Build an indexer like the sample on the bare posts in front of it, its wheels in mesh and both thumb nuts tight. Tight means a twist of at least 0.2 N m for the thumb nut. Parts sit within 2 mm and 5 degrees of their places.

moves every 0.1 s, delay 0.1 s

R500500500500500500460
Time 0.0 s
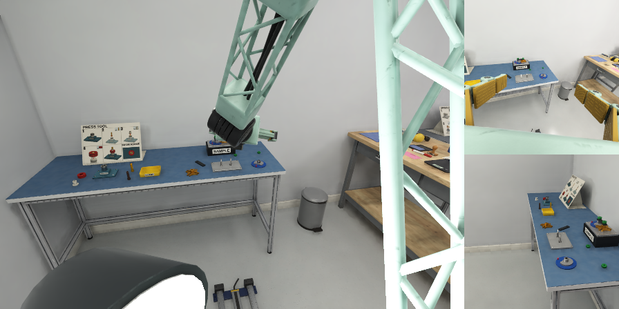C525 R512574450516541590598505480176e528455297 E489525

R501499504500502501460
R504499511501504503460
R508499524502509507460
R514499536503515512460
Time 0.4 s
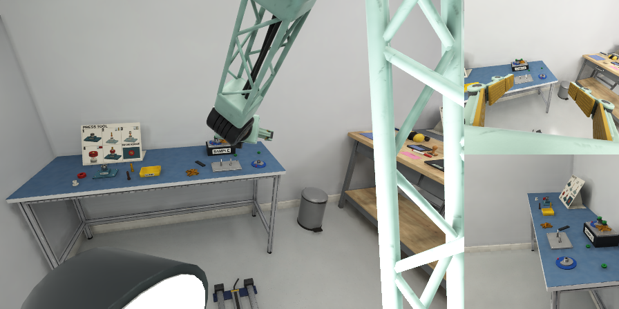C525 R513573453518541589597508476142e528455298 E489525

R517501546503519516460
R520503550504522518460
R520507551505524520460
R518513550506525521460
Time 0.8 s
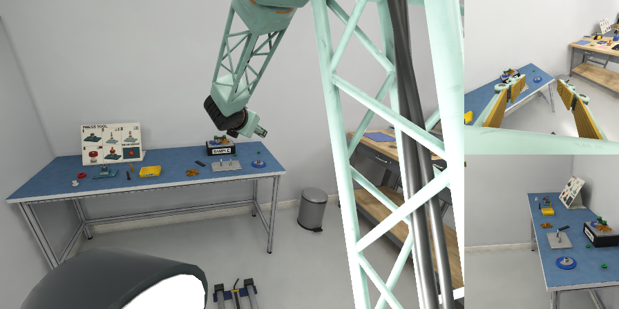C525 R520574472533544584581532451084e524461313 E489525

R516519548506525522473
R514524547506526523500
R510529544505526524500
R505534542505525525500
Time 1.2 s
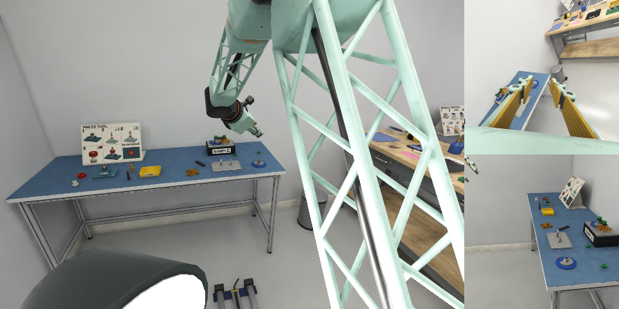C525 R527582492547553571543557430050e519473334 E489525

R500538540505524525500
R495540538505523525500
R489542535504522525500
R484542533504521525500
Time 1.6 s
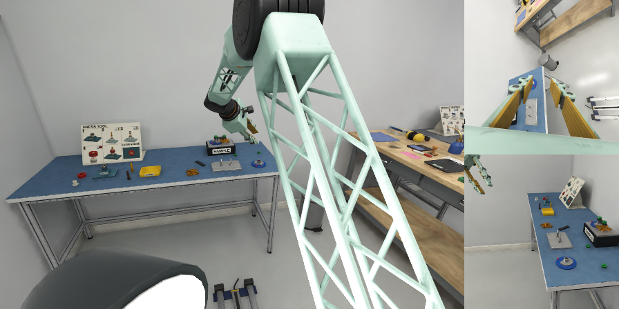C525 R526599508548568556492567426050e516490355 E489525

R480541532503519525500
R476540532503518525500
R473538531503516525500
R469537530502515525500
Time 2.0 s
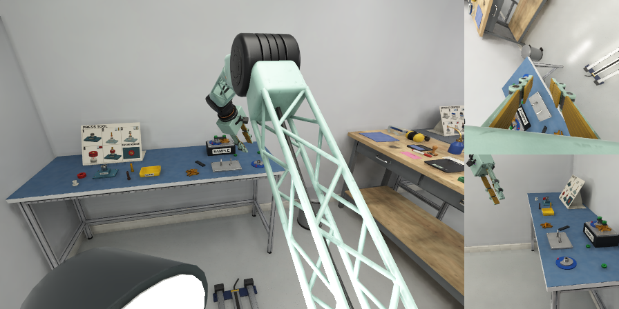C525 R515617523535583544444556439050e514513377 E489525

R466534530502514525500
R463531530502514526500
R462528530501513526500
R461525530501512526500
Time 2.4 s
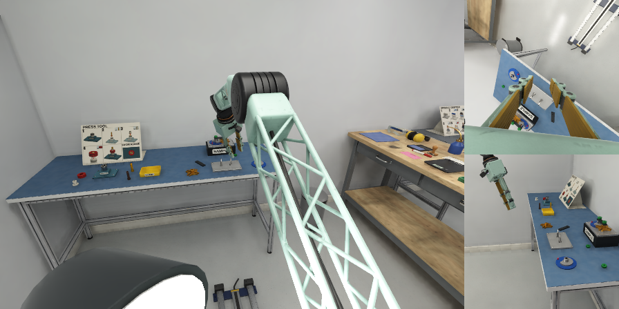C525 R500630535514591538416531455050e515532390 E489525

R462521527501510525500
R466516523502507522500
R474508517502505517500
R483505512502503512500
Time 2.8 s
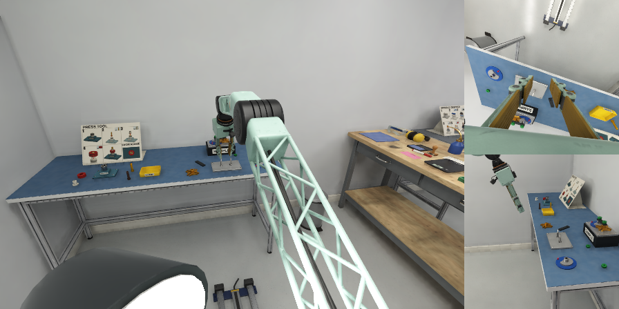C525 R488637544495592538406508467050e516545396 E489525

R491502507501501508500
hold
hold
hold
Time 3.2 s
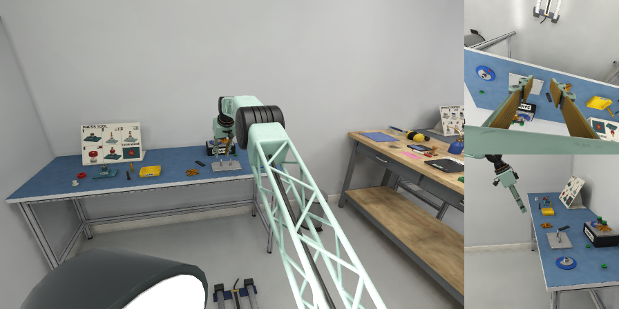C525 R484638546488592538405500469050e517549398 E489525

hold
E490501
E465505
E432510
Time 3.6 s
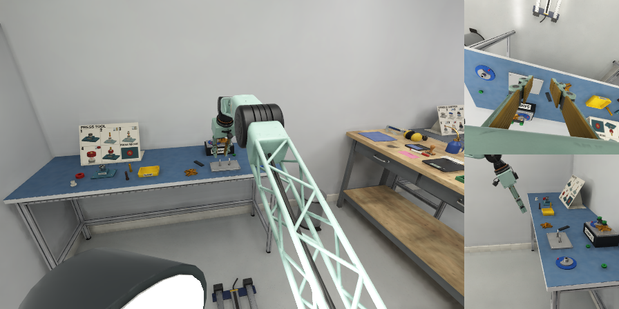C526 R472637545486591538406500465050e511549399 E486526

E405514
E395515
E407513
E438509
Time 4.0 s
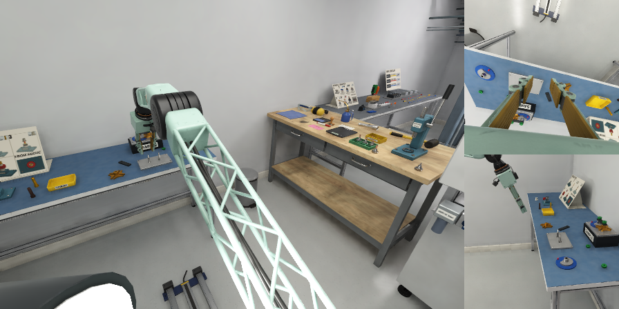C529 R350636510472591529427500431050e443547391 E463529

hold
hold
hold
hold
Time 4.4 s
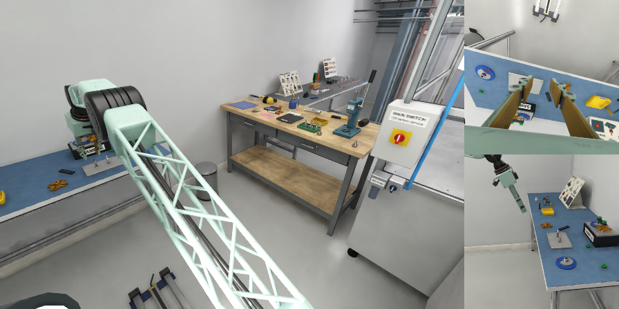C530 R320636493469591526435500424050e426547384 E457530

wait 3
R502500501
R503500501 B501500501
R505500503500501500500 B501500503
R506500503 B502500504
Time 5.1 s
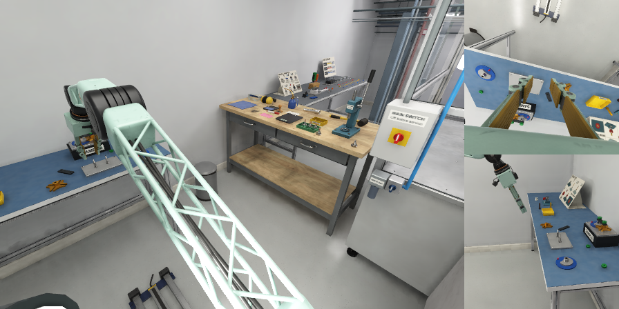C530 R320636493469591526436500424050e426546384 E457530

R509501504500501500500 B503500504
R511500506 B503500505
R513500507500501500500 B504500507
R515499507500502500500 B504500508
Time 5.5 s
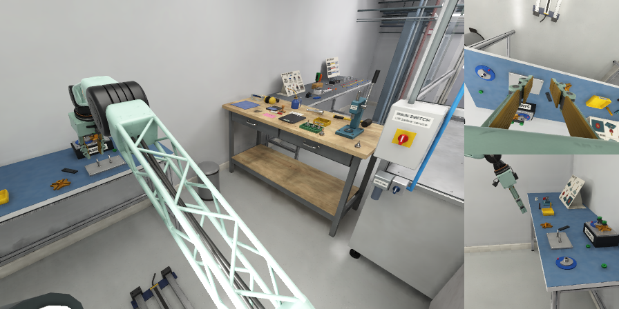C530 R324636495469591527435500424050e428544385 E457530

R517499509 B505500508
R519500510500502500500 B505500509
R521500510500502500500 B506500510
R522500510500503499500 B507499512
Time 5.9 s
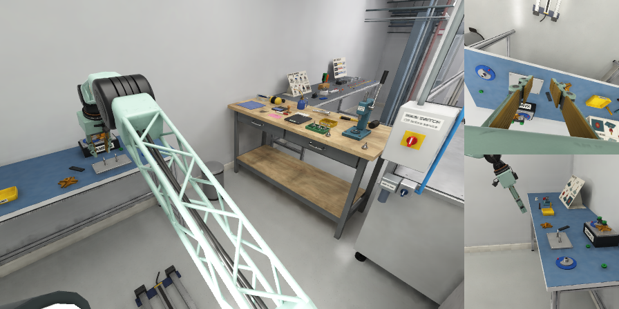C530 R333636499469591528432500426050e433539386 E457530

R525499511500503499500 B508499513
R527500512500503499500 B508500513
R528500511500502500500 B508500514
R530500512500503500500 B509499515
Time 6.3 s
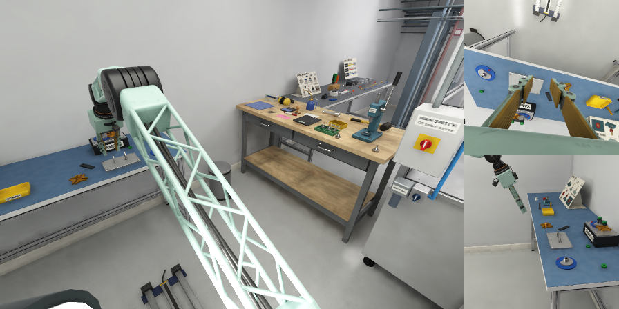C530 R342636503471591529430500429050e438535387 E457530

R533500513499503500500 B510499516
R533500513499503499500 B510499516
R535500513500504499500 B510499517
R537499513500504499500 B511499518
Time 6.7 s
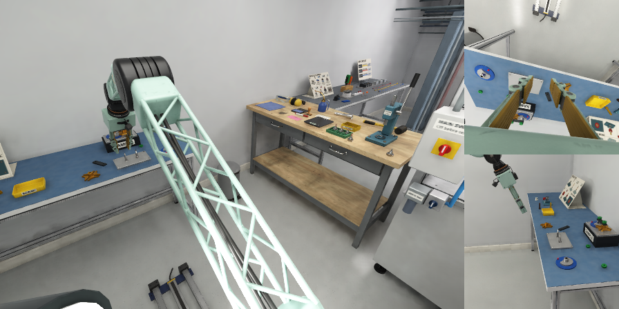C530 R358636509472591531426500433050e447529389 E457530

R538499512500504499500 B511498519
R540501513499504499500 B512498520
R542499512499504500500 B512498521
R542499512500504499500 B513498521
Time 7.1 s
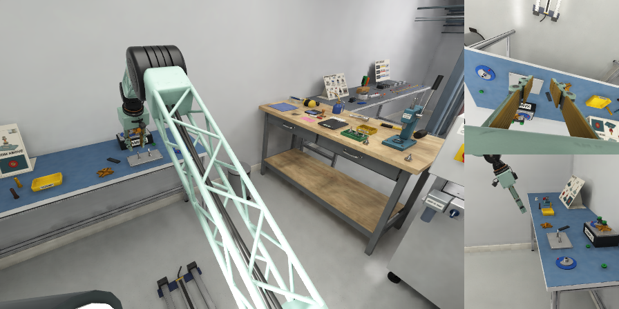C530 R375636514473591532422499437050e456523391 E457530

R545501512500504499500 B513498521
R544499510500505499500 B514497522
R547500510499505499500 B514496523
R547500509499505499500 B514496523
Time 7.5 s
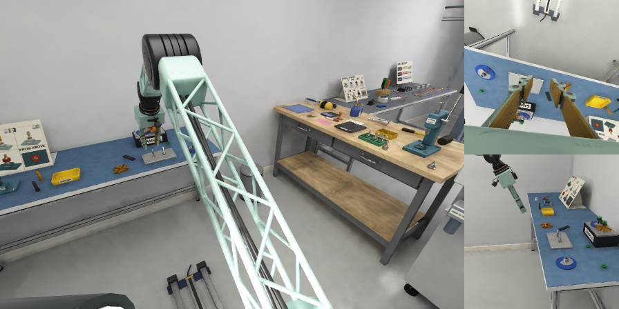C530 R391636518476591534419500442050e464518392 E457530

R548500509499505499500 B514497524
R548499507499505500500 B515497524
R548501506499505499500 B515495525
R551501507500505499500 B515494525
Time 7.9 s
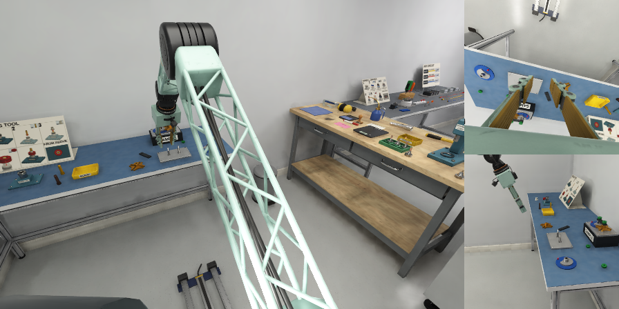C530 R411636522478591535415499447050e475513393 E457530

R551499505500505499500 B515495525
R550500503499505499500 B515495525
R551500503499505499500 B515494525
R551500502499505499500 B516494526
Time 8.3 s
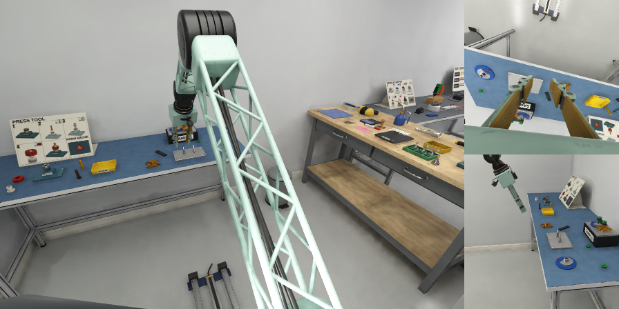C530 R433636524480591537411500454050e485507392 E457530

R551500500499505499500 B516494526
R550499499499505499500 B515493526
R551500498499506499500 B515493526
R551500498499506500500 B515493526
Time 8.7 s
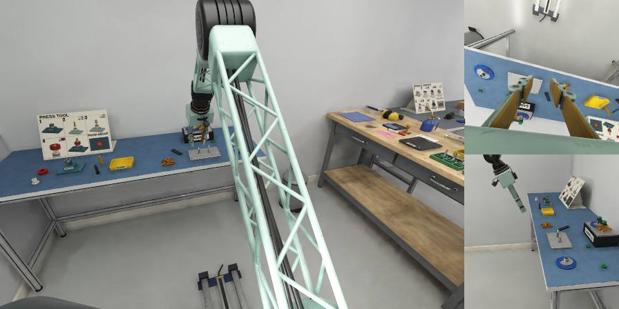C530 R457636523484591538408500461050e496501391 E457530

R549500496499505499500 B515492526
R551500495499505499500 B515492526
R548500495500505499500 B515492526
R547500494499505499500 B514491526
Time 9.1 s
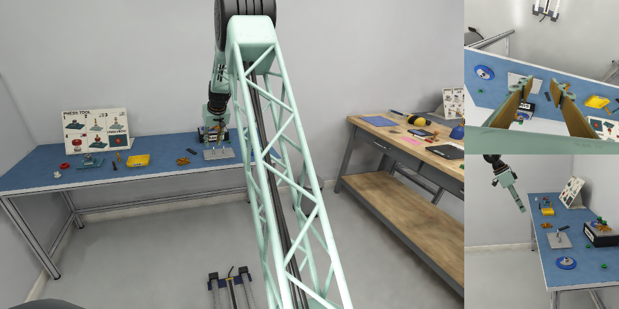C530 R475636521486591539406500467050e506497389 E457530

R548499492499505499500 B513491526
R547500492499505500500 B514492526
R545501491499505500500 B514491525
R545500491499506499500 B513490524
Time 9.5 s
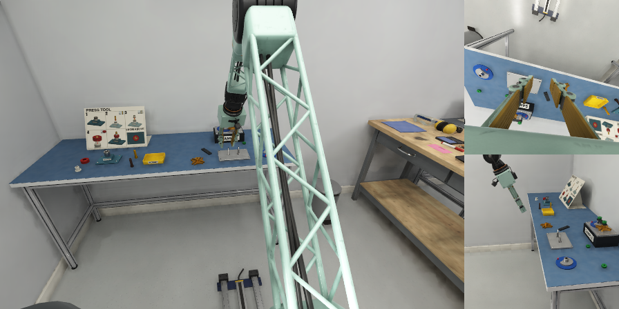C530 R495636518489591540403499474050e516493387 E457530

R545500489499506499500 B512491524
R540500488499505499500 B512491524
R541500489499504499500 B511491524
R540500489499504500500 B511491523
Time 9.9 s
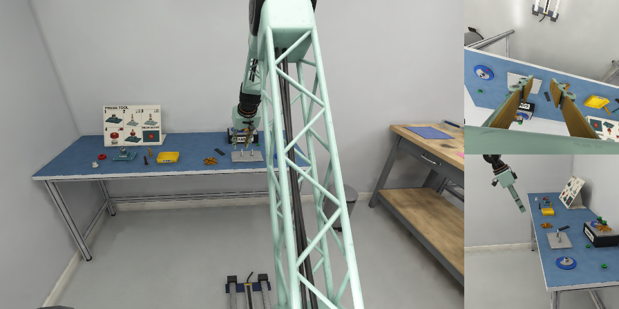C530 R513636514492591541402500481050e524490384 E457530

R538500488500505500500 B511491523
R537500487500505499500 B511491522
R536501487499504499500 B510491522
R534500487499504499500 B509491521
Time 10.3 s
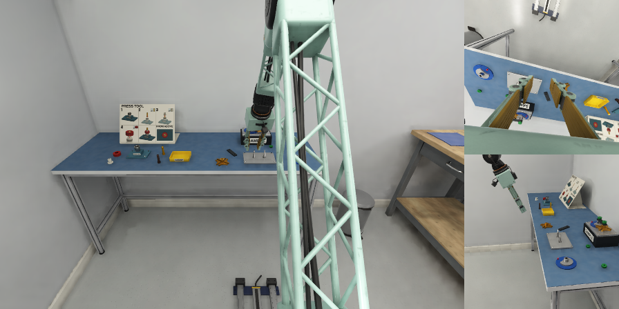C530 R529636508495591542401500488050e531486380 E457530

R534500488499504500500 B509491520
R531500488499504500500 B509492520
R530500487499504500500 B508492519
R527500487499504499500 B507492518
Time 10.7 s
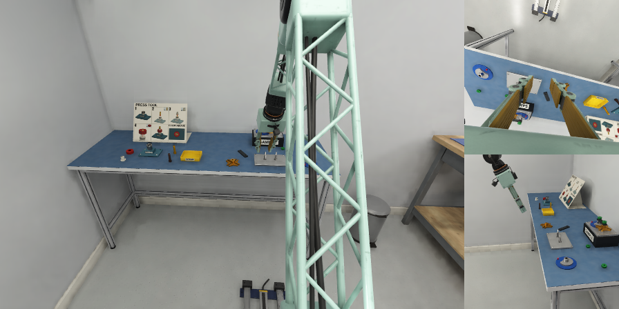C530 R543636503497591541400499493050e537484377 E457530

R528500488499504499500 B507492517
R525500489499504500500 B507493517
R525500489500503500500 B506493516
R523500488500503499500 B505493515
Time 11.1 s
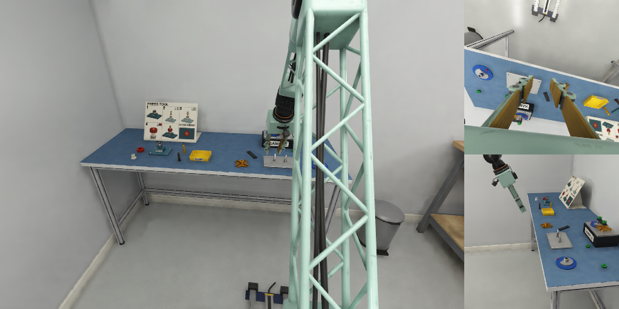C530 R556636497499591541400499499050e543481374 E457530

R522501489499503499500 B506494514
R518500490499503500500 B505494513
R517500491 B504494513
R518500490500502500500 B504495511
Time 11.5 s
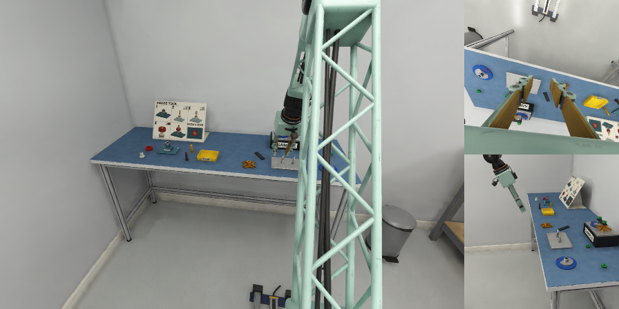C530 R564636493501591541400499503050e546480372 E457530

R513500492500502499500 B504495510
R515500492500502499500 B503496510
R512500494499502500500 B503496509
R509500494499502500500 B503497508
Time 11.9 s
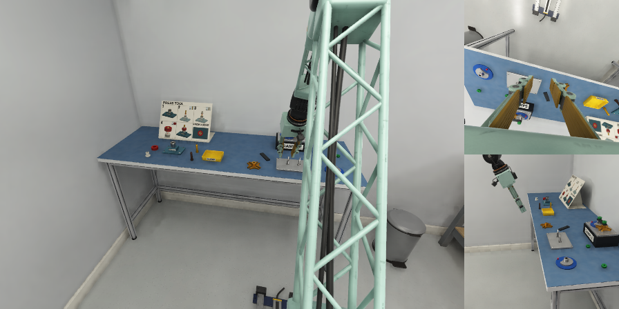C530 R569636490502591541400500505050e549479370 E457530

R510500495 B502497506
R508500495500501500500 B501497505
R508500496 B502498504
R503501498 B502499503
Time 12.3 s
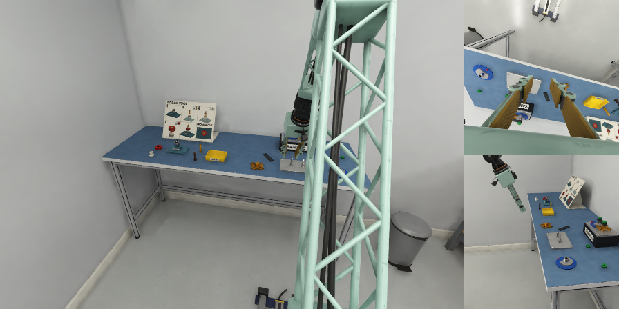C530 R573636488503591541400500507050e550478369 E457530

R501501498 B501499503
R503499498
R501500500500501500500
R501500500
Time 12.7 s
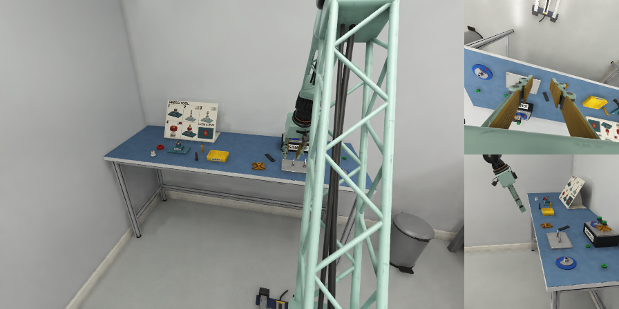C530 R574636487503591541400500508050e551478368 E457530

hold
hold
hold
hold
B504493499
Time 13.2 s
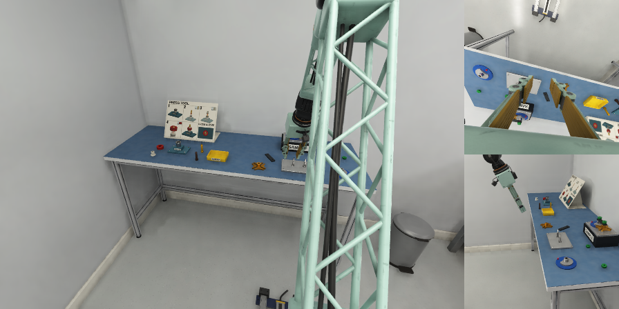C530 R574636487503591541400500508050e551478368 E457530

B512481498
B522468497
B529460496
B531457495
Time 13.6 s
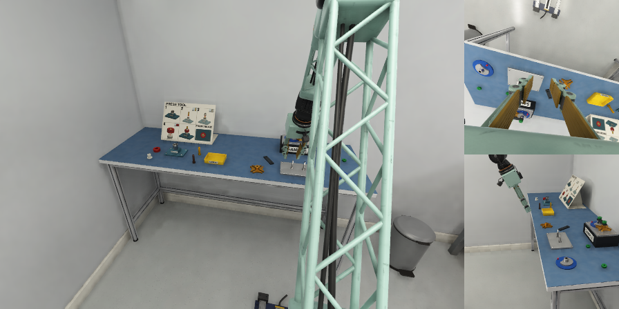C530 R574636487503591542400500508050e550478366 E457530

B528460495
B522468496
B513481498
B506492496
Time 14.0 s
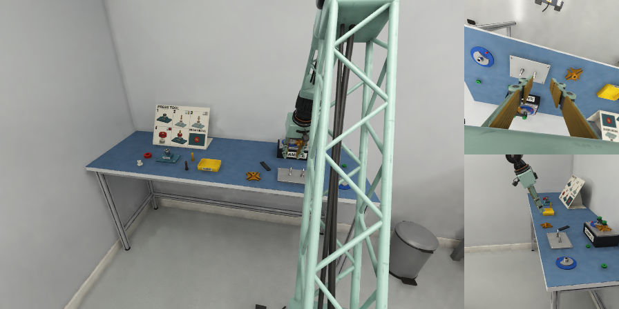C530 R574636487503591541400500508050e551478367 E457530

B506492485
B513483468
B522472451
B528464439
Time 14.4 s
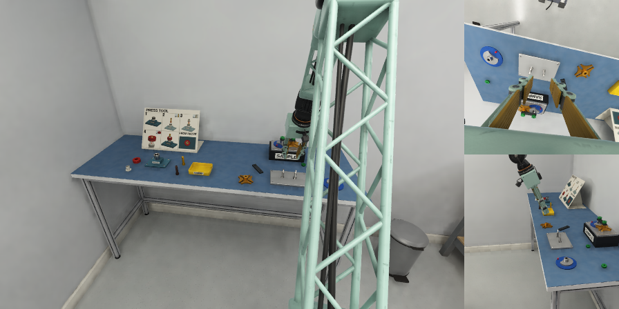C530 R574636487504591541400500508050e549478367 E457530

B532462433
B534464433
B532469440
B527477452
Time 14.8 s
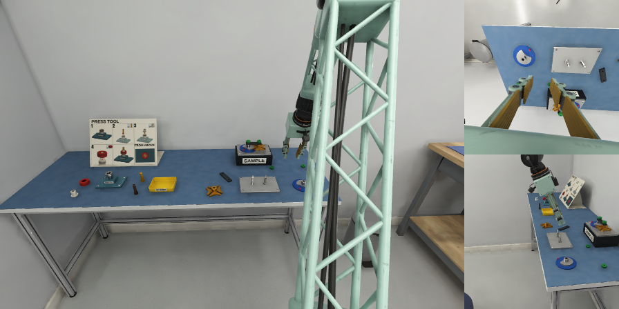C530 R574636487503591541400499508050e549478366 E457530

B518486468
B507494487
hold
hold
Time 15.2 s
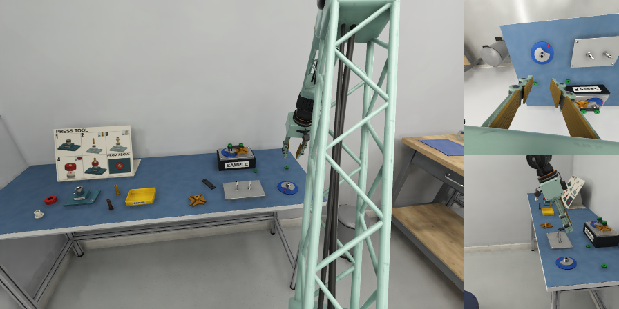C530 R574636487502591541400499508050e551478369 E457530

hold
hold
hold
hold
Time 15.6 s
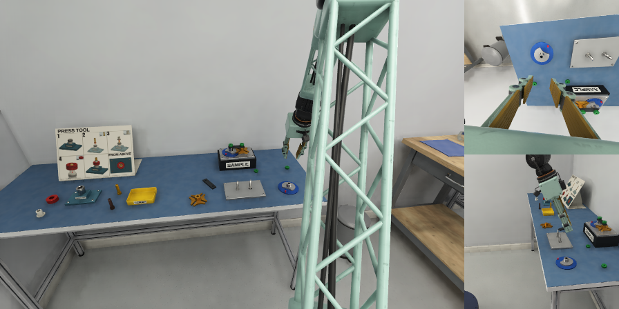C530 R574636487503591541400500508050e551478368 E457530

R500504500e500504500
R500510500e500510500
R500518500e500517500
R500523500e501522501
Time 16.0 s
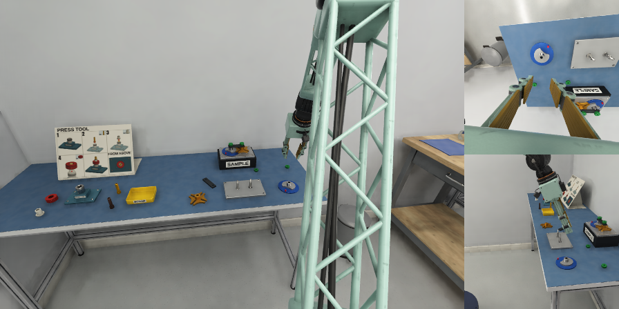C530 R574636487503591541400500508050e551478369 E457530

R500527500e501524503
R500525500e501523502
R500522500e500521500
R500519500e500521499
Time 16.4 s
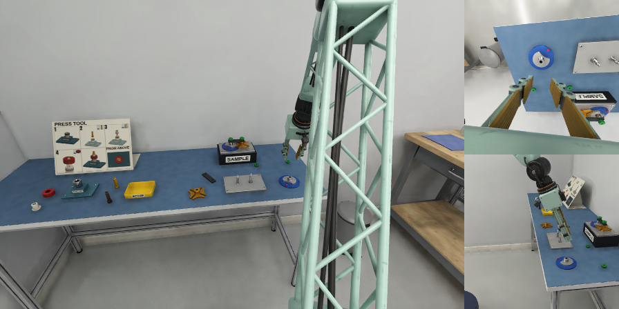C530 R574638487503591541400500508050e551479370 E457530

R500521500e500521500
R500520500e500521500
R500521500e500521500
R500521500e500521500
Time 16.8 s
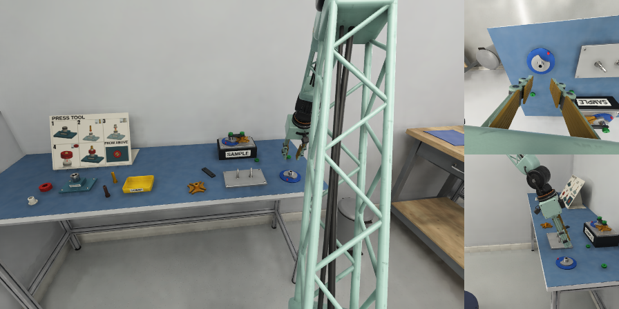C530 R574637487503591541400500508050e551479369 E457530

R500521500e500521500
R500520500e500521499
R500518500e500520498
R500513500e500517497
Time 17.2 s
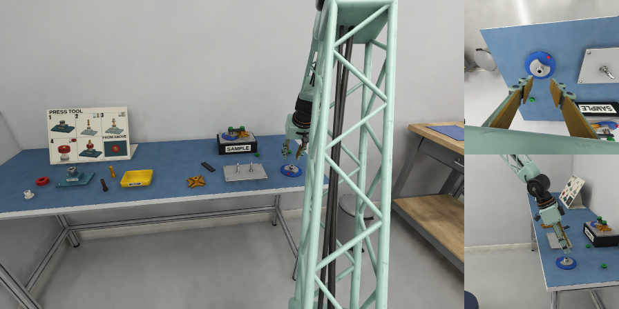C530 R574637487503591541400500508050e551478369 E457530

R500506500
hold
hold
hold
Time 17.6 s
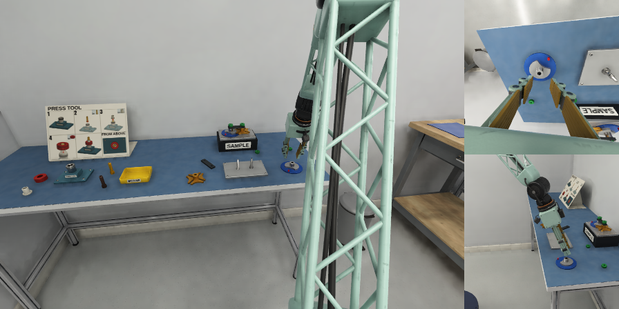C530 R574636487503591541400500508050e551478368 E457530

hold
R503507501499498500500
R506513501498496500500
R508521501498496500500
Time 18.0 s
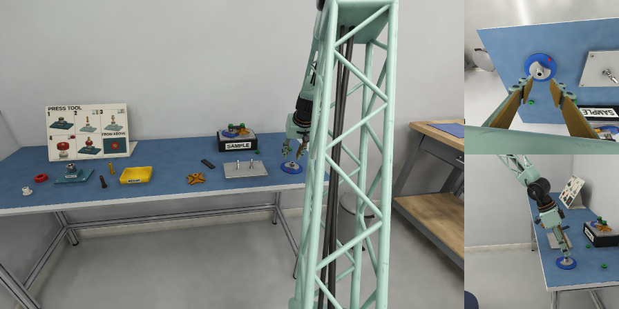C530 R575638487503592540400500506050e551479369 E457530

R506523501499497500500
R503520501499498500500
R501513500
R500504499
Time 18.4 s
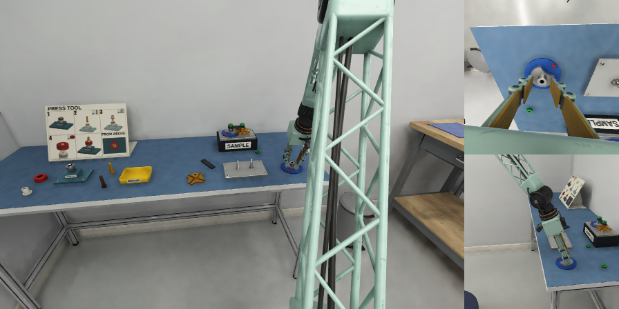C530 R577646488501593538400500502050e555484375 E457530

hold
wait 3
R500500500500500500460
R500500500500500500460
R500500500500500500460
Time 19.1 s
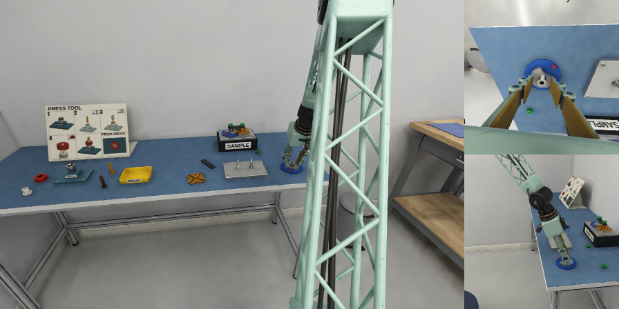C530 R577647488501592538400500502050e555484375 E457530

R500500500500500500460
R500501500500500500464
hold
R500499500
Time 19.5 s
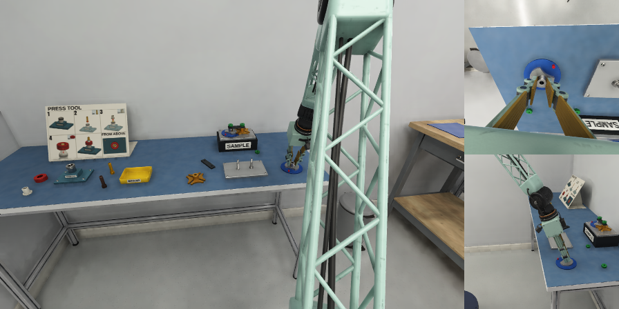C530 R577647488501592538400500502025e555484375 E457530

R500494500
R499485500
R497470500
R492458499500501500500
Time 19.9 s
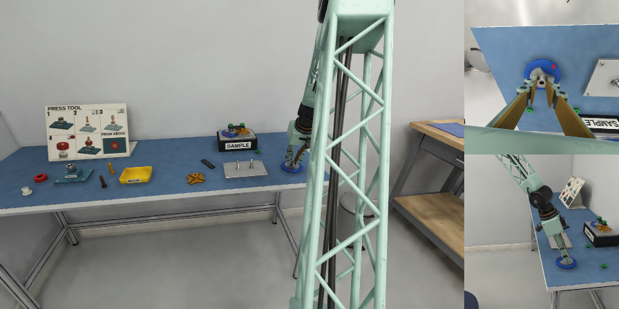C530 R576644487501592538400500502025e554483374 E457530

R480456498
R467464497500502500500
R456479496
R449490495500502500500
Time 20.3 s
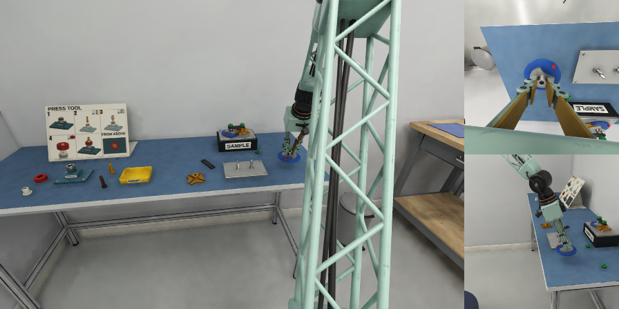C530 R566627486502592538400500505025e545474364 E457530

R446497496500502500500
R446498495500502501500
R447499495500502501500
R447500494500502501500
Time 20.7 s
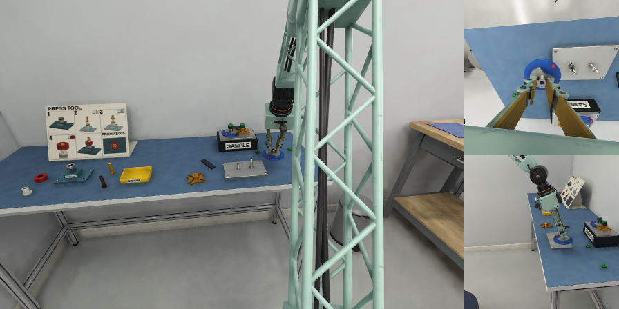C530 R544626485504592539400501508025e533472362 E457530

R446499494499502501500
R447499494499502501500
R450499495
R455500496500501501500
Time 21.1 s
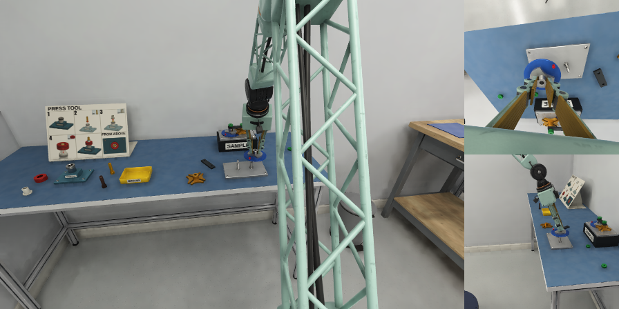C530 R522626482506592538401501512025e521471361 E457530

R463501496
R472504497500501501500
R484506498
R494507499
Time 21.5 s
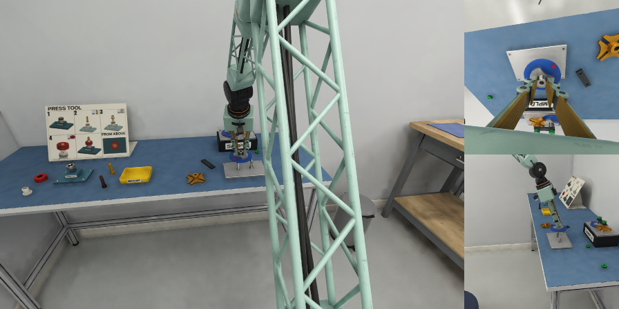C530 R507627481506592538401501513025e515472361 E457530

R499504500
R500502500
hold
R500499500
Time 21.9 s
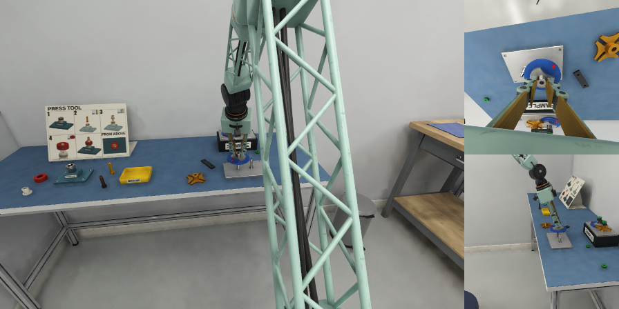C530 R507629481505592538401501513025e515472362 E457530

R500499500
R499502501
R498506501
R498511501501500500500
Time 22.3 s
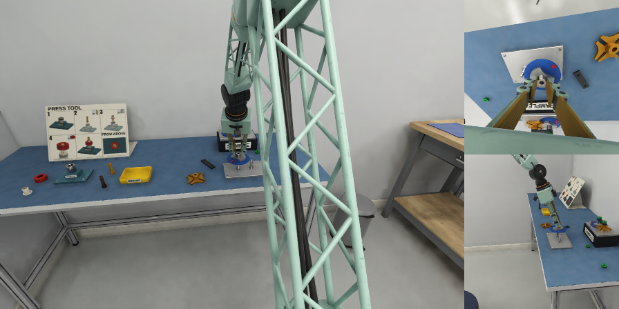C530 R506630481505593538401501513025e515473363 E457530

R499514500
R500516499
R500516499
R500516499
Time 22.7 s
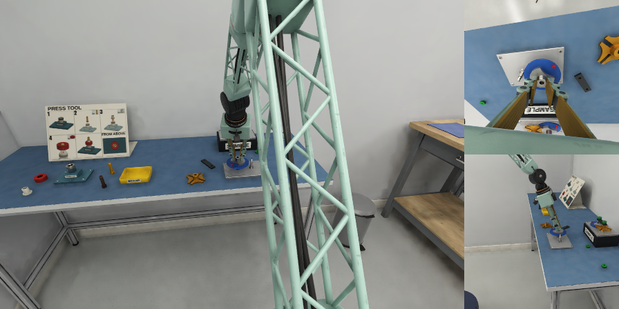C530 R506637481506592539401500513025e514475366 E457530

R500517500
R500514500
R500511500
R500506500
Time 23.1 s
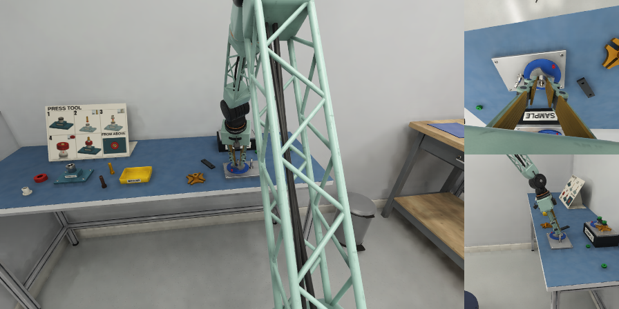C530 R506643482505592539401500513025e513478370 E457530

hold
hold
R500502500500500500517
hold
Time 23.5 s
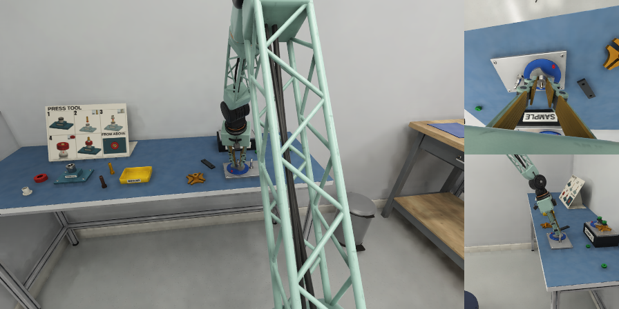C530 R506643482505592539401500513025e513478370 E457530

hold
hold
hold
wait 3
R500493500
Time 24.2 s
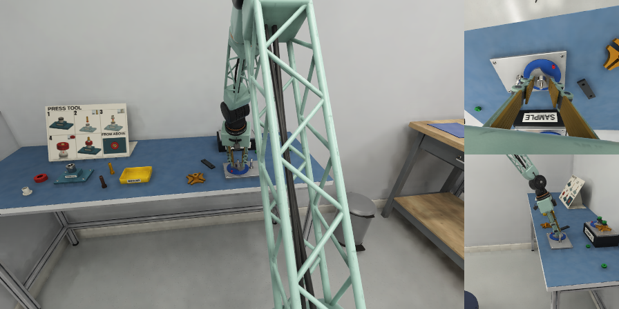C530 R506644482505592538401500513042e513478370 E457530

R499483499500499500510
R496467498
R489460496500498500500
R472470490499493500500
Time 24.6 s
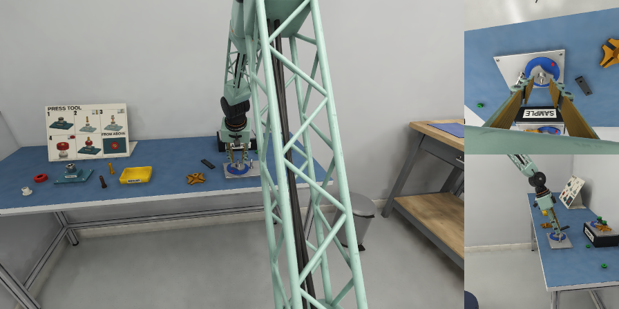C530 R505635481505592539401500512052e514473363 E457530

R456489485499489500500
R447503482499487500500
R446505481500487500500
R446505481500487501500
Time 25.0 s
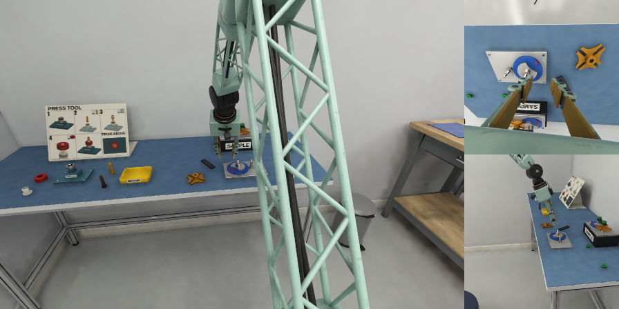C530 R487630475500592538400501497052e506471358 E457530

R446506480499487501500
R448507481499487502500
R451510483499487502500
R462514486499490502500
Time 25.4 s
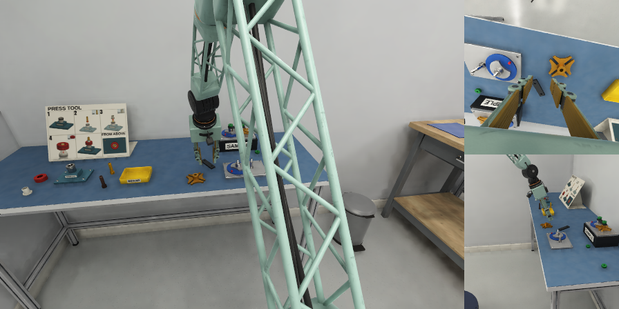C530 R465632467493592538402501479052e498471356 E457530

R473517490499493502500
R486516495499496502500
R495513498
R500507499
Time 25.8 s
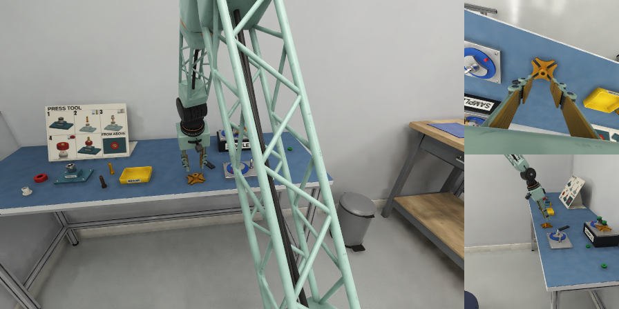C530 R456638464490592537404501471052e494473358 E457530

hold
hold
hold
R500506500
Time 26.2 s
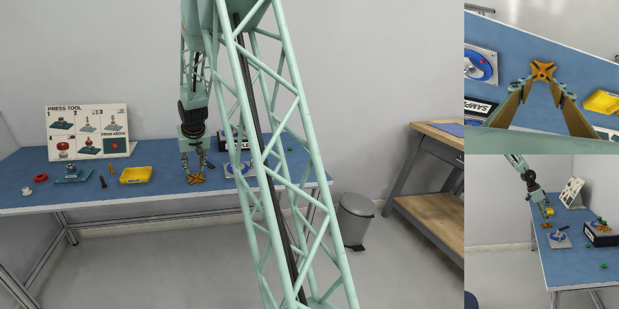C530 R455640463488593536404500470052e494474359 E457530

R500512501
R500518502
R500519501
R500516501
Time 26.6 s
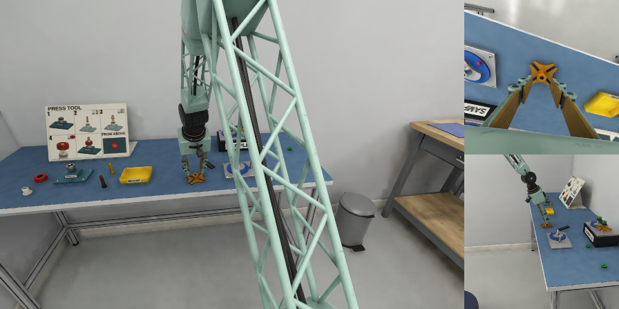C530 R456644464488593536404500470052e493476362 E457530

R500509500
R500504500
hold
hold
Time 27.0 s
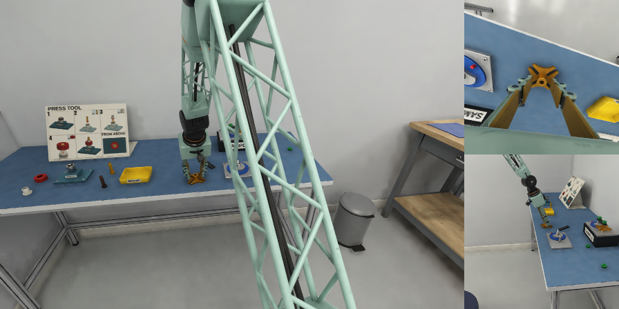C530 R455649464488593536405500470052e492478365 E457530

hold
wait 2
R500500500500500500460
R500500500500500500460
R500500500500500500460
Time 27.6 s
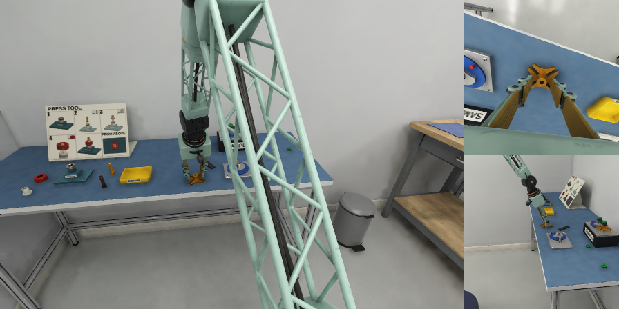C530 R455649464488593536405500470051e492478365 E457530

R500500500500500500461
hold
hold
R500496500
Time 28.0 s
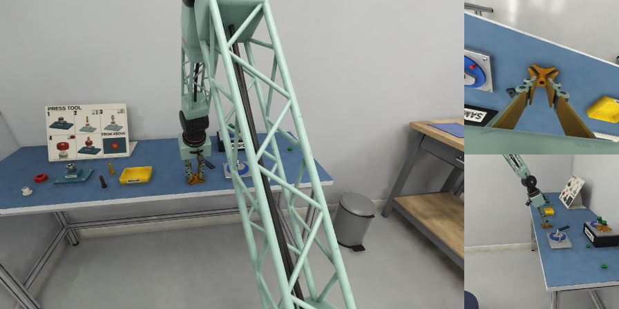C530 R455649464488593536405500470028e492478365 E457530

R500490500
R502477500
R504463501500501500500
R514455504
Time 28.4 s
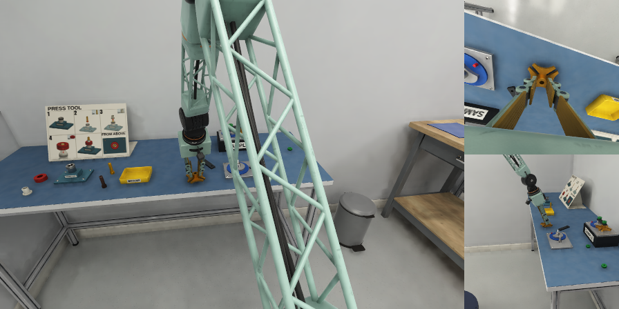C530 R456645464488592536404500470028e493476362 E457530

R526458508500502500500
R539471512500503500500
R547484514500504500500
R551495516500504500500
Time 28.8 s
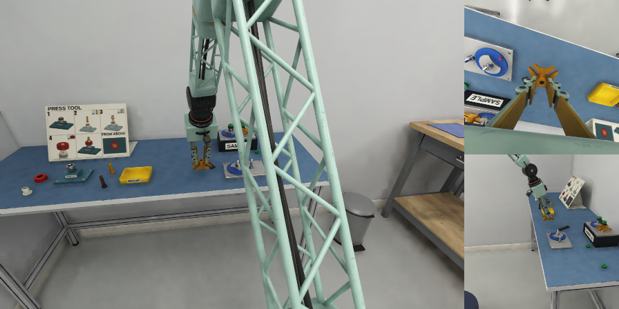C530 R466629467489593536404499473028e501470355 E457530

R552499516501504499500
R552499515501504499500
R552499515501504499500
R553499515501504499500
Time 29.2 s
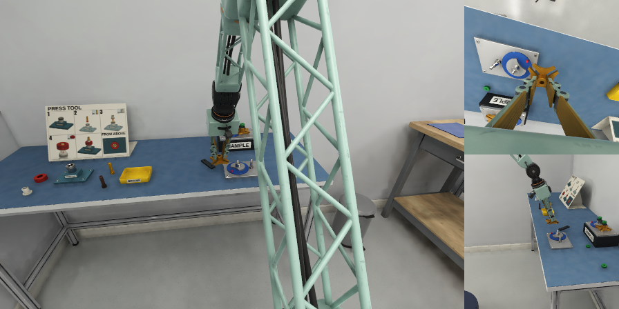C530 R490627474490593537402498478028e514470358 E457530

R553500515500504499500
R551499515500504498500
R547499515501504498500
R540500511501504499500
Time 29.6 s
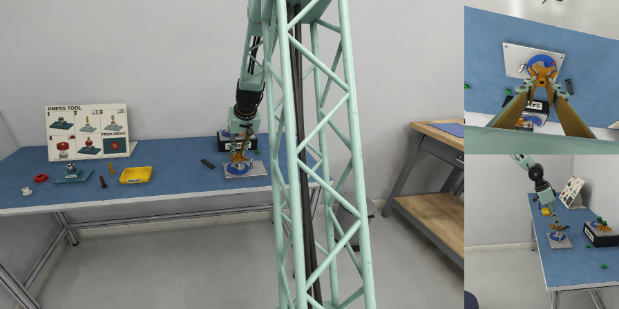C530 R509628480492593537402498482028e522471360 E457530

R532502509501503499500
R521505506
R510507503
R503506501501501499500
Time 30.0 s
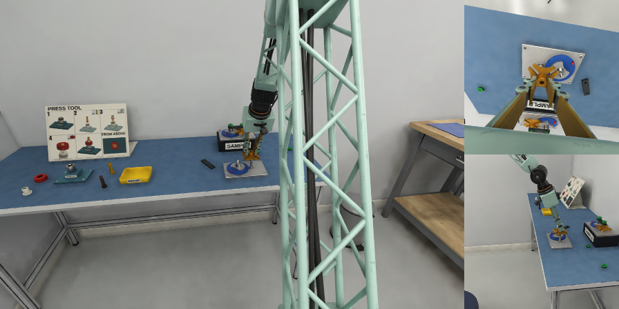C530 R523629484493593537401498486028e528473363 E457530

hold
hold
hold
R500499500
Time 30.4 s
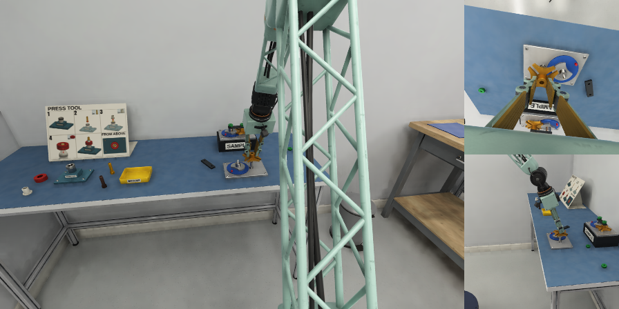C530 R524631484495592538401499487028e528473364 E457530

R500502499
R501506499
R501511499
R500515500
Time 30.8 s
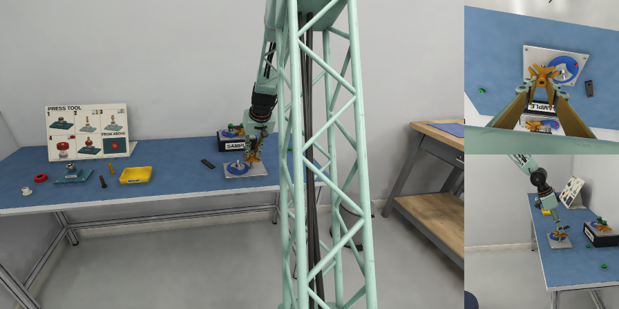C530 R524632484494592538401499487028e528474365 E457530

R500517500
R500518499
R500516499
R500513499
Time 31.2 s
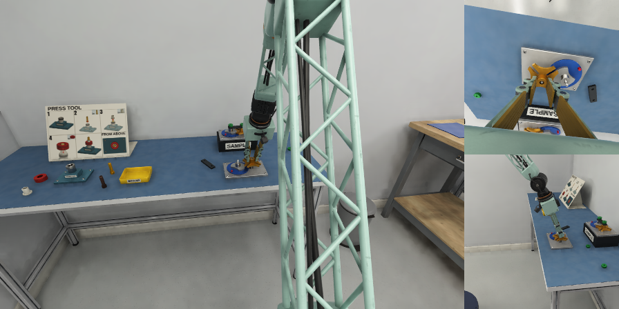C530 R524640484494592538401499487028e528477370 E457530

R500509499
hold
R500501499
hold
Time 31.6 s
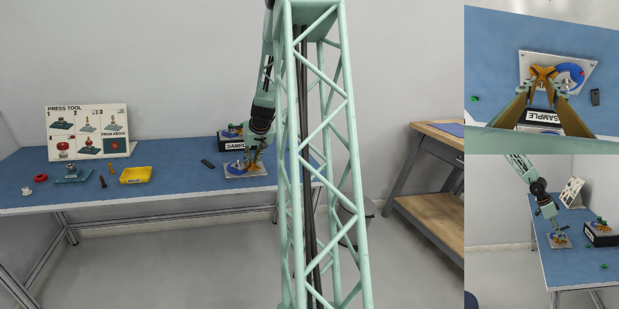C530 R524643484494592538401499487028e528478371 E457530

hold
R500501500500500500517
hold
hold
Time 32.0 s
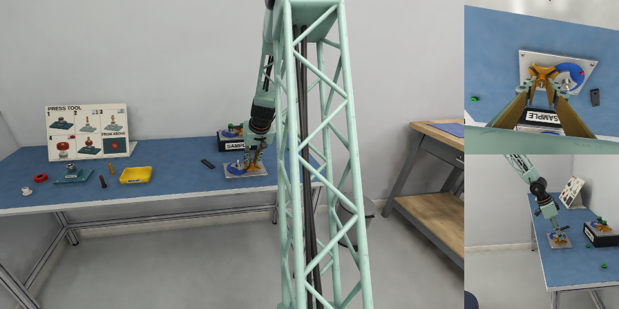C530 R524644484494592538401499487028e528479372 E457530

R500500500
hold
hold
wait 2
R500492500
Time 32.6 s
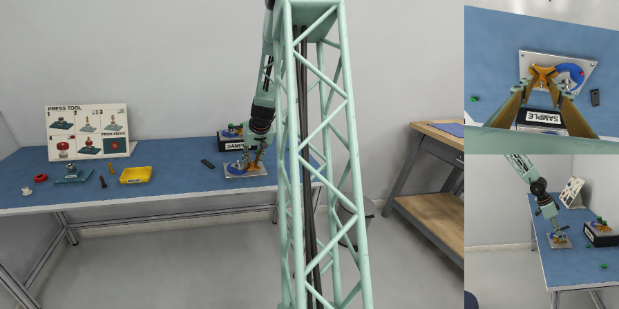C530 R524644484494592538401499487045e528479372 E457530

R499482500500501500540
R496468501500503500540
R491462502500505499540
R483471504500508499540
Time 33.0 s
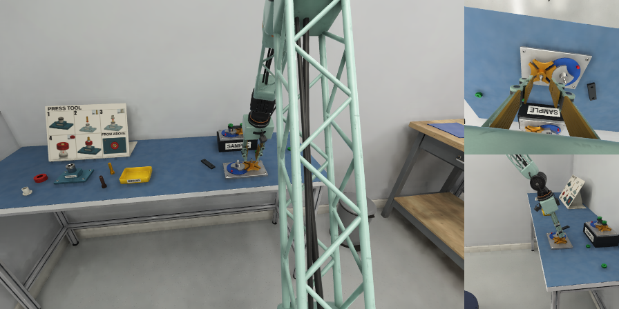C530 R523634484495592539401499490053e528476367 E457530

R476488506500512500540
R472501508500514500540
R470504507500515500533
R469504507500516500500
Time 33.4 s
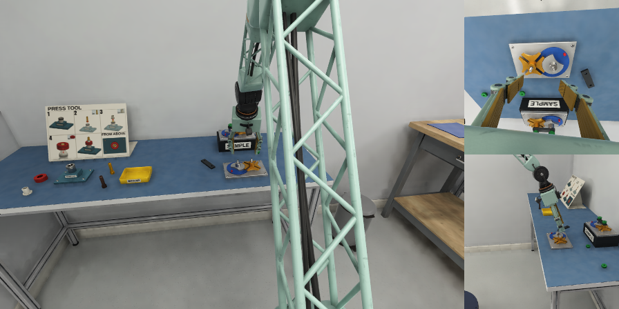C530 R513629487502592538400499507109e521474365 E457530

R468505507500516500500
R465505507501517499500
R462506509501519499500
R456506510501522500500
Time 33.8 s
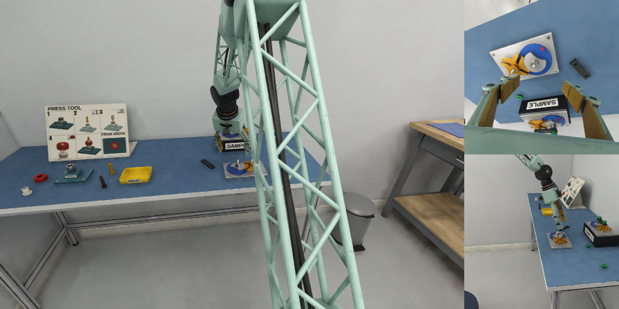C530 R497631490513592536406500535121e506479370 E457530

R452508511500525500500
R449508511501526499500
R450510512501525499500
R458514510501521499500
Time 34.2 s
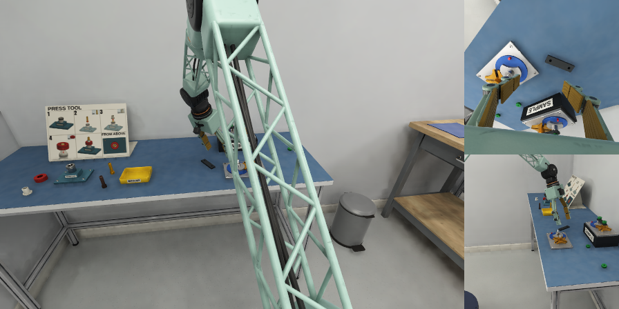C530 R476635495526592529426500567121e488491379 E457530

R469519507501515500500
R483520504501509500500
R493515501
R498509500
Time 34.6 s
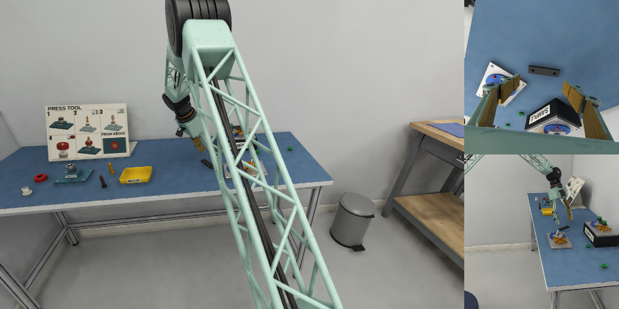C530 R467642497531592524437501578120e480500385 E457530

hold
hold
hold
R501505501
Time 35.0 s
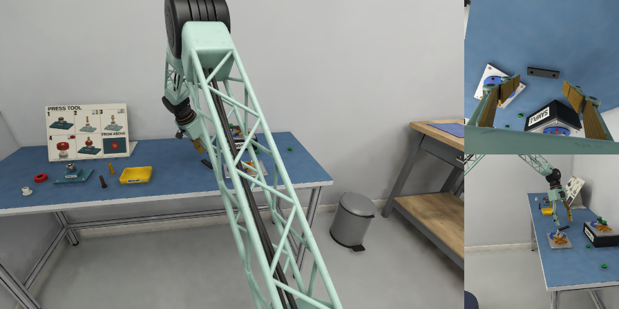C530 R467643497531592525437500578121e480500385 E457530

R500512501
R500518501
R500519501
R500515501
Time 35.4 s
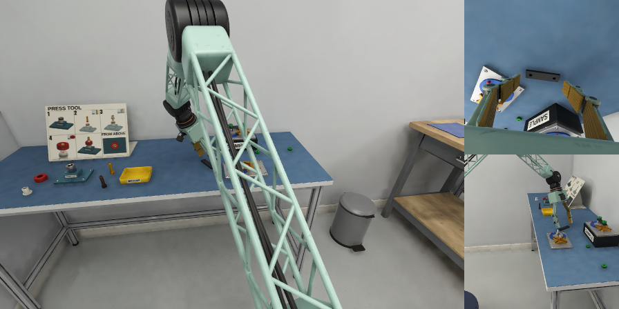C530 R467648497531592525437500578121e479502387 E457530

R500510501
R500504500
R500501500
hold
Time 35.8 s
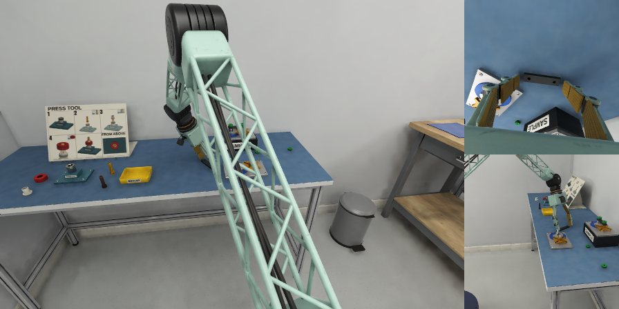C530 R467652498531592525437500577121e479505389 E457530

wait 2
R500500500500500500460
R500500500500500500460
R500500500500500500460
hold
R500500500500500500460
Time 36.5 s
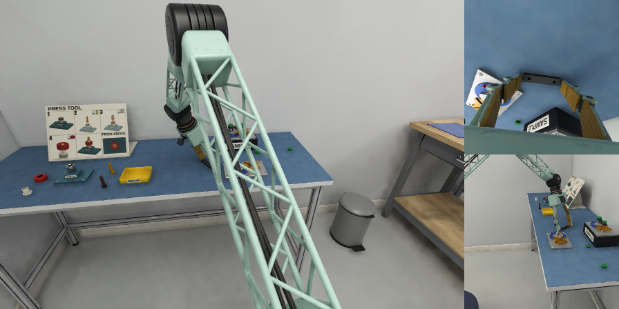C530 R467652498531592525437500577105e479505389 E457530

R500500500500500500460
R500499500500500500490
R500493500500500500490
R501484500500499500490
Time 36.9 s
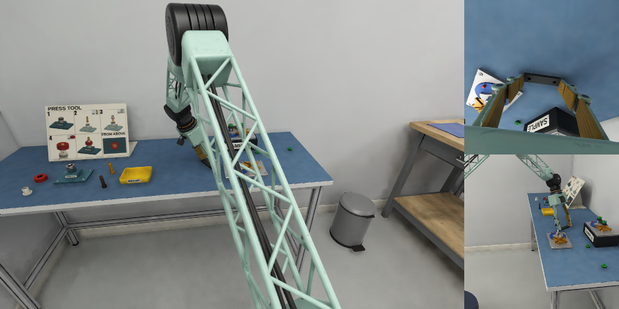C530 R467651498531592525437500577099e479505388 E457530

R503470499500497500500
R508460498500493500500
R520458494500486501500
R534465490499479501500
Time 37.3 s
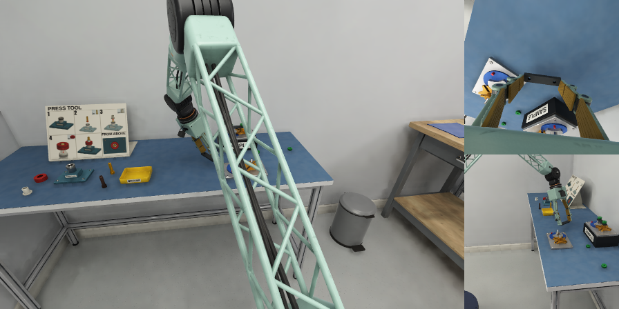C530 R470638497529592528431500572099e482498383 E457530

R545479487499474501500
R549491486499472500500
R547498487499474500500
R542499488499476500500
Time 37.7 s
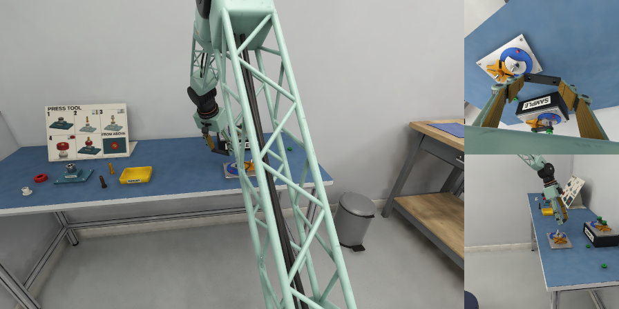C530 R490631491514592538407500536099e502480370 E457530

R537500490499479500500
R533500491499482500500
R529500492499484500500
R525500492499485500500
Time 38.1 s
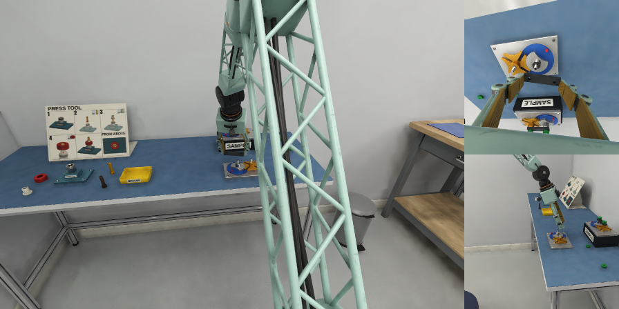C530 R504630487503592540400500509099e514475366 E457530

R522500494499487500500
R520500494499489500500
R516502495500491500500
R512504497500493500500
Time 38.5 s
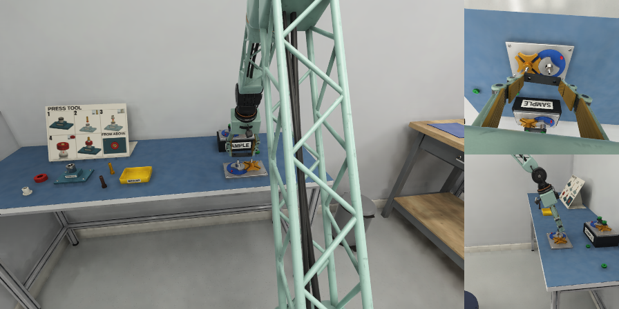C530 R513631484496592539400499492099e522473364 E457530

R508506498500496499500
R504508499499498499500
R501506499
hold
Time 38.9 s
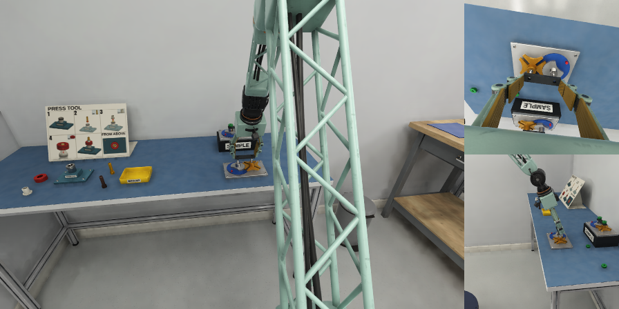C530 R515633484495592539401500488099e523474365 E457530

hold
hold
hold
hold
R500502500501499500500
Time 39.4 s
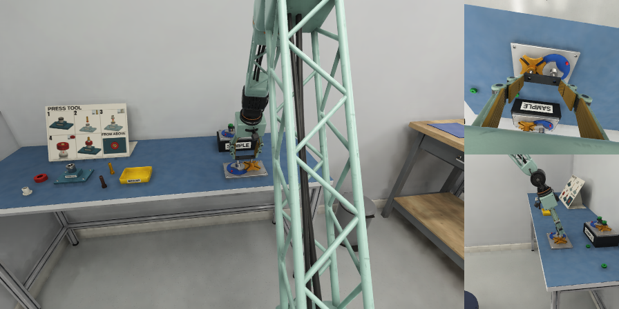C530 R515633484495592539401500488099e523474365 E457530

R500504500
R500506500501500500500
R500505500
hold
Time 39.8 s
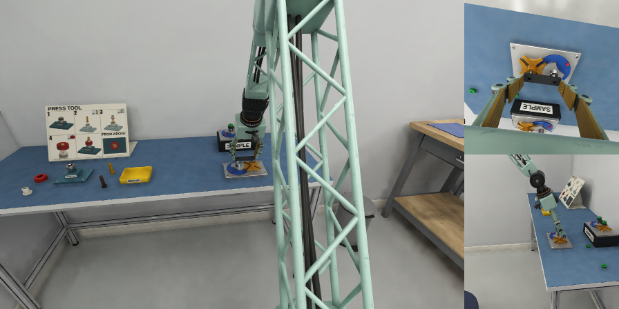C530 R515635484495592540401500487099e523475366 E457530

hold
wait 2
R500505500
R500509500
R500511501
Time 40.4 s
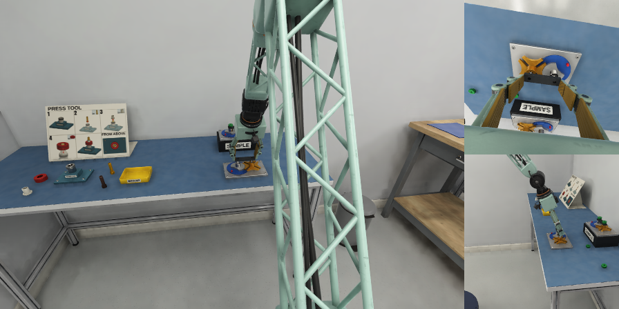C530 R515636484495592540401500487099e523475367 E457530

R500509500
R500505500
hold
hold
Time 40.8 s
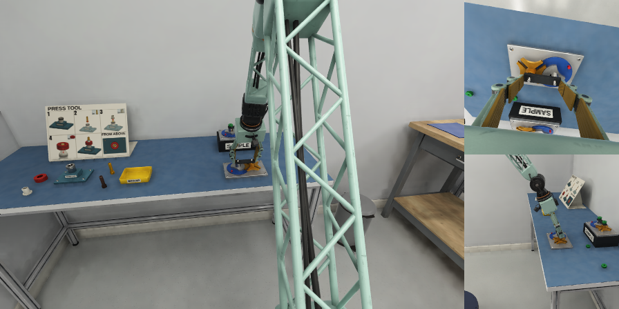C530 R515640484495592540401500487099e523476369 E457530

R500501500
R500501500500500500517
hold
hold
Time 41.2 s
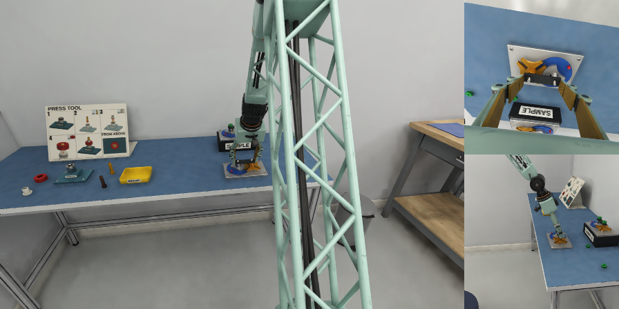C530 R515640484495592540401500487099e523477369 E457530

hold
hold
hold
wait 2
R500494500
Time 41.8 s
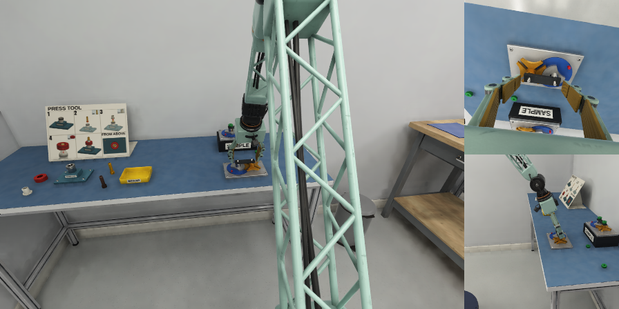C530 R515640484495592540401500487116e523477369 E457530

R500486501500500500460
R503475507498498499460
R507471515496496497460
R514483529492493495460
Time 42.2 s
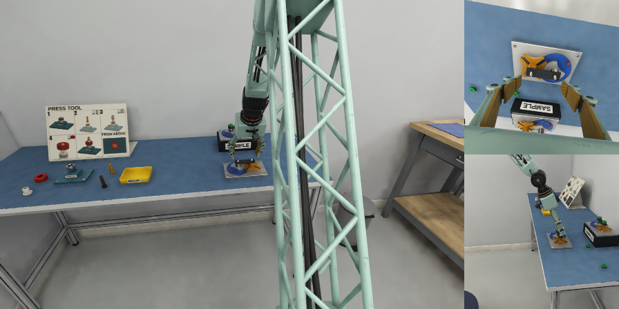C530 R516633486495592538401501485106e523475367 E457530

R519499541490490494460
R523511548488489494464
R523511547488488495500
R521510545489489496500
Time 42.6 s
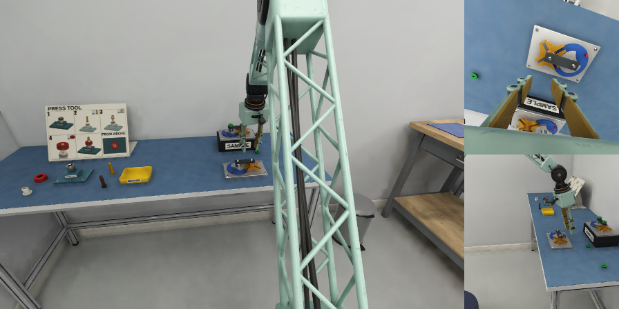C530 R524631502498597523405505471049e526485379 E457530

R520512543491489496500
R519511539492489497500
R518512536493490498500
R514516531494490499500
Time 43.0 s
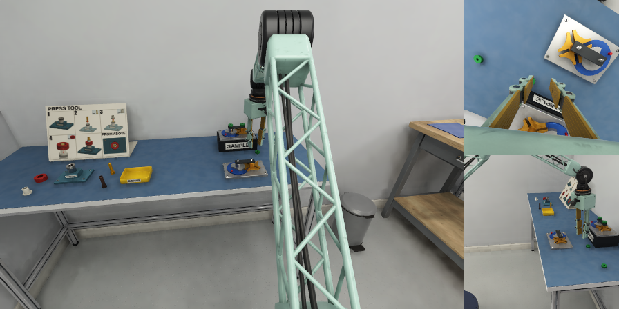C530 R532635519499600506411502455048e530507400 E457530

R510518523496490499500
R507518514498492499500
R504514507500494500500
R501508502
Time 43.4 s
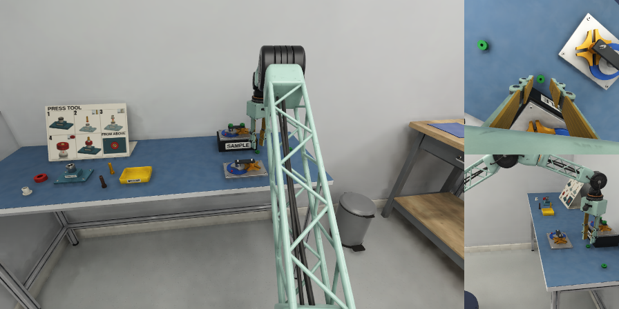C530 R536641527500600499418499443048e532525413 E457530

R500503500
hold
hold
hold
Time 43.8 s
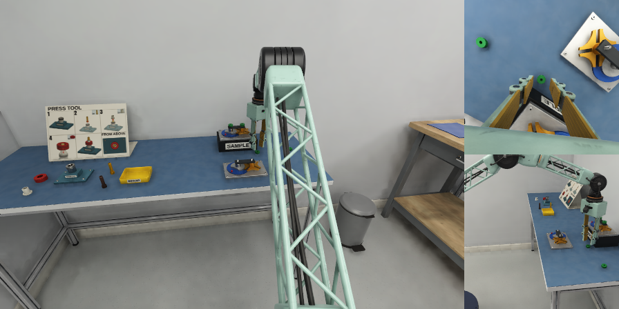C530 R536643527499600500418500442048e532526414 E457530

R501505500
R501512500
R501518500
R500519500
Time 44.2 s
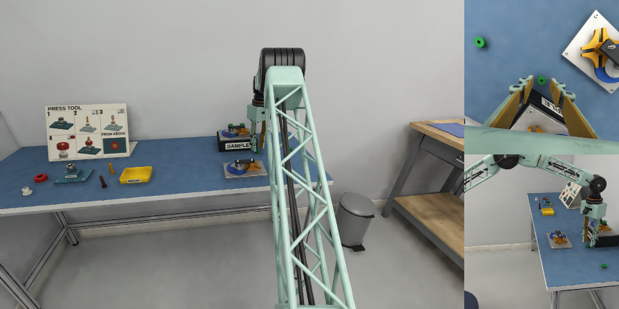C530 R536647527499600500418500442048e533528414 E457530

R500515500
R500510500
R500504500
hold
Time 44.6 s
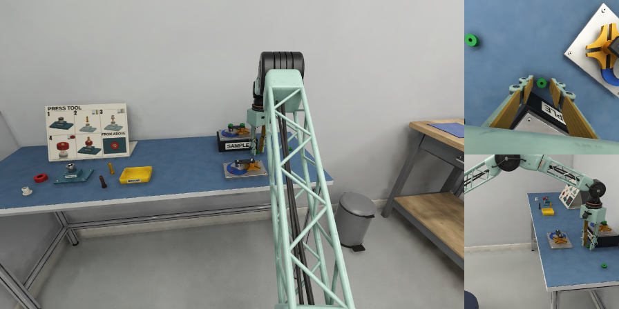C530 R536652527499600500418500442048e533529415 E457530

hold
hold
R500500500500500499460
R500500500500500499460
R500500500500500500460
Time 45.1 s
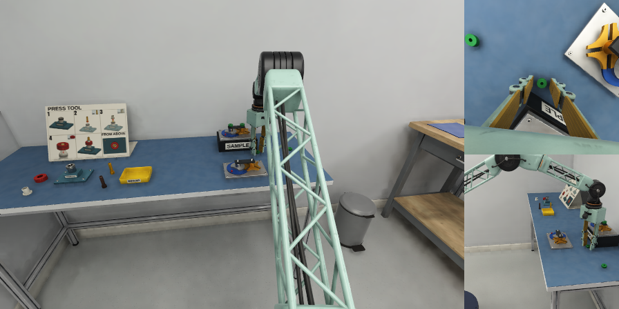C530 R536652527500600500418500442048e532529415 E457530

R500500500500500500460
R500500500500500500469
hold
R501496500500499500500
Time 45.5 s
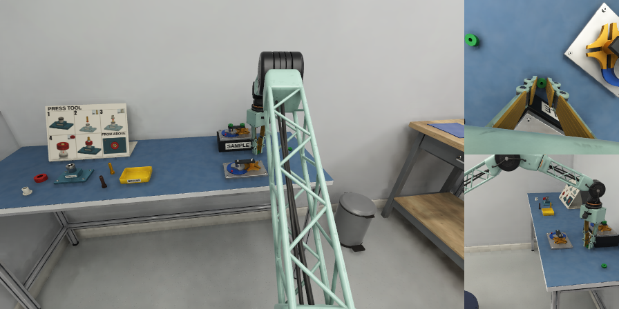C530 R536652527500600500418500442026e532529415 E457530

R500489500500496500500
R499477499500490500500
R498464497500482500500
R496459493500475500500
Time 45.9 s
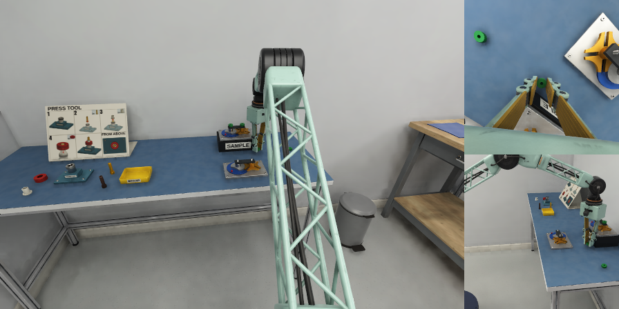C530 R536645527500600500425500434026e532527414 E457530

R492463487499469500500
R488475482499466500500
R485485478499465500500
R484493476499465500500
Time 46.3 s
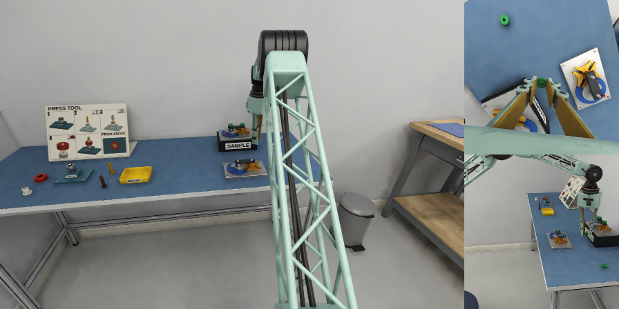C530 R532632521500600501462501407026e531516407 E457530

R483498475499465500500
R483499474499465500500
R483499474499465500500
R483499474499465500500
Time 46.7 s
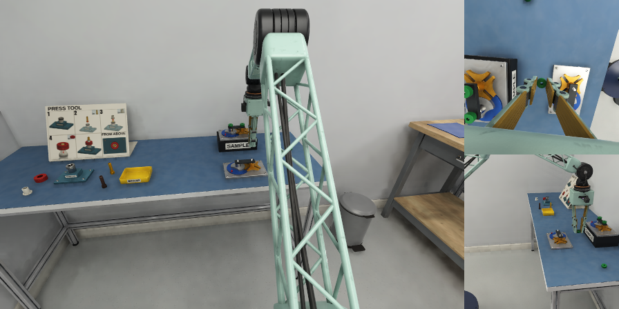C530 R525631511500600501514501401026e527506400 E457530

R483499473498465500500
R483500473498465500500
R483500474499465500500
R483499474499465500500
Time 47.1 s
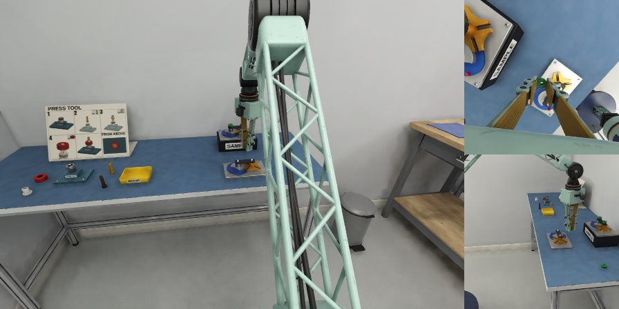C530 R518631499500600501561501421026e523497392 E457530

R483499474499464500500
R484500475498466500500
R485500477498468500500
R486501480499472500500
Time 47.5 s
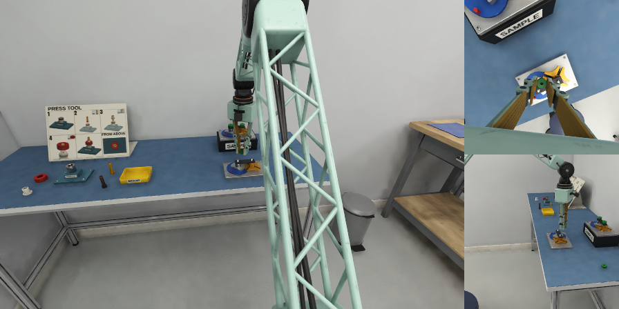C530 R511631489500600501592500462026e519490385 E457530

R489502483499478500500
R493505488499485501500
R497508494499492501500
R499506498
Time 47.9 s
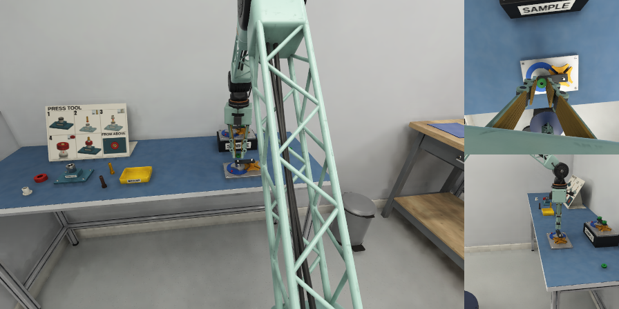C530 R506633482500600501600500491026e517487381 E457530

R500504500
hold
hold
R500503500
R500506500
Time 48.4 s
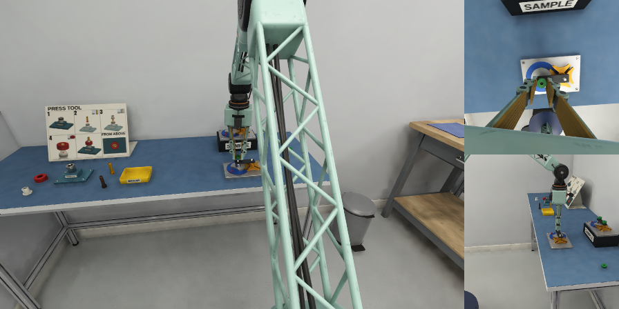C530 R506634482500600500600500491026e517487382 E457530

R500509500
R500508500
R500505500
hold
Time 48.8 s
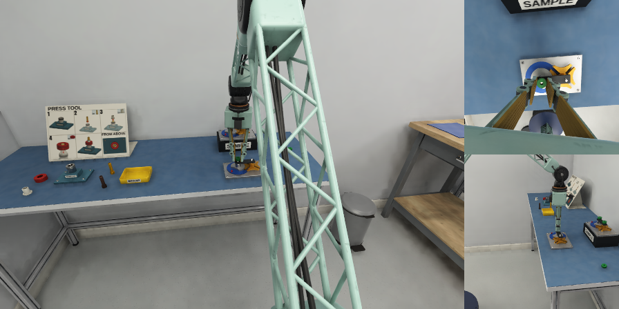C530 R506636482500600500600500491026e517488383 E457530

hold
R500503500500517500500
R500503500500534500500
R500503500500541500500
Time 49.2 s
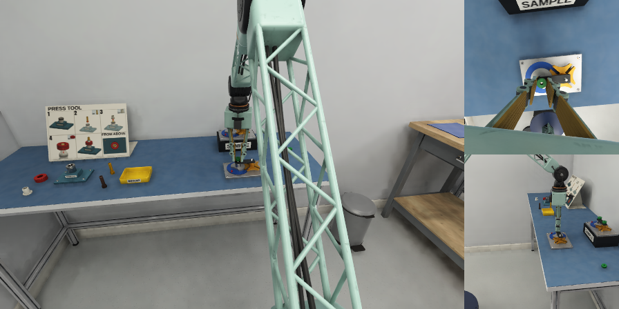C530 R506636482500600500598500482026e517488383 E457530

R500503500500541500500
R500502500500541500500
R500502500500542500500
R501502500500542500500
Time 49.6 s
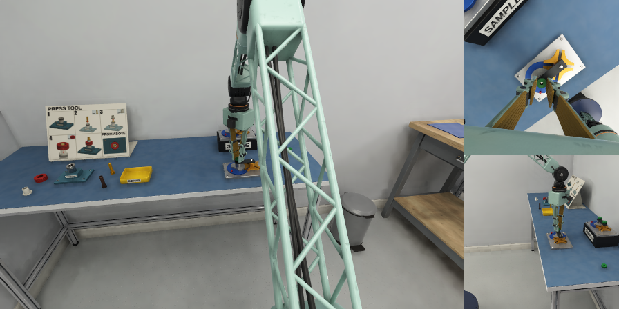C530 R506636482500600501571500430026e516488383 E457530

R501502500500541500500
R501502500500541501500
R500502500500542501500
R500502500500542500500
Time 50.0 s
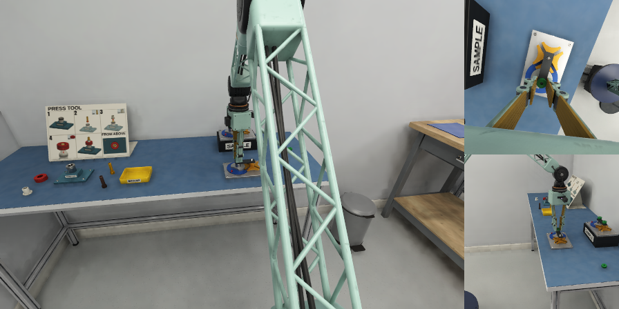C530 R506636482500600500511500401026e517488383 E457530

R500502500500542499500
R501502500500541500500
R501502500500541501500
R501502500500542500500
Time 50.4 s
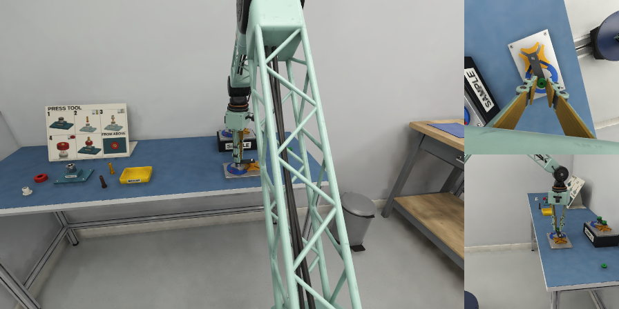C530 R506636482500600500452500412026e517488383 E457530

R500502500500542500500
R500502500500541500500
R500502500500541500500
R500502500500542500500
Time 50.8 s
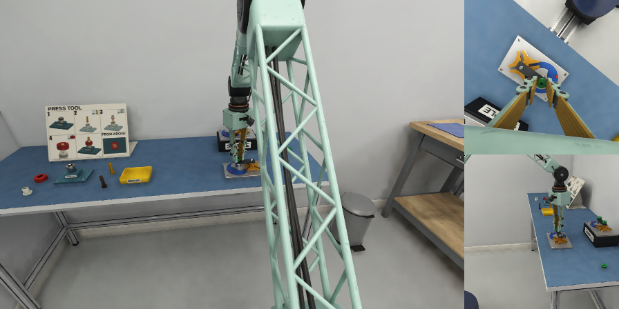C530 R506637482500600501414500448026e516488383 E457530

R501502500500542500500
R501502500500542500500
R500502500500541500500
R500502500500541500500
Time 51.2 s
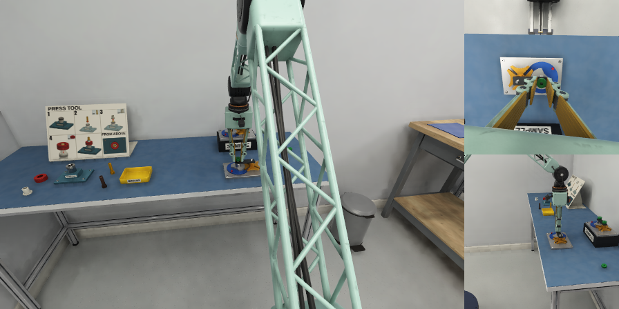C530 R506637482500600500400500507026e516489383 E457530

R500502500500542501500
R500502500500542501500
R500502500500541500500
R500502500500541500500
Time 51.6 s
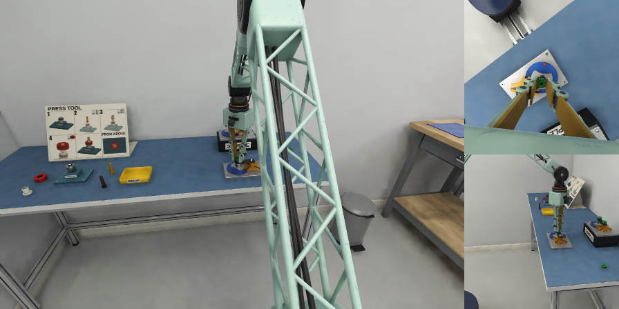C530 R506637482500600500427500568026e516489383 E457530

R500502500500542500500
R500501500500542500500
R500501500500541500500
R500501500500541501500
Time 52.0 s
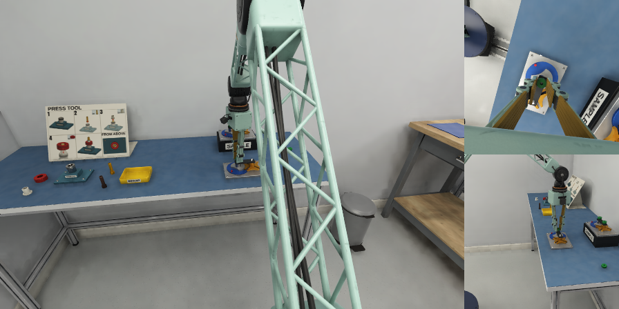C530 R506637482500600500472500596026e516489383 E457530

R500501500500541500500
R500501500500542500500
R500501500500542500500
R500501500500541501500
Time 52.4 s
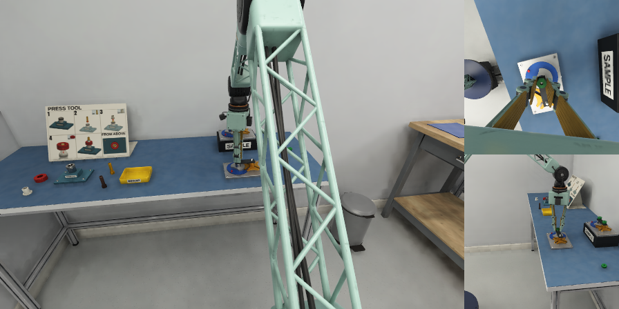C530 R507637482500600500532500595026e516489383 E457530

R500501500500541500500
R500501500500541500500
R500501500500541500500
R500501500500538500500
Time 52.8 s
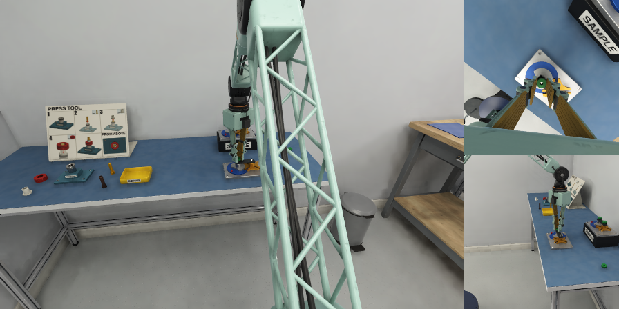C530 R506637482500600500584500554026e517489383 E457530

R500501500500524500500
R500501500500509500500
hold
hold
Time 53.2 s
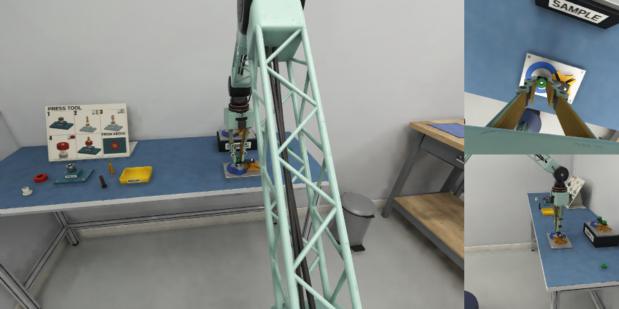C530 R506637482500600500596500527026e517489383 E457530

R500501500500500500515
R500501500500500500509
hold
hold
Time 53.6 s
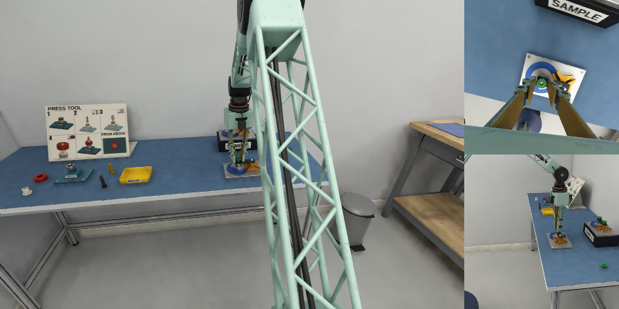C530 R506637482500600500596500527035e517489383 E457530

R500500500500497500500
R500500500500483500500
R500500500500467500500
R500500500500460500500
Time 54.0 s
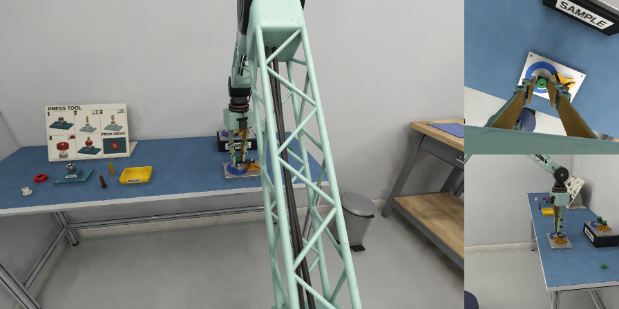C530 R506637482500600500587500549035e517489383 E457530

R500500500500459500500
R500500500500459500500
R500500500500459500500
R500500500500459500500
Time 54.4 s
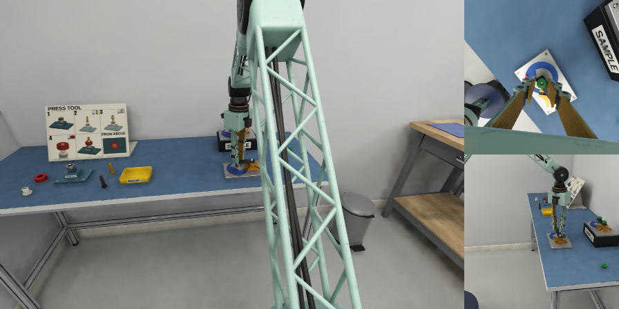C530 R506637482500600500544500590035e516489383 E457530

R500500500500459500500
R500500500500459500500
R500500500500459500500
R500500500500459500500
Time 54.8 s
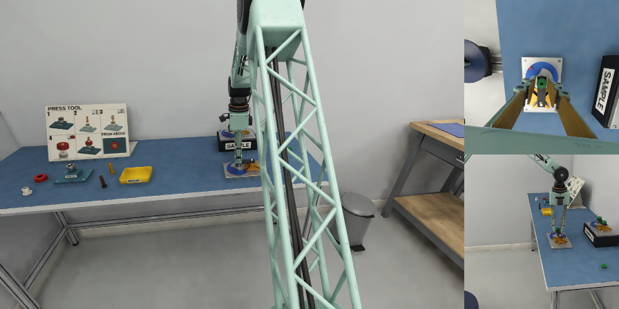C530 R506637482500600500492500600035e516489383 E457530

R500500500500459500500
R500500500500459500500
R500500500500459500500
R500500500500459500500
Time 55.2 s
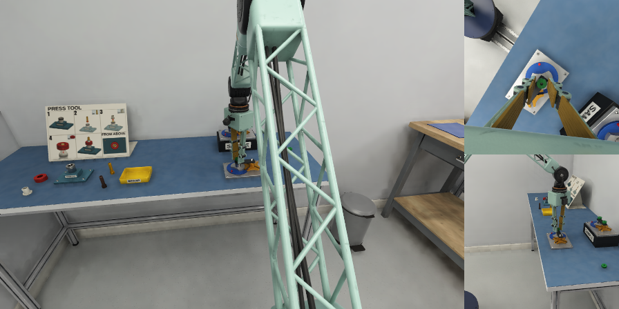C530 R506637482500600500430500572035e517489383 E457530

R500500500500460500500
R500500500500459500500
R500500500500459500500
R500500500500459500500
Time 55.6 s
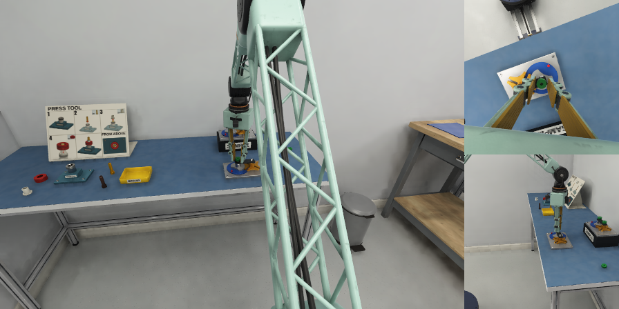C530 R506637482500600500402500519035e517489383 E457530

R500500501500460500500
R500500500500459500500
R500500500500459500500
R500500500500459499500
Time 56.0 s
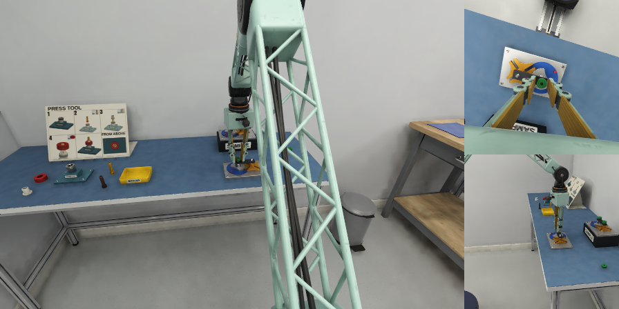C530 R506637482500600500409500459035e517489383 E457530

R500500500500459499500
R500500500500459500500
R501500500500459500500
R500500500500459500500
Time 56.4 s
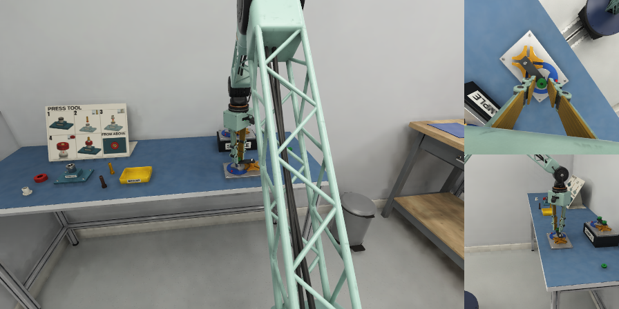C530 R507637482500600500448500414035e516489383 E457530

R499500500500459500500
R500500500500460500500
R500500500500460500500
R500500500500459500500
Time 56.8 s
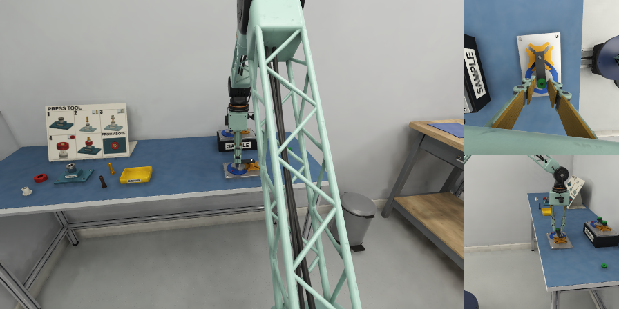C530 R506637482500600500506500400035e516489383 E457530

R500500500500459500500
R500500500500459500500
R500500500500459500500
R500500500500459500500
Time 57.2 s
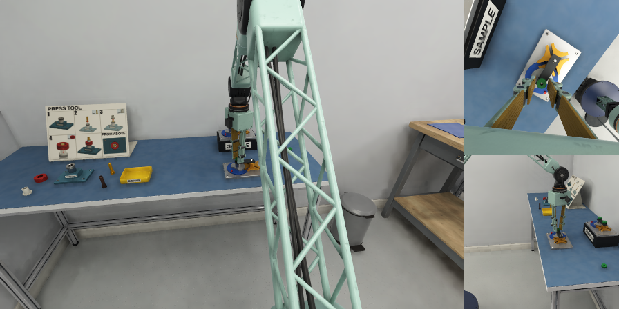C530 R506637482500600500556500417035e516489383 E457530

R500500500500459500500
R500500500500459500500
R500500500500460500500
R500500500500462500500
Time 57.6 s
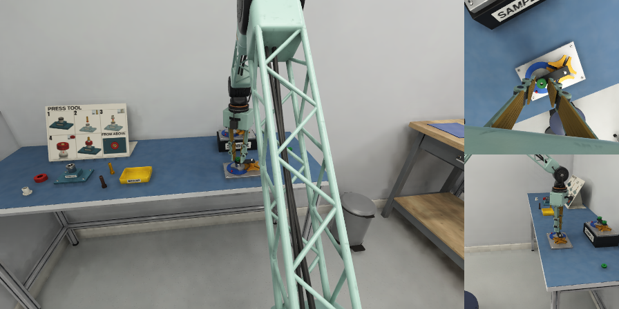C530 R506637482500600500593500464035e516489383 E457530

R500500500500476500500
hold
R500500500500499500500
R500500500500500500465
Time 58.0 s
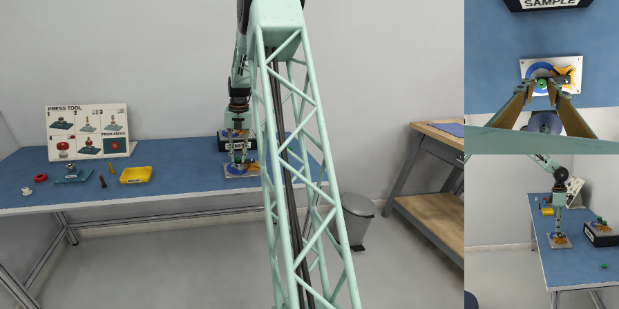C530 R506637482500600500600500493035e516489383 E457530

hold
hold
hold
hold
hold
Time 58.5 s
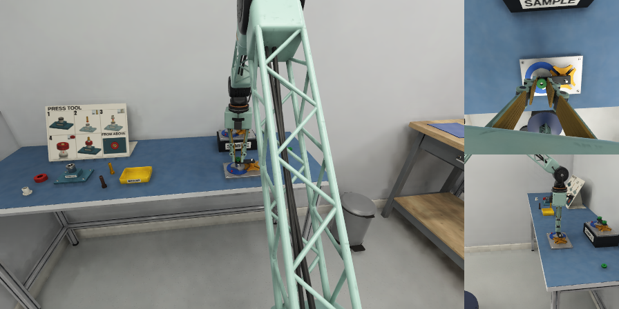C530 R506637482500600500600500493027e516489383 E457530

R500500500500503500500
R500500500500517500500
R500500500500532500500
R500500500500540500500
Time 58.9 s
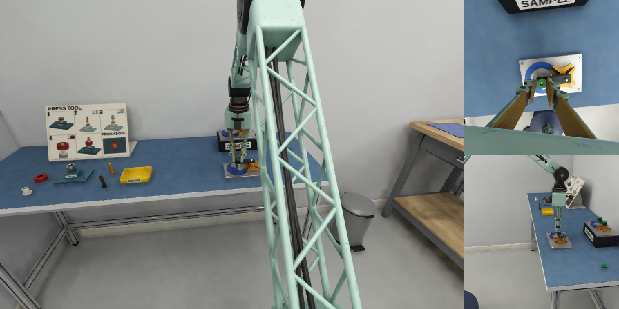C530 R506637482500600500599500483026e516489383 E457530

R500500500500542500500
R500500500500541500500
R500500500500541500500
R500500500500541500500
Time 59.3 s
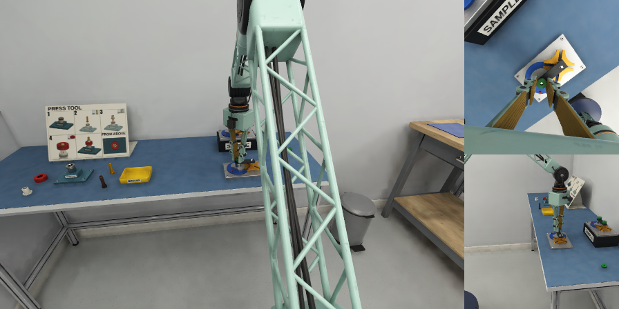C530 R506637482500600500572500430026e516489383 E457530

R500500500500541500500
R500500500500541500500
R500500500500541500500
R500500500500541500500
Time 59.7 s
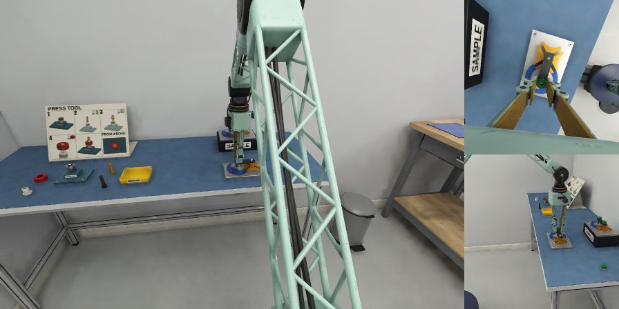C530 R506637482500600500519500402026e516489383 E457530

R500499500500541500500
R500499500500541500500
R500499500500541500500
R500499500500541500500
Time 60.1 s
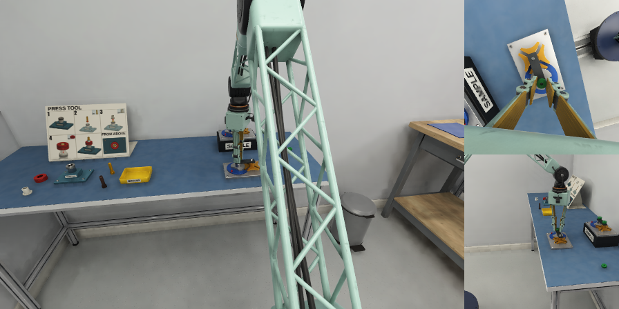C530 R506637482500600500452500412026e516489383 E457530

R500499500500541500500
R500499500500541500500
R500499500500541500500
R500499500500541500500
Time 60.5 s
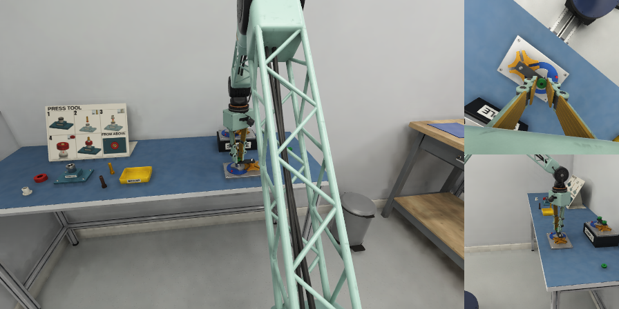C530 R506637482500600500414500449026e516489383 E457530

R500499500500541500500
R500499500500541500500
R500499500500541500500
R500499500500541500500
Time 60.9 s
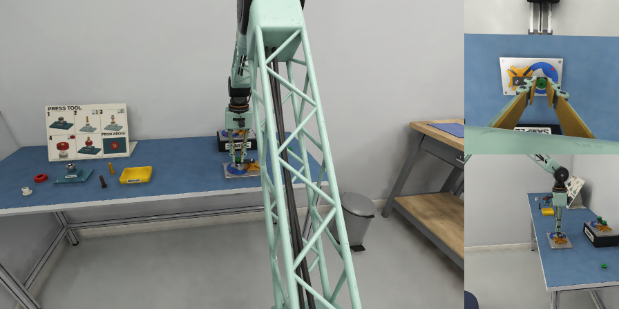C530 R506637482500600500401500514026e516489383 E457530

R500499500500541500500
R500499500500541500500
R500499500500541500500
R500499500500541500500
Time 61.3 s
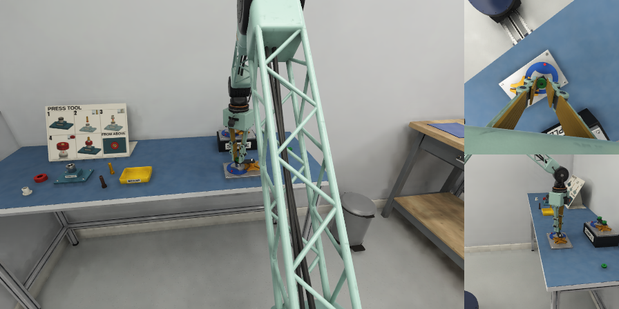C530 R506637482500600500427500568026e517489383 E457530

R500499500500541500500
R500499500500541500500
R500499500500541500500
R500499500500541500500
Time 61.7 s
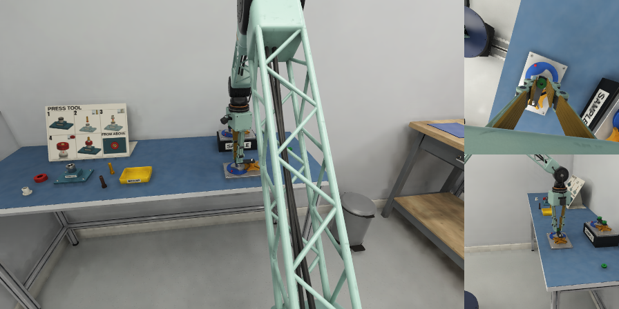C530 R506637482500600500472500596026e517489383 E457530

R500499500500540500500
R500499500500541500500
R500499500500541500500
R500499500500541500500
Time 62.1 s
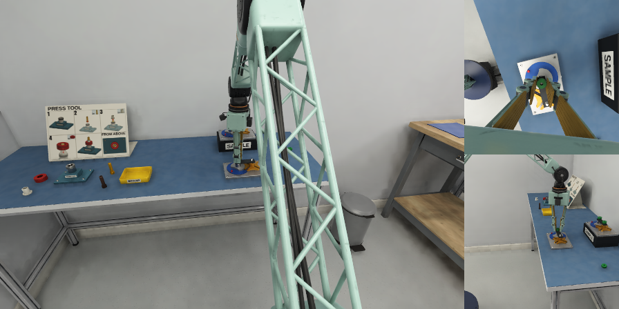C530 R506637482500600500539500592026e516489383 E457530

R500499500500541500500
R500499500500541500500
R500499500500541500500
R500499500500538500500
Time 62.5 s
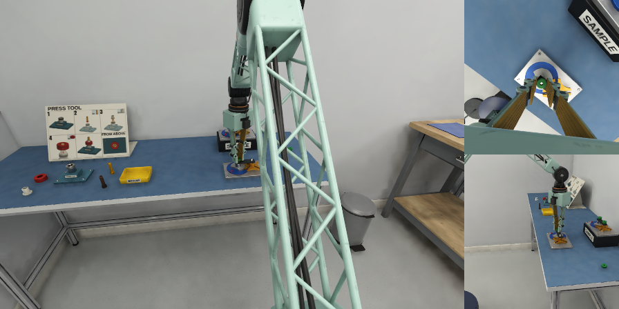C530 R506637482500600500580500560026e516489383 E457530

R500499500500524500500
R500499500500509500500
hold
hold
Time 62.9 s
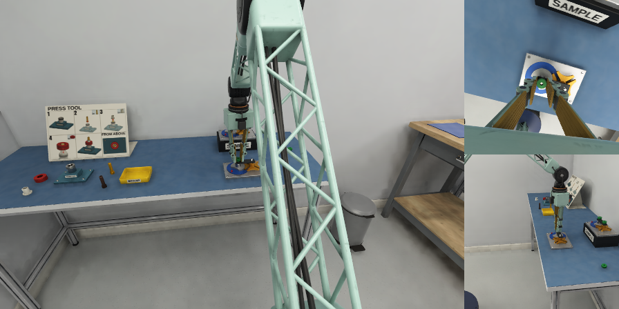C530 R506637482500600500596500527026e516489383 E457530

hold
hold
R500498500
R500498499
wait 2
R500498499500500500515
R500498499500500500509
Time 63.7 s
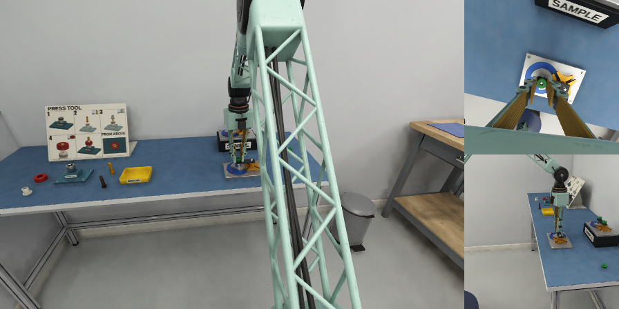C530 R506637482500600500596500527026e516489383 E457530

hold
hold
hold
hold
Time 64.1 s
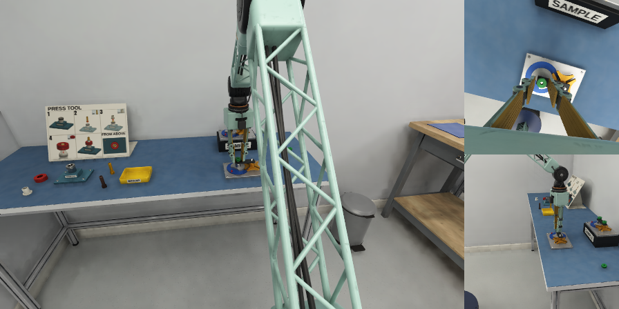C530 R506637482500600500596500527036e516489383 E457530

R500500500500491500500
R500500500500475500500
R500500500500463500500
R500500500500459500500
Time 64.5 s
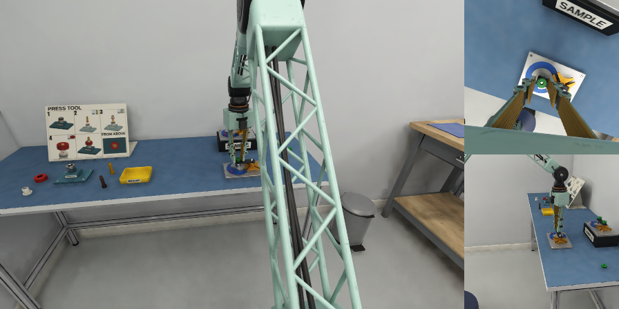C530 R506637482500600500591500542036e516489383 E457530

R500500500500458500500
R500500500500459500500
R500500500500459500500
R500500500500459500500
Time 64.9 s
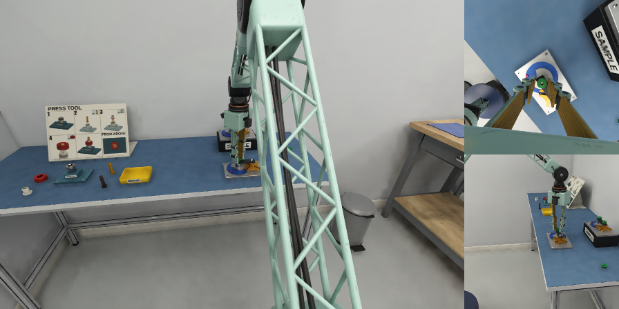C530 R506637482500600500543500590036e517488383 E457530

R500500500500459500500
R500500500499459500500
R500500500500459500500
R500500501500459500500
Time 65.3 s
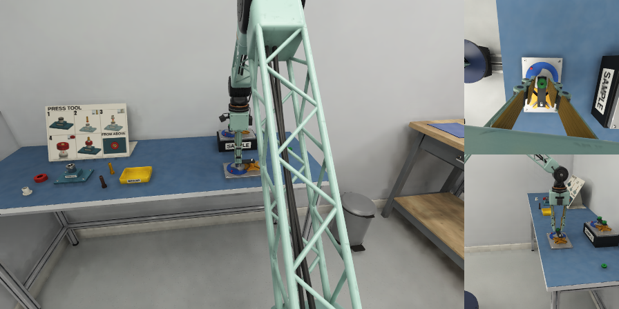C530 R506637482500600500484500599036e517489383 E457530

R500499500500459500500
R500500500500459499500
R500500499500460500500
R500500500500459500500
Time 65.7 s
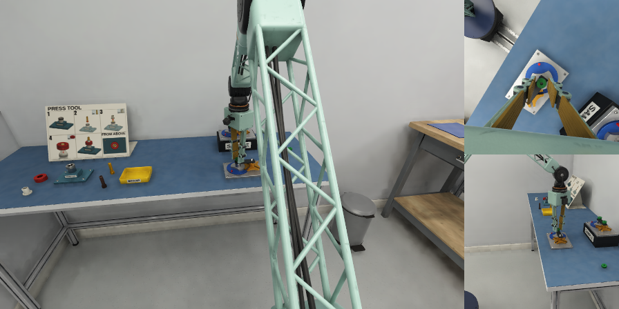C530 R506637482500600500430500572036e516489383 E457530

R501500501500459500500
R500500500500459500500
R500500500500459500500
R500500500500459500500
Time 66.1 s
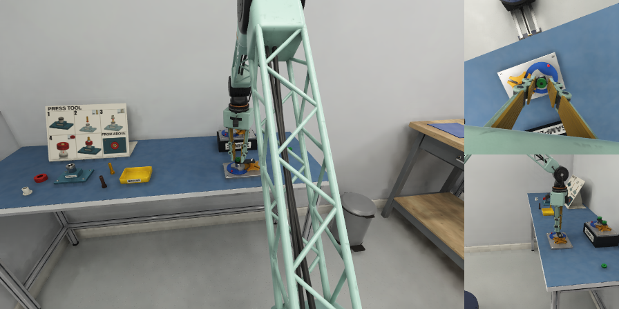C530 R506637482500600500404500526036e517489383 E457530

R500500500500460500500
R500500500500460500500
R500500500500459500500
R500500500500459500500
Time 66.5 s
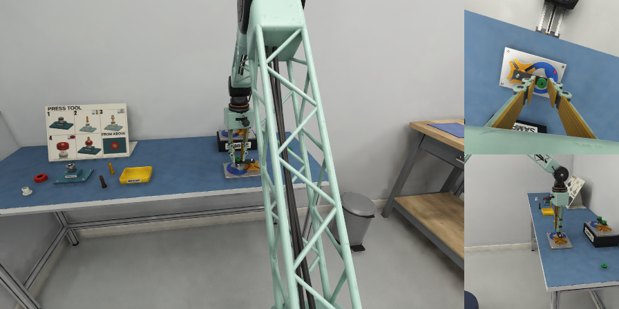C530 R506637482500600500406500467036e517489383 E457530

R500500500500459500500
R500500500500459500500
R500500500500459500500
R500500500500459500500
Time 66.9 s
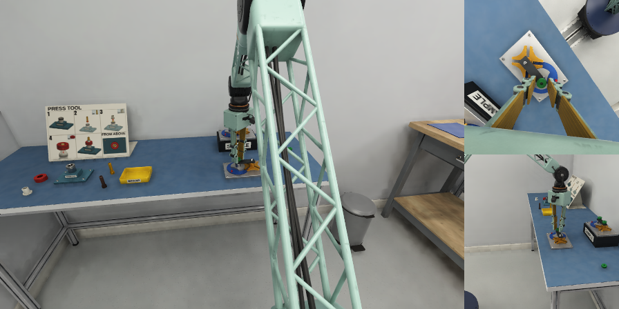C530 R506637482500600500448500414036e517489383 E457530

R500500500500459500500
R500500500500459500500
R500500500501459500500
R500500500501459500500
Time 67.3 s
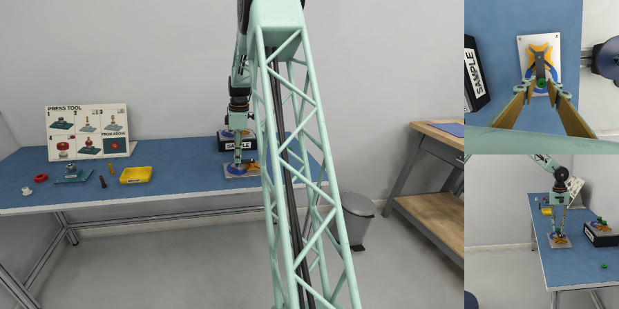C530 R506637482500600500499500400036e517489383 E457530

R500500499500460500500
R500500500500460500500
R500500500500459500500
R500500500500459500500
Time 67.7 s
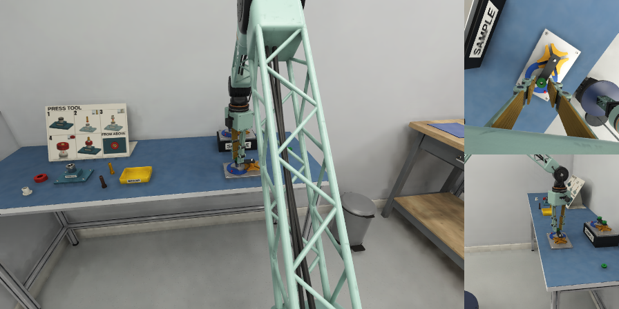C530 R506637482500600500562500422036e517489383 E457530

R500500500500459500500
R500500500500459500500
R500500500500459500500
R500500500500468500500
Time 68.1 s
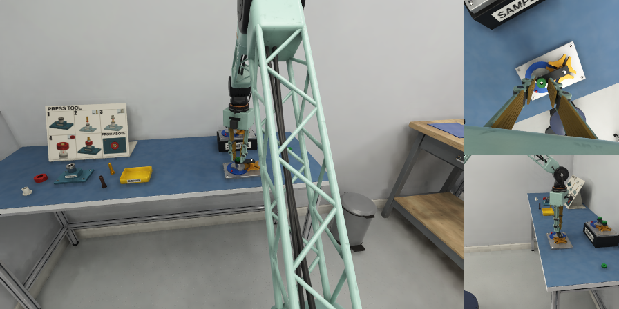C530 R506637482500600500593500464036e517489383 E457530

R500500500500485500500
hold
R500500500500500500500
R500500500500500500465
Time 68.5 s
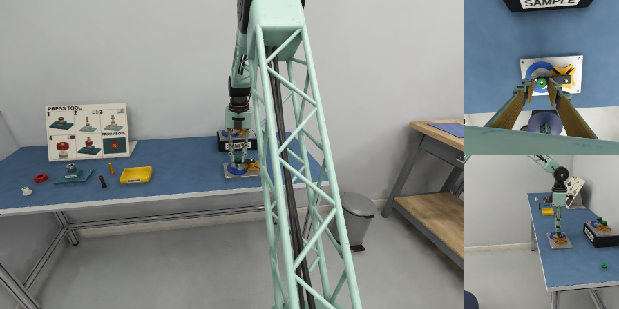C530 R506637482500600500600500493036e517489383 E457530

hold
hold
hold
hold
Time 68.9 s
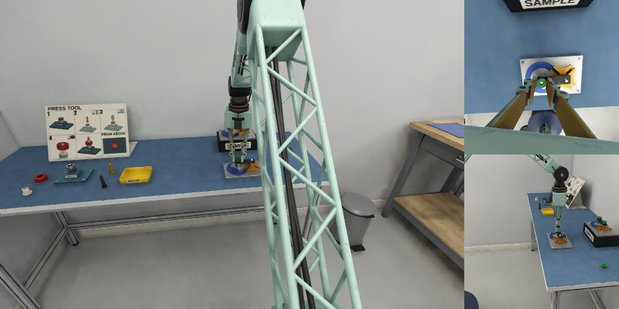C530 R506637482500600500600500493027e517489383 E457530

hold
R500500500500509500500
R500500500500525500500
R500500500500537500500
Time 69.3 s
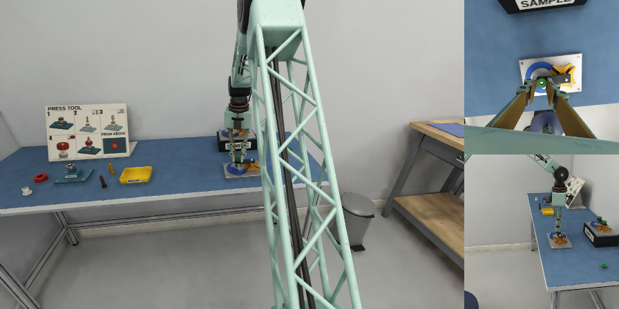C530 R506637482500600500597500476026e517489383 E457530

R500500500500541500500
R500500500500541500500
R500500500500541500500
R500500500500541500500
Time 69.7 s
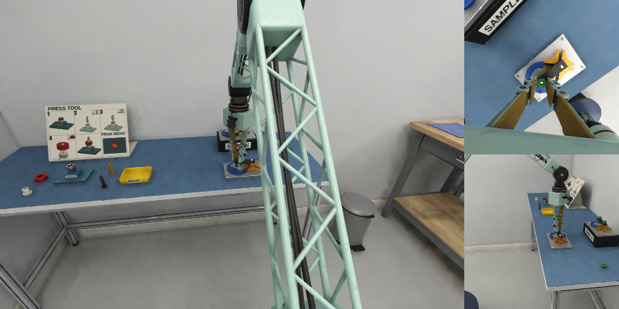C530 R506637482500600500572500430026e517489383 E457530

R500500500500541500500
R500500500500541500500
R500500500500541500500
R501500500500541500500
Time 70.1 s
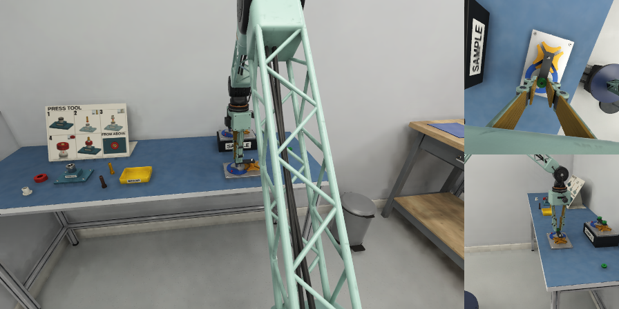C530 R506637482500600500511500401026e516489383 E457530

R501500500500541500500
R501500499500541500500
R500500499500541500500
R500500499500541500500
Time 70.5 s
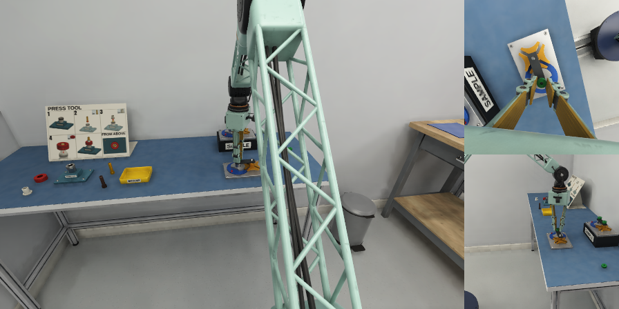C530 R506637482500600500452500412026e517489383 E457530

R500500499500541500500
R501500499499541500500
R501500499499541500500
R500500499500541500500
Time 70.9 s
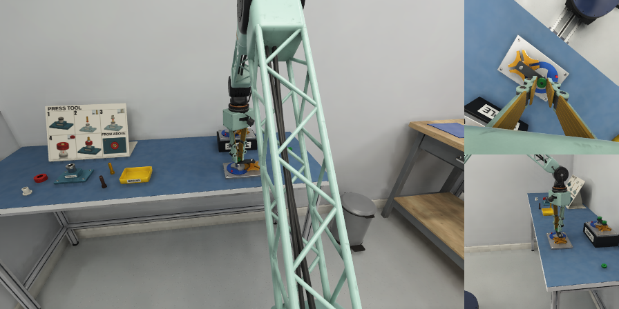C530 R506637482500600500414500449026e517489383 E457530

R500500499500541500500
R500500499500541500500
R500500499499541500500
R500499499500541500500
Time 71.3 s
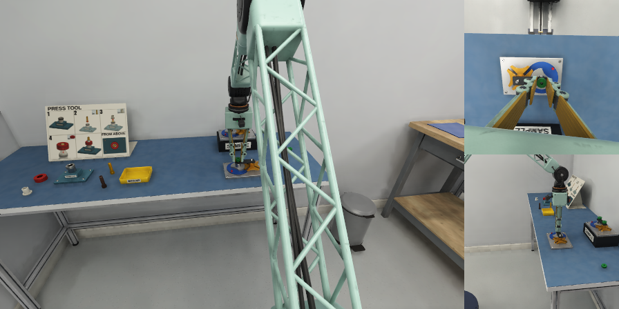C530 R506637482500600500400500507026e516489383 E457530

R500499499500541500500
R500499499500541500500
R500499499500541501500
R500499499500541501500
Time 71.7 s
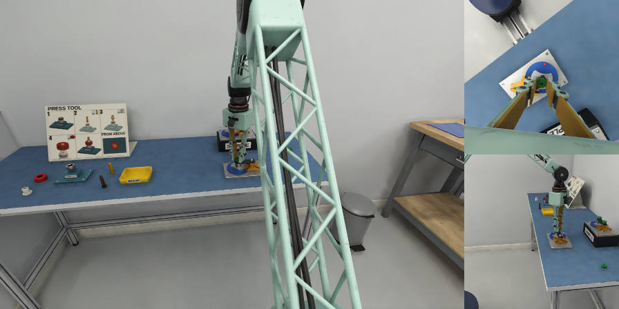C530 R506637482500600500427500569026e516489383 E457530

R500499499500541501500
R500499499500541500500
R500499499500541500500
R499499499500541500500
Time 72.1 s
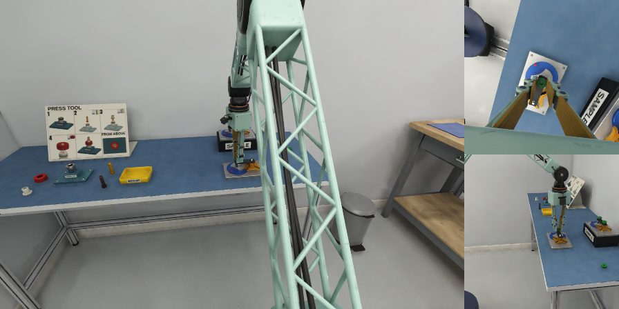C530 R507637482501600500479500598026e516489383 E457530

R500499499500541501500
R500499499500540501500
R500499500500540500500
R499499500500541500500
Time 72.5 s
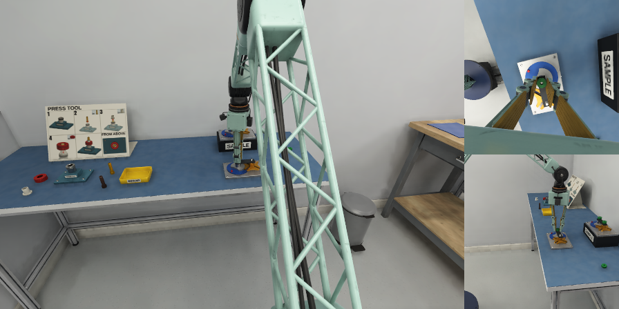C530 R506637482500600500531500595026e517489383 E457530

R499499500500541500500
R500499500500541501500
R500499500500541500500
R500499500500541500500
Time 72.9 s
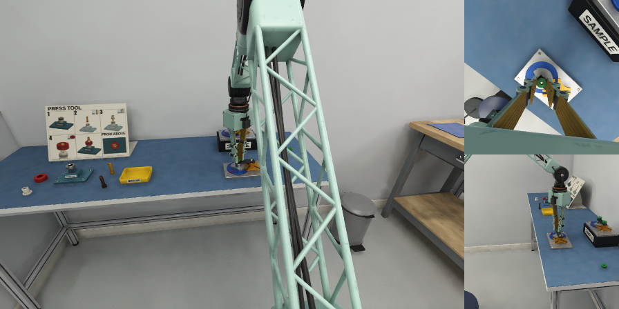C530 R506637482500600500580500560026e516489383 E457530

R500499500500532500500
R500499500500516500500
hold
hold
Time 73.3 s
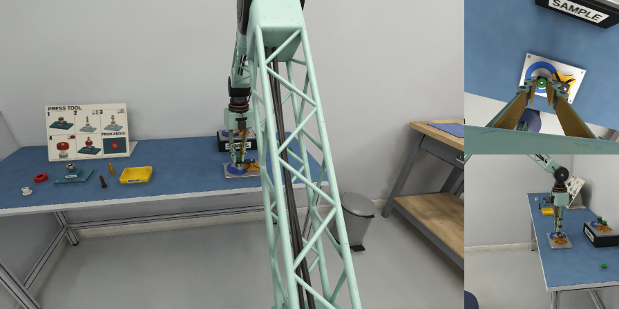C530 R506637482500600500596500527026e516489383 E457530

R500499500500500500515
R500499500500500500509
hold
hold
hold
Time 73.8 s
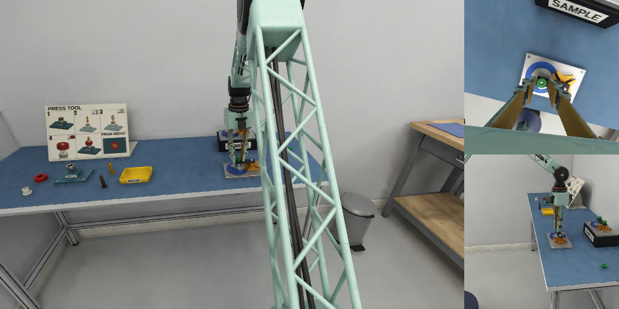C530 R506637482500600500596500527036e516489383 E457530

hold
R500500500500497500500
R500500500500483500500
R500500500500468500500
R500500500500460500500
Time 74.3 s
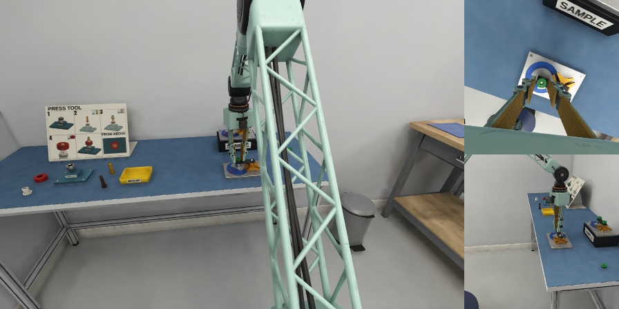C530 R506637482500600500591500542036e516489383 E457530

R500500500500459500500
R500500500500459500500
R500500500500459500500
R500500500500459500500
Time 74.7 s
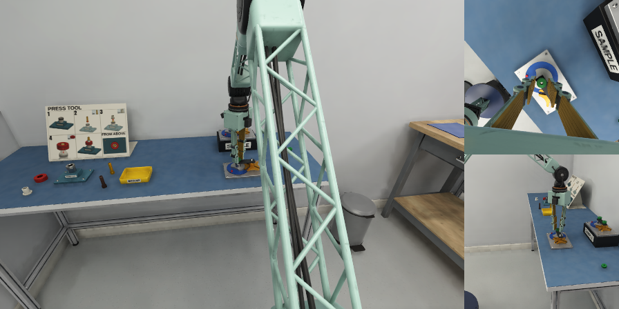C530 R506637482500600500543500590036e516489383 E457530

R500500500500459500500
R500500500500459500500
R500500500500459500500
R500500500500459500500
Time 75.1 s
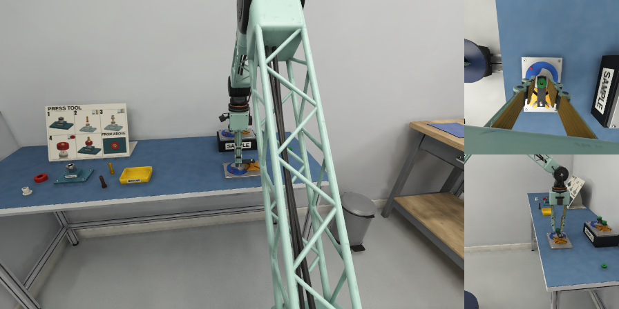C530 R506637482500600500484500599036e516489383 E457530

R500500500500459500500
R500500500500459500500
R500500500499459500500
R500500500499459500500
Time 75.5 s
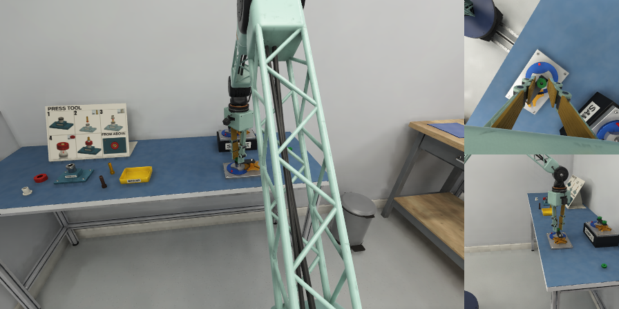C530 R506637482500600500430500572036e516489383 E457530

R500500500500460500500
R500500500500460500500
R500500500500459500500
R500500500500459500500
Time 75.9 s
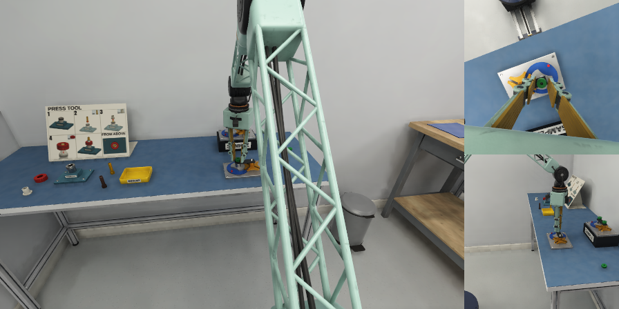C530 R506637482500600500402500519036e517489383 E457530

R500500499500459500500
R500500500500459500500
R500500500500459500500
R500500500500459500500
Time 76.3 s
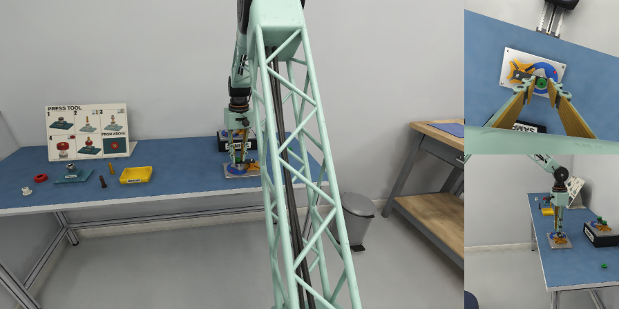C530 R506637482500600500409500459036e517489383 E457530

R500500500500459500500
R500500500500459500500
R500500500500460500500
R500500500500459500500
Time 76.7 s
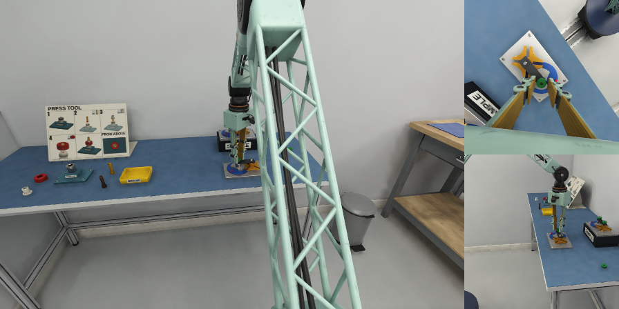C530 R506637482500600500442500419036e517489383 E457530

R500500500500459500500
R500500500500459500500
R500500500500459500500
R500500500500459500500
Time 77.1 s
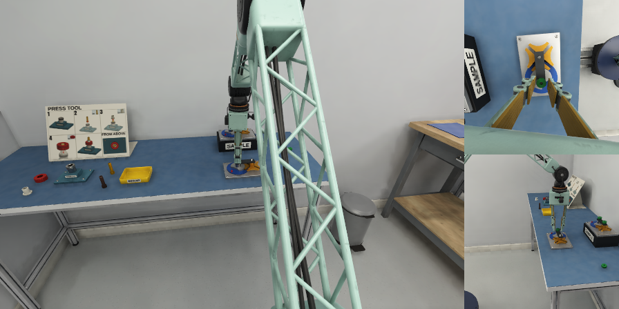C530 R506637482500600500507500400036e516489383 E457530

R500500500500460500500
R500500500500459500500
R500500500500459500500
R500500500500459500500
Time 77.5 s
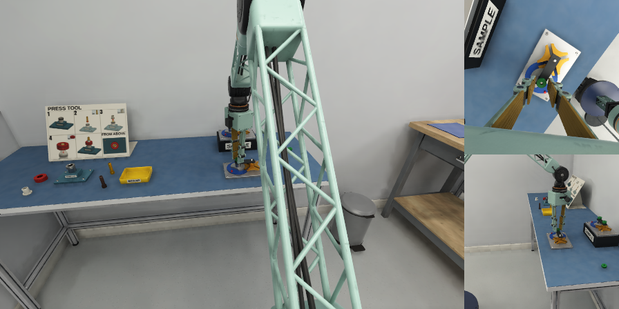C530 R506637482500600500556500417036e516489383 E457530

R500500500500459500500
R500500500500459500500
R500500500500460500500
R500500500500462500500
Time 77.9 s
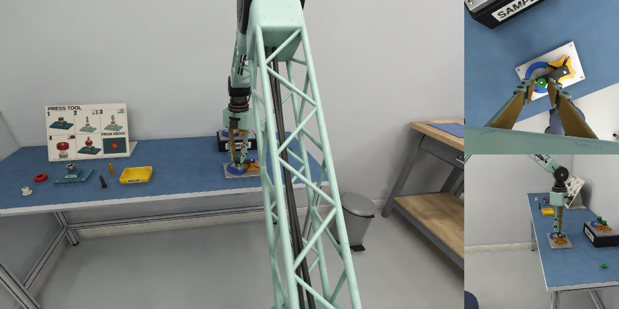C530 R506637482500600500596500471036e516489383 E457530

R500500500500476500500
hold
hold
R500500500500500500465
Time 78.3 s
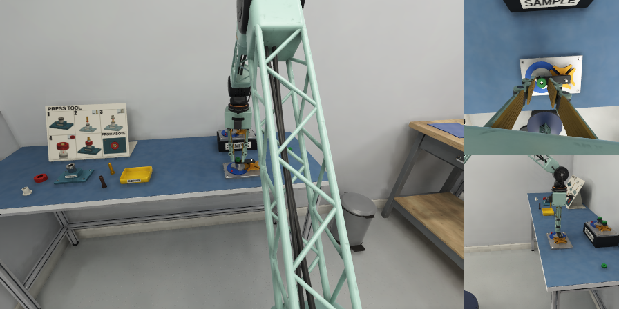C530 R506637482500600500600500493036e516489383 E457530

hold
hold
hold
hold
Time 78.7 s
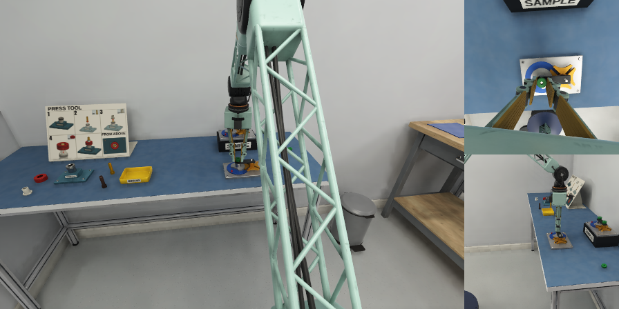C530 R506637482500600500600500493027e516489383 E457530

hold
R500500500500503500500
R500500500500517500500
R500500500500533500500
R500500500500540500500
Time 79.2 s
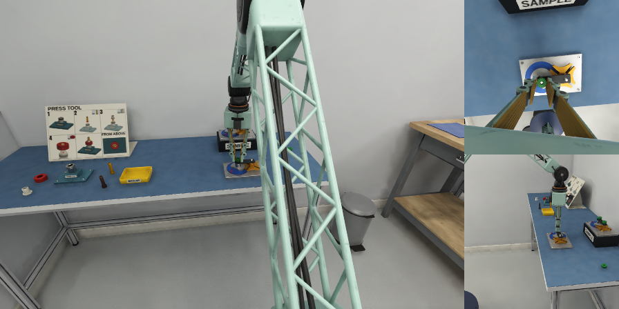C530 R506637482500600500599500483026e516489383 E457530

R500500500500541500500
R500500500500541500500
R500500500500541500500
R500500500500541500500
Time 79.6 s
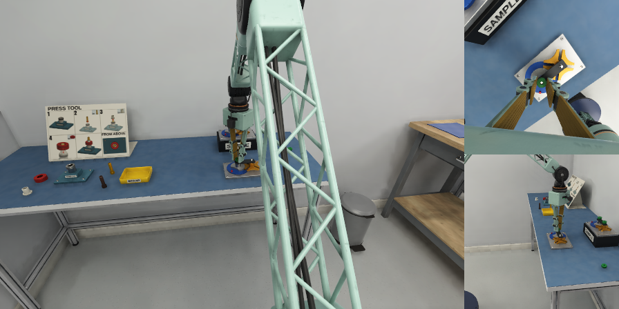C530 R506637482500600500566500425026e516489383 E457530

R501500500500541500500
R501500500500541500500
R501500500500541500500
R500500499500541500500
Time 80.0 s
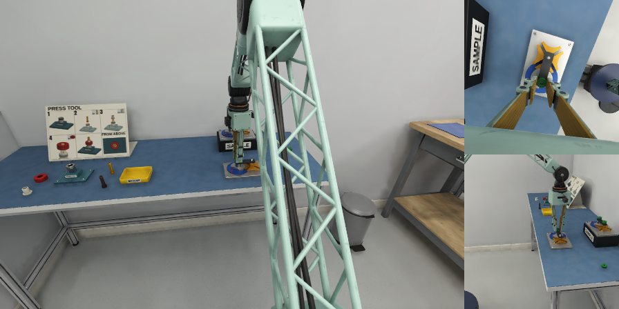C530 R506637482500600500511500401026e517489383 E457530

R500500499500541500500
R501500499500541500500
R501500499500541500500
R501500499500541500500
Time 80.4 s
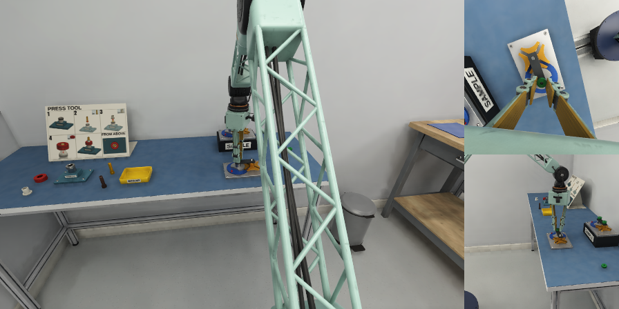C530 R506637482500600500452500412026e517489383 E457530

R500500499500541500500
R500500499500541500500
R500500499500541500500
R500500499499541500500
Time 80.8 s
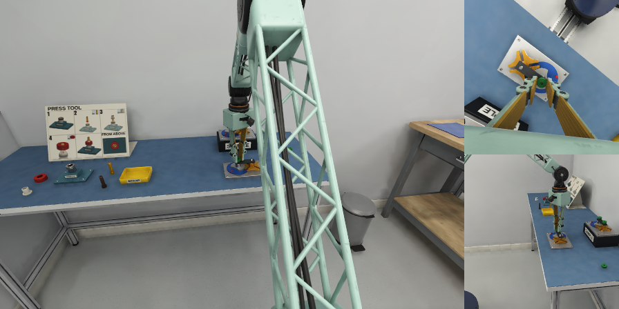C530 R506637482500600501411500455026e517488383 E457530

R500500499499540500500
R500500499499541500500
R500500499500541500500
R500500499500541500500
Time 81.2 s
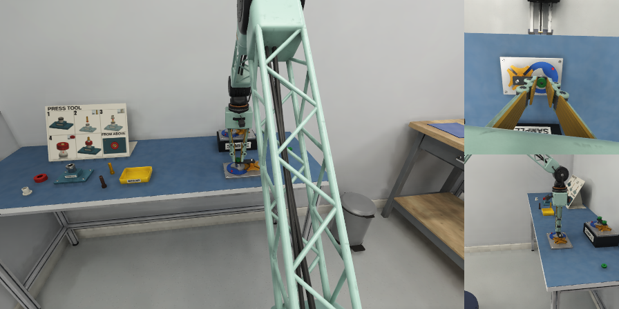C530 R506637482500600500400500507026e516489383 E457530

R500500499500541500500
R500500499500541500500
R500500499500541500500
R500500499500541500500
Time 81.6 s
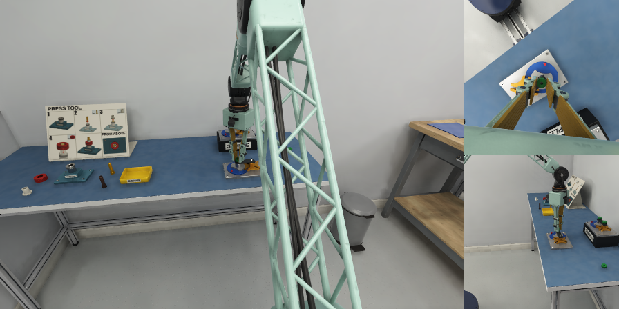C530 R506637482500600501427500568026e516489383 E457530

R500500499500541501500
R500500499500541501500
R500500499500541501500
R499500499500541500500
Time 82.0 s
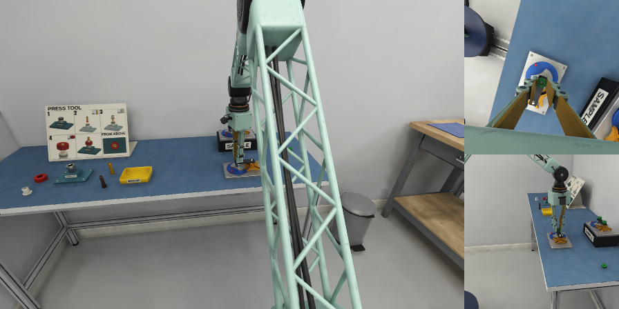C530 R506637482500600500479500598026e517489383 E457530

R499500499500541500500
R499500500500541500500
R500500500500541501500
R500500500500541501500
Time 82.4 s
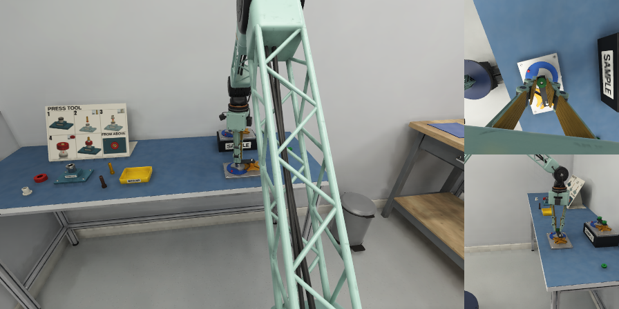C530 R506637482501600500532500595026e516489383 E457530

R500499500500540501500
R499499500500541500500
R500499500500541500500
R500499500500538500500
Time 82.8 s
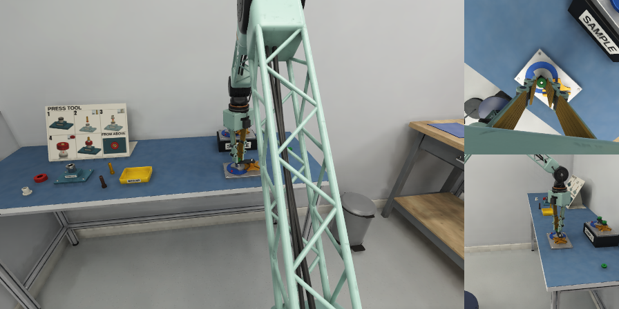C530 R506637482500600500580500560026e516489383 E457530

R500499500500524500500
hold
R500499500500501500500
hold
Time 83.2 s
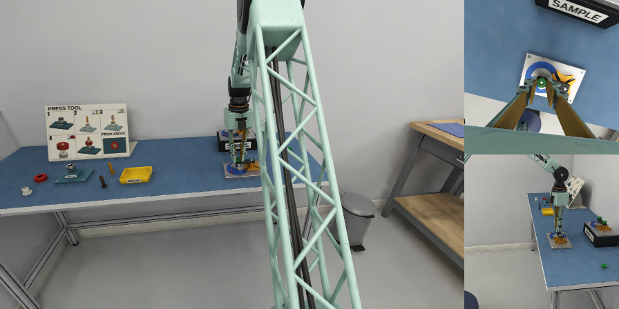C530 R506637482500600500596500527026e516489383 E457530

R500499500500500500515
R500499500500500500509
hold
hold
R500500500500497500500
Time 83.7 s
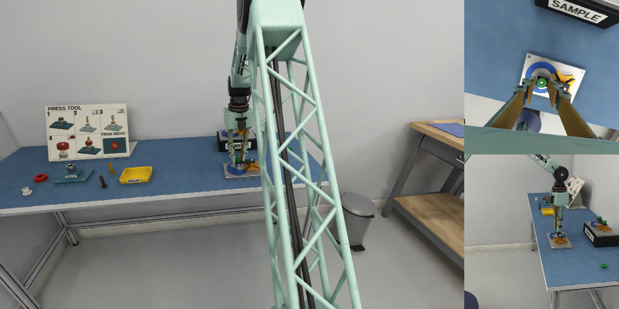C530 R506637482500600500596500527035e516489383 E457530

R500501500500483500500
R500501500500467500500
R500500500500460500500
R500500500500459500500
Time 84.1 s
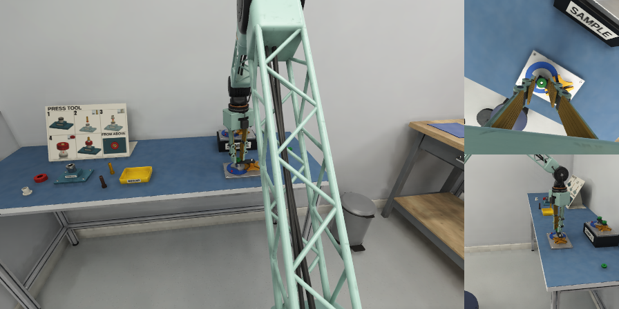C530 R506637482500600500583500556035e516489383 E457530

R500500500500458500500
R500500500500458500500
R500500500500459500500
R500500500500459500500
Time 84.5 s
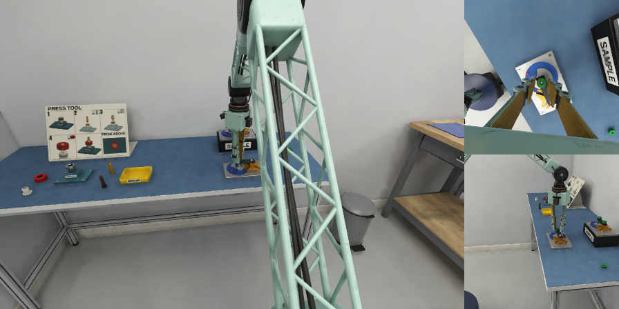C530 R506637482500600500535500594035e516489383 E457530

R500500500499459500500
R500500500500459500500
R500500500500459500500
R500500499500458500500
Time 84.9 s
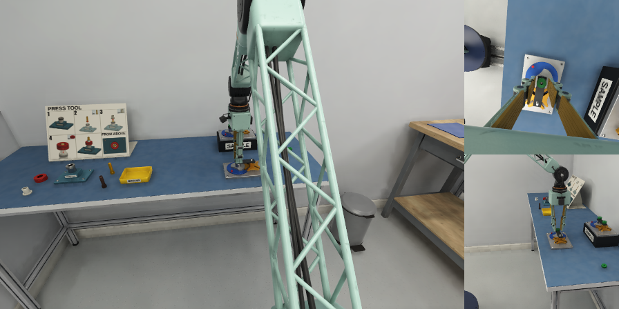C530 R506637482500600500475500597035e517489383 E457530

R500500500500458500500
R500500500500459500500
R500500500500459500500
R500500500500459500500
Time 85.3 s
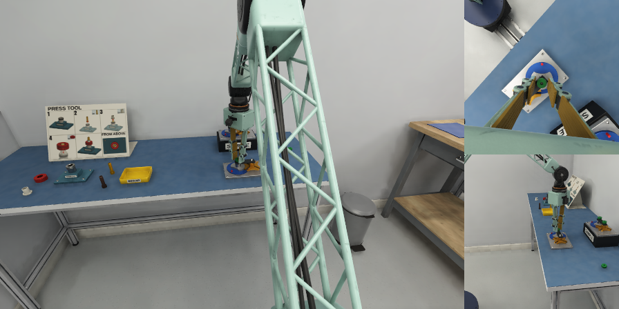C530 R506637482500600500419500559035e517489383 E457530

R500500500500459499500
R500500500500459499500
R500500500500459500500
R500500500500459500500
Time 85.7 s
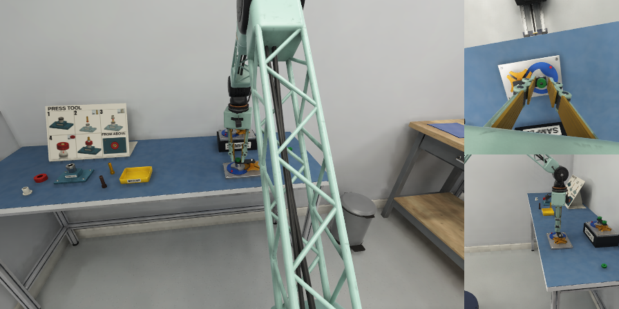C530 R506637482500600500400500501035e516489383 E457530

R500500500500464500500
R500500500500479500500
R500500500500493500500
R500500500
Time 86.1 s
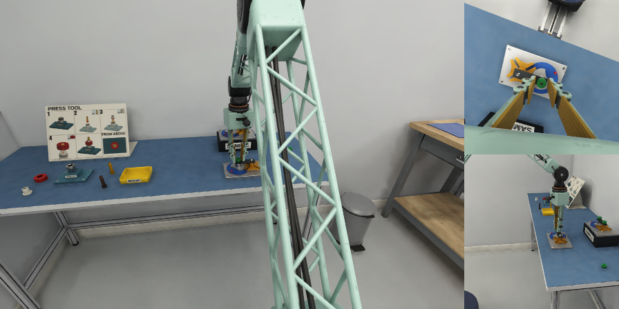C530 R506637482500600500405500468035e516489383 E457530

R500500500500501500465
hold
hold
hold
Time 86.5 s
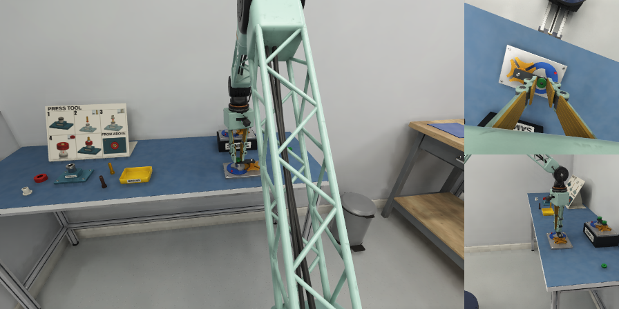C530 R506637482500600500405500468027e517489383 E457530

hold
hold
R500500500500505500500
R500500500500520500500
R500500500500535500500
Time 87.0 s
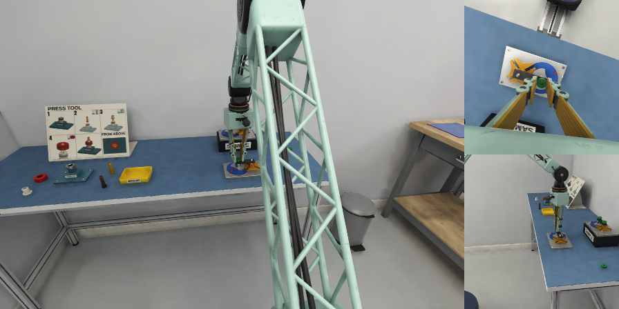C530 R506637482500600500402500480026e516489383 E457530

R500500500500542500500
R500500500500542500500
R500500500500542500500
R500500500500542500500
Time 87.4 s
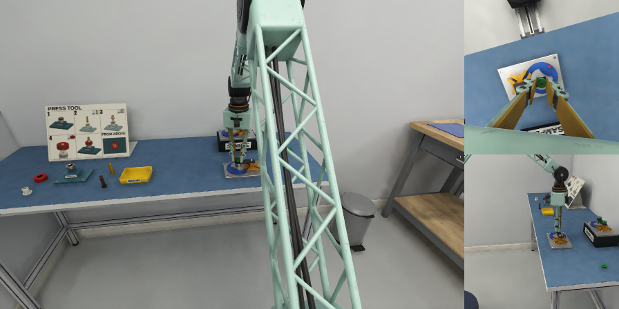C530 R506637482500600500406500533026e516489383 E457530

R500500500500542500500
R500500500500542500500
R500500500500542500500
R501500500500542500500
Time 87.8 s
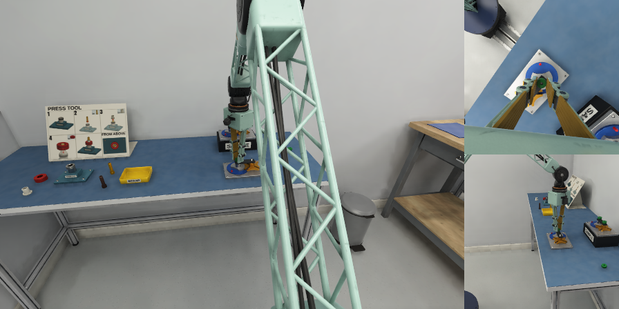C530 R506637482500600500443500582026e516489383 E457530

R501500500500542500500
R500500500500542500500
R500500499500542500500
R500500499500543500500
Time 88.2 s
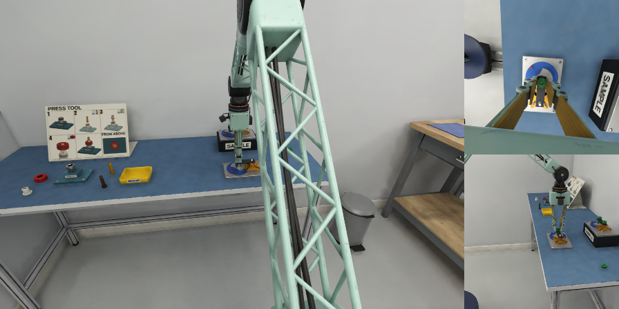C530 R506637482500600500501500600026e516489383 E457530

R500500499500543500500
R500500500500539500500
R500500500500524500500
hold
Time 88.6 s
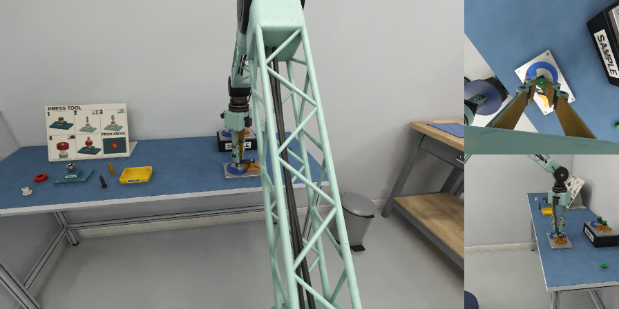C530 R506637482500600500555500584027e516489383 E457530

hold
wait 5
R500501499500501500516
hold
hold
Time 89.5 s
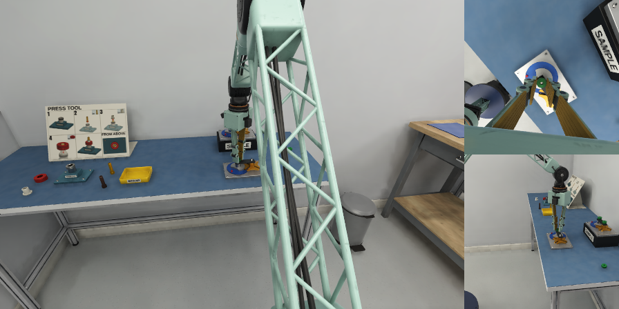C530 R506637482500600500557500582029e516489383 E457530

hold
R500499501
hold
R500500500
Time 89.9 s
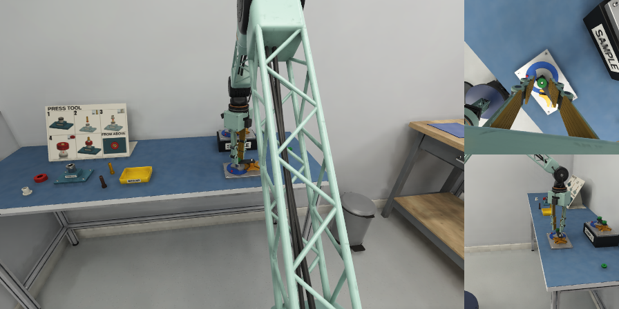C530 R506637482500600500558500582043e516489383 E457530

hold
hold
R500495500500495500500
R500490500500488500506
R502482502500478500500
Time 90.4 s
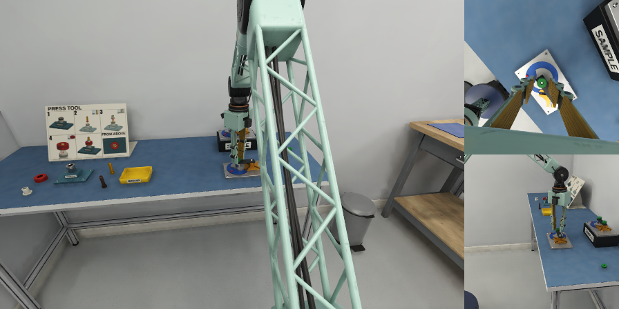C530 R506637482500600500556500583043e517489383 E457530

R507478505500470500500
R520484513500466500500
R533494522500466500500
R542502529499466500500
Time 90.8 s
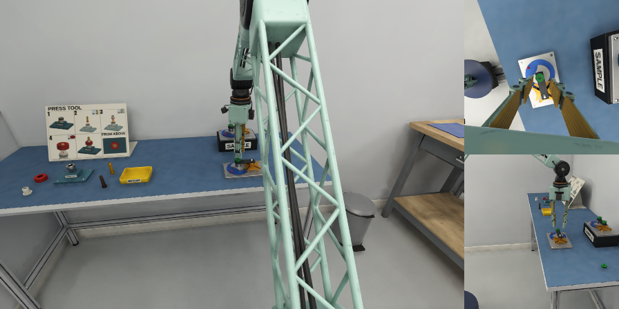C530 R510629485500600501519499598049e519487382 E457530

R544504531499466500500
R545504532500466500500
R546505532501466500500
R547504532502466499500
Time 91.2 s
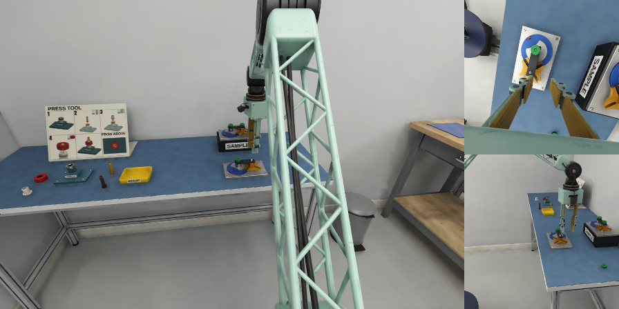C530 R530630499499600499463501593049e531498393 E457530

R546505532502466499500
R546505532502465499500
R547505532502465499500
R547505532502465499500
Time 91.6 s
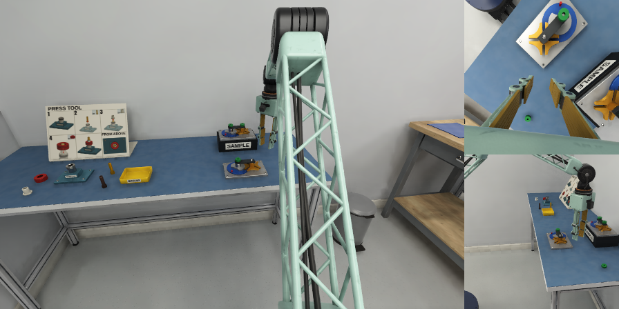C530 R550631512499600499422500562049e541510402 E457530

R547505533502465499500
R547506533501465499500
R547506533501465499500
R544509531502466499500
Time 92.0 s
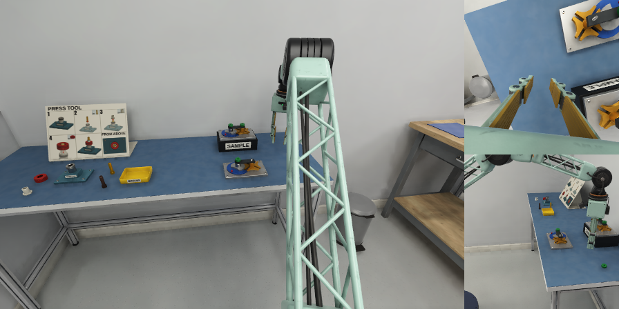C530 R569632525499600498401499515049e553529413 E457530

R539512528502468499500
R529518521502474499500
R518523514502480499500
R508520507502487498500
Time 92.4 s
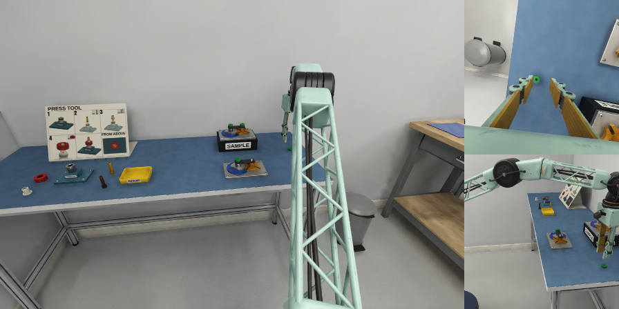C530 R584638535498600499404498472049e560548421 E457530

R503513503501493498500
R500505501
hold
hold
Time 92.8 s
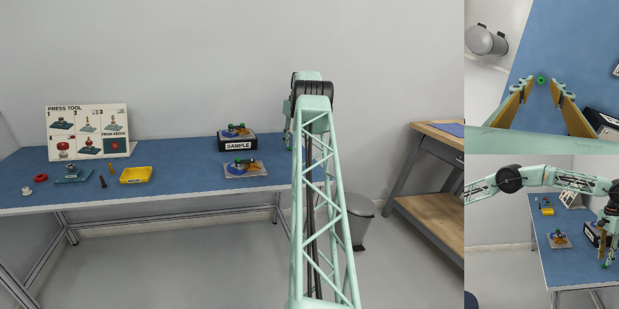C530 R585643536500600499407500462049e560550421 E457530

hold
R500506501
R500511501
R500518501
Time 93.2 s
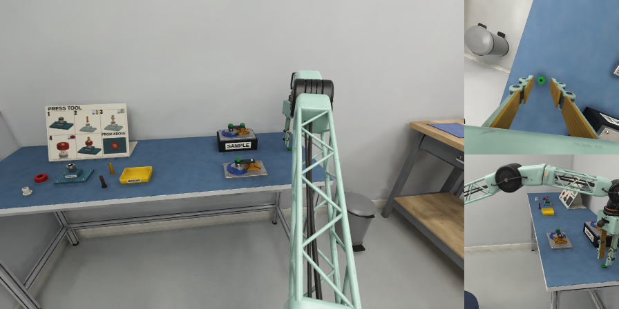C530 R585644536500600500407500463049e560550421 E457530

R500519501
R500516501
R500510501
R500504500
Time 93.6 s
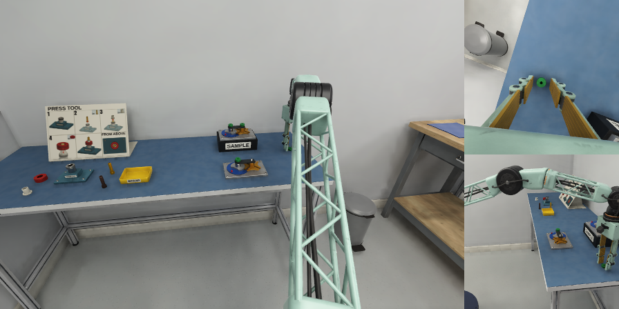C530 R585651536500600499407500463049e560552422 E457530

hold
hold
hold
R500500500501500500460
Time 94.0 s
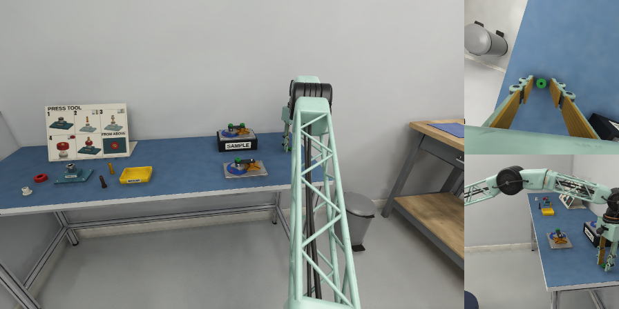C530 R585652536500600500407500463049e560552422 E457530

R500500500500500500460
R500499500500500500460
R500501501500500500462
hold
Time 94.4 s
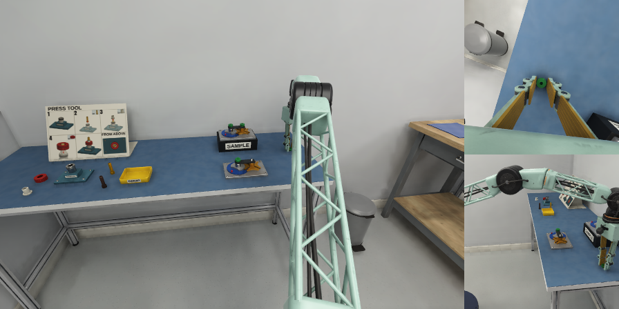C530 R585652536500600500407500463027e560551422 E457530

R500500500
R500496499500498500500
R500488500500495500500
R498476499500488500500
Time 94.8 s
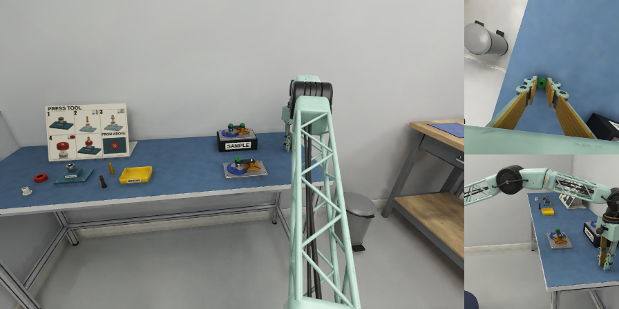C530 R585651536500600500408500462026e560551422 E457530

R496463496500479500500
R490457490500472500500
R482463484499467500500
R474476479499464500500
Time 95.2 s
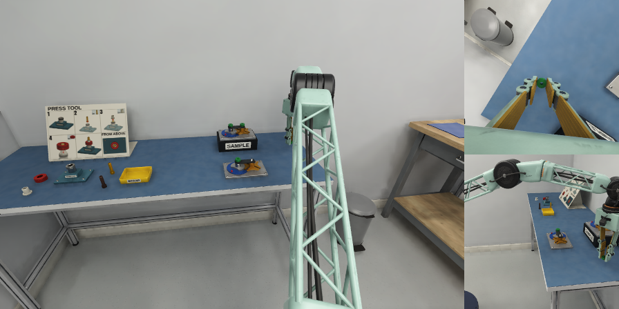C530 R582636534500600501426501433026e557538417 E457530

R470486475499463500500
R467493472499464500500
R466498471499464500500
R465499470499463500500
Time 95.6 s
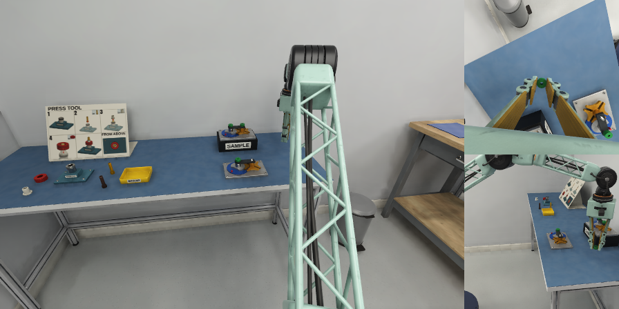C530 R571631525500600501465501406026e551523409 E457530

R465498470498463500500
R465498470498463500500
R465499470498464501500
R466499470498464501500
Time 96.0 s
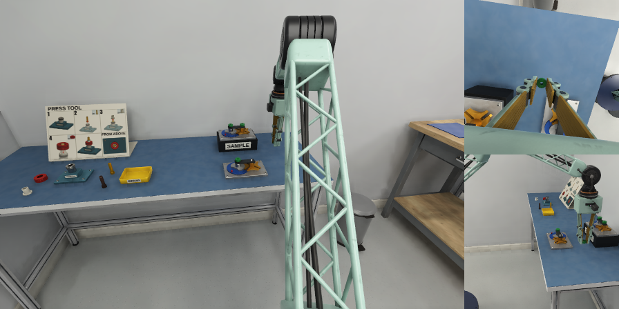C530 R555631510501600501526501403026e541505398 E457530

R465499470498463501500
R465499471498463500500
R465500470499463500500
R466500471499464501500
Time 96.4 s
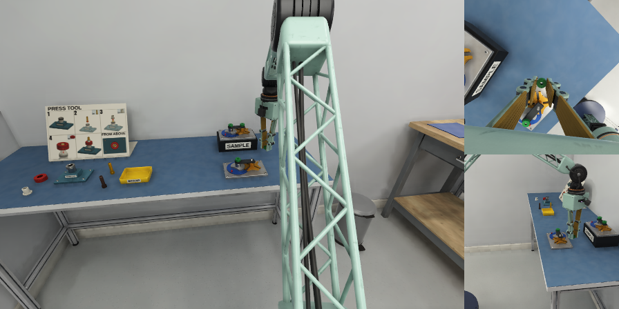C530 R540631498501600501572500431026e533494389 E457530

R468499472498466501500
R472500476498471501500
R477503481498476501500
R484505487499483501500
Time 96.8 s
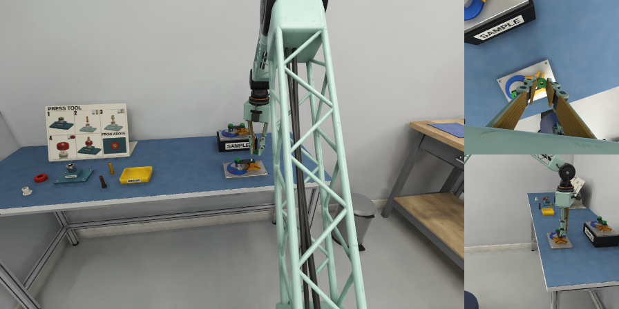C530 R528631488501600501594500467026e528489384 E457530

R492508493499491501500
R497507498
hold
hold
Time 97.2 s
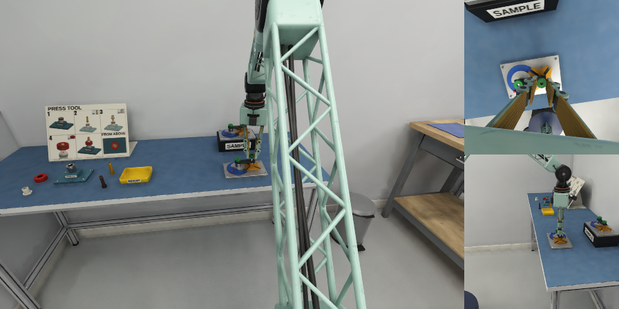C530 R524634484500600500599500483026e526488383 E457530

hold
hold
R500503499
R500506499
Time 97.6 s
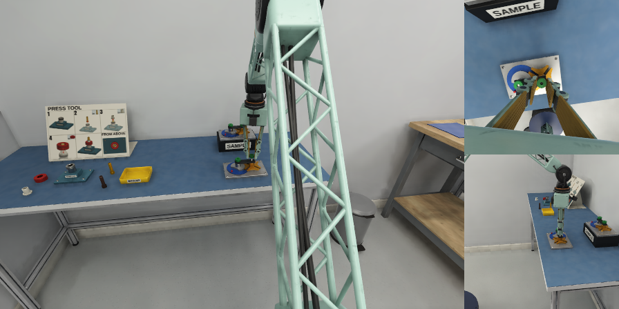C530 R524634484500600500598500483026e526488383 E457530

R500509500
R500508500
R500505500
hold
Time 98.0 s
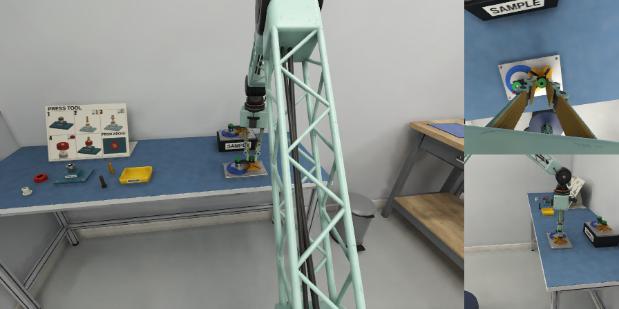C530 R524637484500600500598500483026e526489384 E457530

hold
R500502500500517500500
R500502500500534500500
R500502500500541500500
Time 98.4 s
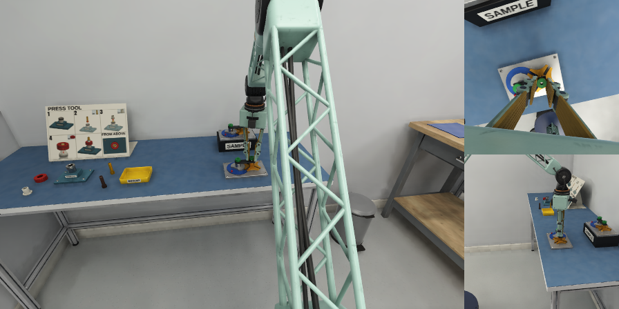C530 R524637484500600500592500460026e526489384 E457530

R500502500500541500500
R500502500500541500500
R500502500500541500500
R500502499500542500500
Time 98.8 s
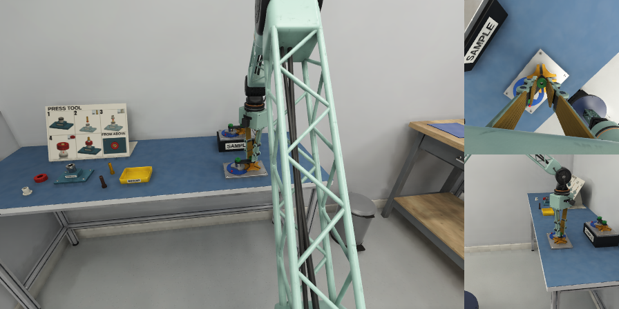C530 R524637484500600501553500415026e526489384 E457530

R501502499500542500500
R501502499500542500500
R501502499500541500500
R501502499500541500500
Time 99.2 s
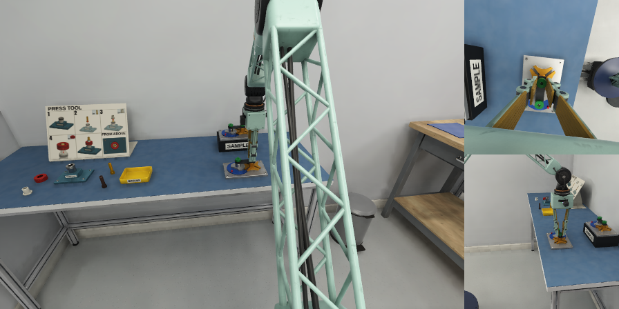C530 R524637484500600501495501400026e525489384 E457530

R501502499500542501500
R501502499500542501500
R501502499500542500500
R501502499499542499500
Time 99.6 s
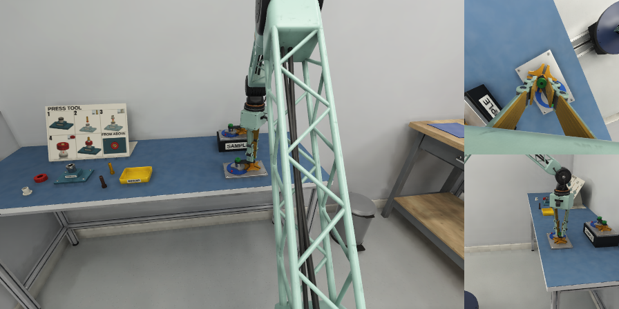C530 R524637485499600501445500417026e526489384 E457530

R500502498499541500500
R500502498500541500500
R501502498500542500500
R501502498499542500500
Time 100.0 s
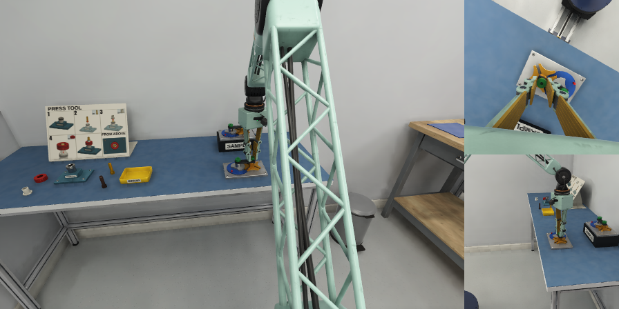C530 R524637485500600501407501463026e525489384 E457530

R500502498499541501500
R500502498500541500500
R500502498500542500500
R500502498500542501500
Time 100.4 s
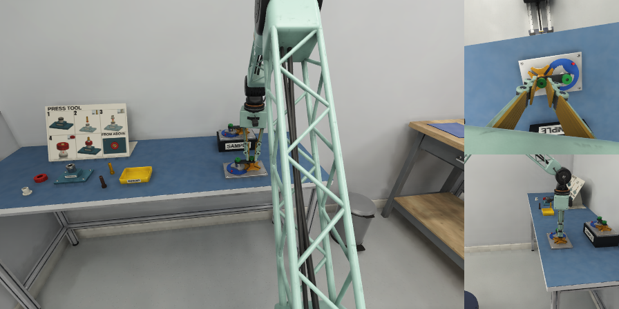C530 R524637485501600501403500522026e525489384 E457530

R500502498499541501500
R500502498499541501500
R500501498499542500500
R500501498500542500500
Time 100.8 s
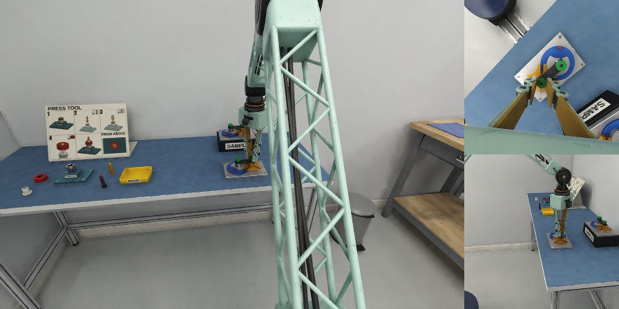C530 R524637485500600501439500579026e525489384 E457530

R499501499500542500500
R499501499500542501500
R499501499500541501500
R500501499500541501500
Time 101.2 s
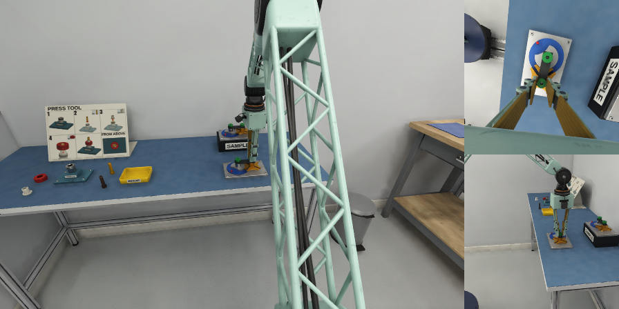C530 R524637485501600501487500599026e525489384 E457530

R500501499500542501500
R499501499500542501500
R499501499500541501500
R499501499500541500500
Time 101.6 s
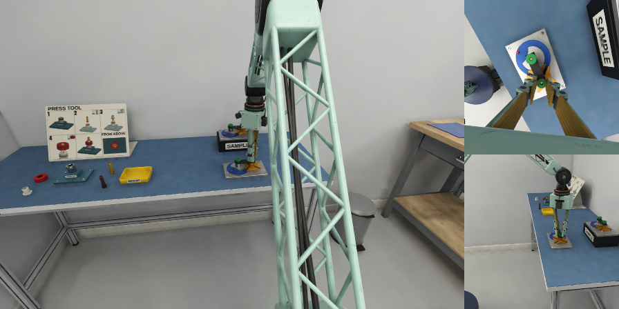C530 R524637484500600500546500589026e526489384 E457530

R499501499500542500500
R499501499500542501500
R500501499500541501500
R500501500500538500500
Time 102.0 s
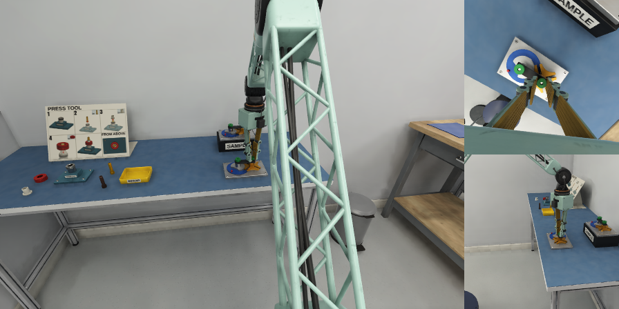C530 R524637484500600501589500546026e526489384 E457530

R500501500500525500500
hold
hold
hold
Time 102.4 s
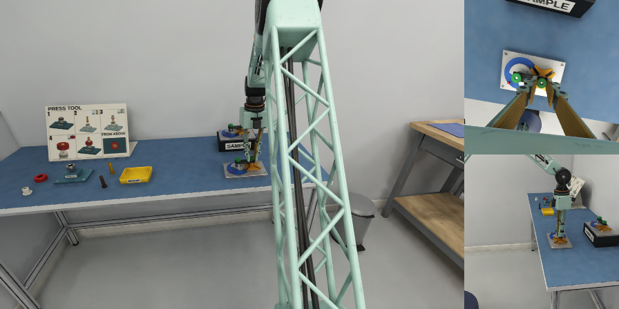C530 R524637484500600501598500519026e526489384 E457530

R500501500500500500515
R500501500500500500509
hold
hold
R500499500500491500500
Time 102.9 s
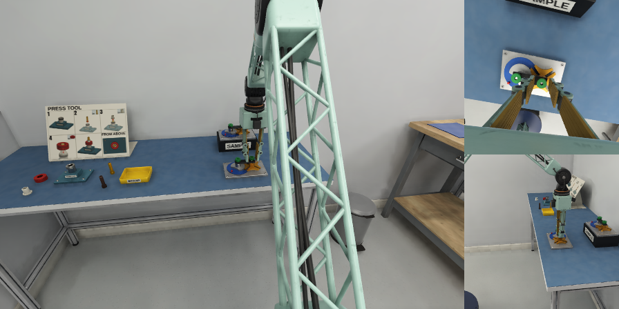C530 R524637484500600501598500518040e526489384 E457530

R500500500500475500500
R500500500500463500500
R500500500500459500500
R500500500500458500500
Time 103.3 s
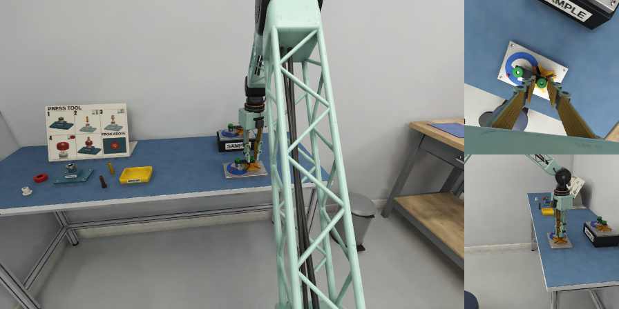C530 R524637484500600501584500554035e526489384 E457530

R500500500500458500500
R500500500500459500500
R500500500500459499500
R500500500500459499500
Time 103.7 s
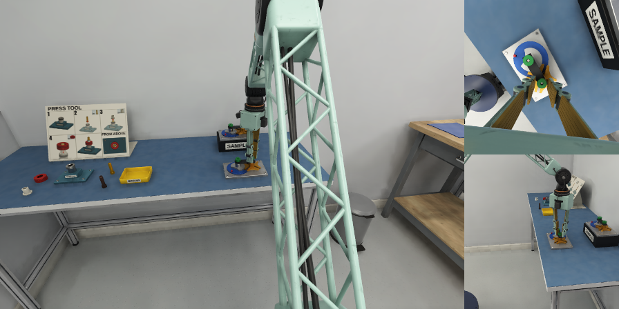C530 R524637484500600501544500590035e526489384 E457530

R499500500499460500500
R500500500499459500500
R500500500500459500500
R500500499500459500500
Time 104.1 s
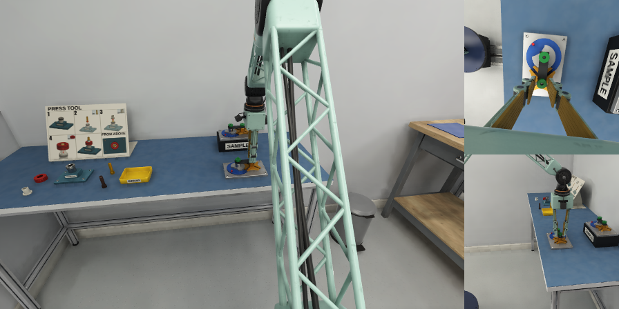C530 R524637484500600500485500599035e526490384 E457530

R500500500500459500500
R500500500500459500500
R500500500500460500500
R500500500500460500500
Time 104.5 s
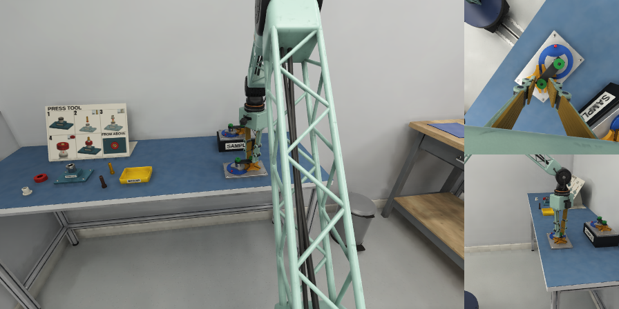C530 R524637484500600500431500572035e526489384 E457530

R500500500500459500500
R500500500500459500500
R500500500500459500500
R500501500500459499500
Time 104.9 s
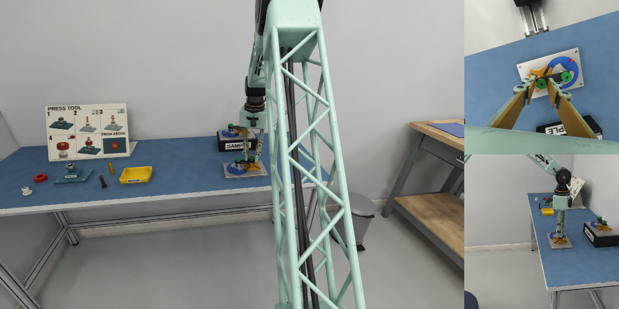C530 R524637484500600500401500513035e526489384 E457530

R500500500500459499500
R500499500500459500500
R500500500500459500500
R500500500500459500500
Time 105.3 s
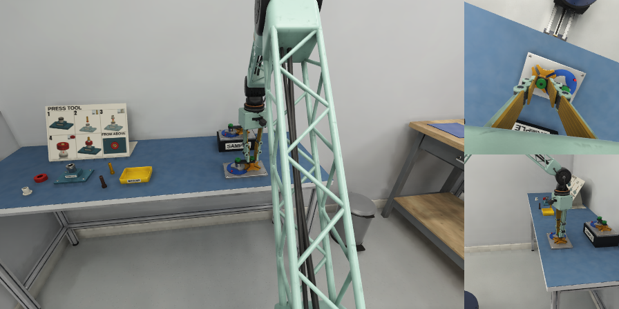C530 R524637484500600500408500460035e526489384 E457530

R500500500500459500500
R501500500500459500500
R500500500500459500500
R500500500500459500500
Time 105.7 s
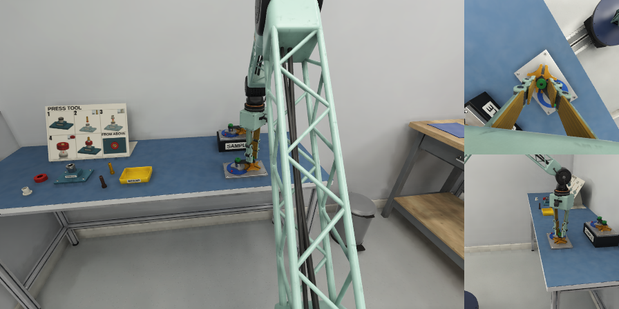C530 R524637484500600500454500411035e526489384 E457530

R500500500500459500500
R500500500500460500500
R500500500500460500500
R500500500500459499500
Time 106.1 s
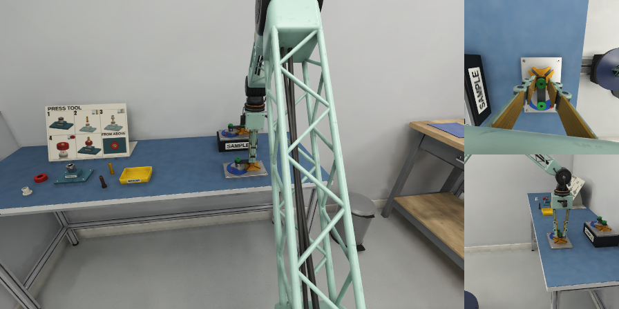C530 R524637484500600500505500400035e526489384 E457530

R500500500500459499500
R499500500500459500500
R500500500500459500500
R500500500500459500500
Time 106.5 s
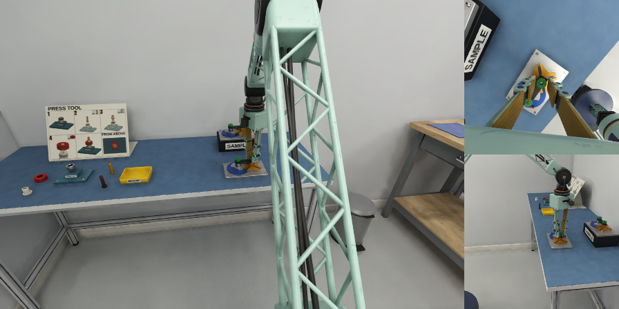C530 R524637484500600500567500426035e525489384 E457530

R500500500500459500500
R500500500500459500500
R500500500500469500500
R500500500500485500500
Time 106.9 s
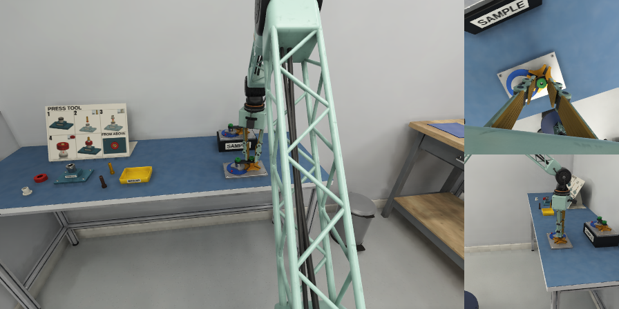C530 R524637484500600500597500477035e525489384 E457530

hold
R500500500500500500500
R500500500500500500465
hold
hold
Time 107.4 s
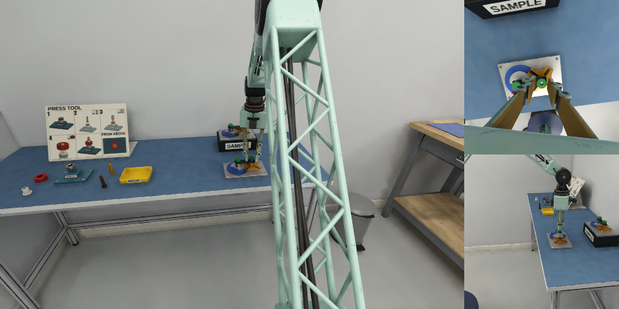C530 R524637484500600500599500485035e526489384 E457530

hold
hold
hold
R500500500500510500500
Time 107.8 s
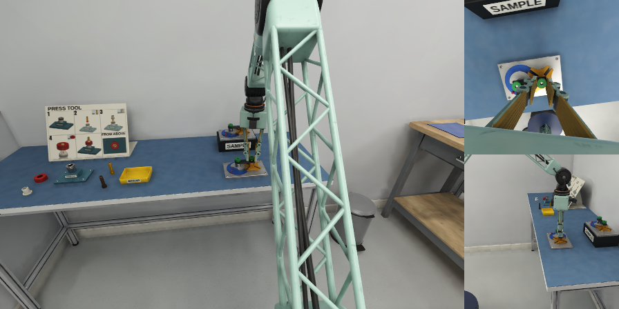C530 R524637484500600500599500484026e526489384 E457530

R500500500500526500500
R500500500500537500500
R500500500500540500500
R500500500500541500500
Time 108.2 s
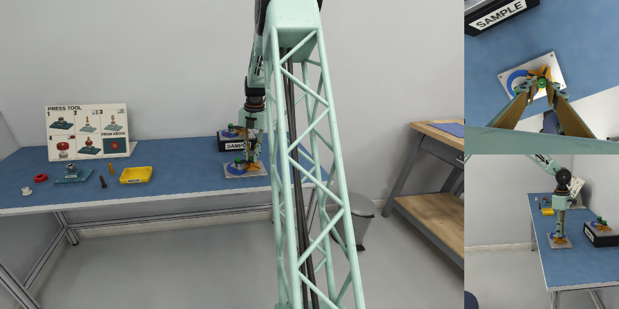C530 R524637484500600500585500447026e525489384 E457530

R500500500500541500500
R500500499500541500500
R501500499500541500500
R501500499500541500500
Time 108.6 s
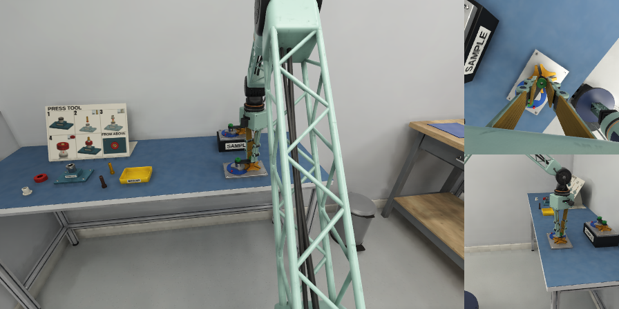C530 R524637484500600500540500408026e525489384 E457530

R501500499500541500500
R501500499500541500500
R501500499500541500500
R501500499501541500500
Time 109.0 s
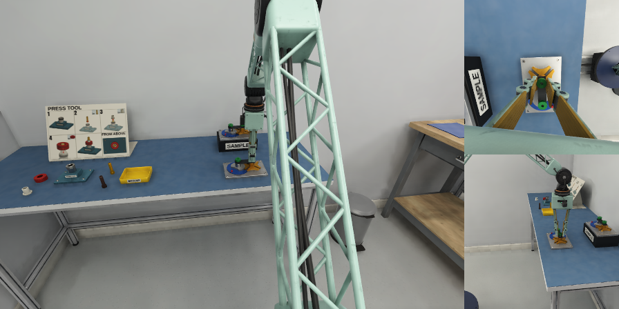C530 R524637484500600500480500402026e525490385 E457530

R501500499501541500500
R501500499500541500500
R501500499499541500500
R500499498500541500500
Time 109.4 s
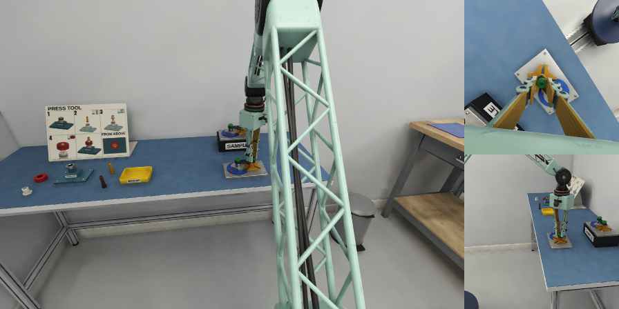C530 R524637485500600500427500431026e526490384 E457530

R500499498500541500500
R500499498500541500500
R500499499499541501500
R500499499499541501500
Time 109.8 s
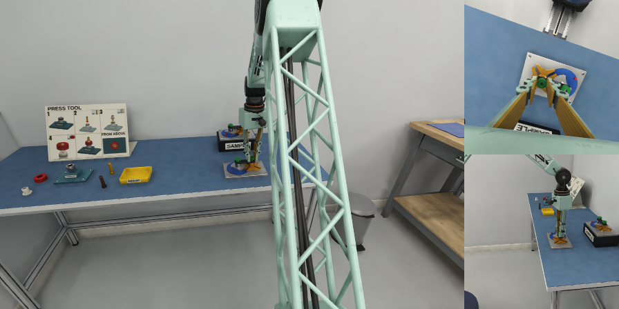C530 R524637484500600501403501478026e525489384 E457530

R500499499500541500500
R500499499500541500500
R500499499500541500500
R500499499500541501500
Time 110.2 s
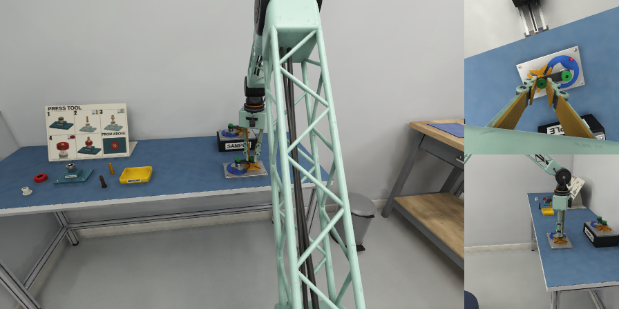C530 R524637484501600501407500537026e525489384 E457530

R500499499500541500500
R500499499500541501500
R500499499500540501500
R501499499500540500500
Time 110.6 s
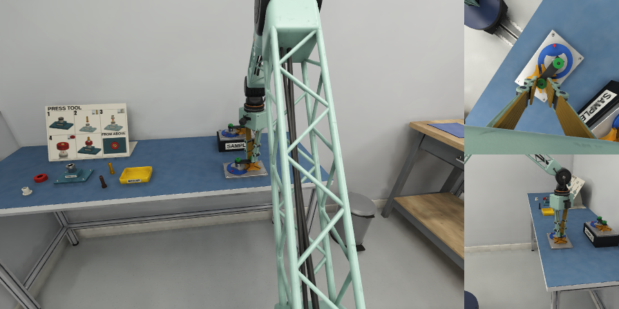C530 R524637484500600500452500588026e526489384 E457530

R500499499500541500500
R500499499500541500500
R501499499500541501500
R501499499500541500500
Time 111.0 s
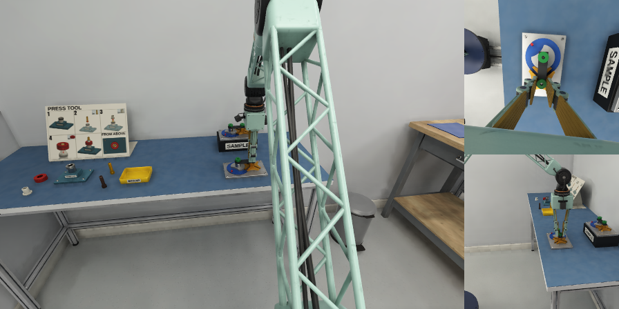C530 R524637484500600500502500600026e525489384 E457530

R501499499500541500500
R500499499500541500500
R500499499500541500500
R500499499500541500500
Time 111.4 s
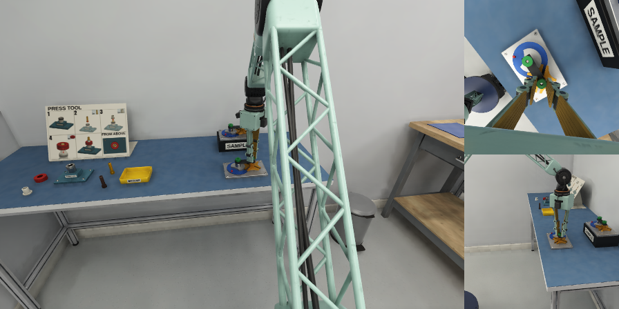C530 R524637485500600501565500576026e525489384 E457530

R501499498500541500500
R501499498500541500500
R500499498500532500500
R500499499499516500500
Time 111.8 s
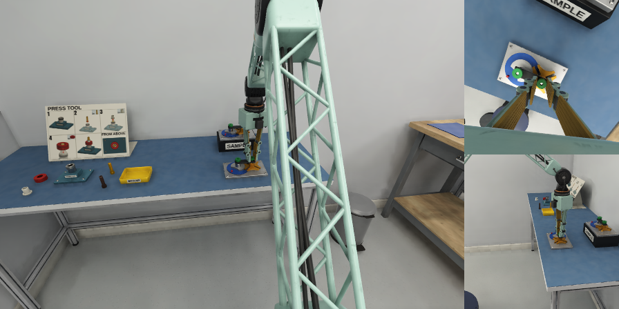C530 R524637484500600501597500526026e525489384 E457530

hold
hold
R500499498500500500515
R500499498500500500509
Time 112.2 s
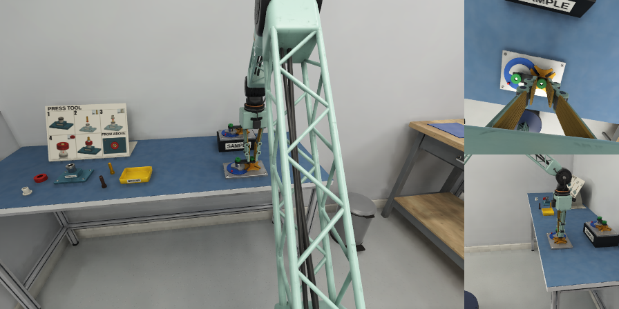C530 R524637485500600500598500518026e525490384 E457530

R500499499500499500500
hold
R500500501500497500500
R500500500500483500500
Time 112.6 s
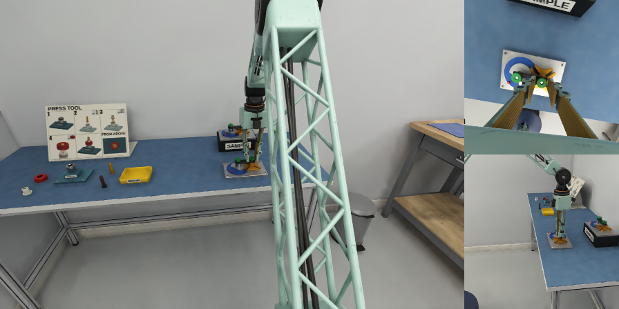C530 R524637484500600500598500519035e525489384 E457530

R500500500500468500500
R500500500500460500500
R500500500500458500500
R500500500500458500500
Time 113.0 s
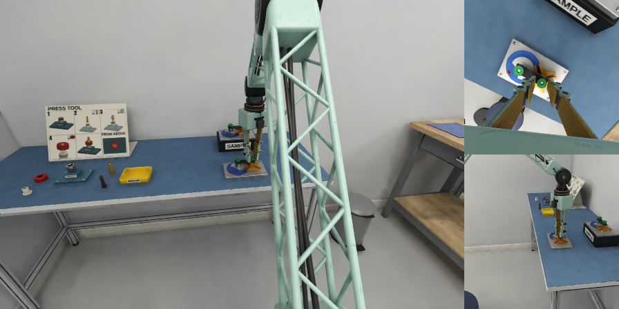C530 R524637484500600500579500561035e526489384 E457530

R500500500500459500500
R500500500500459500500
R500500500500459500500
R500500500500460500500
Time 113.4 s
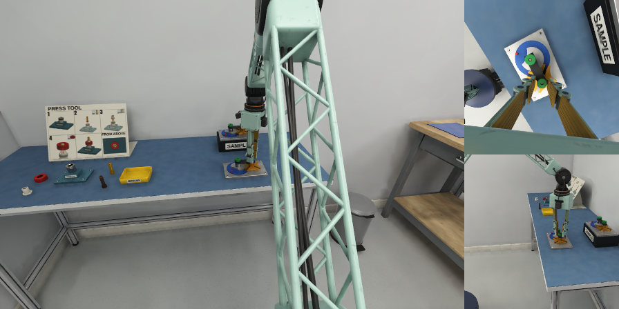C530 R524637484500600501537500593035e526489384 E457530

R500500500500459499500
R500500500500459499500
R500500500500459500500
R500500500499459500500
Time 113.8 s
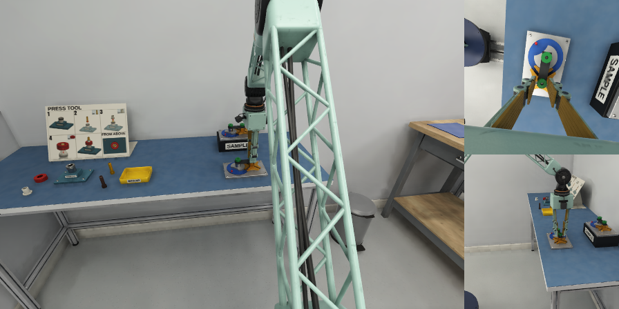C530 R524637484500600501477499597035e526489384 E457530

R500500500500459500500
R499500500500459500500
R501499500500459500500
R500500500500460500500
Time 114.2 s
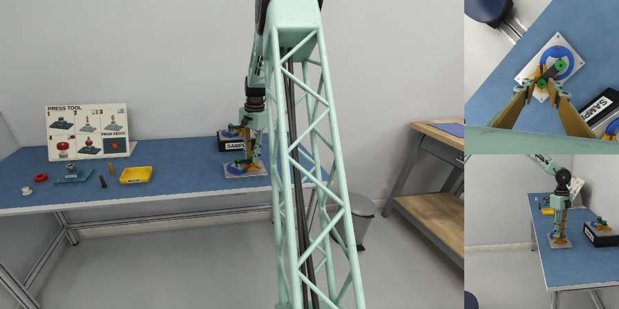C530 R524637484500600500426500567035e526489384 E457530

R500501500500460500500
R500500500500459499500
R500500500500459499500
R500500500500459500500
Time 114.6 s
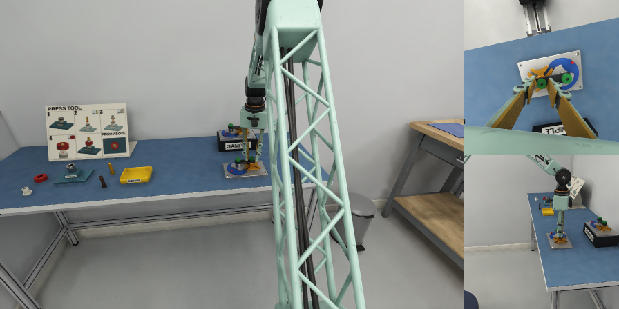C530 R524637484500600500400500505035e525489384 E457530

R500500500500459500500
R500500500500459500500
R500500500500459500500
R500500500500459500500
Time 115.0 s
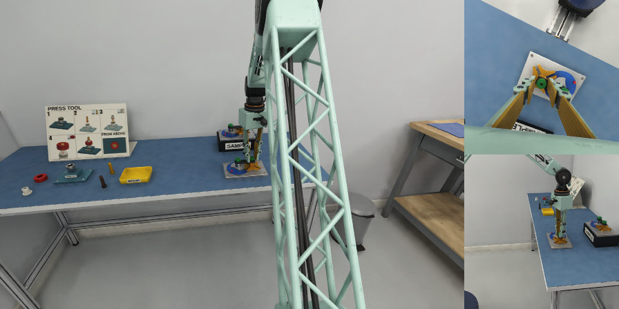C530 R524637484500600500412500453035e526489384 E457530

R500500500500459500500
R500500500500459500500
R500500500500459499500
R500500500500459499500
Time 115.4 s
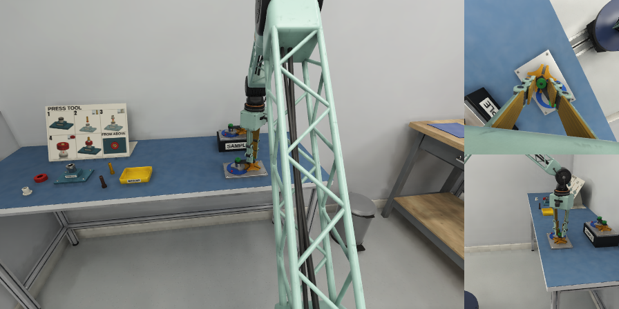C530 R524637484500600500461500408035e526489384 E457530

R500499500500459500500
R500500500500460500500
R500500500500460500500
R500500500500459500500
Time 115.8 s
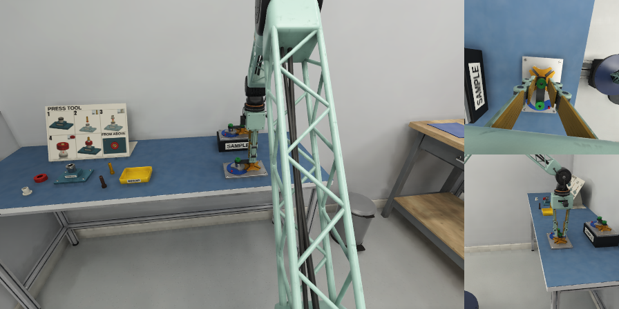C530 R524637484500600500520500402035e526489384 E457530

R501500500500459500500
R500500500500459500500
R499500500500459500500
R500500500500459500500
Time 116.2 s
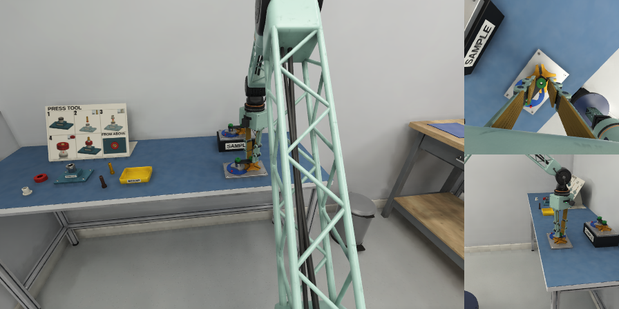C530 R524637484500600500573500432035e526489384 E457530

R500500500500459500500
R500500500500462500500
R500500500500476500500
hold
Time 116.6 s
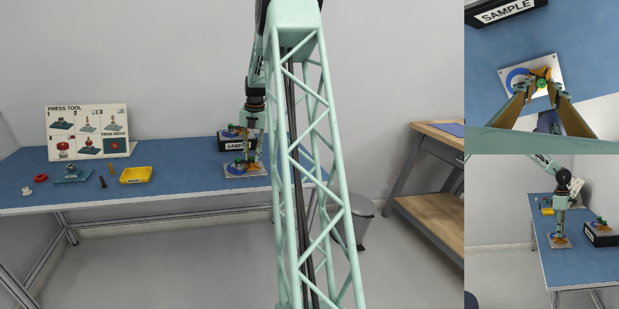C530 R524637484500600500598500482035e526489384 E457530

hold
R500500500500501500465
hold
hold
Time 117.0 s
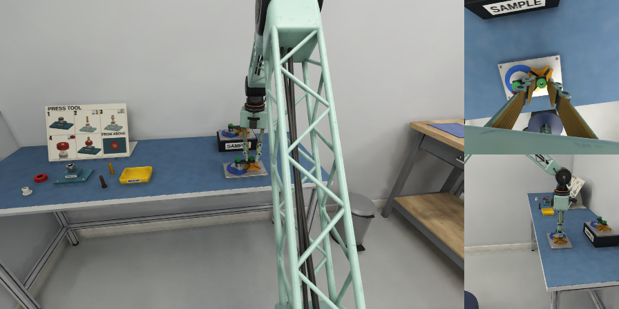C530 R524637484500600500599500484034e526489384 E457530

hold
R500500500500503500500
R500500500500517500500
R500500500500532500500
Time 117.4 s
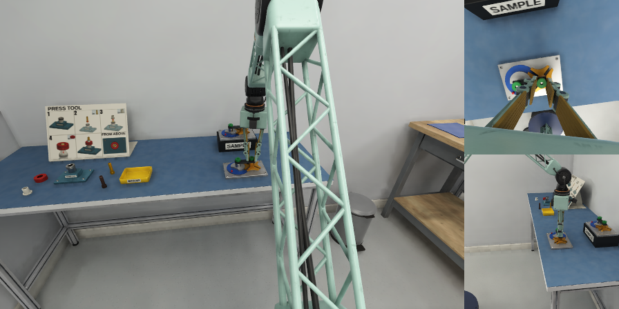C530 R524637484500600500598500480026e526489384 E457530

R500500500500540500500
R500500500500541500500
R500500500500541500500
R500500499500541500500
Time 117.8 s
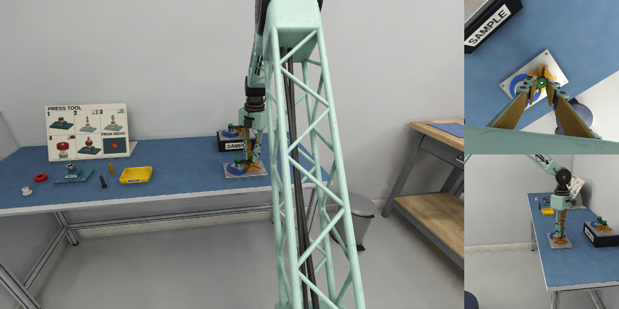C530 R524637484500600500576500435026e526489384 E457530

R500500499500541500500
R501500499500541500500
R501500499500541500500
R501500499500541500500
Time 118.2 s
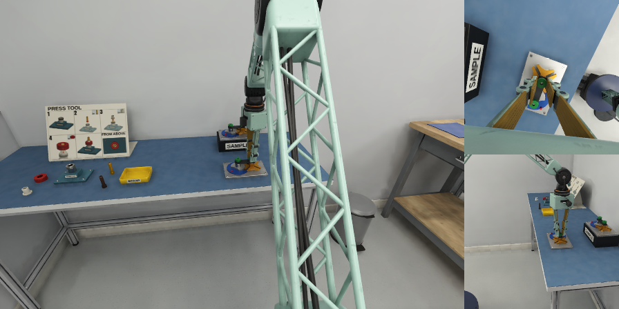C530 R524637484500600500518500402026e525489384 E457530

R500500499500541500500
R501500499500541500500
R501500499500541500500
R501500499500541500500
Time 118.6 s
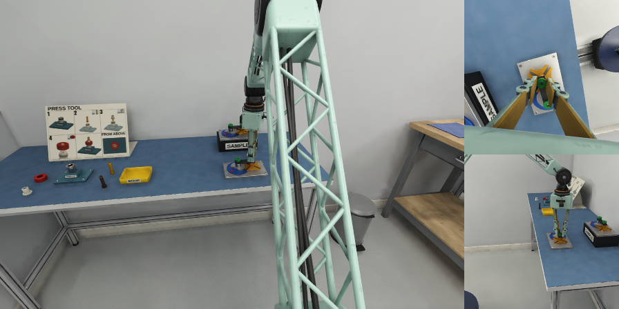C530 R524637484500600500465500406026e525490384 E457530

R501500499500541500500
R501500498500541500500
R500500498500541500500
R500500498500541500500
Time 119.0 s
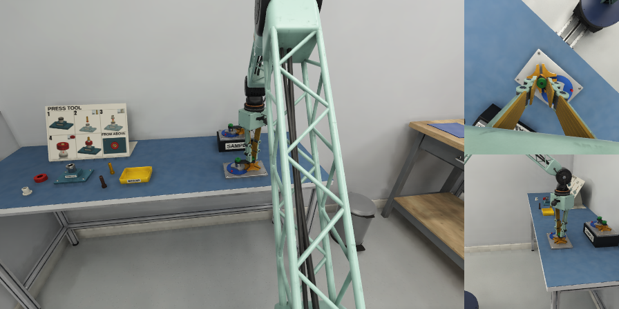C530 R524637485500600500414500449026e526489384 E457530

R500500498500541500500
R500500498500541500500
R500500498500541500500
R500500498499541500500
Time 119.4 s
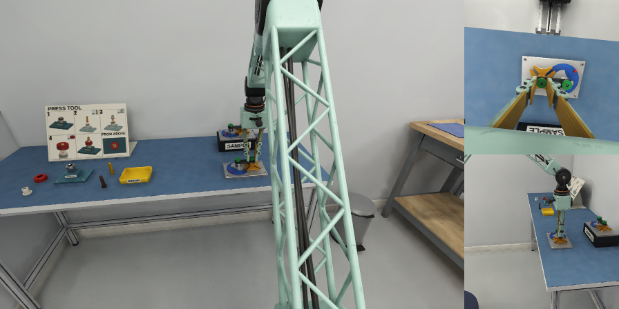C530 R524637485500600501400500508026e525489384 E457530

R500500498499541501500
R500500498499541501500
R500500498500541500500
R500499498500541500500
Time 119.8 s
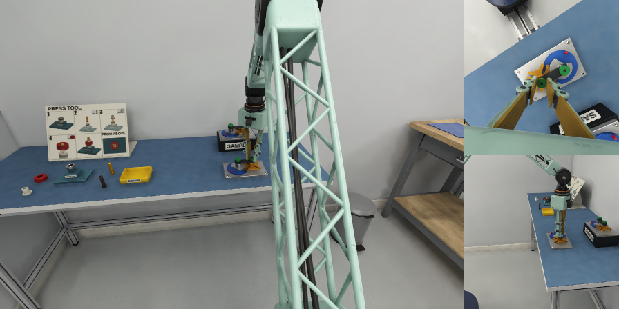C530 R524637485500600500423500563026e525489384 E457530

R500499499500541501500
R500499499499541501500
R500499499500541501500
R499499499500540500500
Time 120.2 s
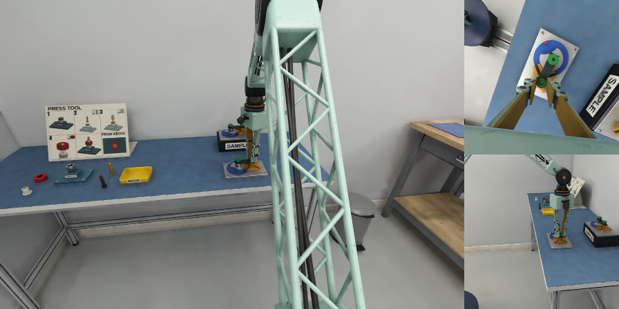C530 R524637484500600500466500594026e526490384 E457530

R499499499500540500500
R499499499500541500500
R500499499500541500500
R500499499500541501500
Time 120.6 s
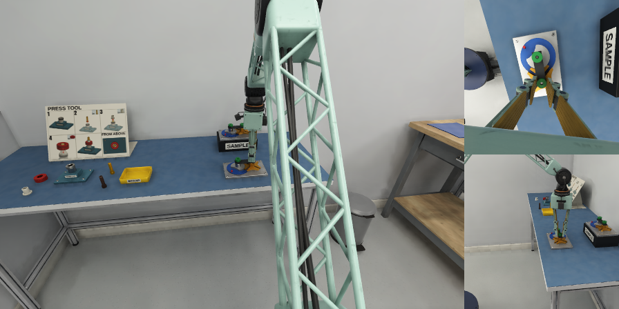C530 R524637484500600500525500597026e525489384 E457530

R500499499500541501500
R499499499500541500500
R499499499500541500500
R499499499500541500500
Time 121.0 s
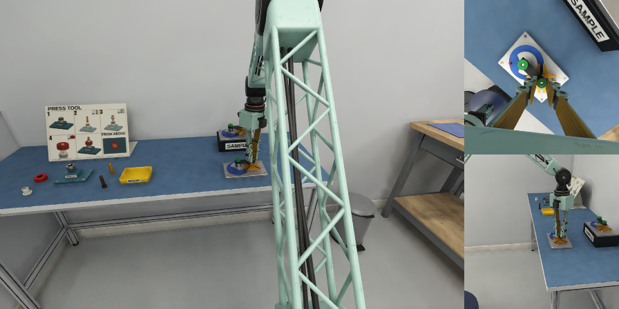C530 R524637484500600500576500565026e526489384 E457530

R500499499500538500500
R500499500500524500500
R500499499500509500500
hold
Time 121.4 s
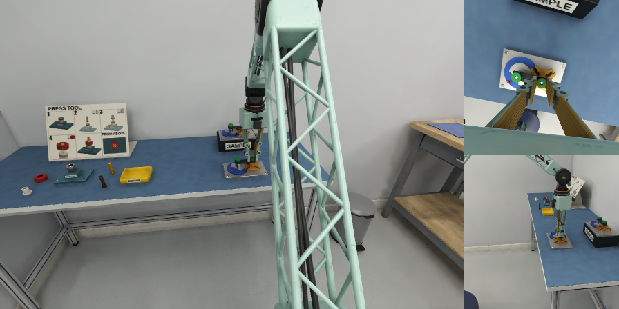C530 R524637484500600500598500520026e526489384 E457530

hold
R500499500500500500515
R500499500500500500509
hold
hold
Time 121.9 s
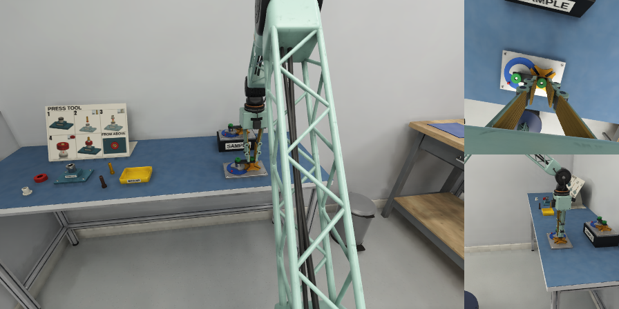C530 R524637484500600501598500518030e526489384 E457530

hold
hold
R500500500499497500500
R500500500499483500500
R500500500500468500500
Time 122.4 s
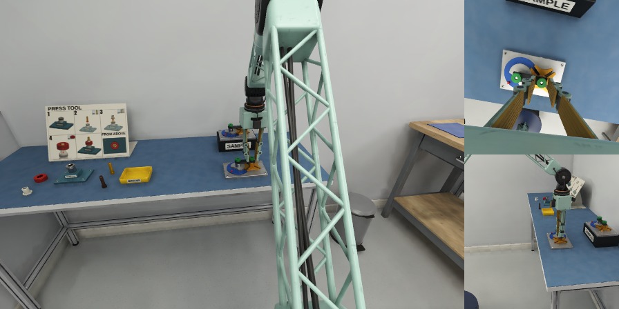C530 R524637484500600500598500520036e526489384 E457530

R500500499500460500500
R500500499500458500500
R500501500500459500500
R500500500500459500500
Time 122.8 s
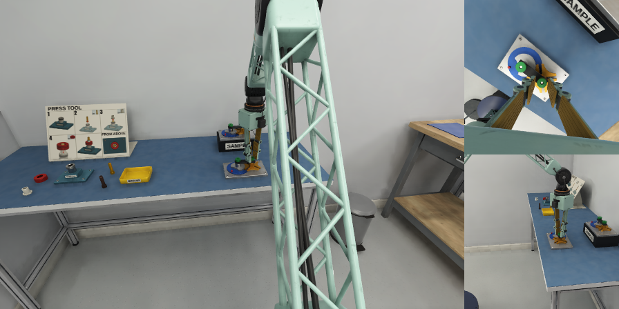C530 R524637484500600500569500572036e526489384 E457530

R500500500500459500500
R500500500500459500500
R500500500500459500500
R500500500500459500500
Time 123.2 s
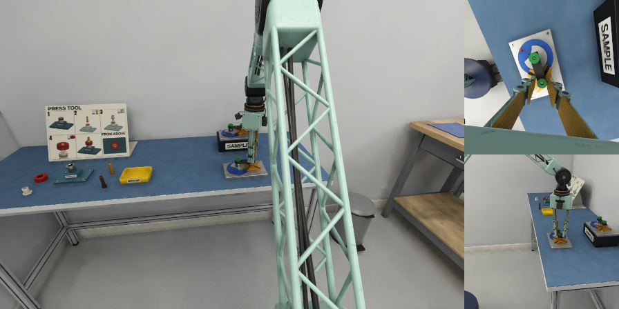C530 R524637484500600500523500597036e526489384 E457530

R500500500500459500500
R500500500500459500500
R500500500500459500500
R500500500500459499500
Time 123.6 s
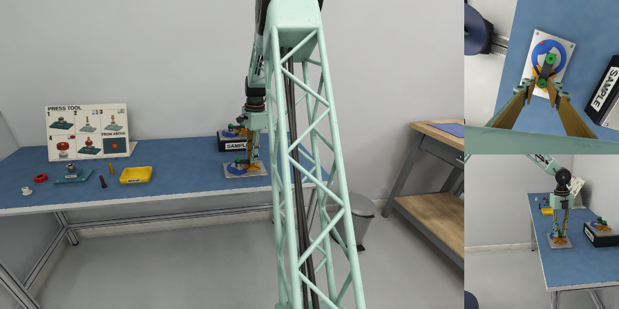C530 R524637484500600500463500593036e526489384 E457530

R500500500500459499500
R499500500500460500500
R500500500500460500500
R500500500500459500500
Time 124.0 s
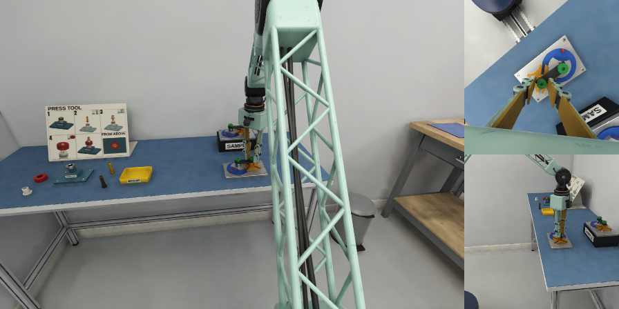C530 R524637484500600500416500555036e526489384 E457530

R500500500500459500500
R500500500500459500500
R500500500500459500500
R500500500500459499500
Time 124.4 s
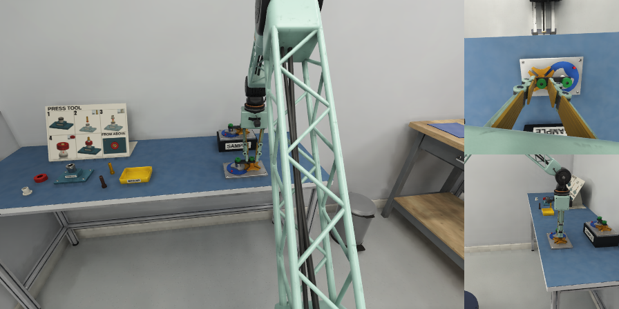C530 R524637484500600501400500497036e526489384 E457530

R500500500500459499500
R500500500500460500500
R501500500500459500500
R500500500500459500500
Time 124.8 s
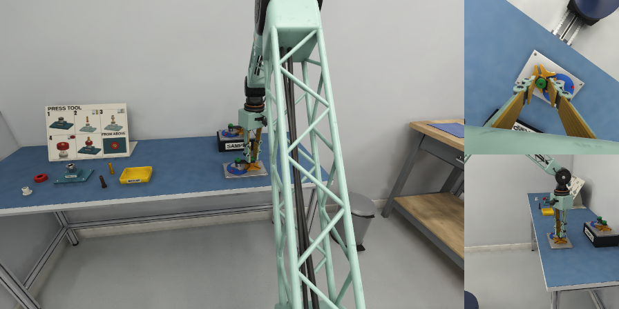C530 R524637484500600500419500441036e526489384 E457530

R499500500500459500500
R500500500500459500500
R500500500500459500500
R500500500500459499500
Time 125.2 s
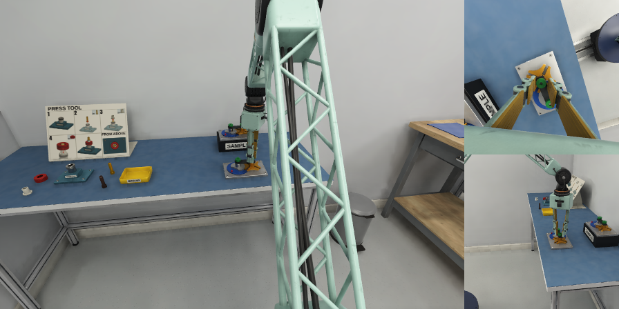C530 R524637484500600500476500403036e526489384 E457530

R500500500500460499500
R500500500500460500500
R501500500500459500500
R500500500500459500500
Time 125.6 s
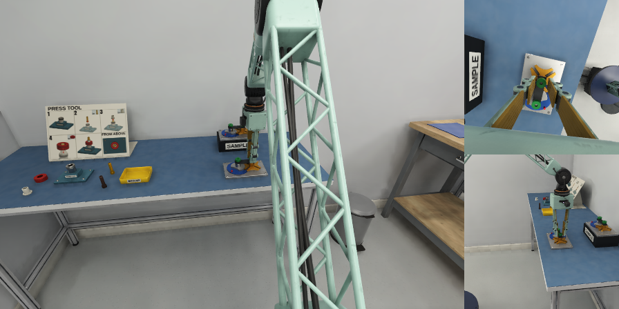C530 R524637484500600500528500404036e526489384 E457530

R499500500500459500500
R500500500500459500500
R500500500500459500500
R500500500500459500500
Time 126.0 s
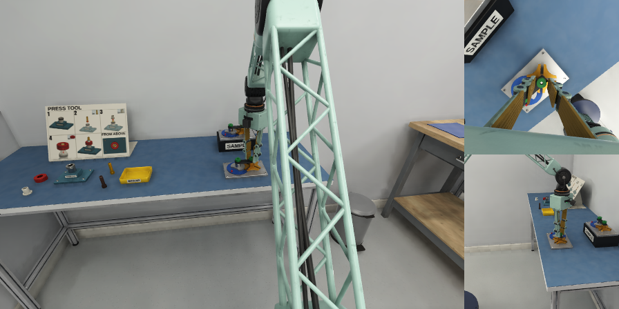C530 R524637484500600500578500437036e526489384 E457530

R500500500500462500500
R500500500500476500500
hold
hold
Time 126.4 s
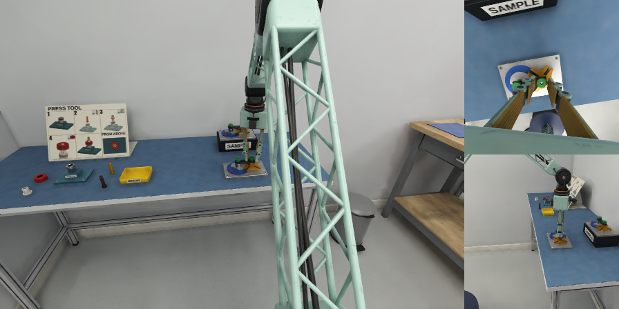C530 R524637484500600500599500484036e526489384 E457530

R500500500500501500465
hold
hold
hold
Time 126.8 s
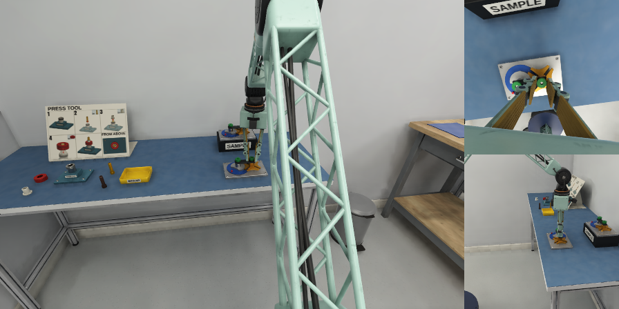C530 R524637484500600500599500484027e526489384 E457530

R500500500500503500500
R500500500500517500500
R500500500500532500500
R500500500500540500500
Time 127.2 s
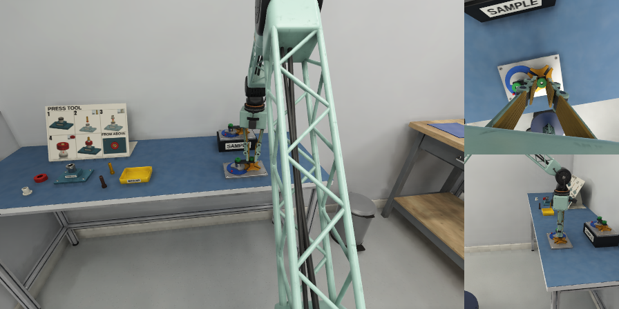C530 R524637484500600500597500474026e526489384 E457530

R500500500500541500500
R500500500500541500500
R501499500500541500500
R501499500500541500500
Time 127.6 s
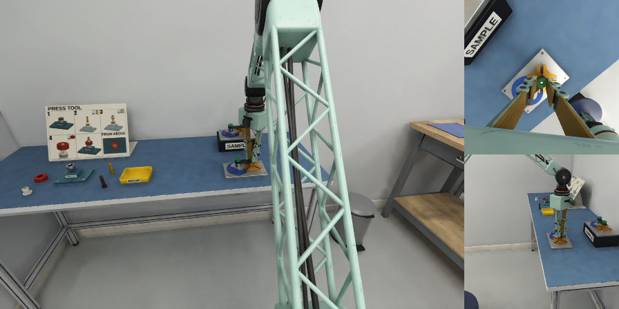C530 R524637484500600500559500419026e526489384 E457530

R501499500500541500500
R501499499500541500500
R501499499500541500500
R501499499500540500500
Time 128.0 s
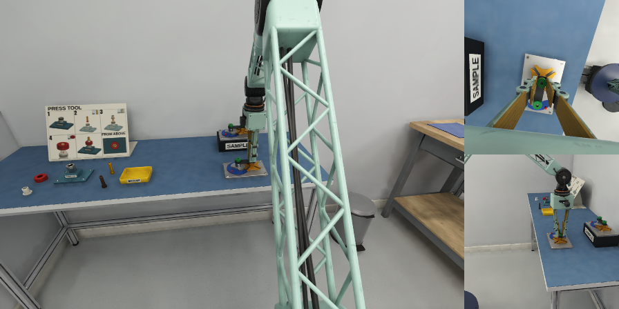C530 R524637484500600500503500400026e525489384 E457530

R501499499500541500500
R501499499500541500500
R501499499500541500500
R501499498500541500500
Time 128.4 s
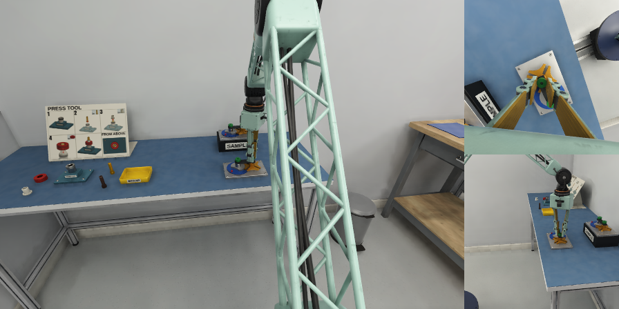C530 R524637485500600500445500416026e525490384 E457530

R501499498500541500500
R501499498500541500500
R501499498499541500500
R501499498499541500500
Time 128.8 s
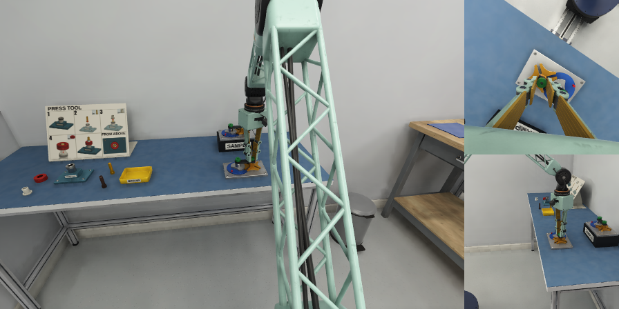C530 R524637485500600501407500463026e526489384 E457530

R500499498500541500500
R500499498500541500500
R500499498499541501500
R500499498499541501500
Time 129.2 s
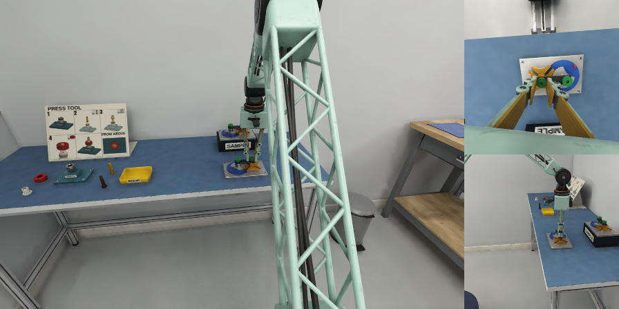C530 R524637485501600501403500523026e525489384 E457530

R500499498500541501500
R500499498500541500500
R500499498499541501500
R499499498499541501500
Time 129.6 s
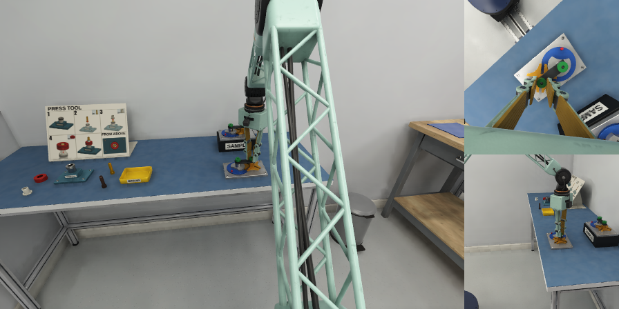C530 R524637485500600501428500569026e525489384 E457530

R499499498500541500500
R499499498500541500500
R499499499500541501500
R499499499500541501500
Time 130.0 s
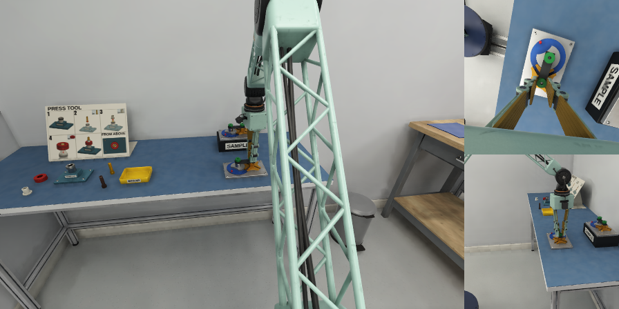C530 R524637484501600501488499599026e526489384 E457530

R499499499500541500500
R499499499500540500500
R499499499500540501500
R499499499500541501500
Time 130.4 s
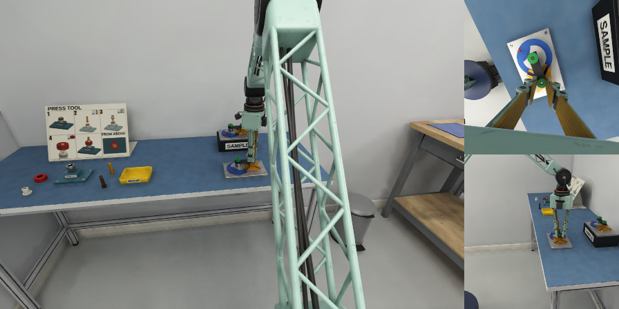C530 R524638484501600500546499589026e525489384 E457530

R499499499500541501500
R499499499500541500500
R499499500500541501500
R499499500500538501500
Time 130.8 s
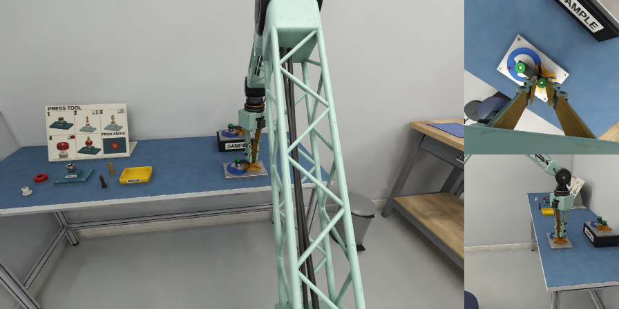C530 R524638484501600500585499553026e525489384 E457530

R500499500500524500500
R500499500500509500500
hold
hold
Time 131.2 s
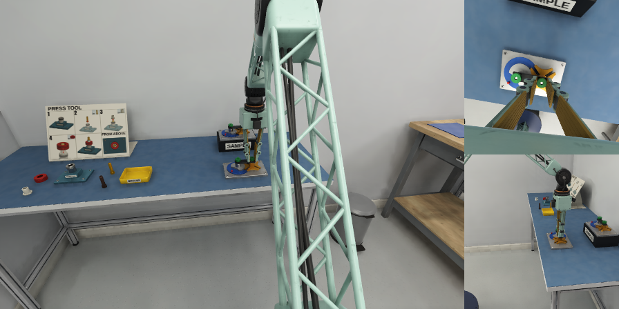C530 R524638484500600500598500518026e526490384 E457530

R500499500500500500515
R500499500500500500509
hold
hold
hold
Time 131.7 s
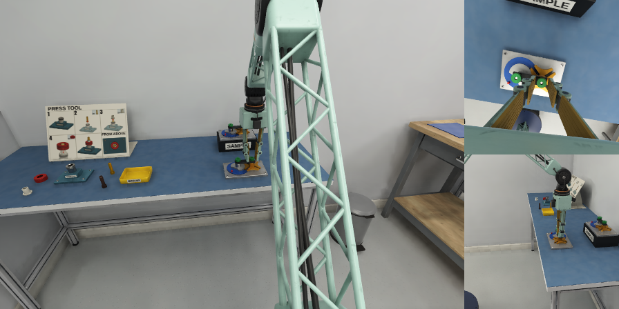C530 R524637484500600500598500518036e526489384 E457530

hold
R500500500500491500500
R500500500500475500500
R500500500500463500500
R500500500500459500500
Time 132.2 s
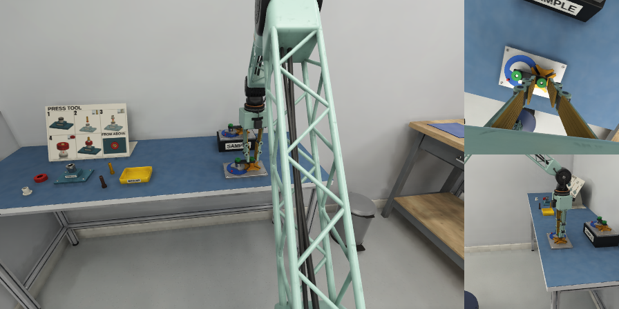C530 R524637484500600500594500534035e526489384 E457530

R500500500500459500500
R500500500500459500500
R500500500500459500500
R500500500500459500500
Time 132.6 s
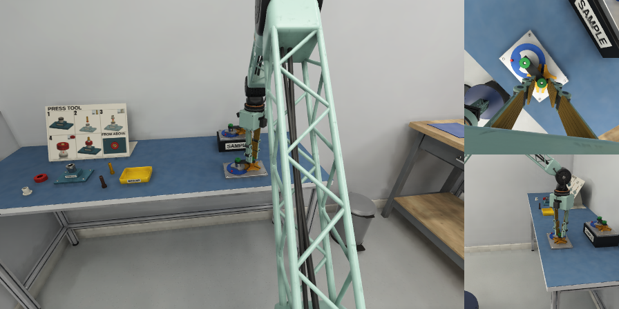C530 R524637484500600500558500582035e526489384 E457530

R500500500500460500500
R500500500500460500500
R500500500500460500500
R500500500500459499500
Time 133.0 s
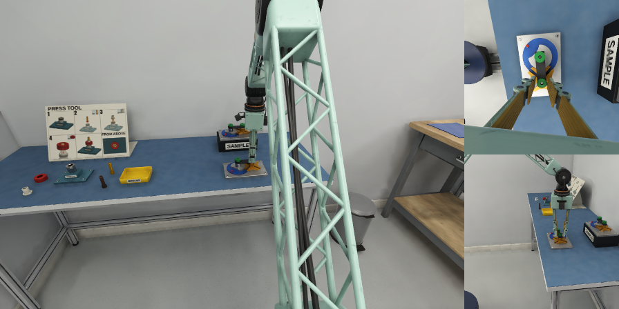C530 R524637484500600501501499600035e526489384 E457530

R500500500500459499500
R499500500500459500500
R500500500500460500500
R500500500500460500500
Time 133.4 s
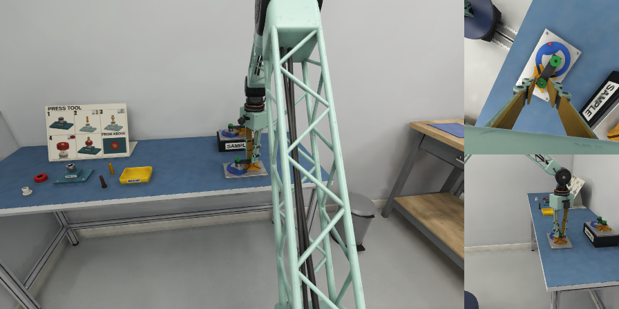C530 R524637484500600501444500583035e526489384 E457530

R500500500500459500500
R500500500500459500500
R500500500500459499500
R500500500500460499500
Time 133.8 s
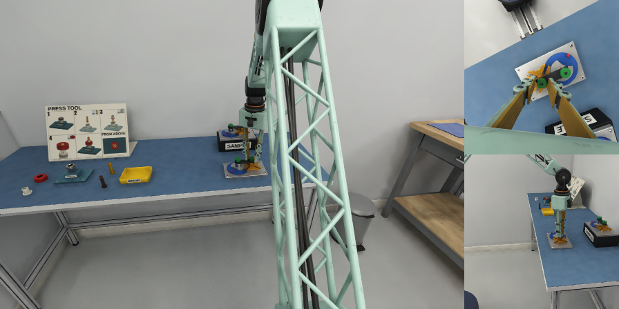C530 R524637484500600501404500529035e526489384 E457530

R500500500500460500500
R500500500499461500500
R500500500500474500500
hold
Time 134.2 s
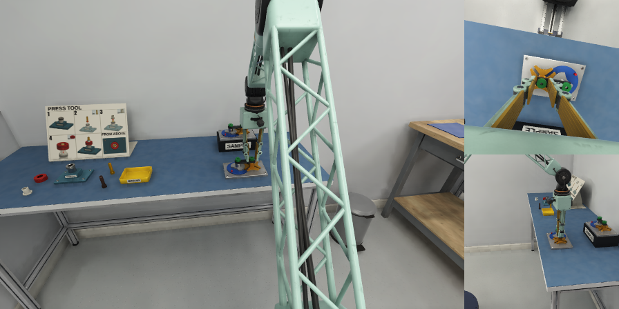C530 R524637484500600500403500478035e526489384 E457530

R500499499500499500500
R500500500500501500465
R500500500
hold
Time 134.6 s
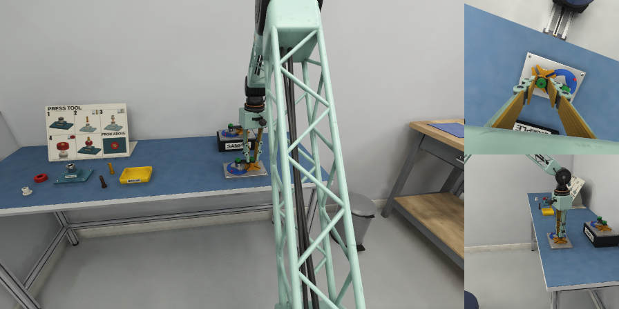C530 R524637484500600501405500469033e526489384 E457530

hold
R500500500500502500500
R500500500500515500500
R500500500500531500500
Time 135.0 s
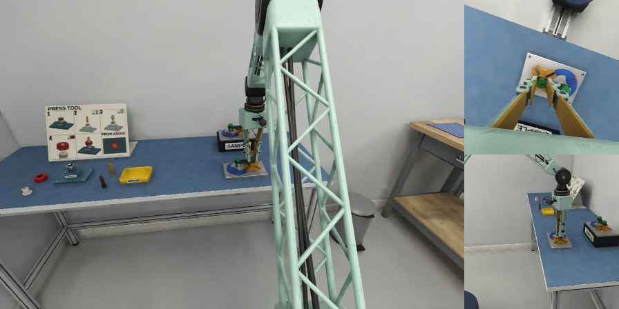C530 R524637484500600501404500471026e526489384 E457530

R500500500500541500500
R500500500500542500500
R500500500500542500500
R500500500500542500500
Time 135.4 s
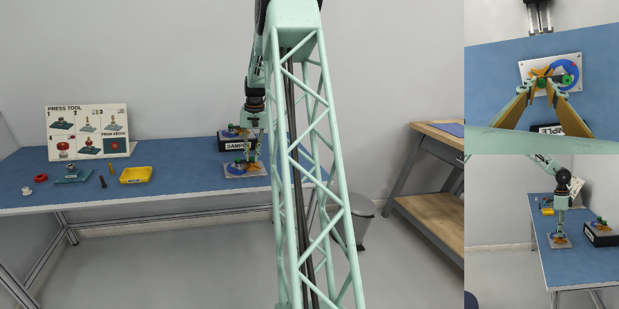C530 R524637484500600500405500530026e525489384 E457530

R500499500500542501500
R500499500500542501500
R501499500500542500500
R500499499500542500500
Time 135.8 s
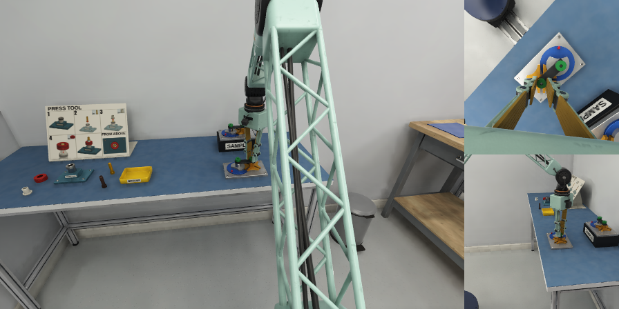C530 R524637484500600500441500580026e526490384 E457530

R501499499500542500500
R501499499500542500500
R501499499500542500500
R501499499500542500500
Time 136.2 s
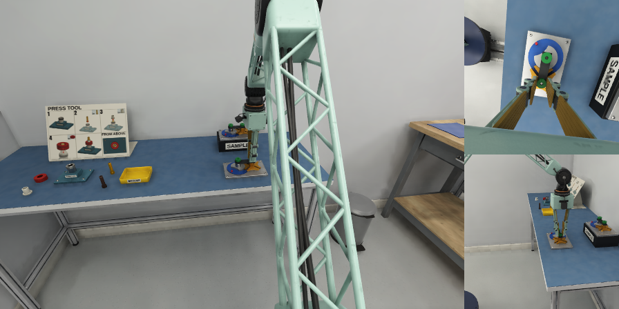C530 R524637484500600500490500600026e526489384 E457530

R500499499500543500500
R500499499500542500500
R499499499500529500500
R500499499500512500500
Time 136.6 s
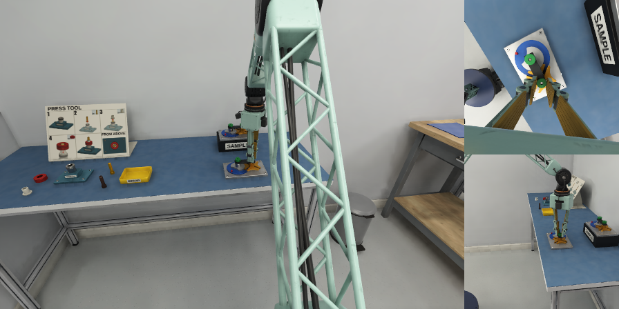C530 R524637484500600500550500587026e526489384 E457530

hold
hold
R500499499500501500517
hold
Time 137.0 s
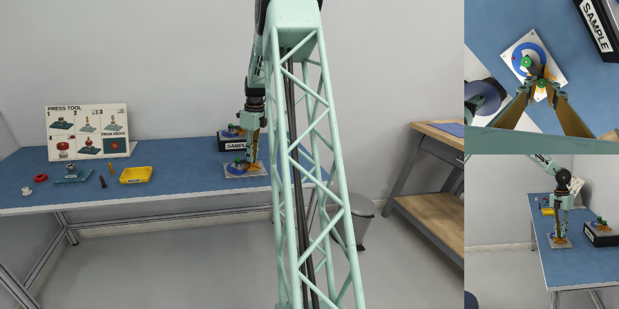C530 R524638484500600501558499581026e526489384 E457530

hold
hold
hold
hold
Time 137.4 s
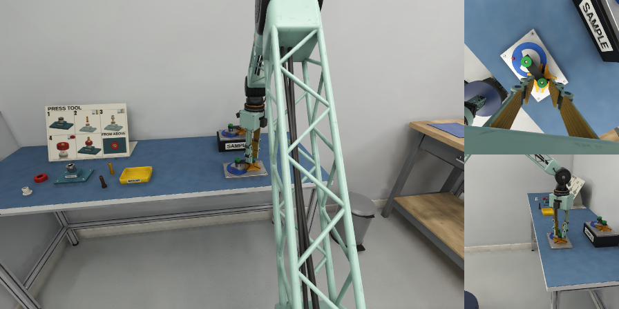C530 R524637484500600501559499581043e526489384 E457530

R499492500
R500482499500500500527
R500468494504500500500
R501460488508500500500
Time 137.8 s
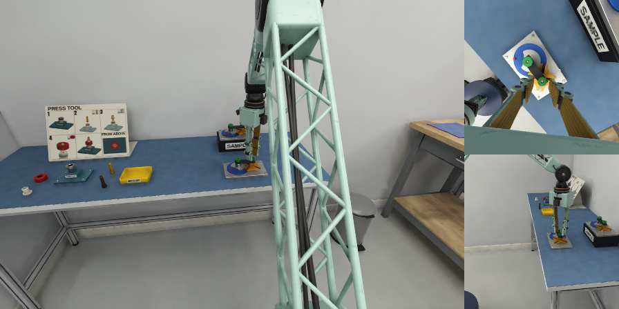C530 R524632484500600501559499581043e526488382 E457530

R500460479512500501500
R500469476515500501500
R501475475516500500500
R501476475515499500500
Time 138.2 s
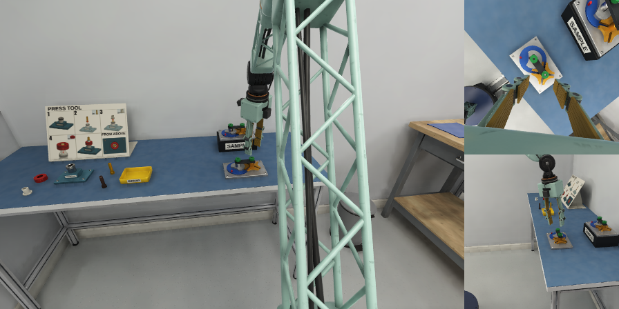C530 R524618475500598520559484579070e526472363 E457530

R501479479513499501500
R500486485509500501500
R500491491504500500500
R500497497501500500500
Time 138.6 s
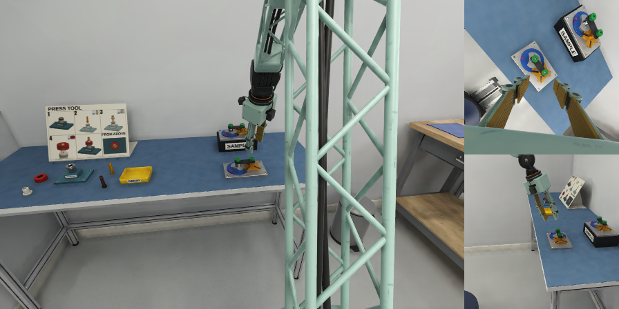C530 R524610468499593538559470575070e527461343 E457530

hold
hold
hold
hold
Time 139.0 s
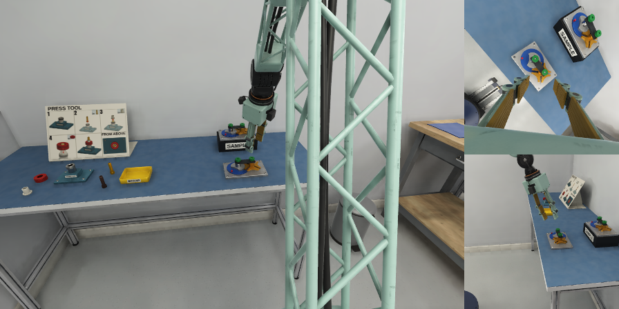C530 R524610467499593538559470575070e527460341 E457530

hold
hold
hold
hold
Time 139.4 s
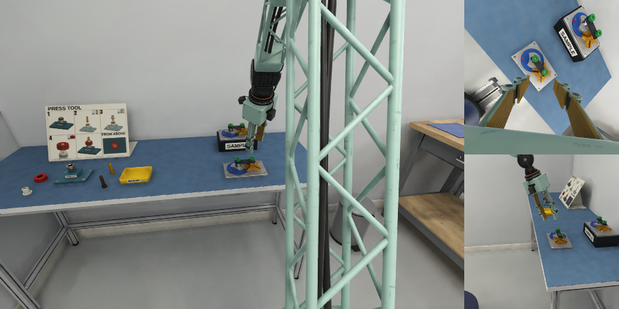C530 R524610467499593538559470575070e527460341 E457530

hold
hold
hold
hold
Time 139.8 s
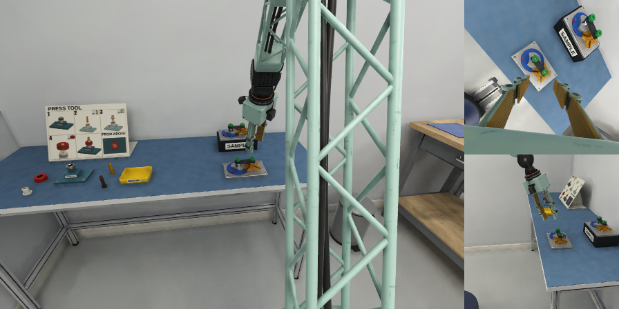C530 R524610467499593538559470575070e527460341 E457530

done
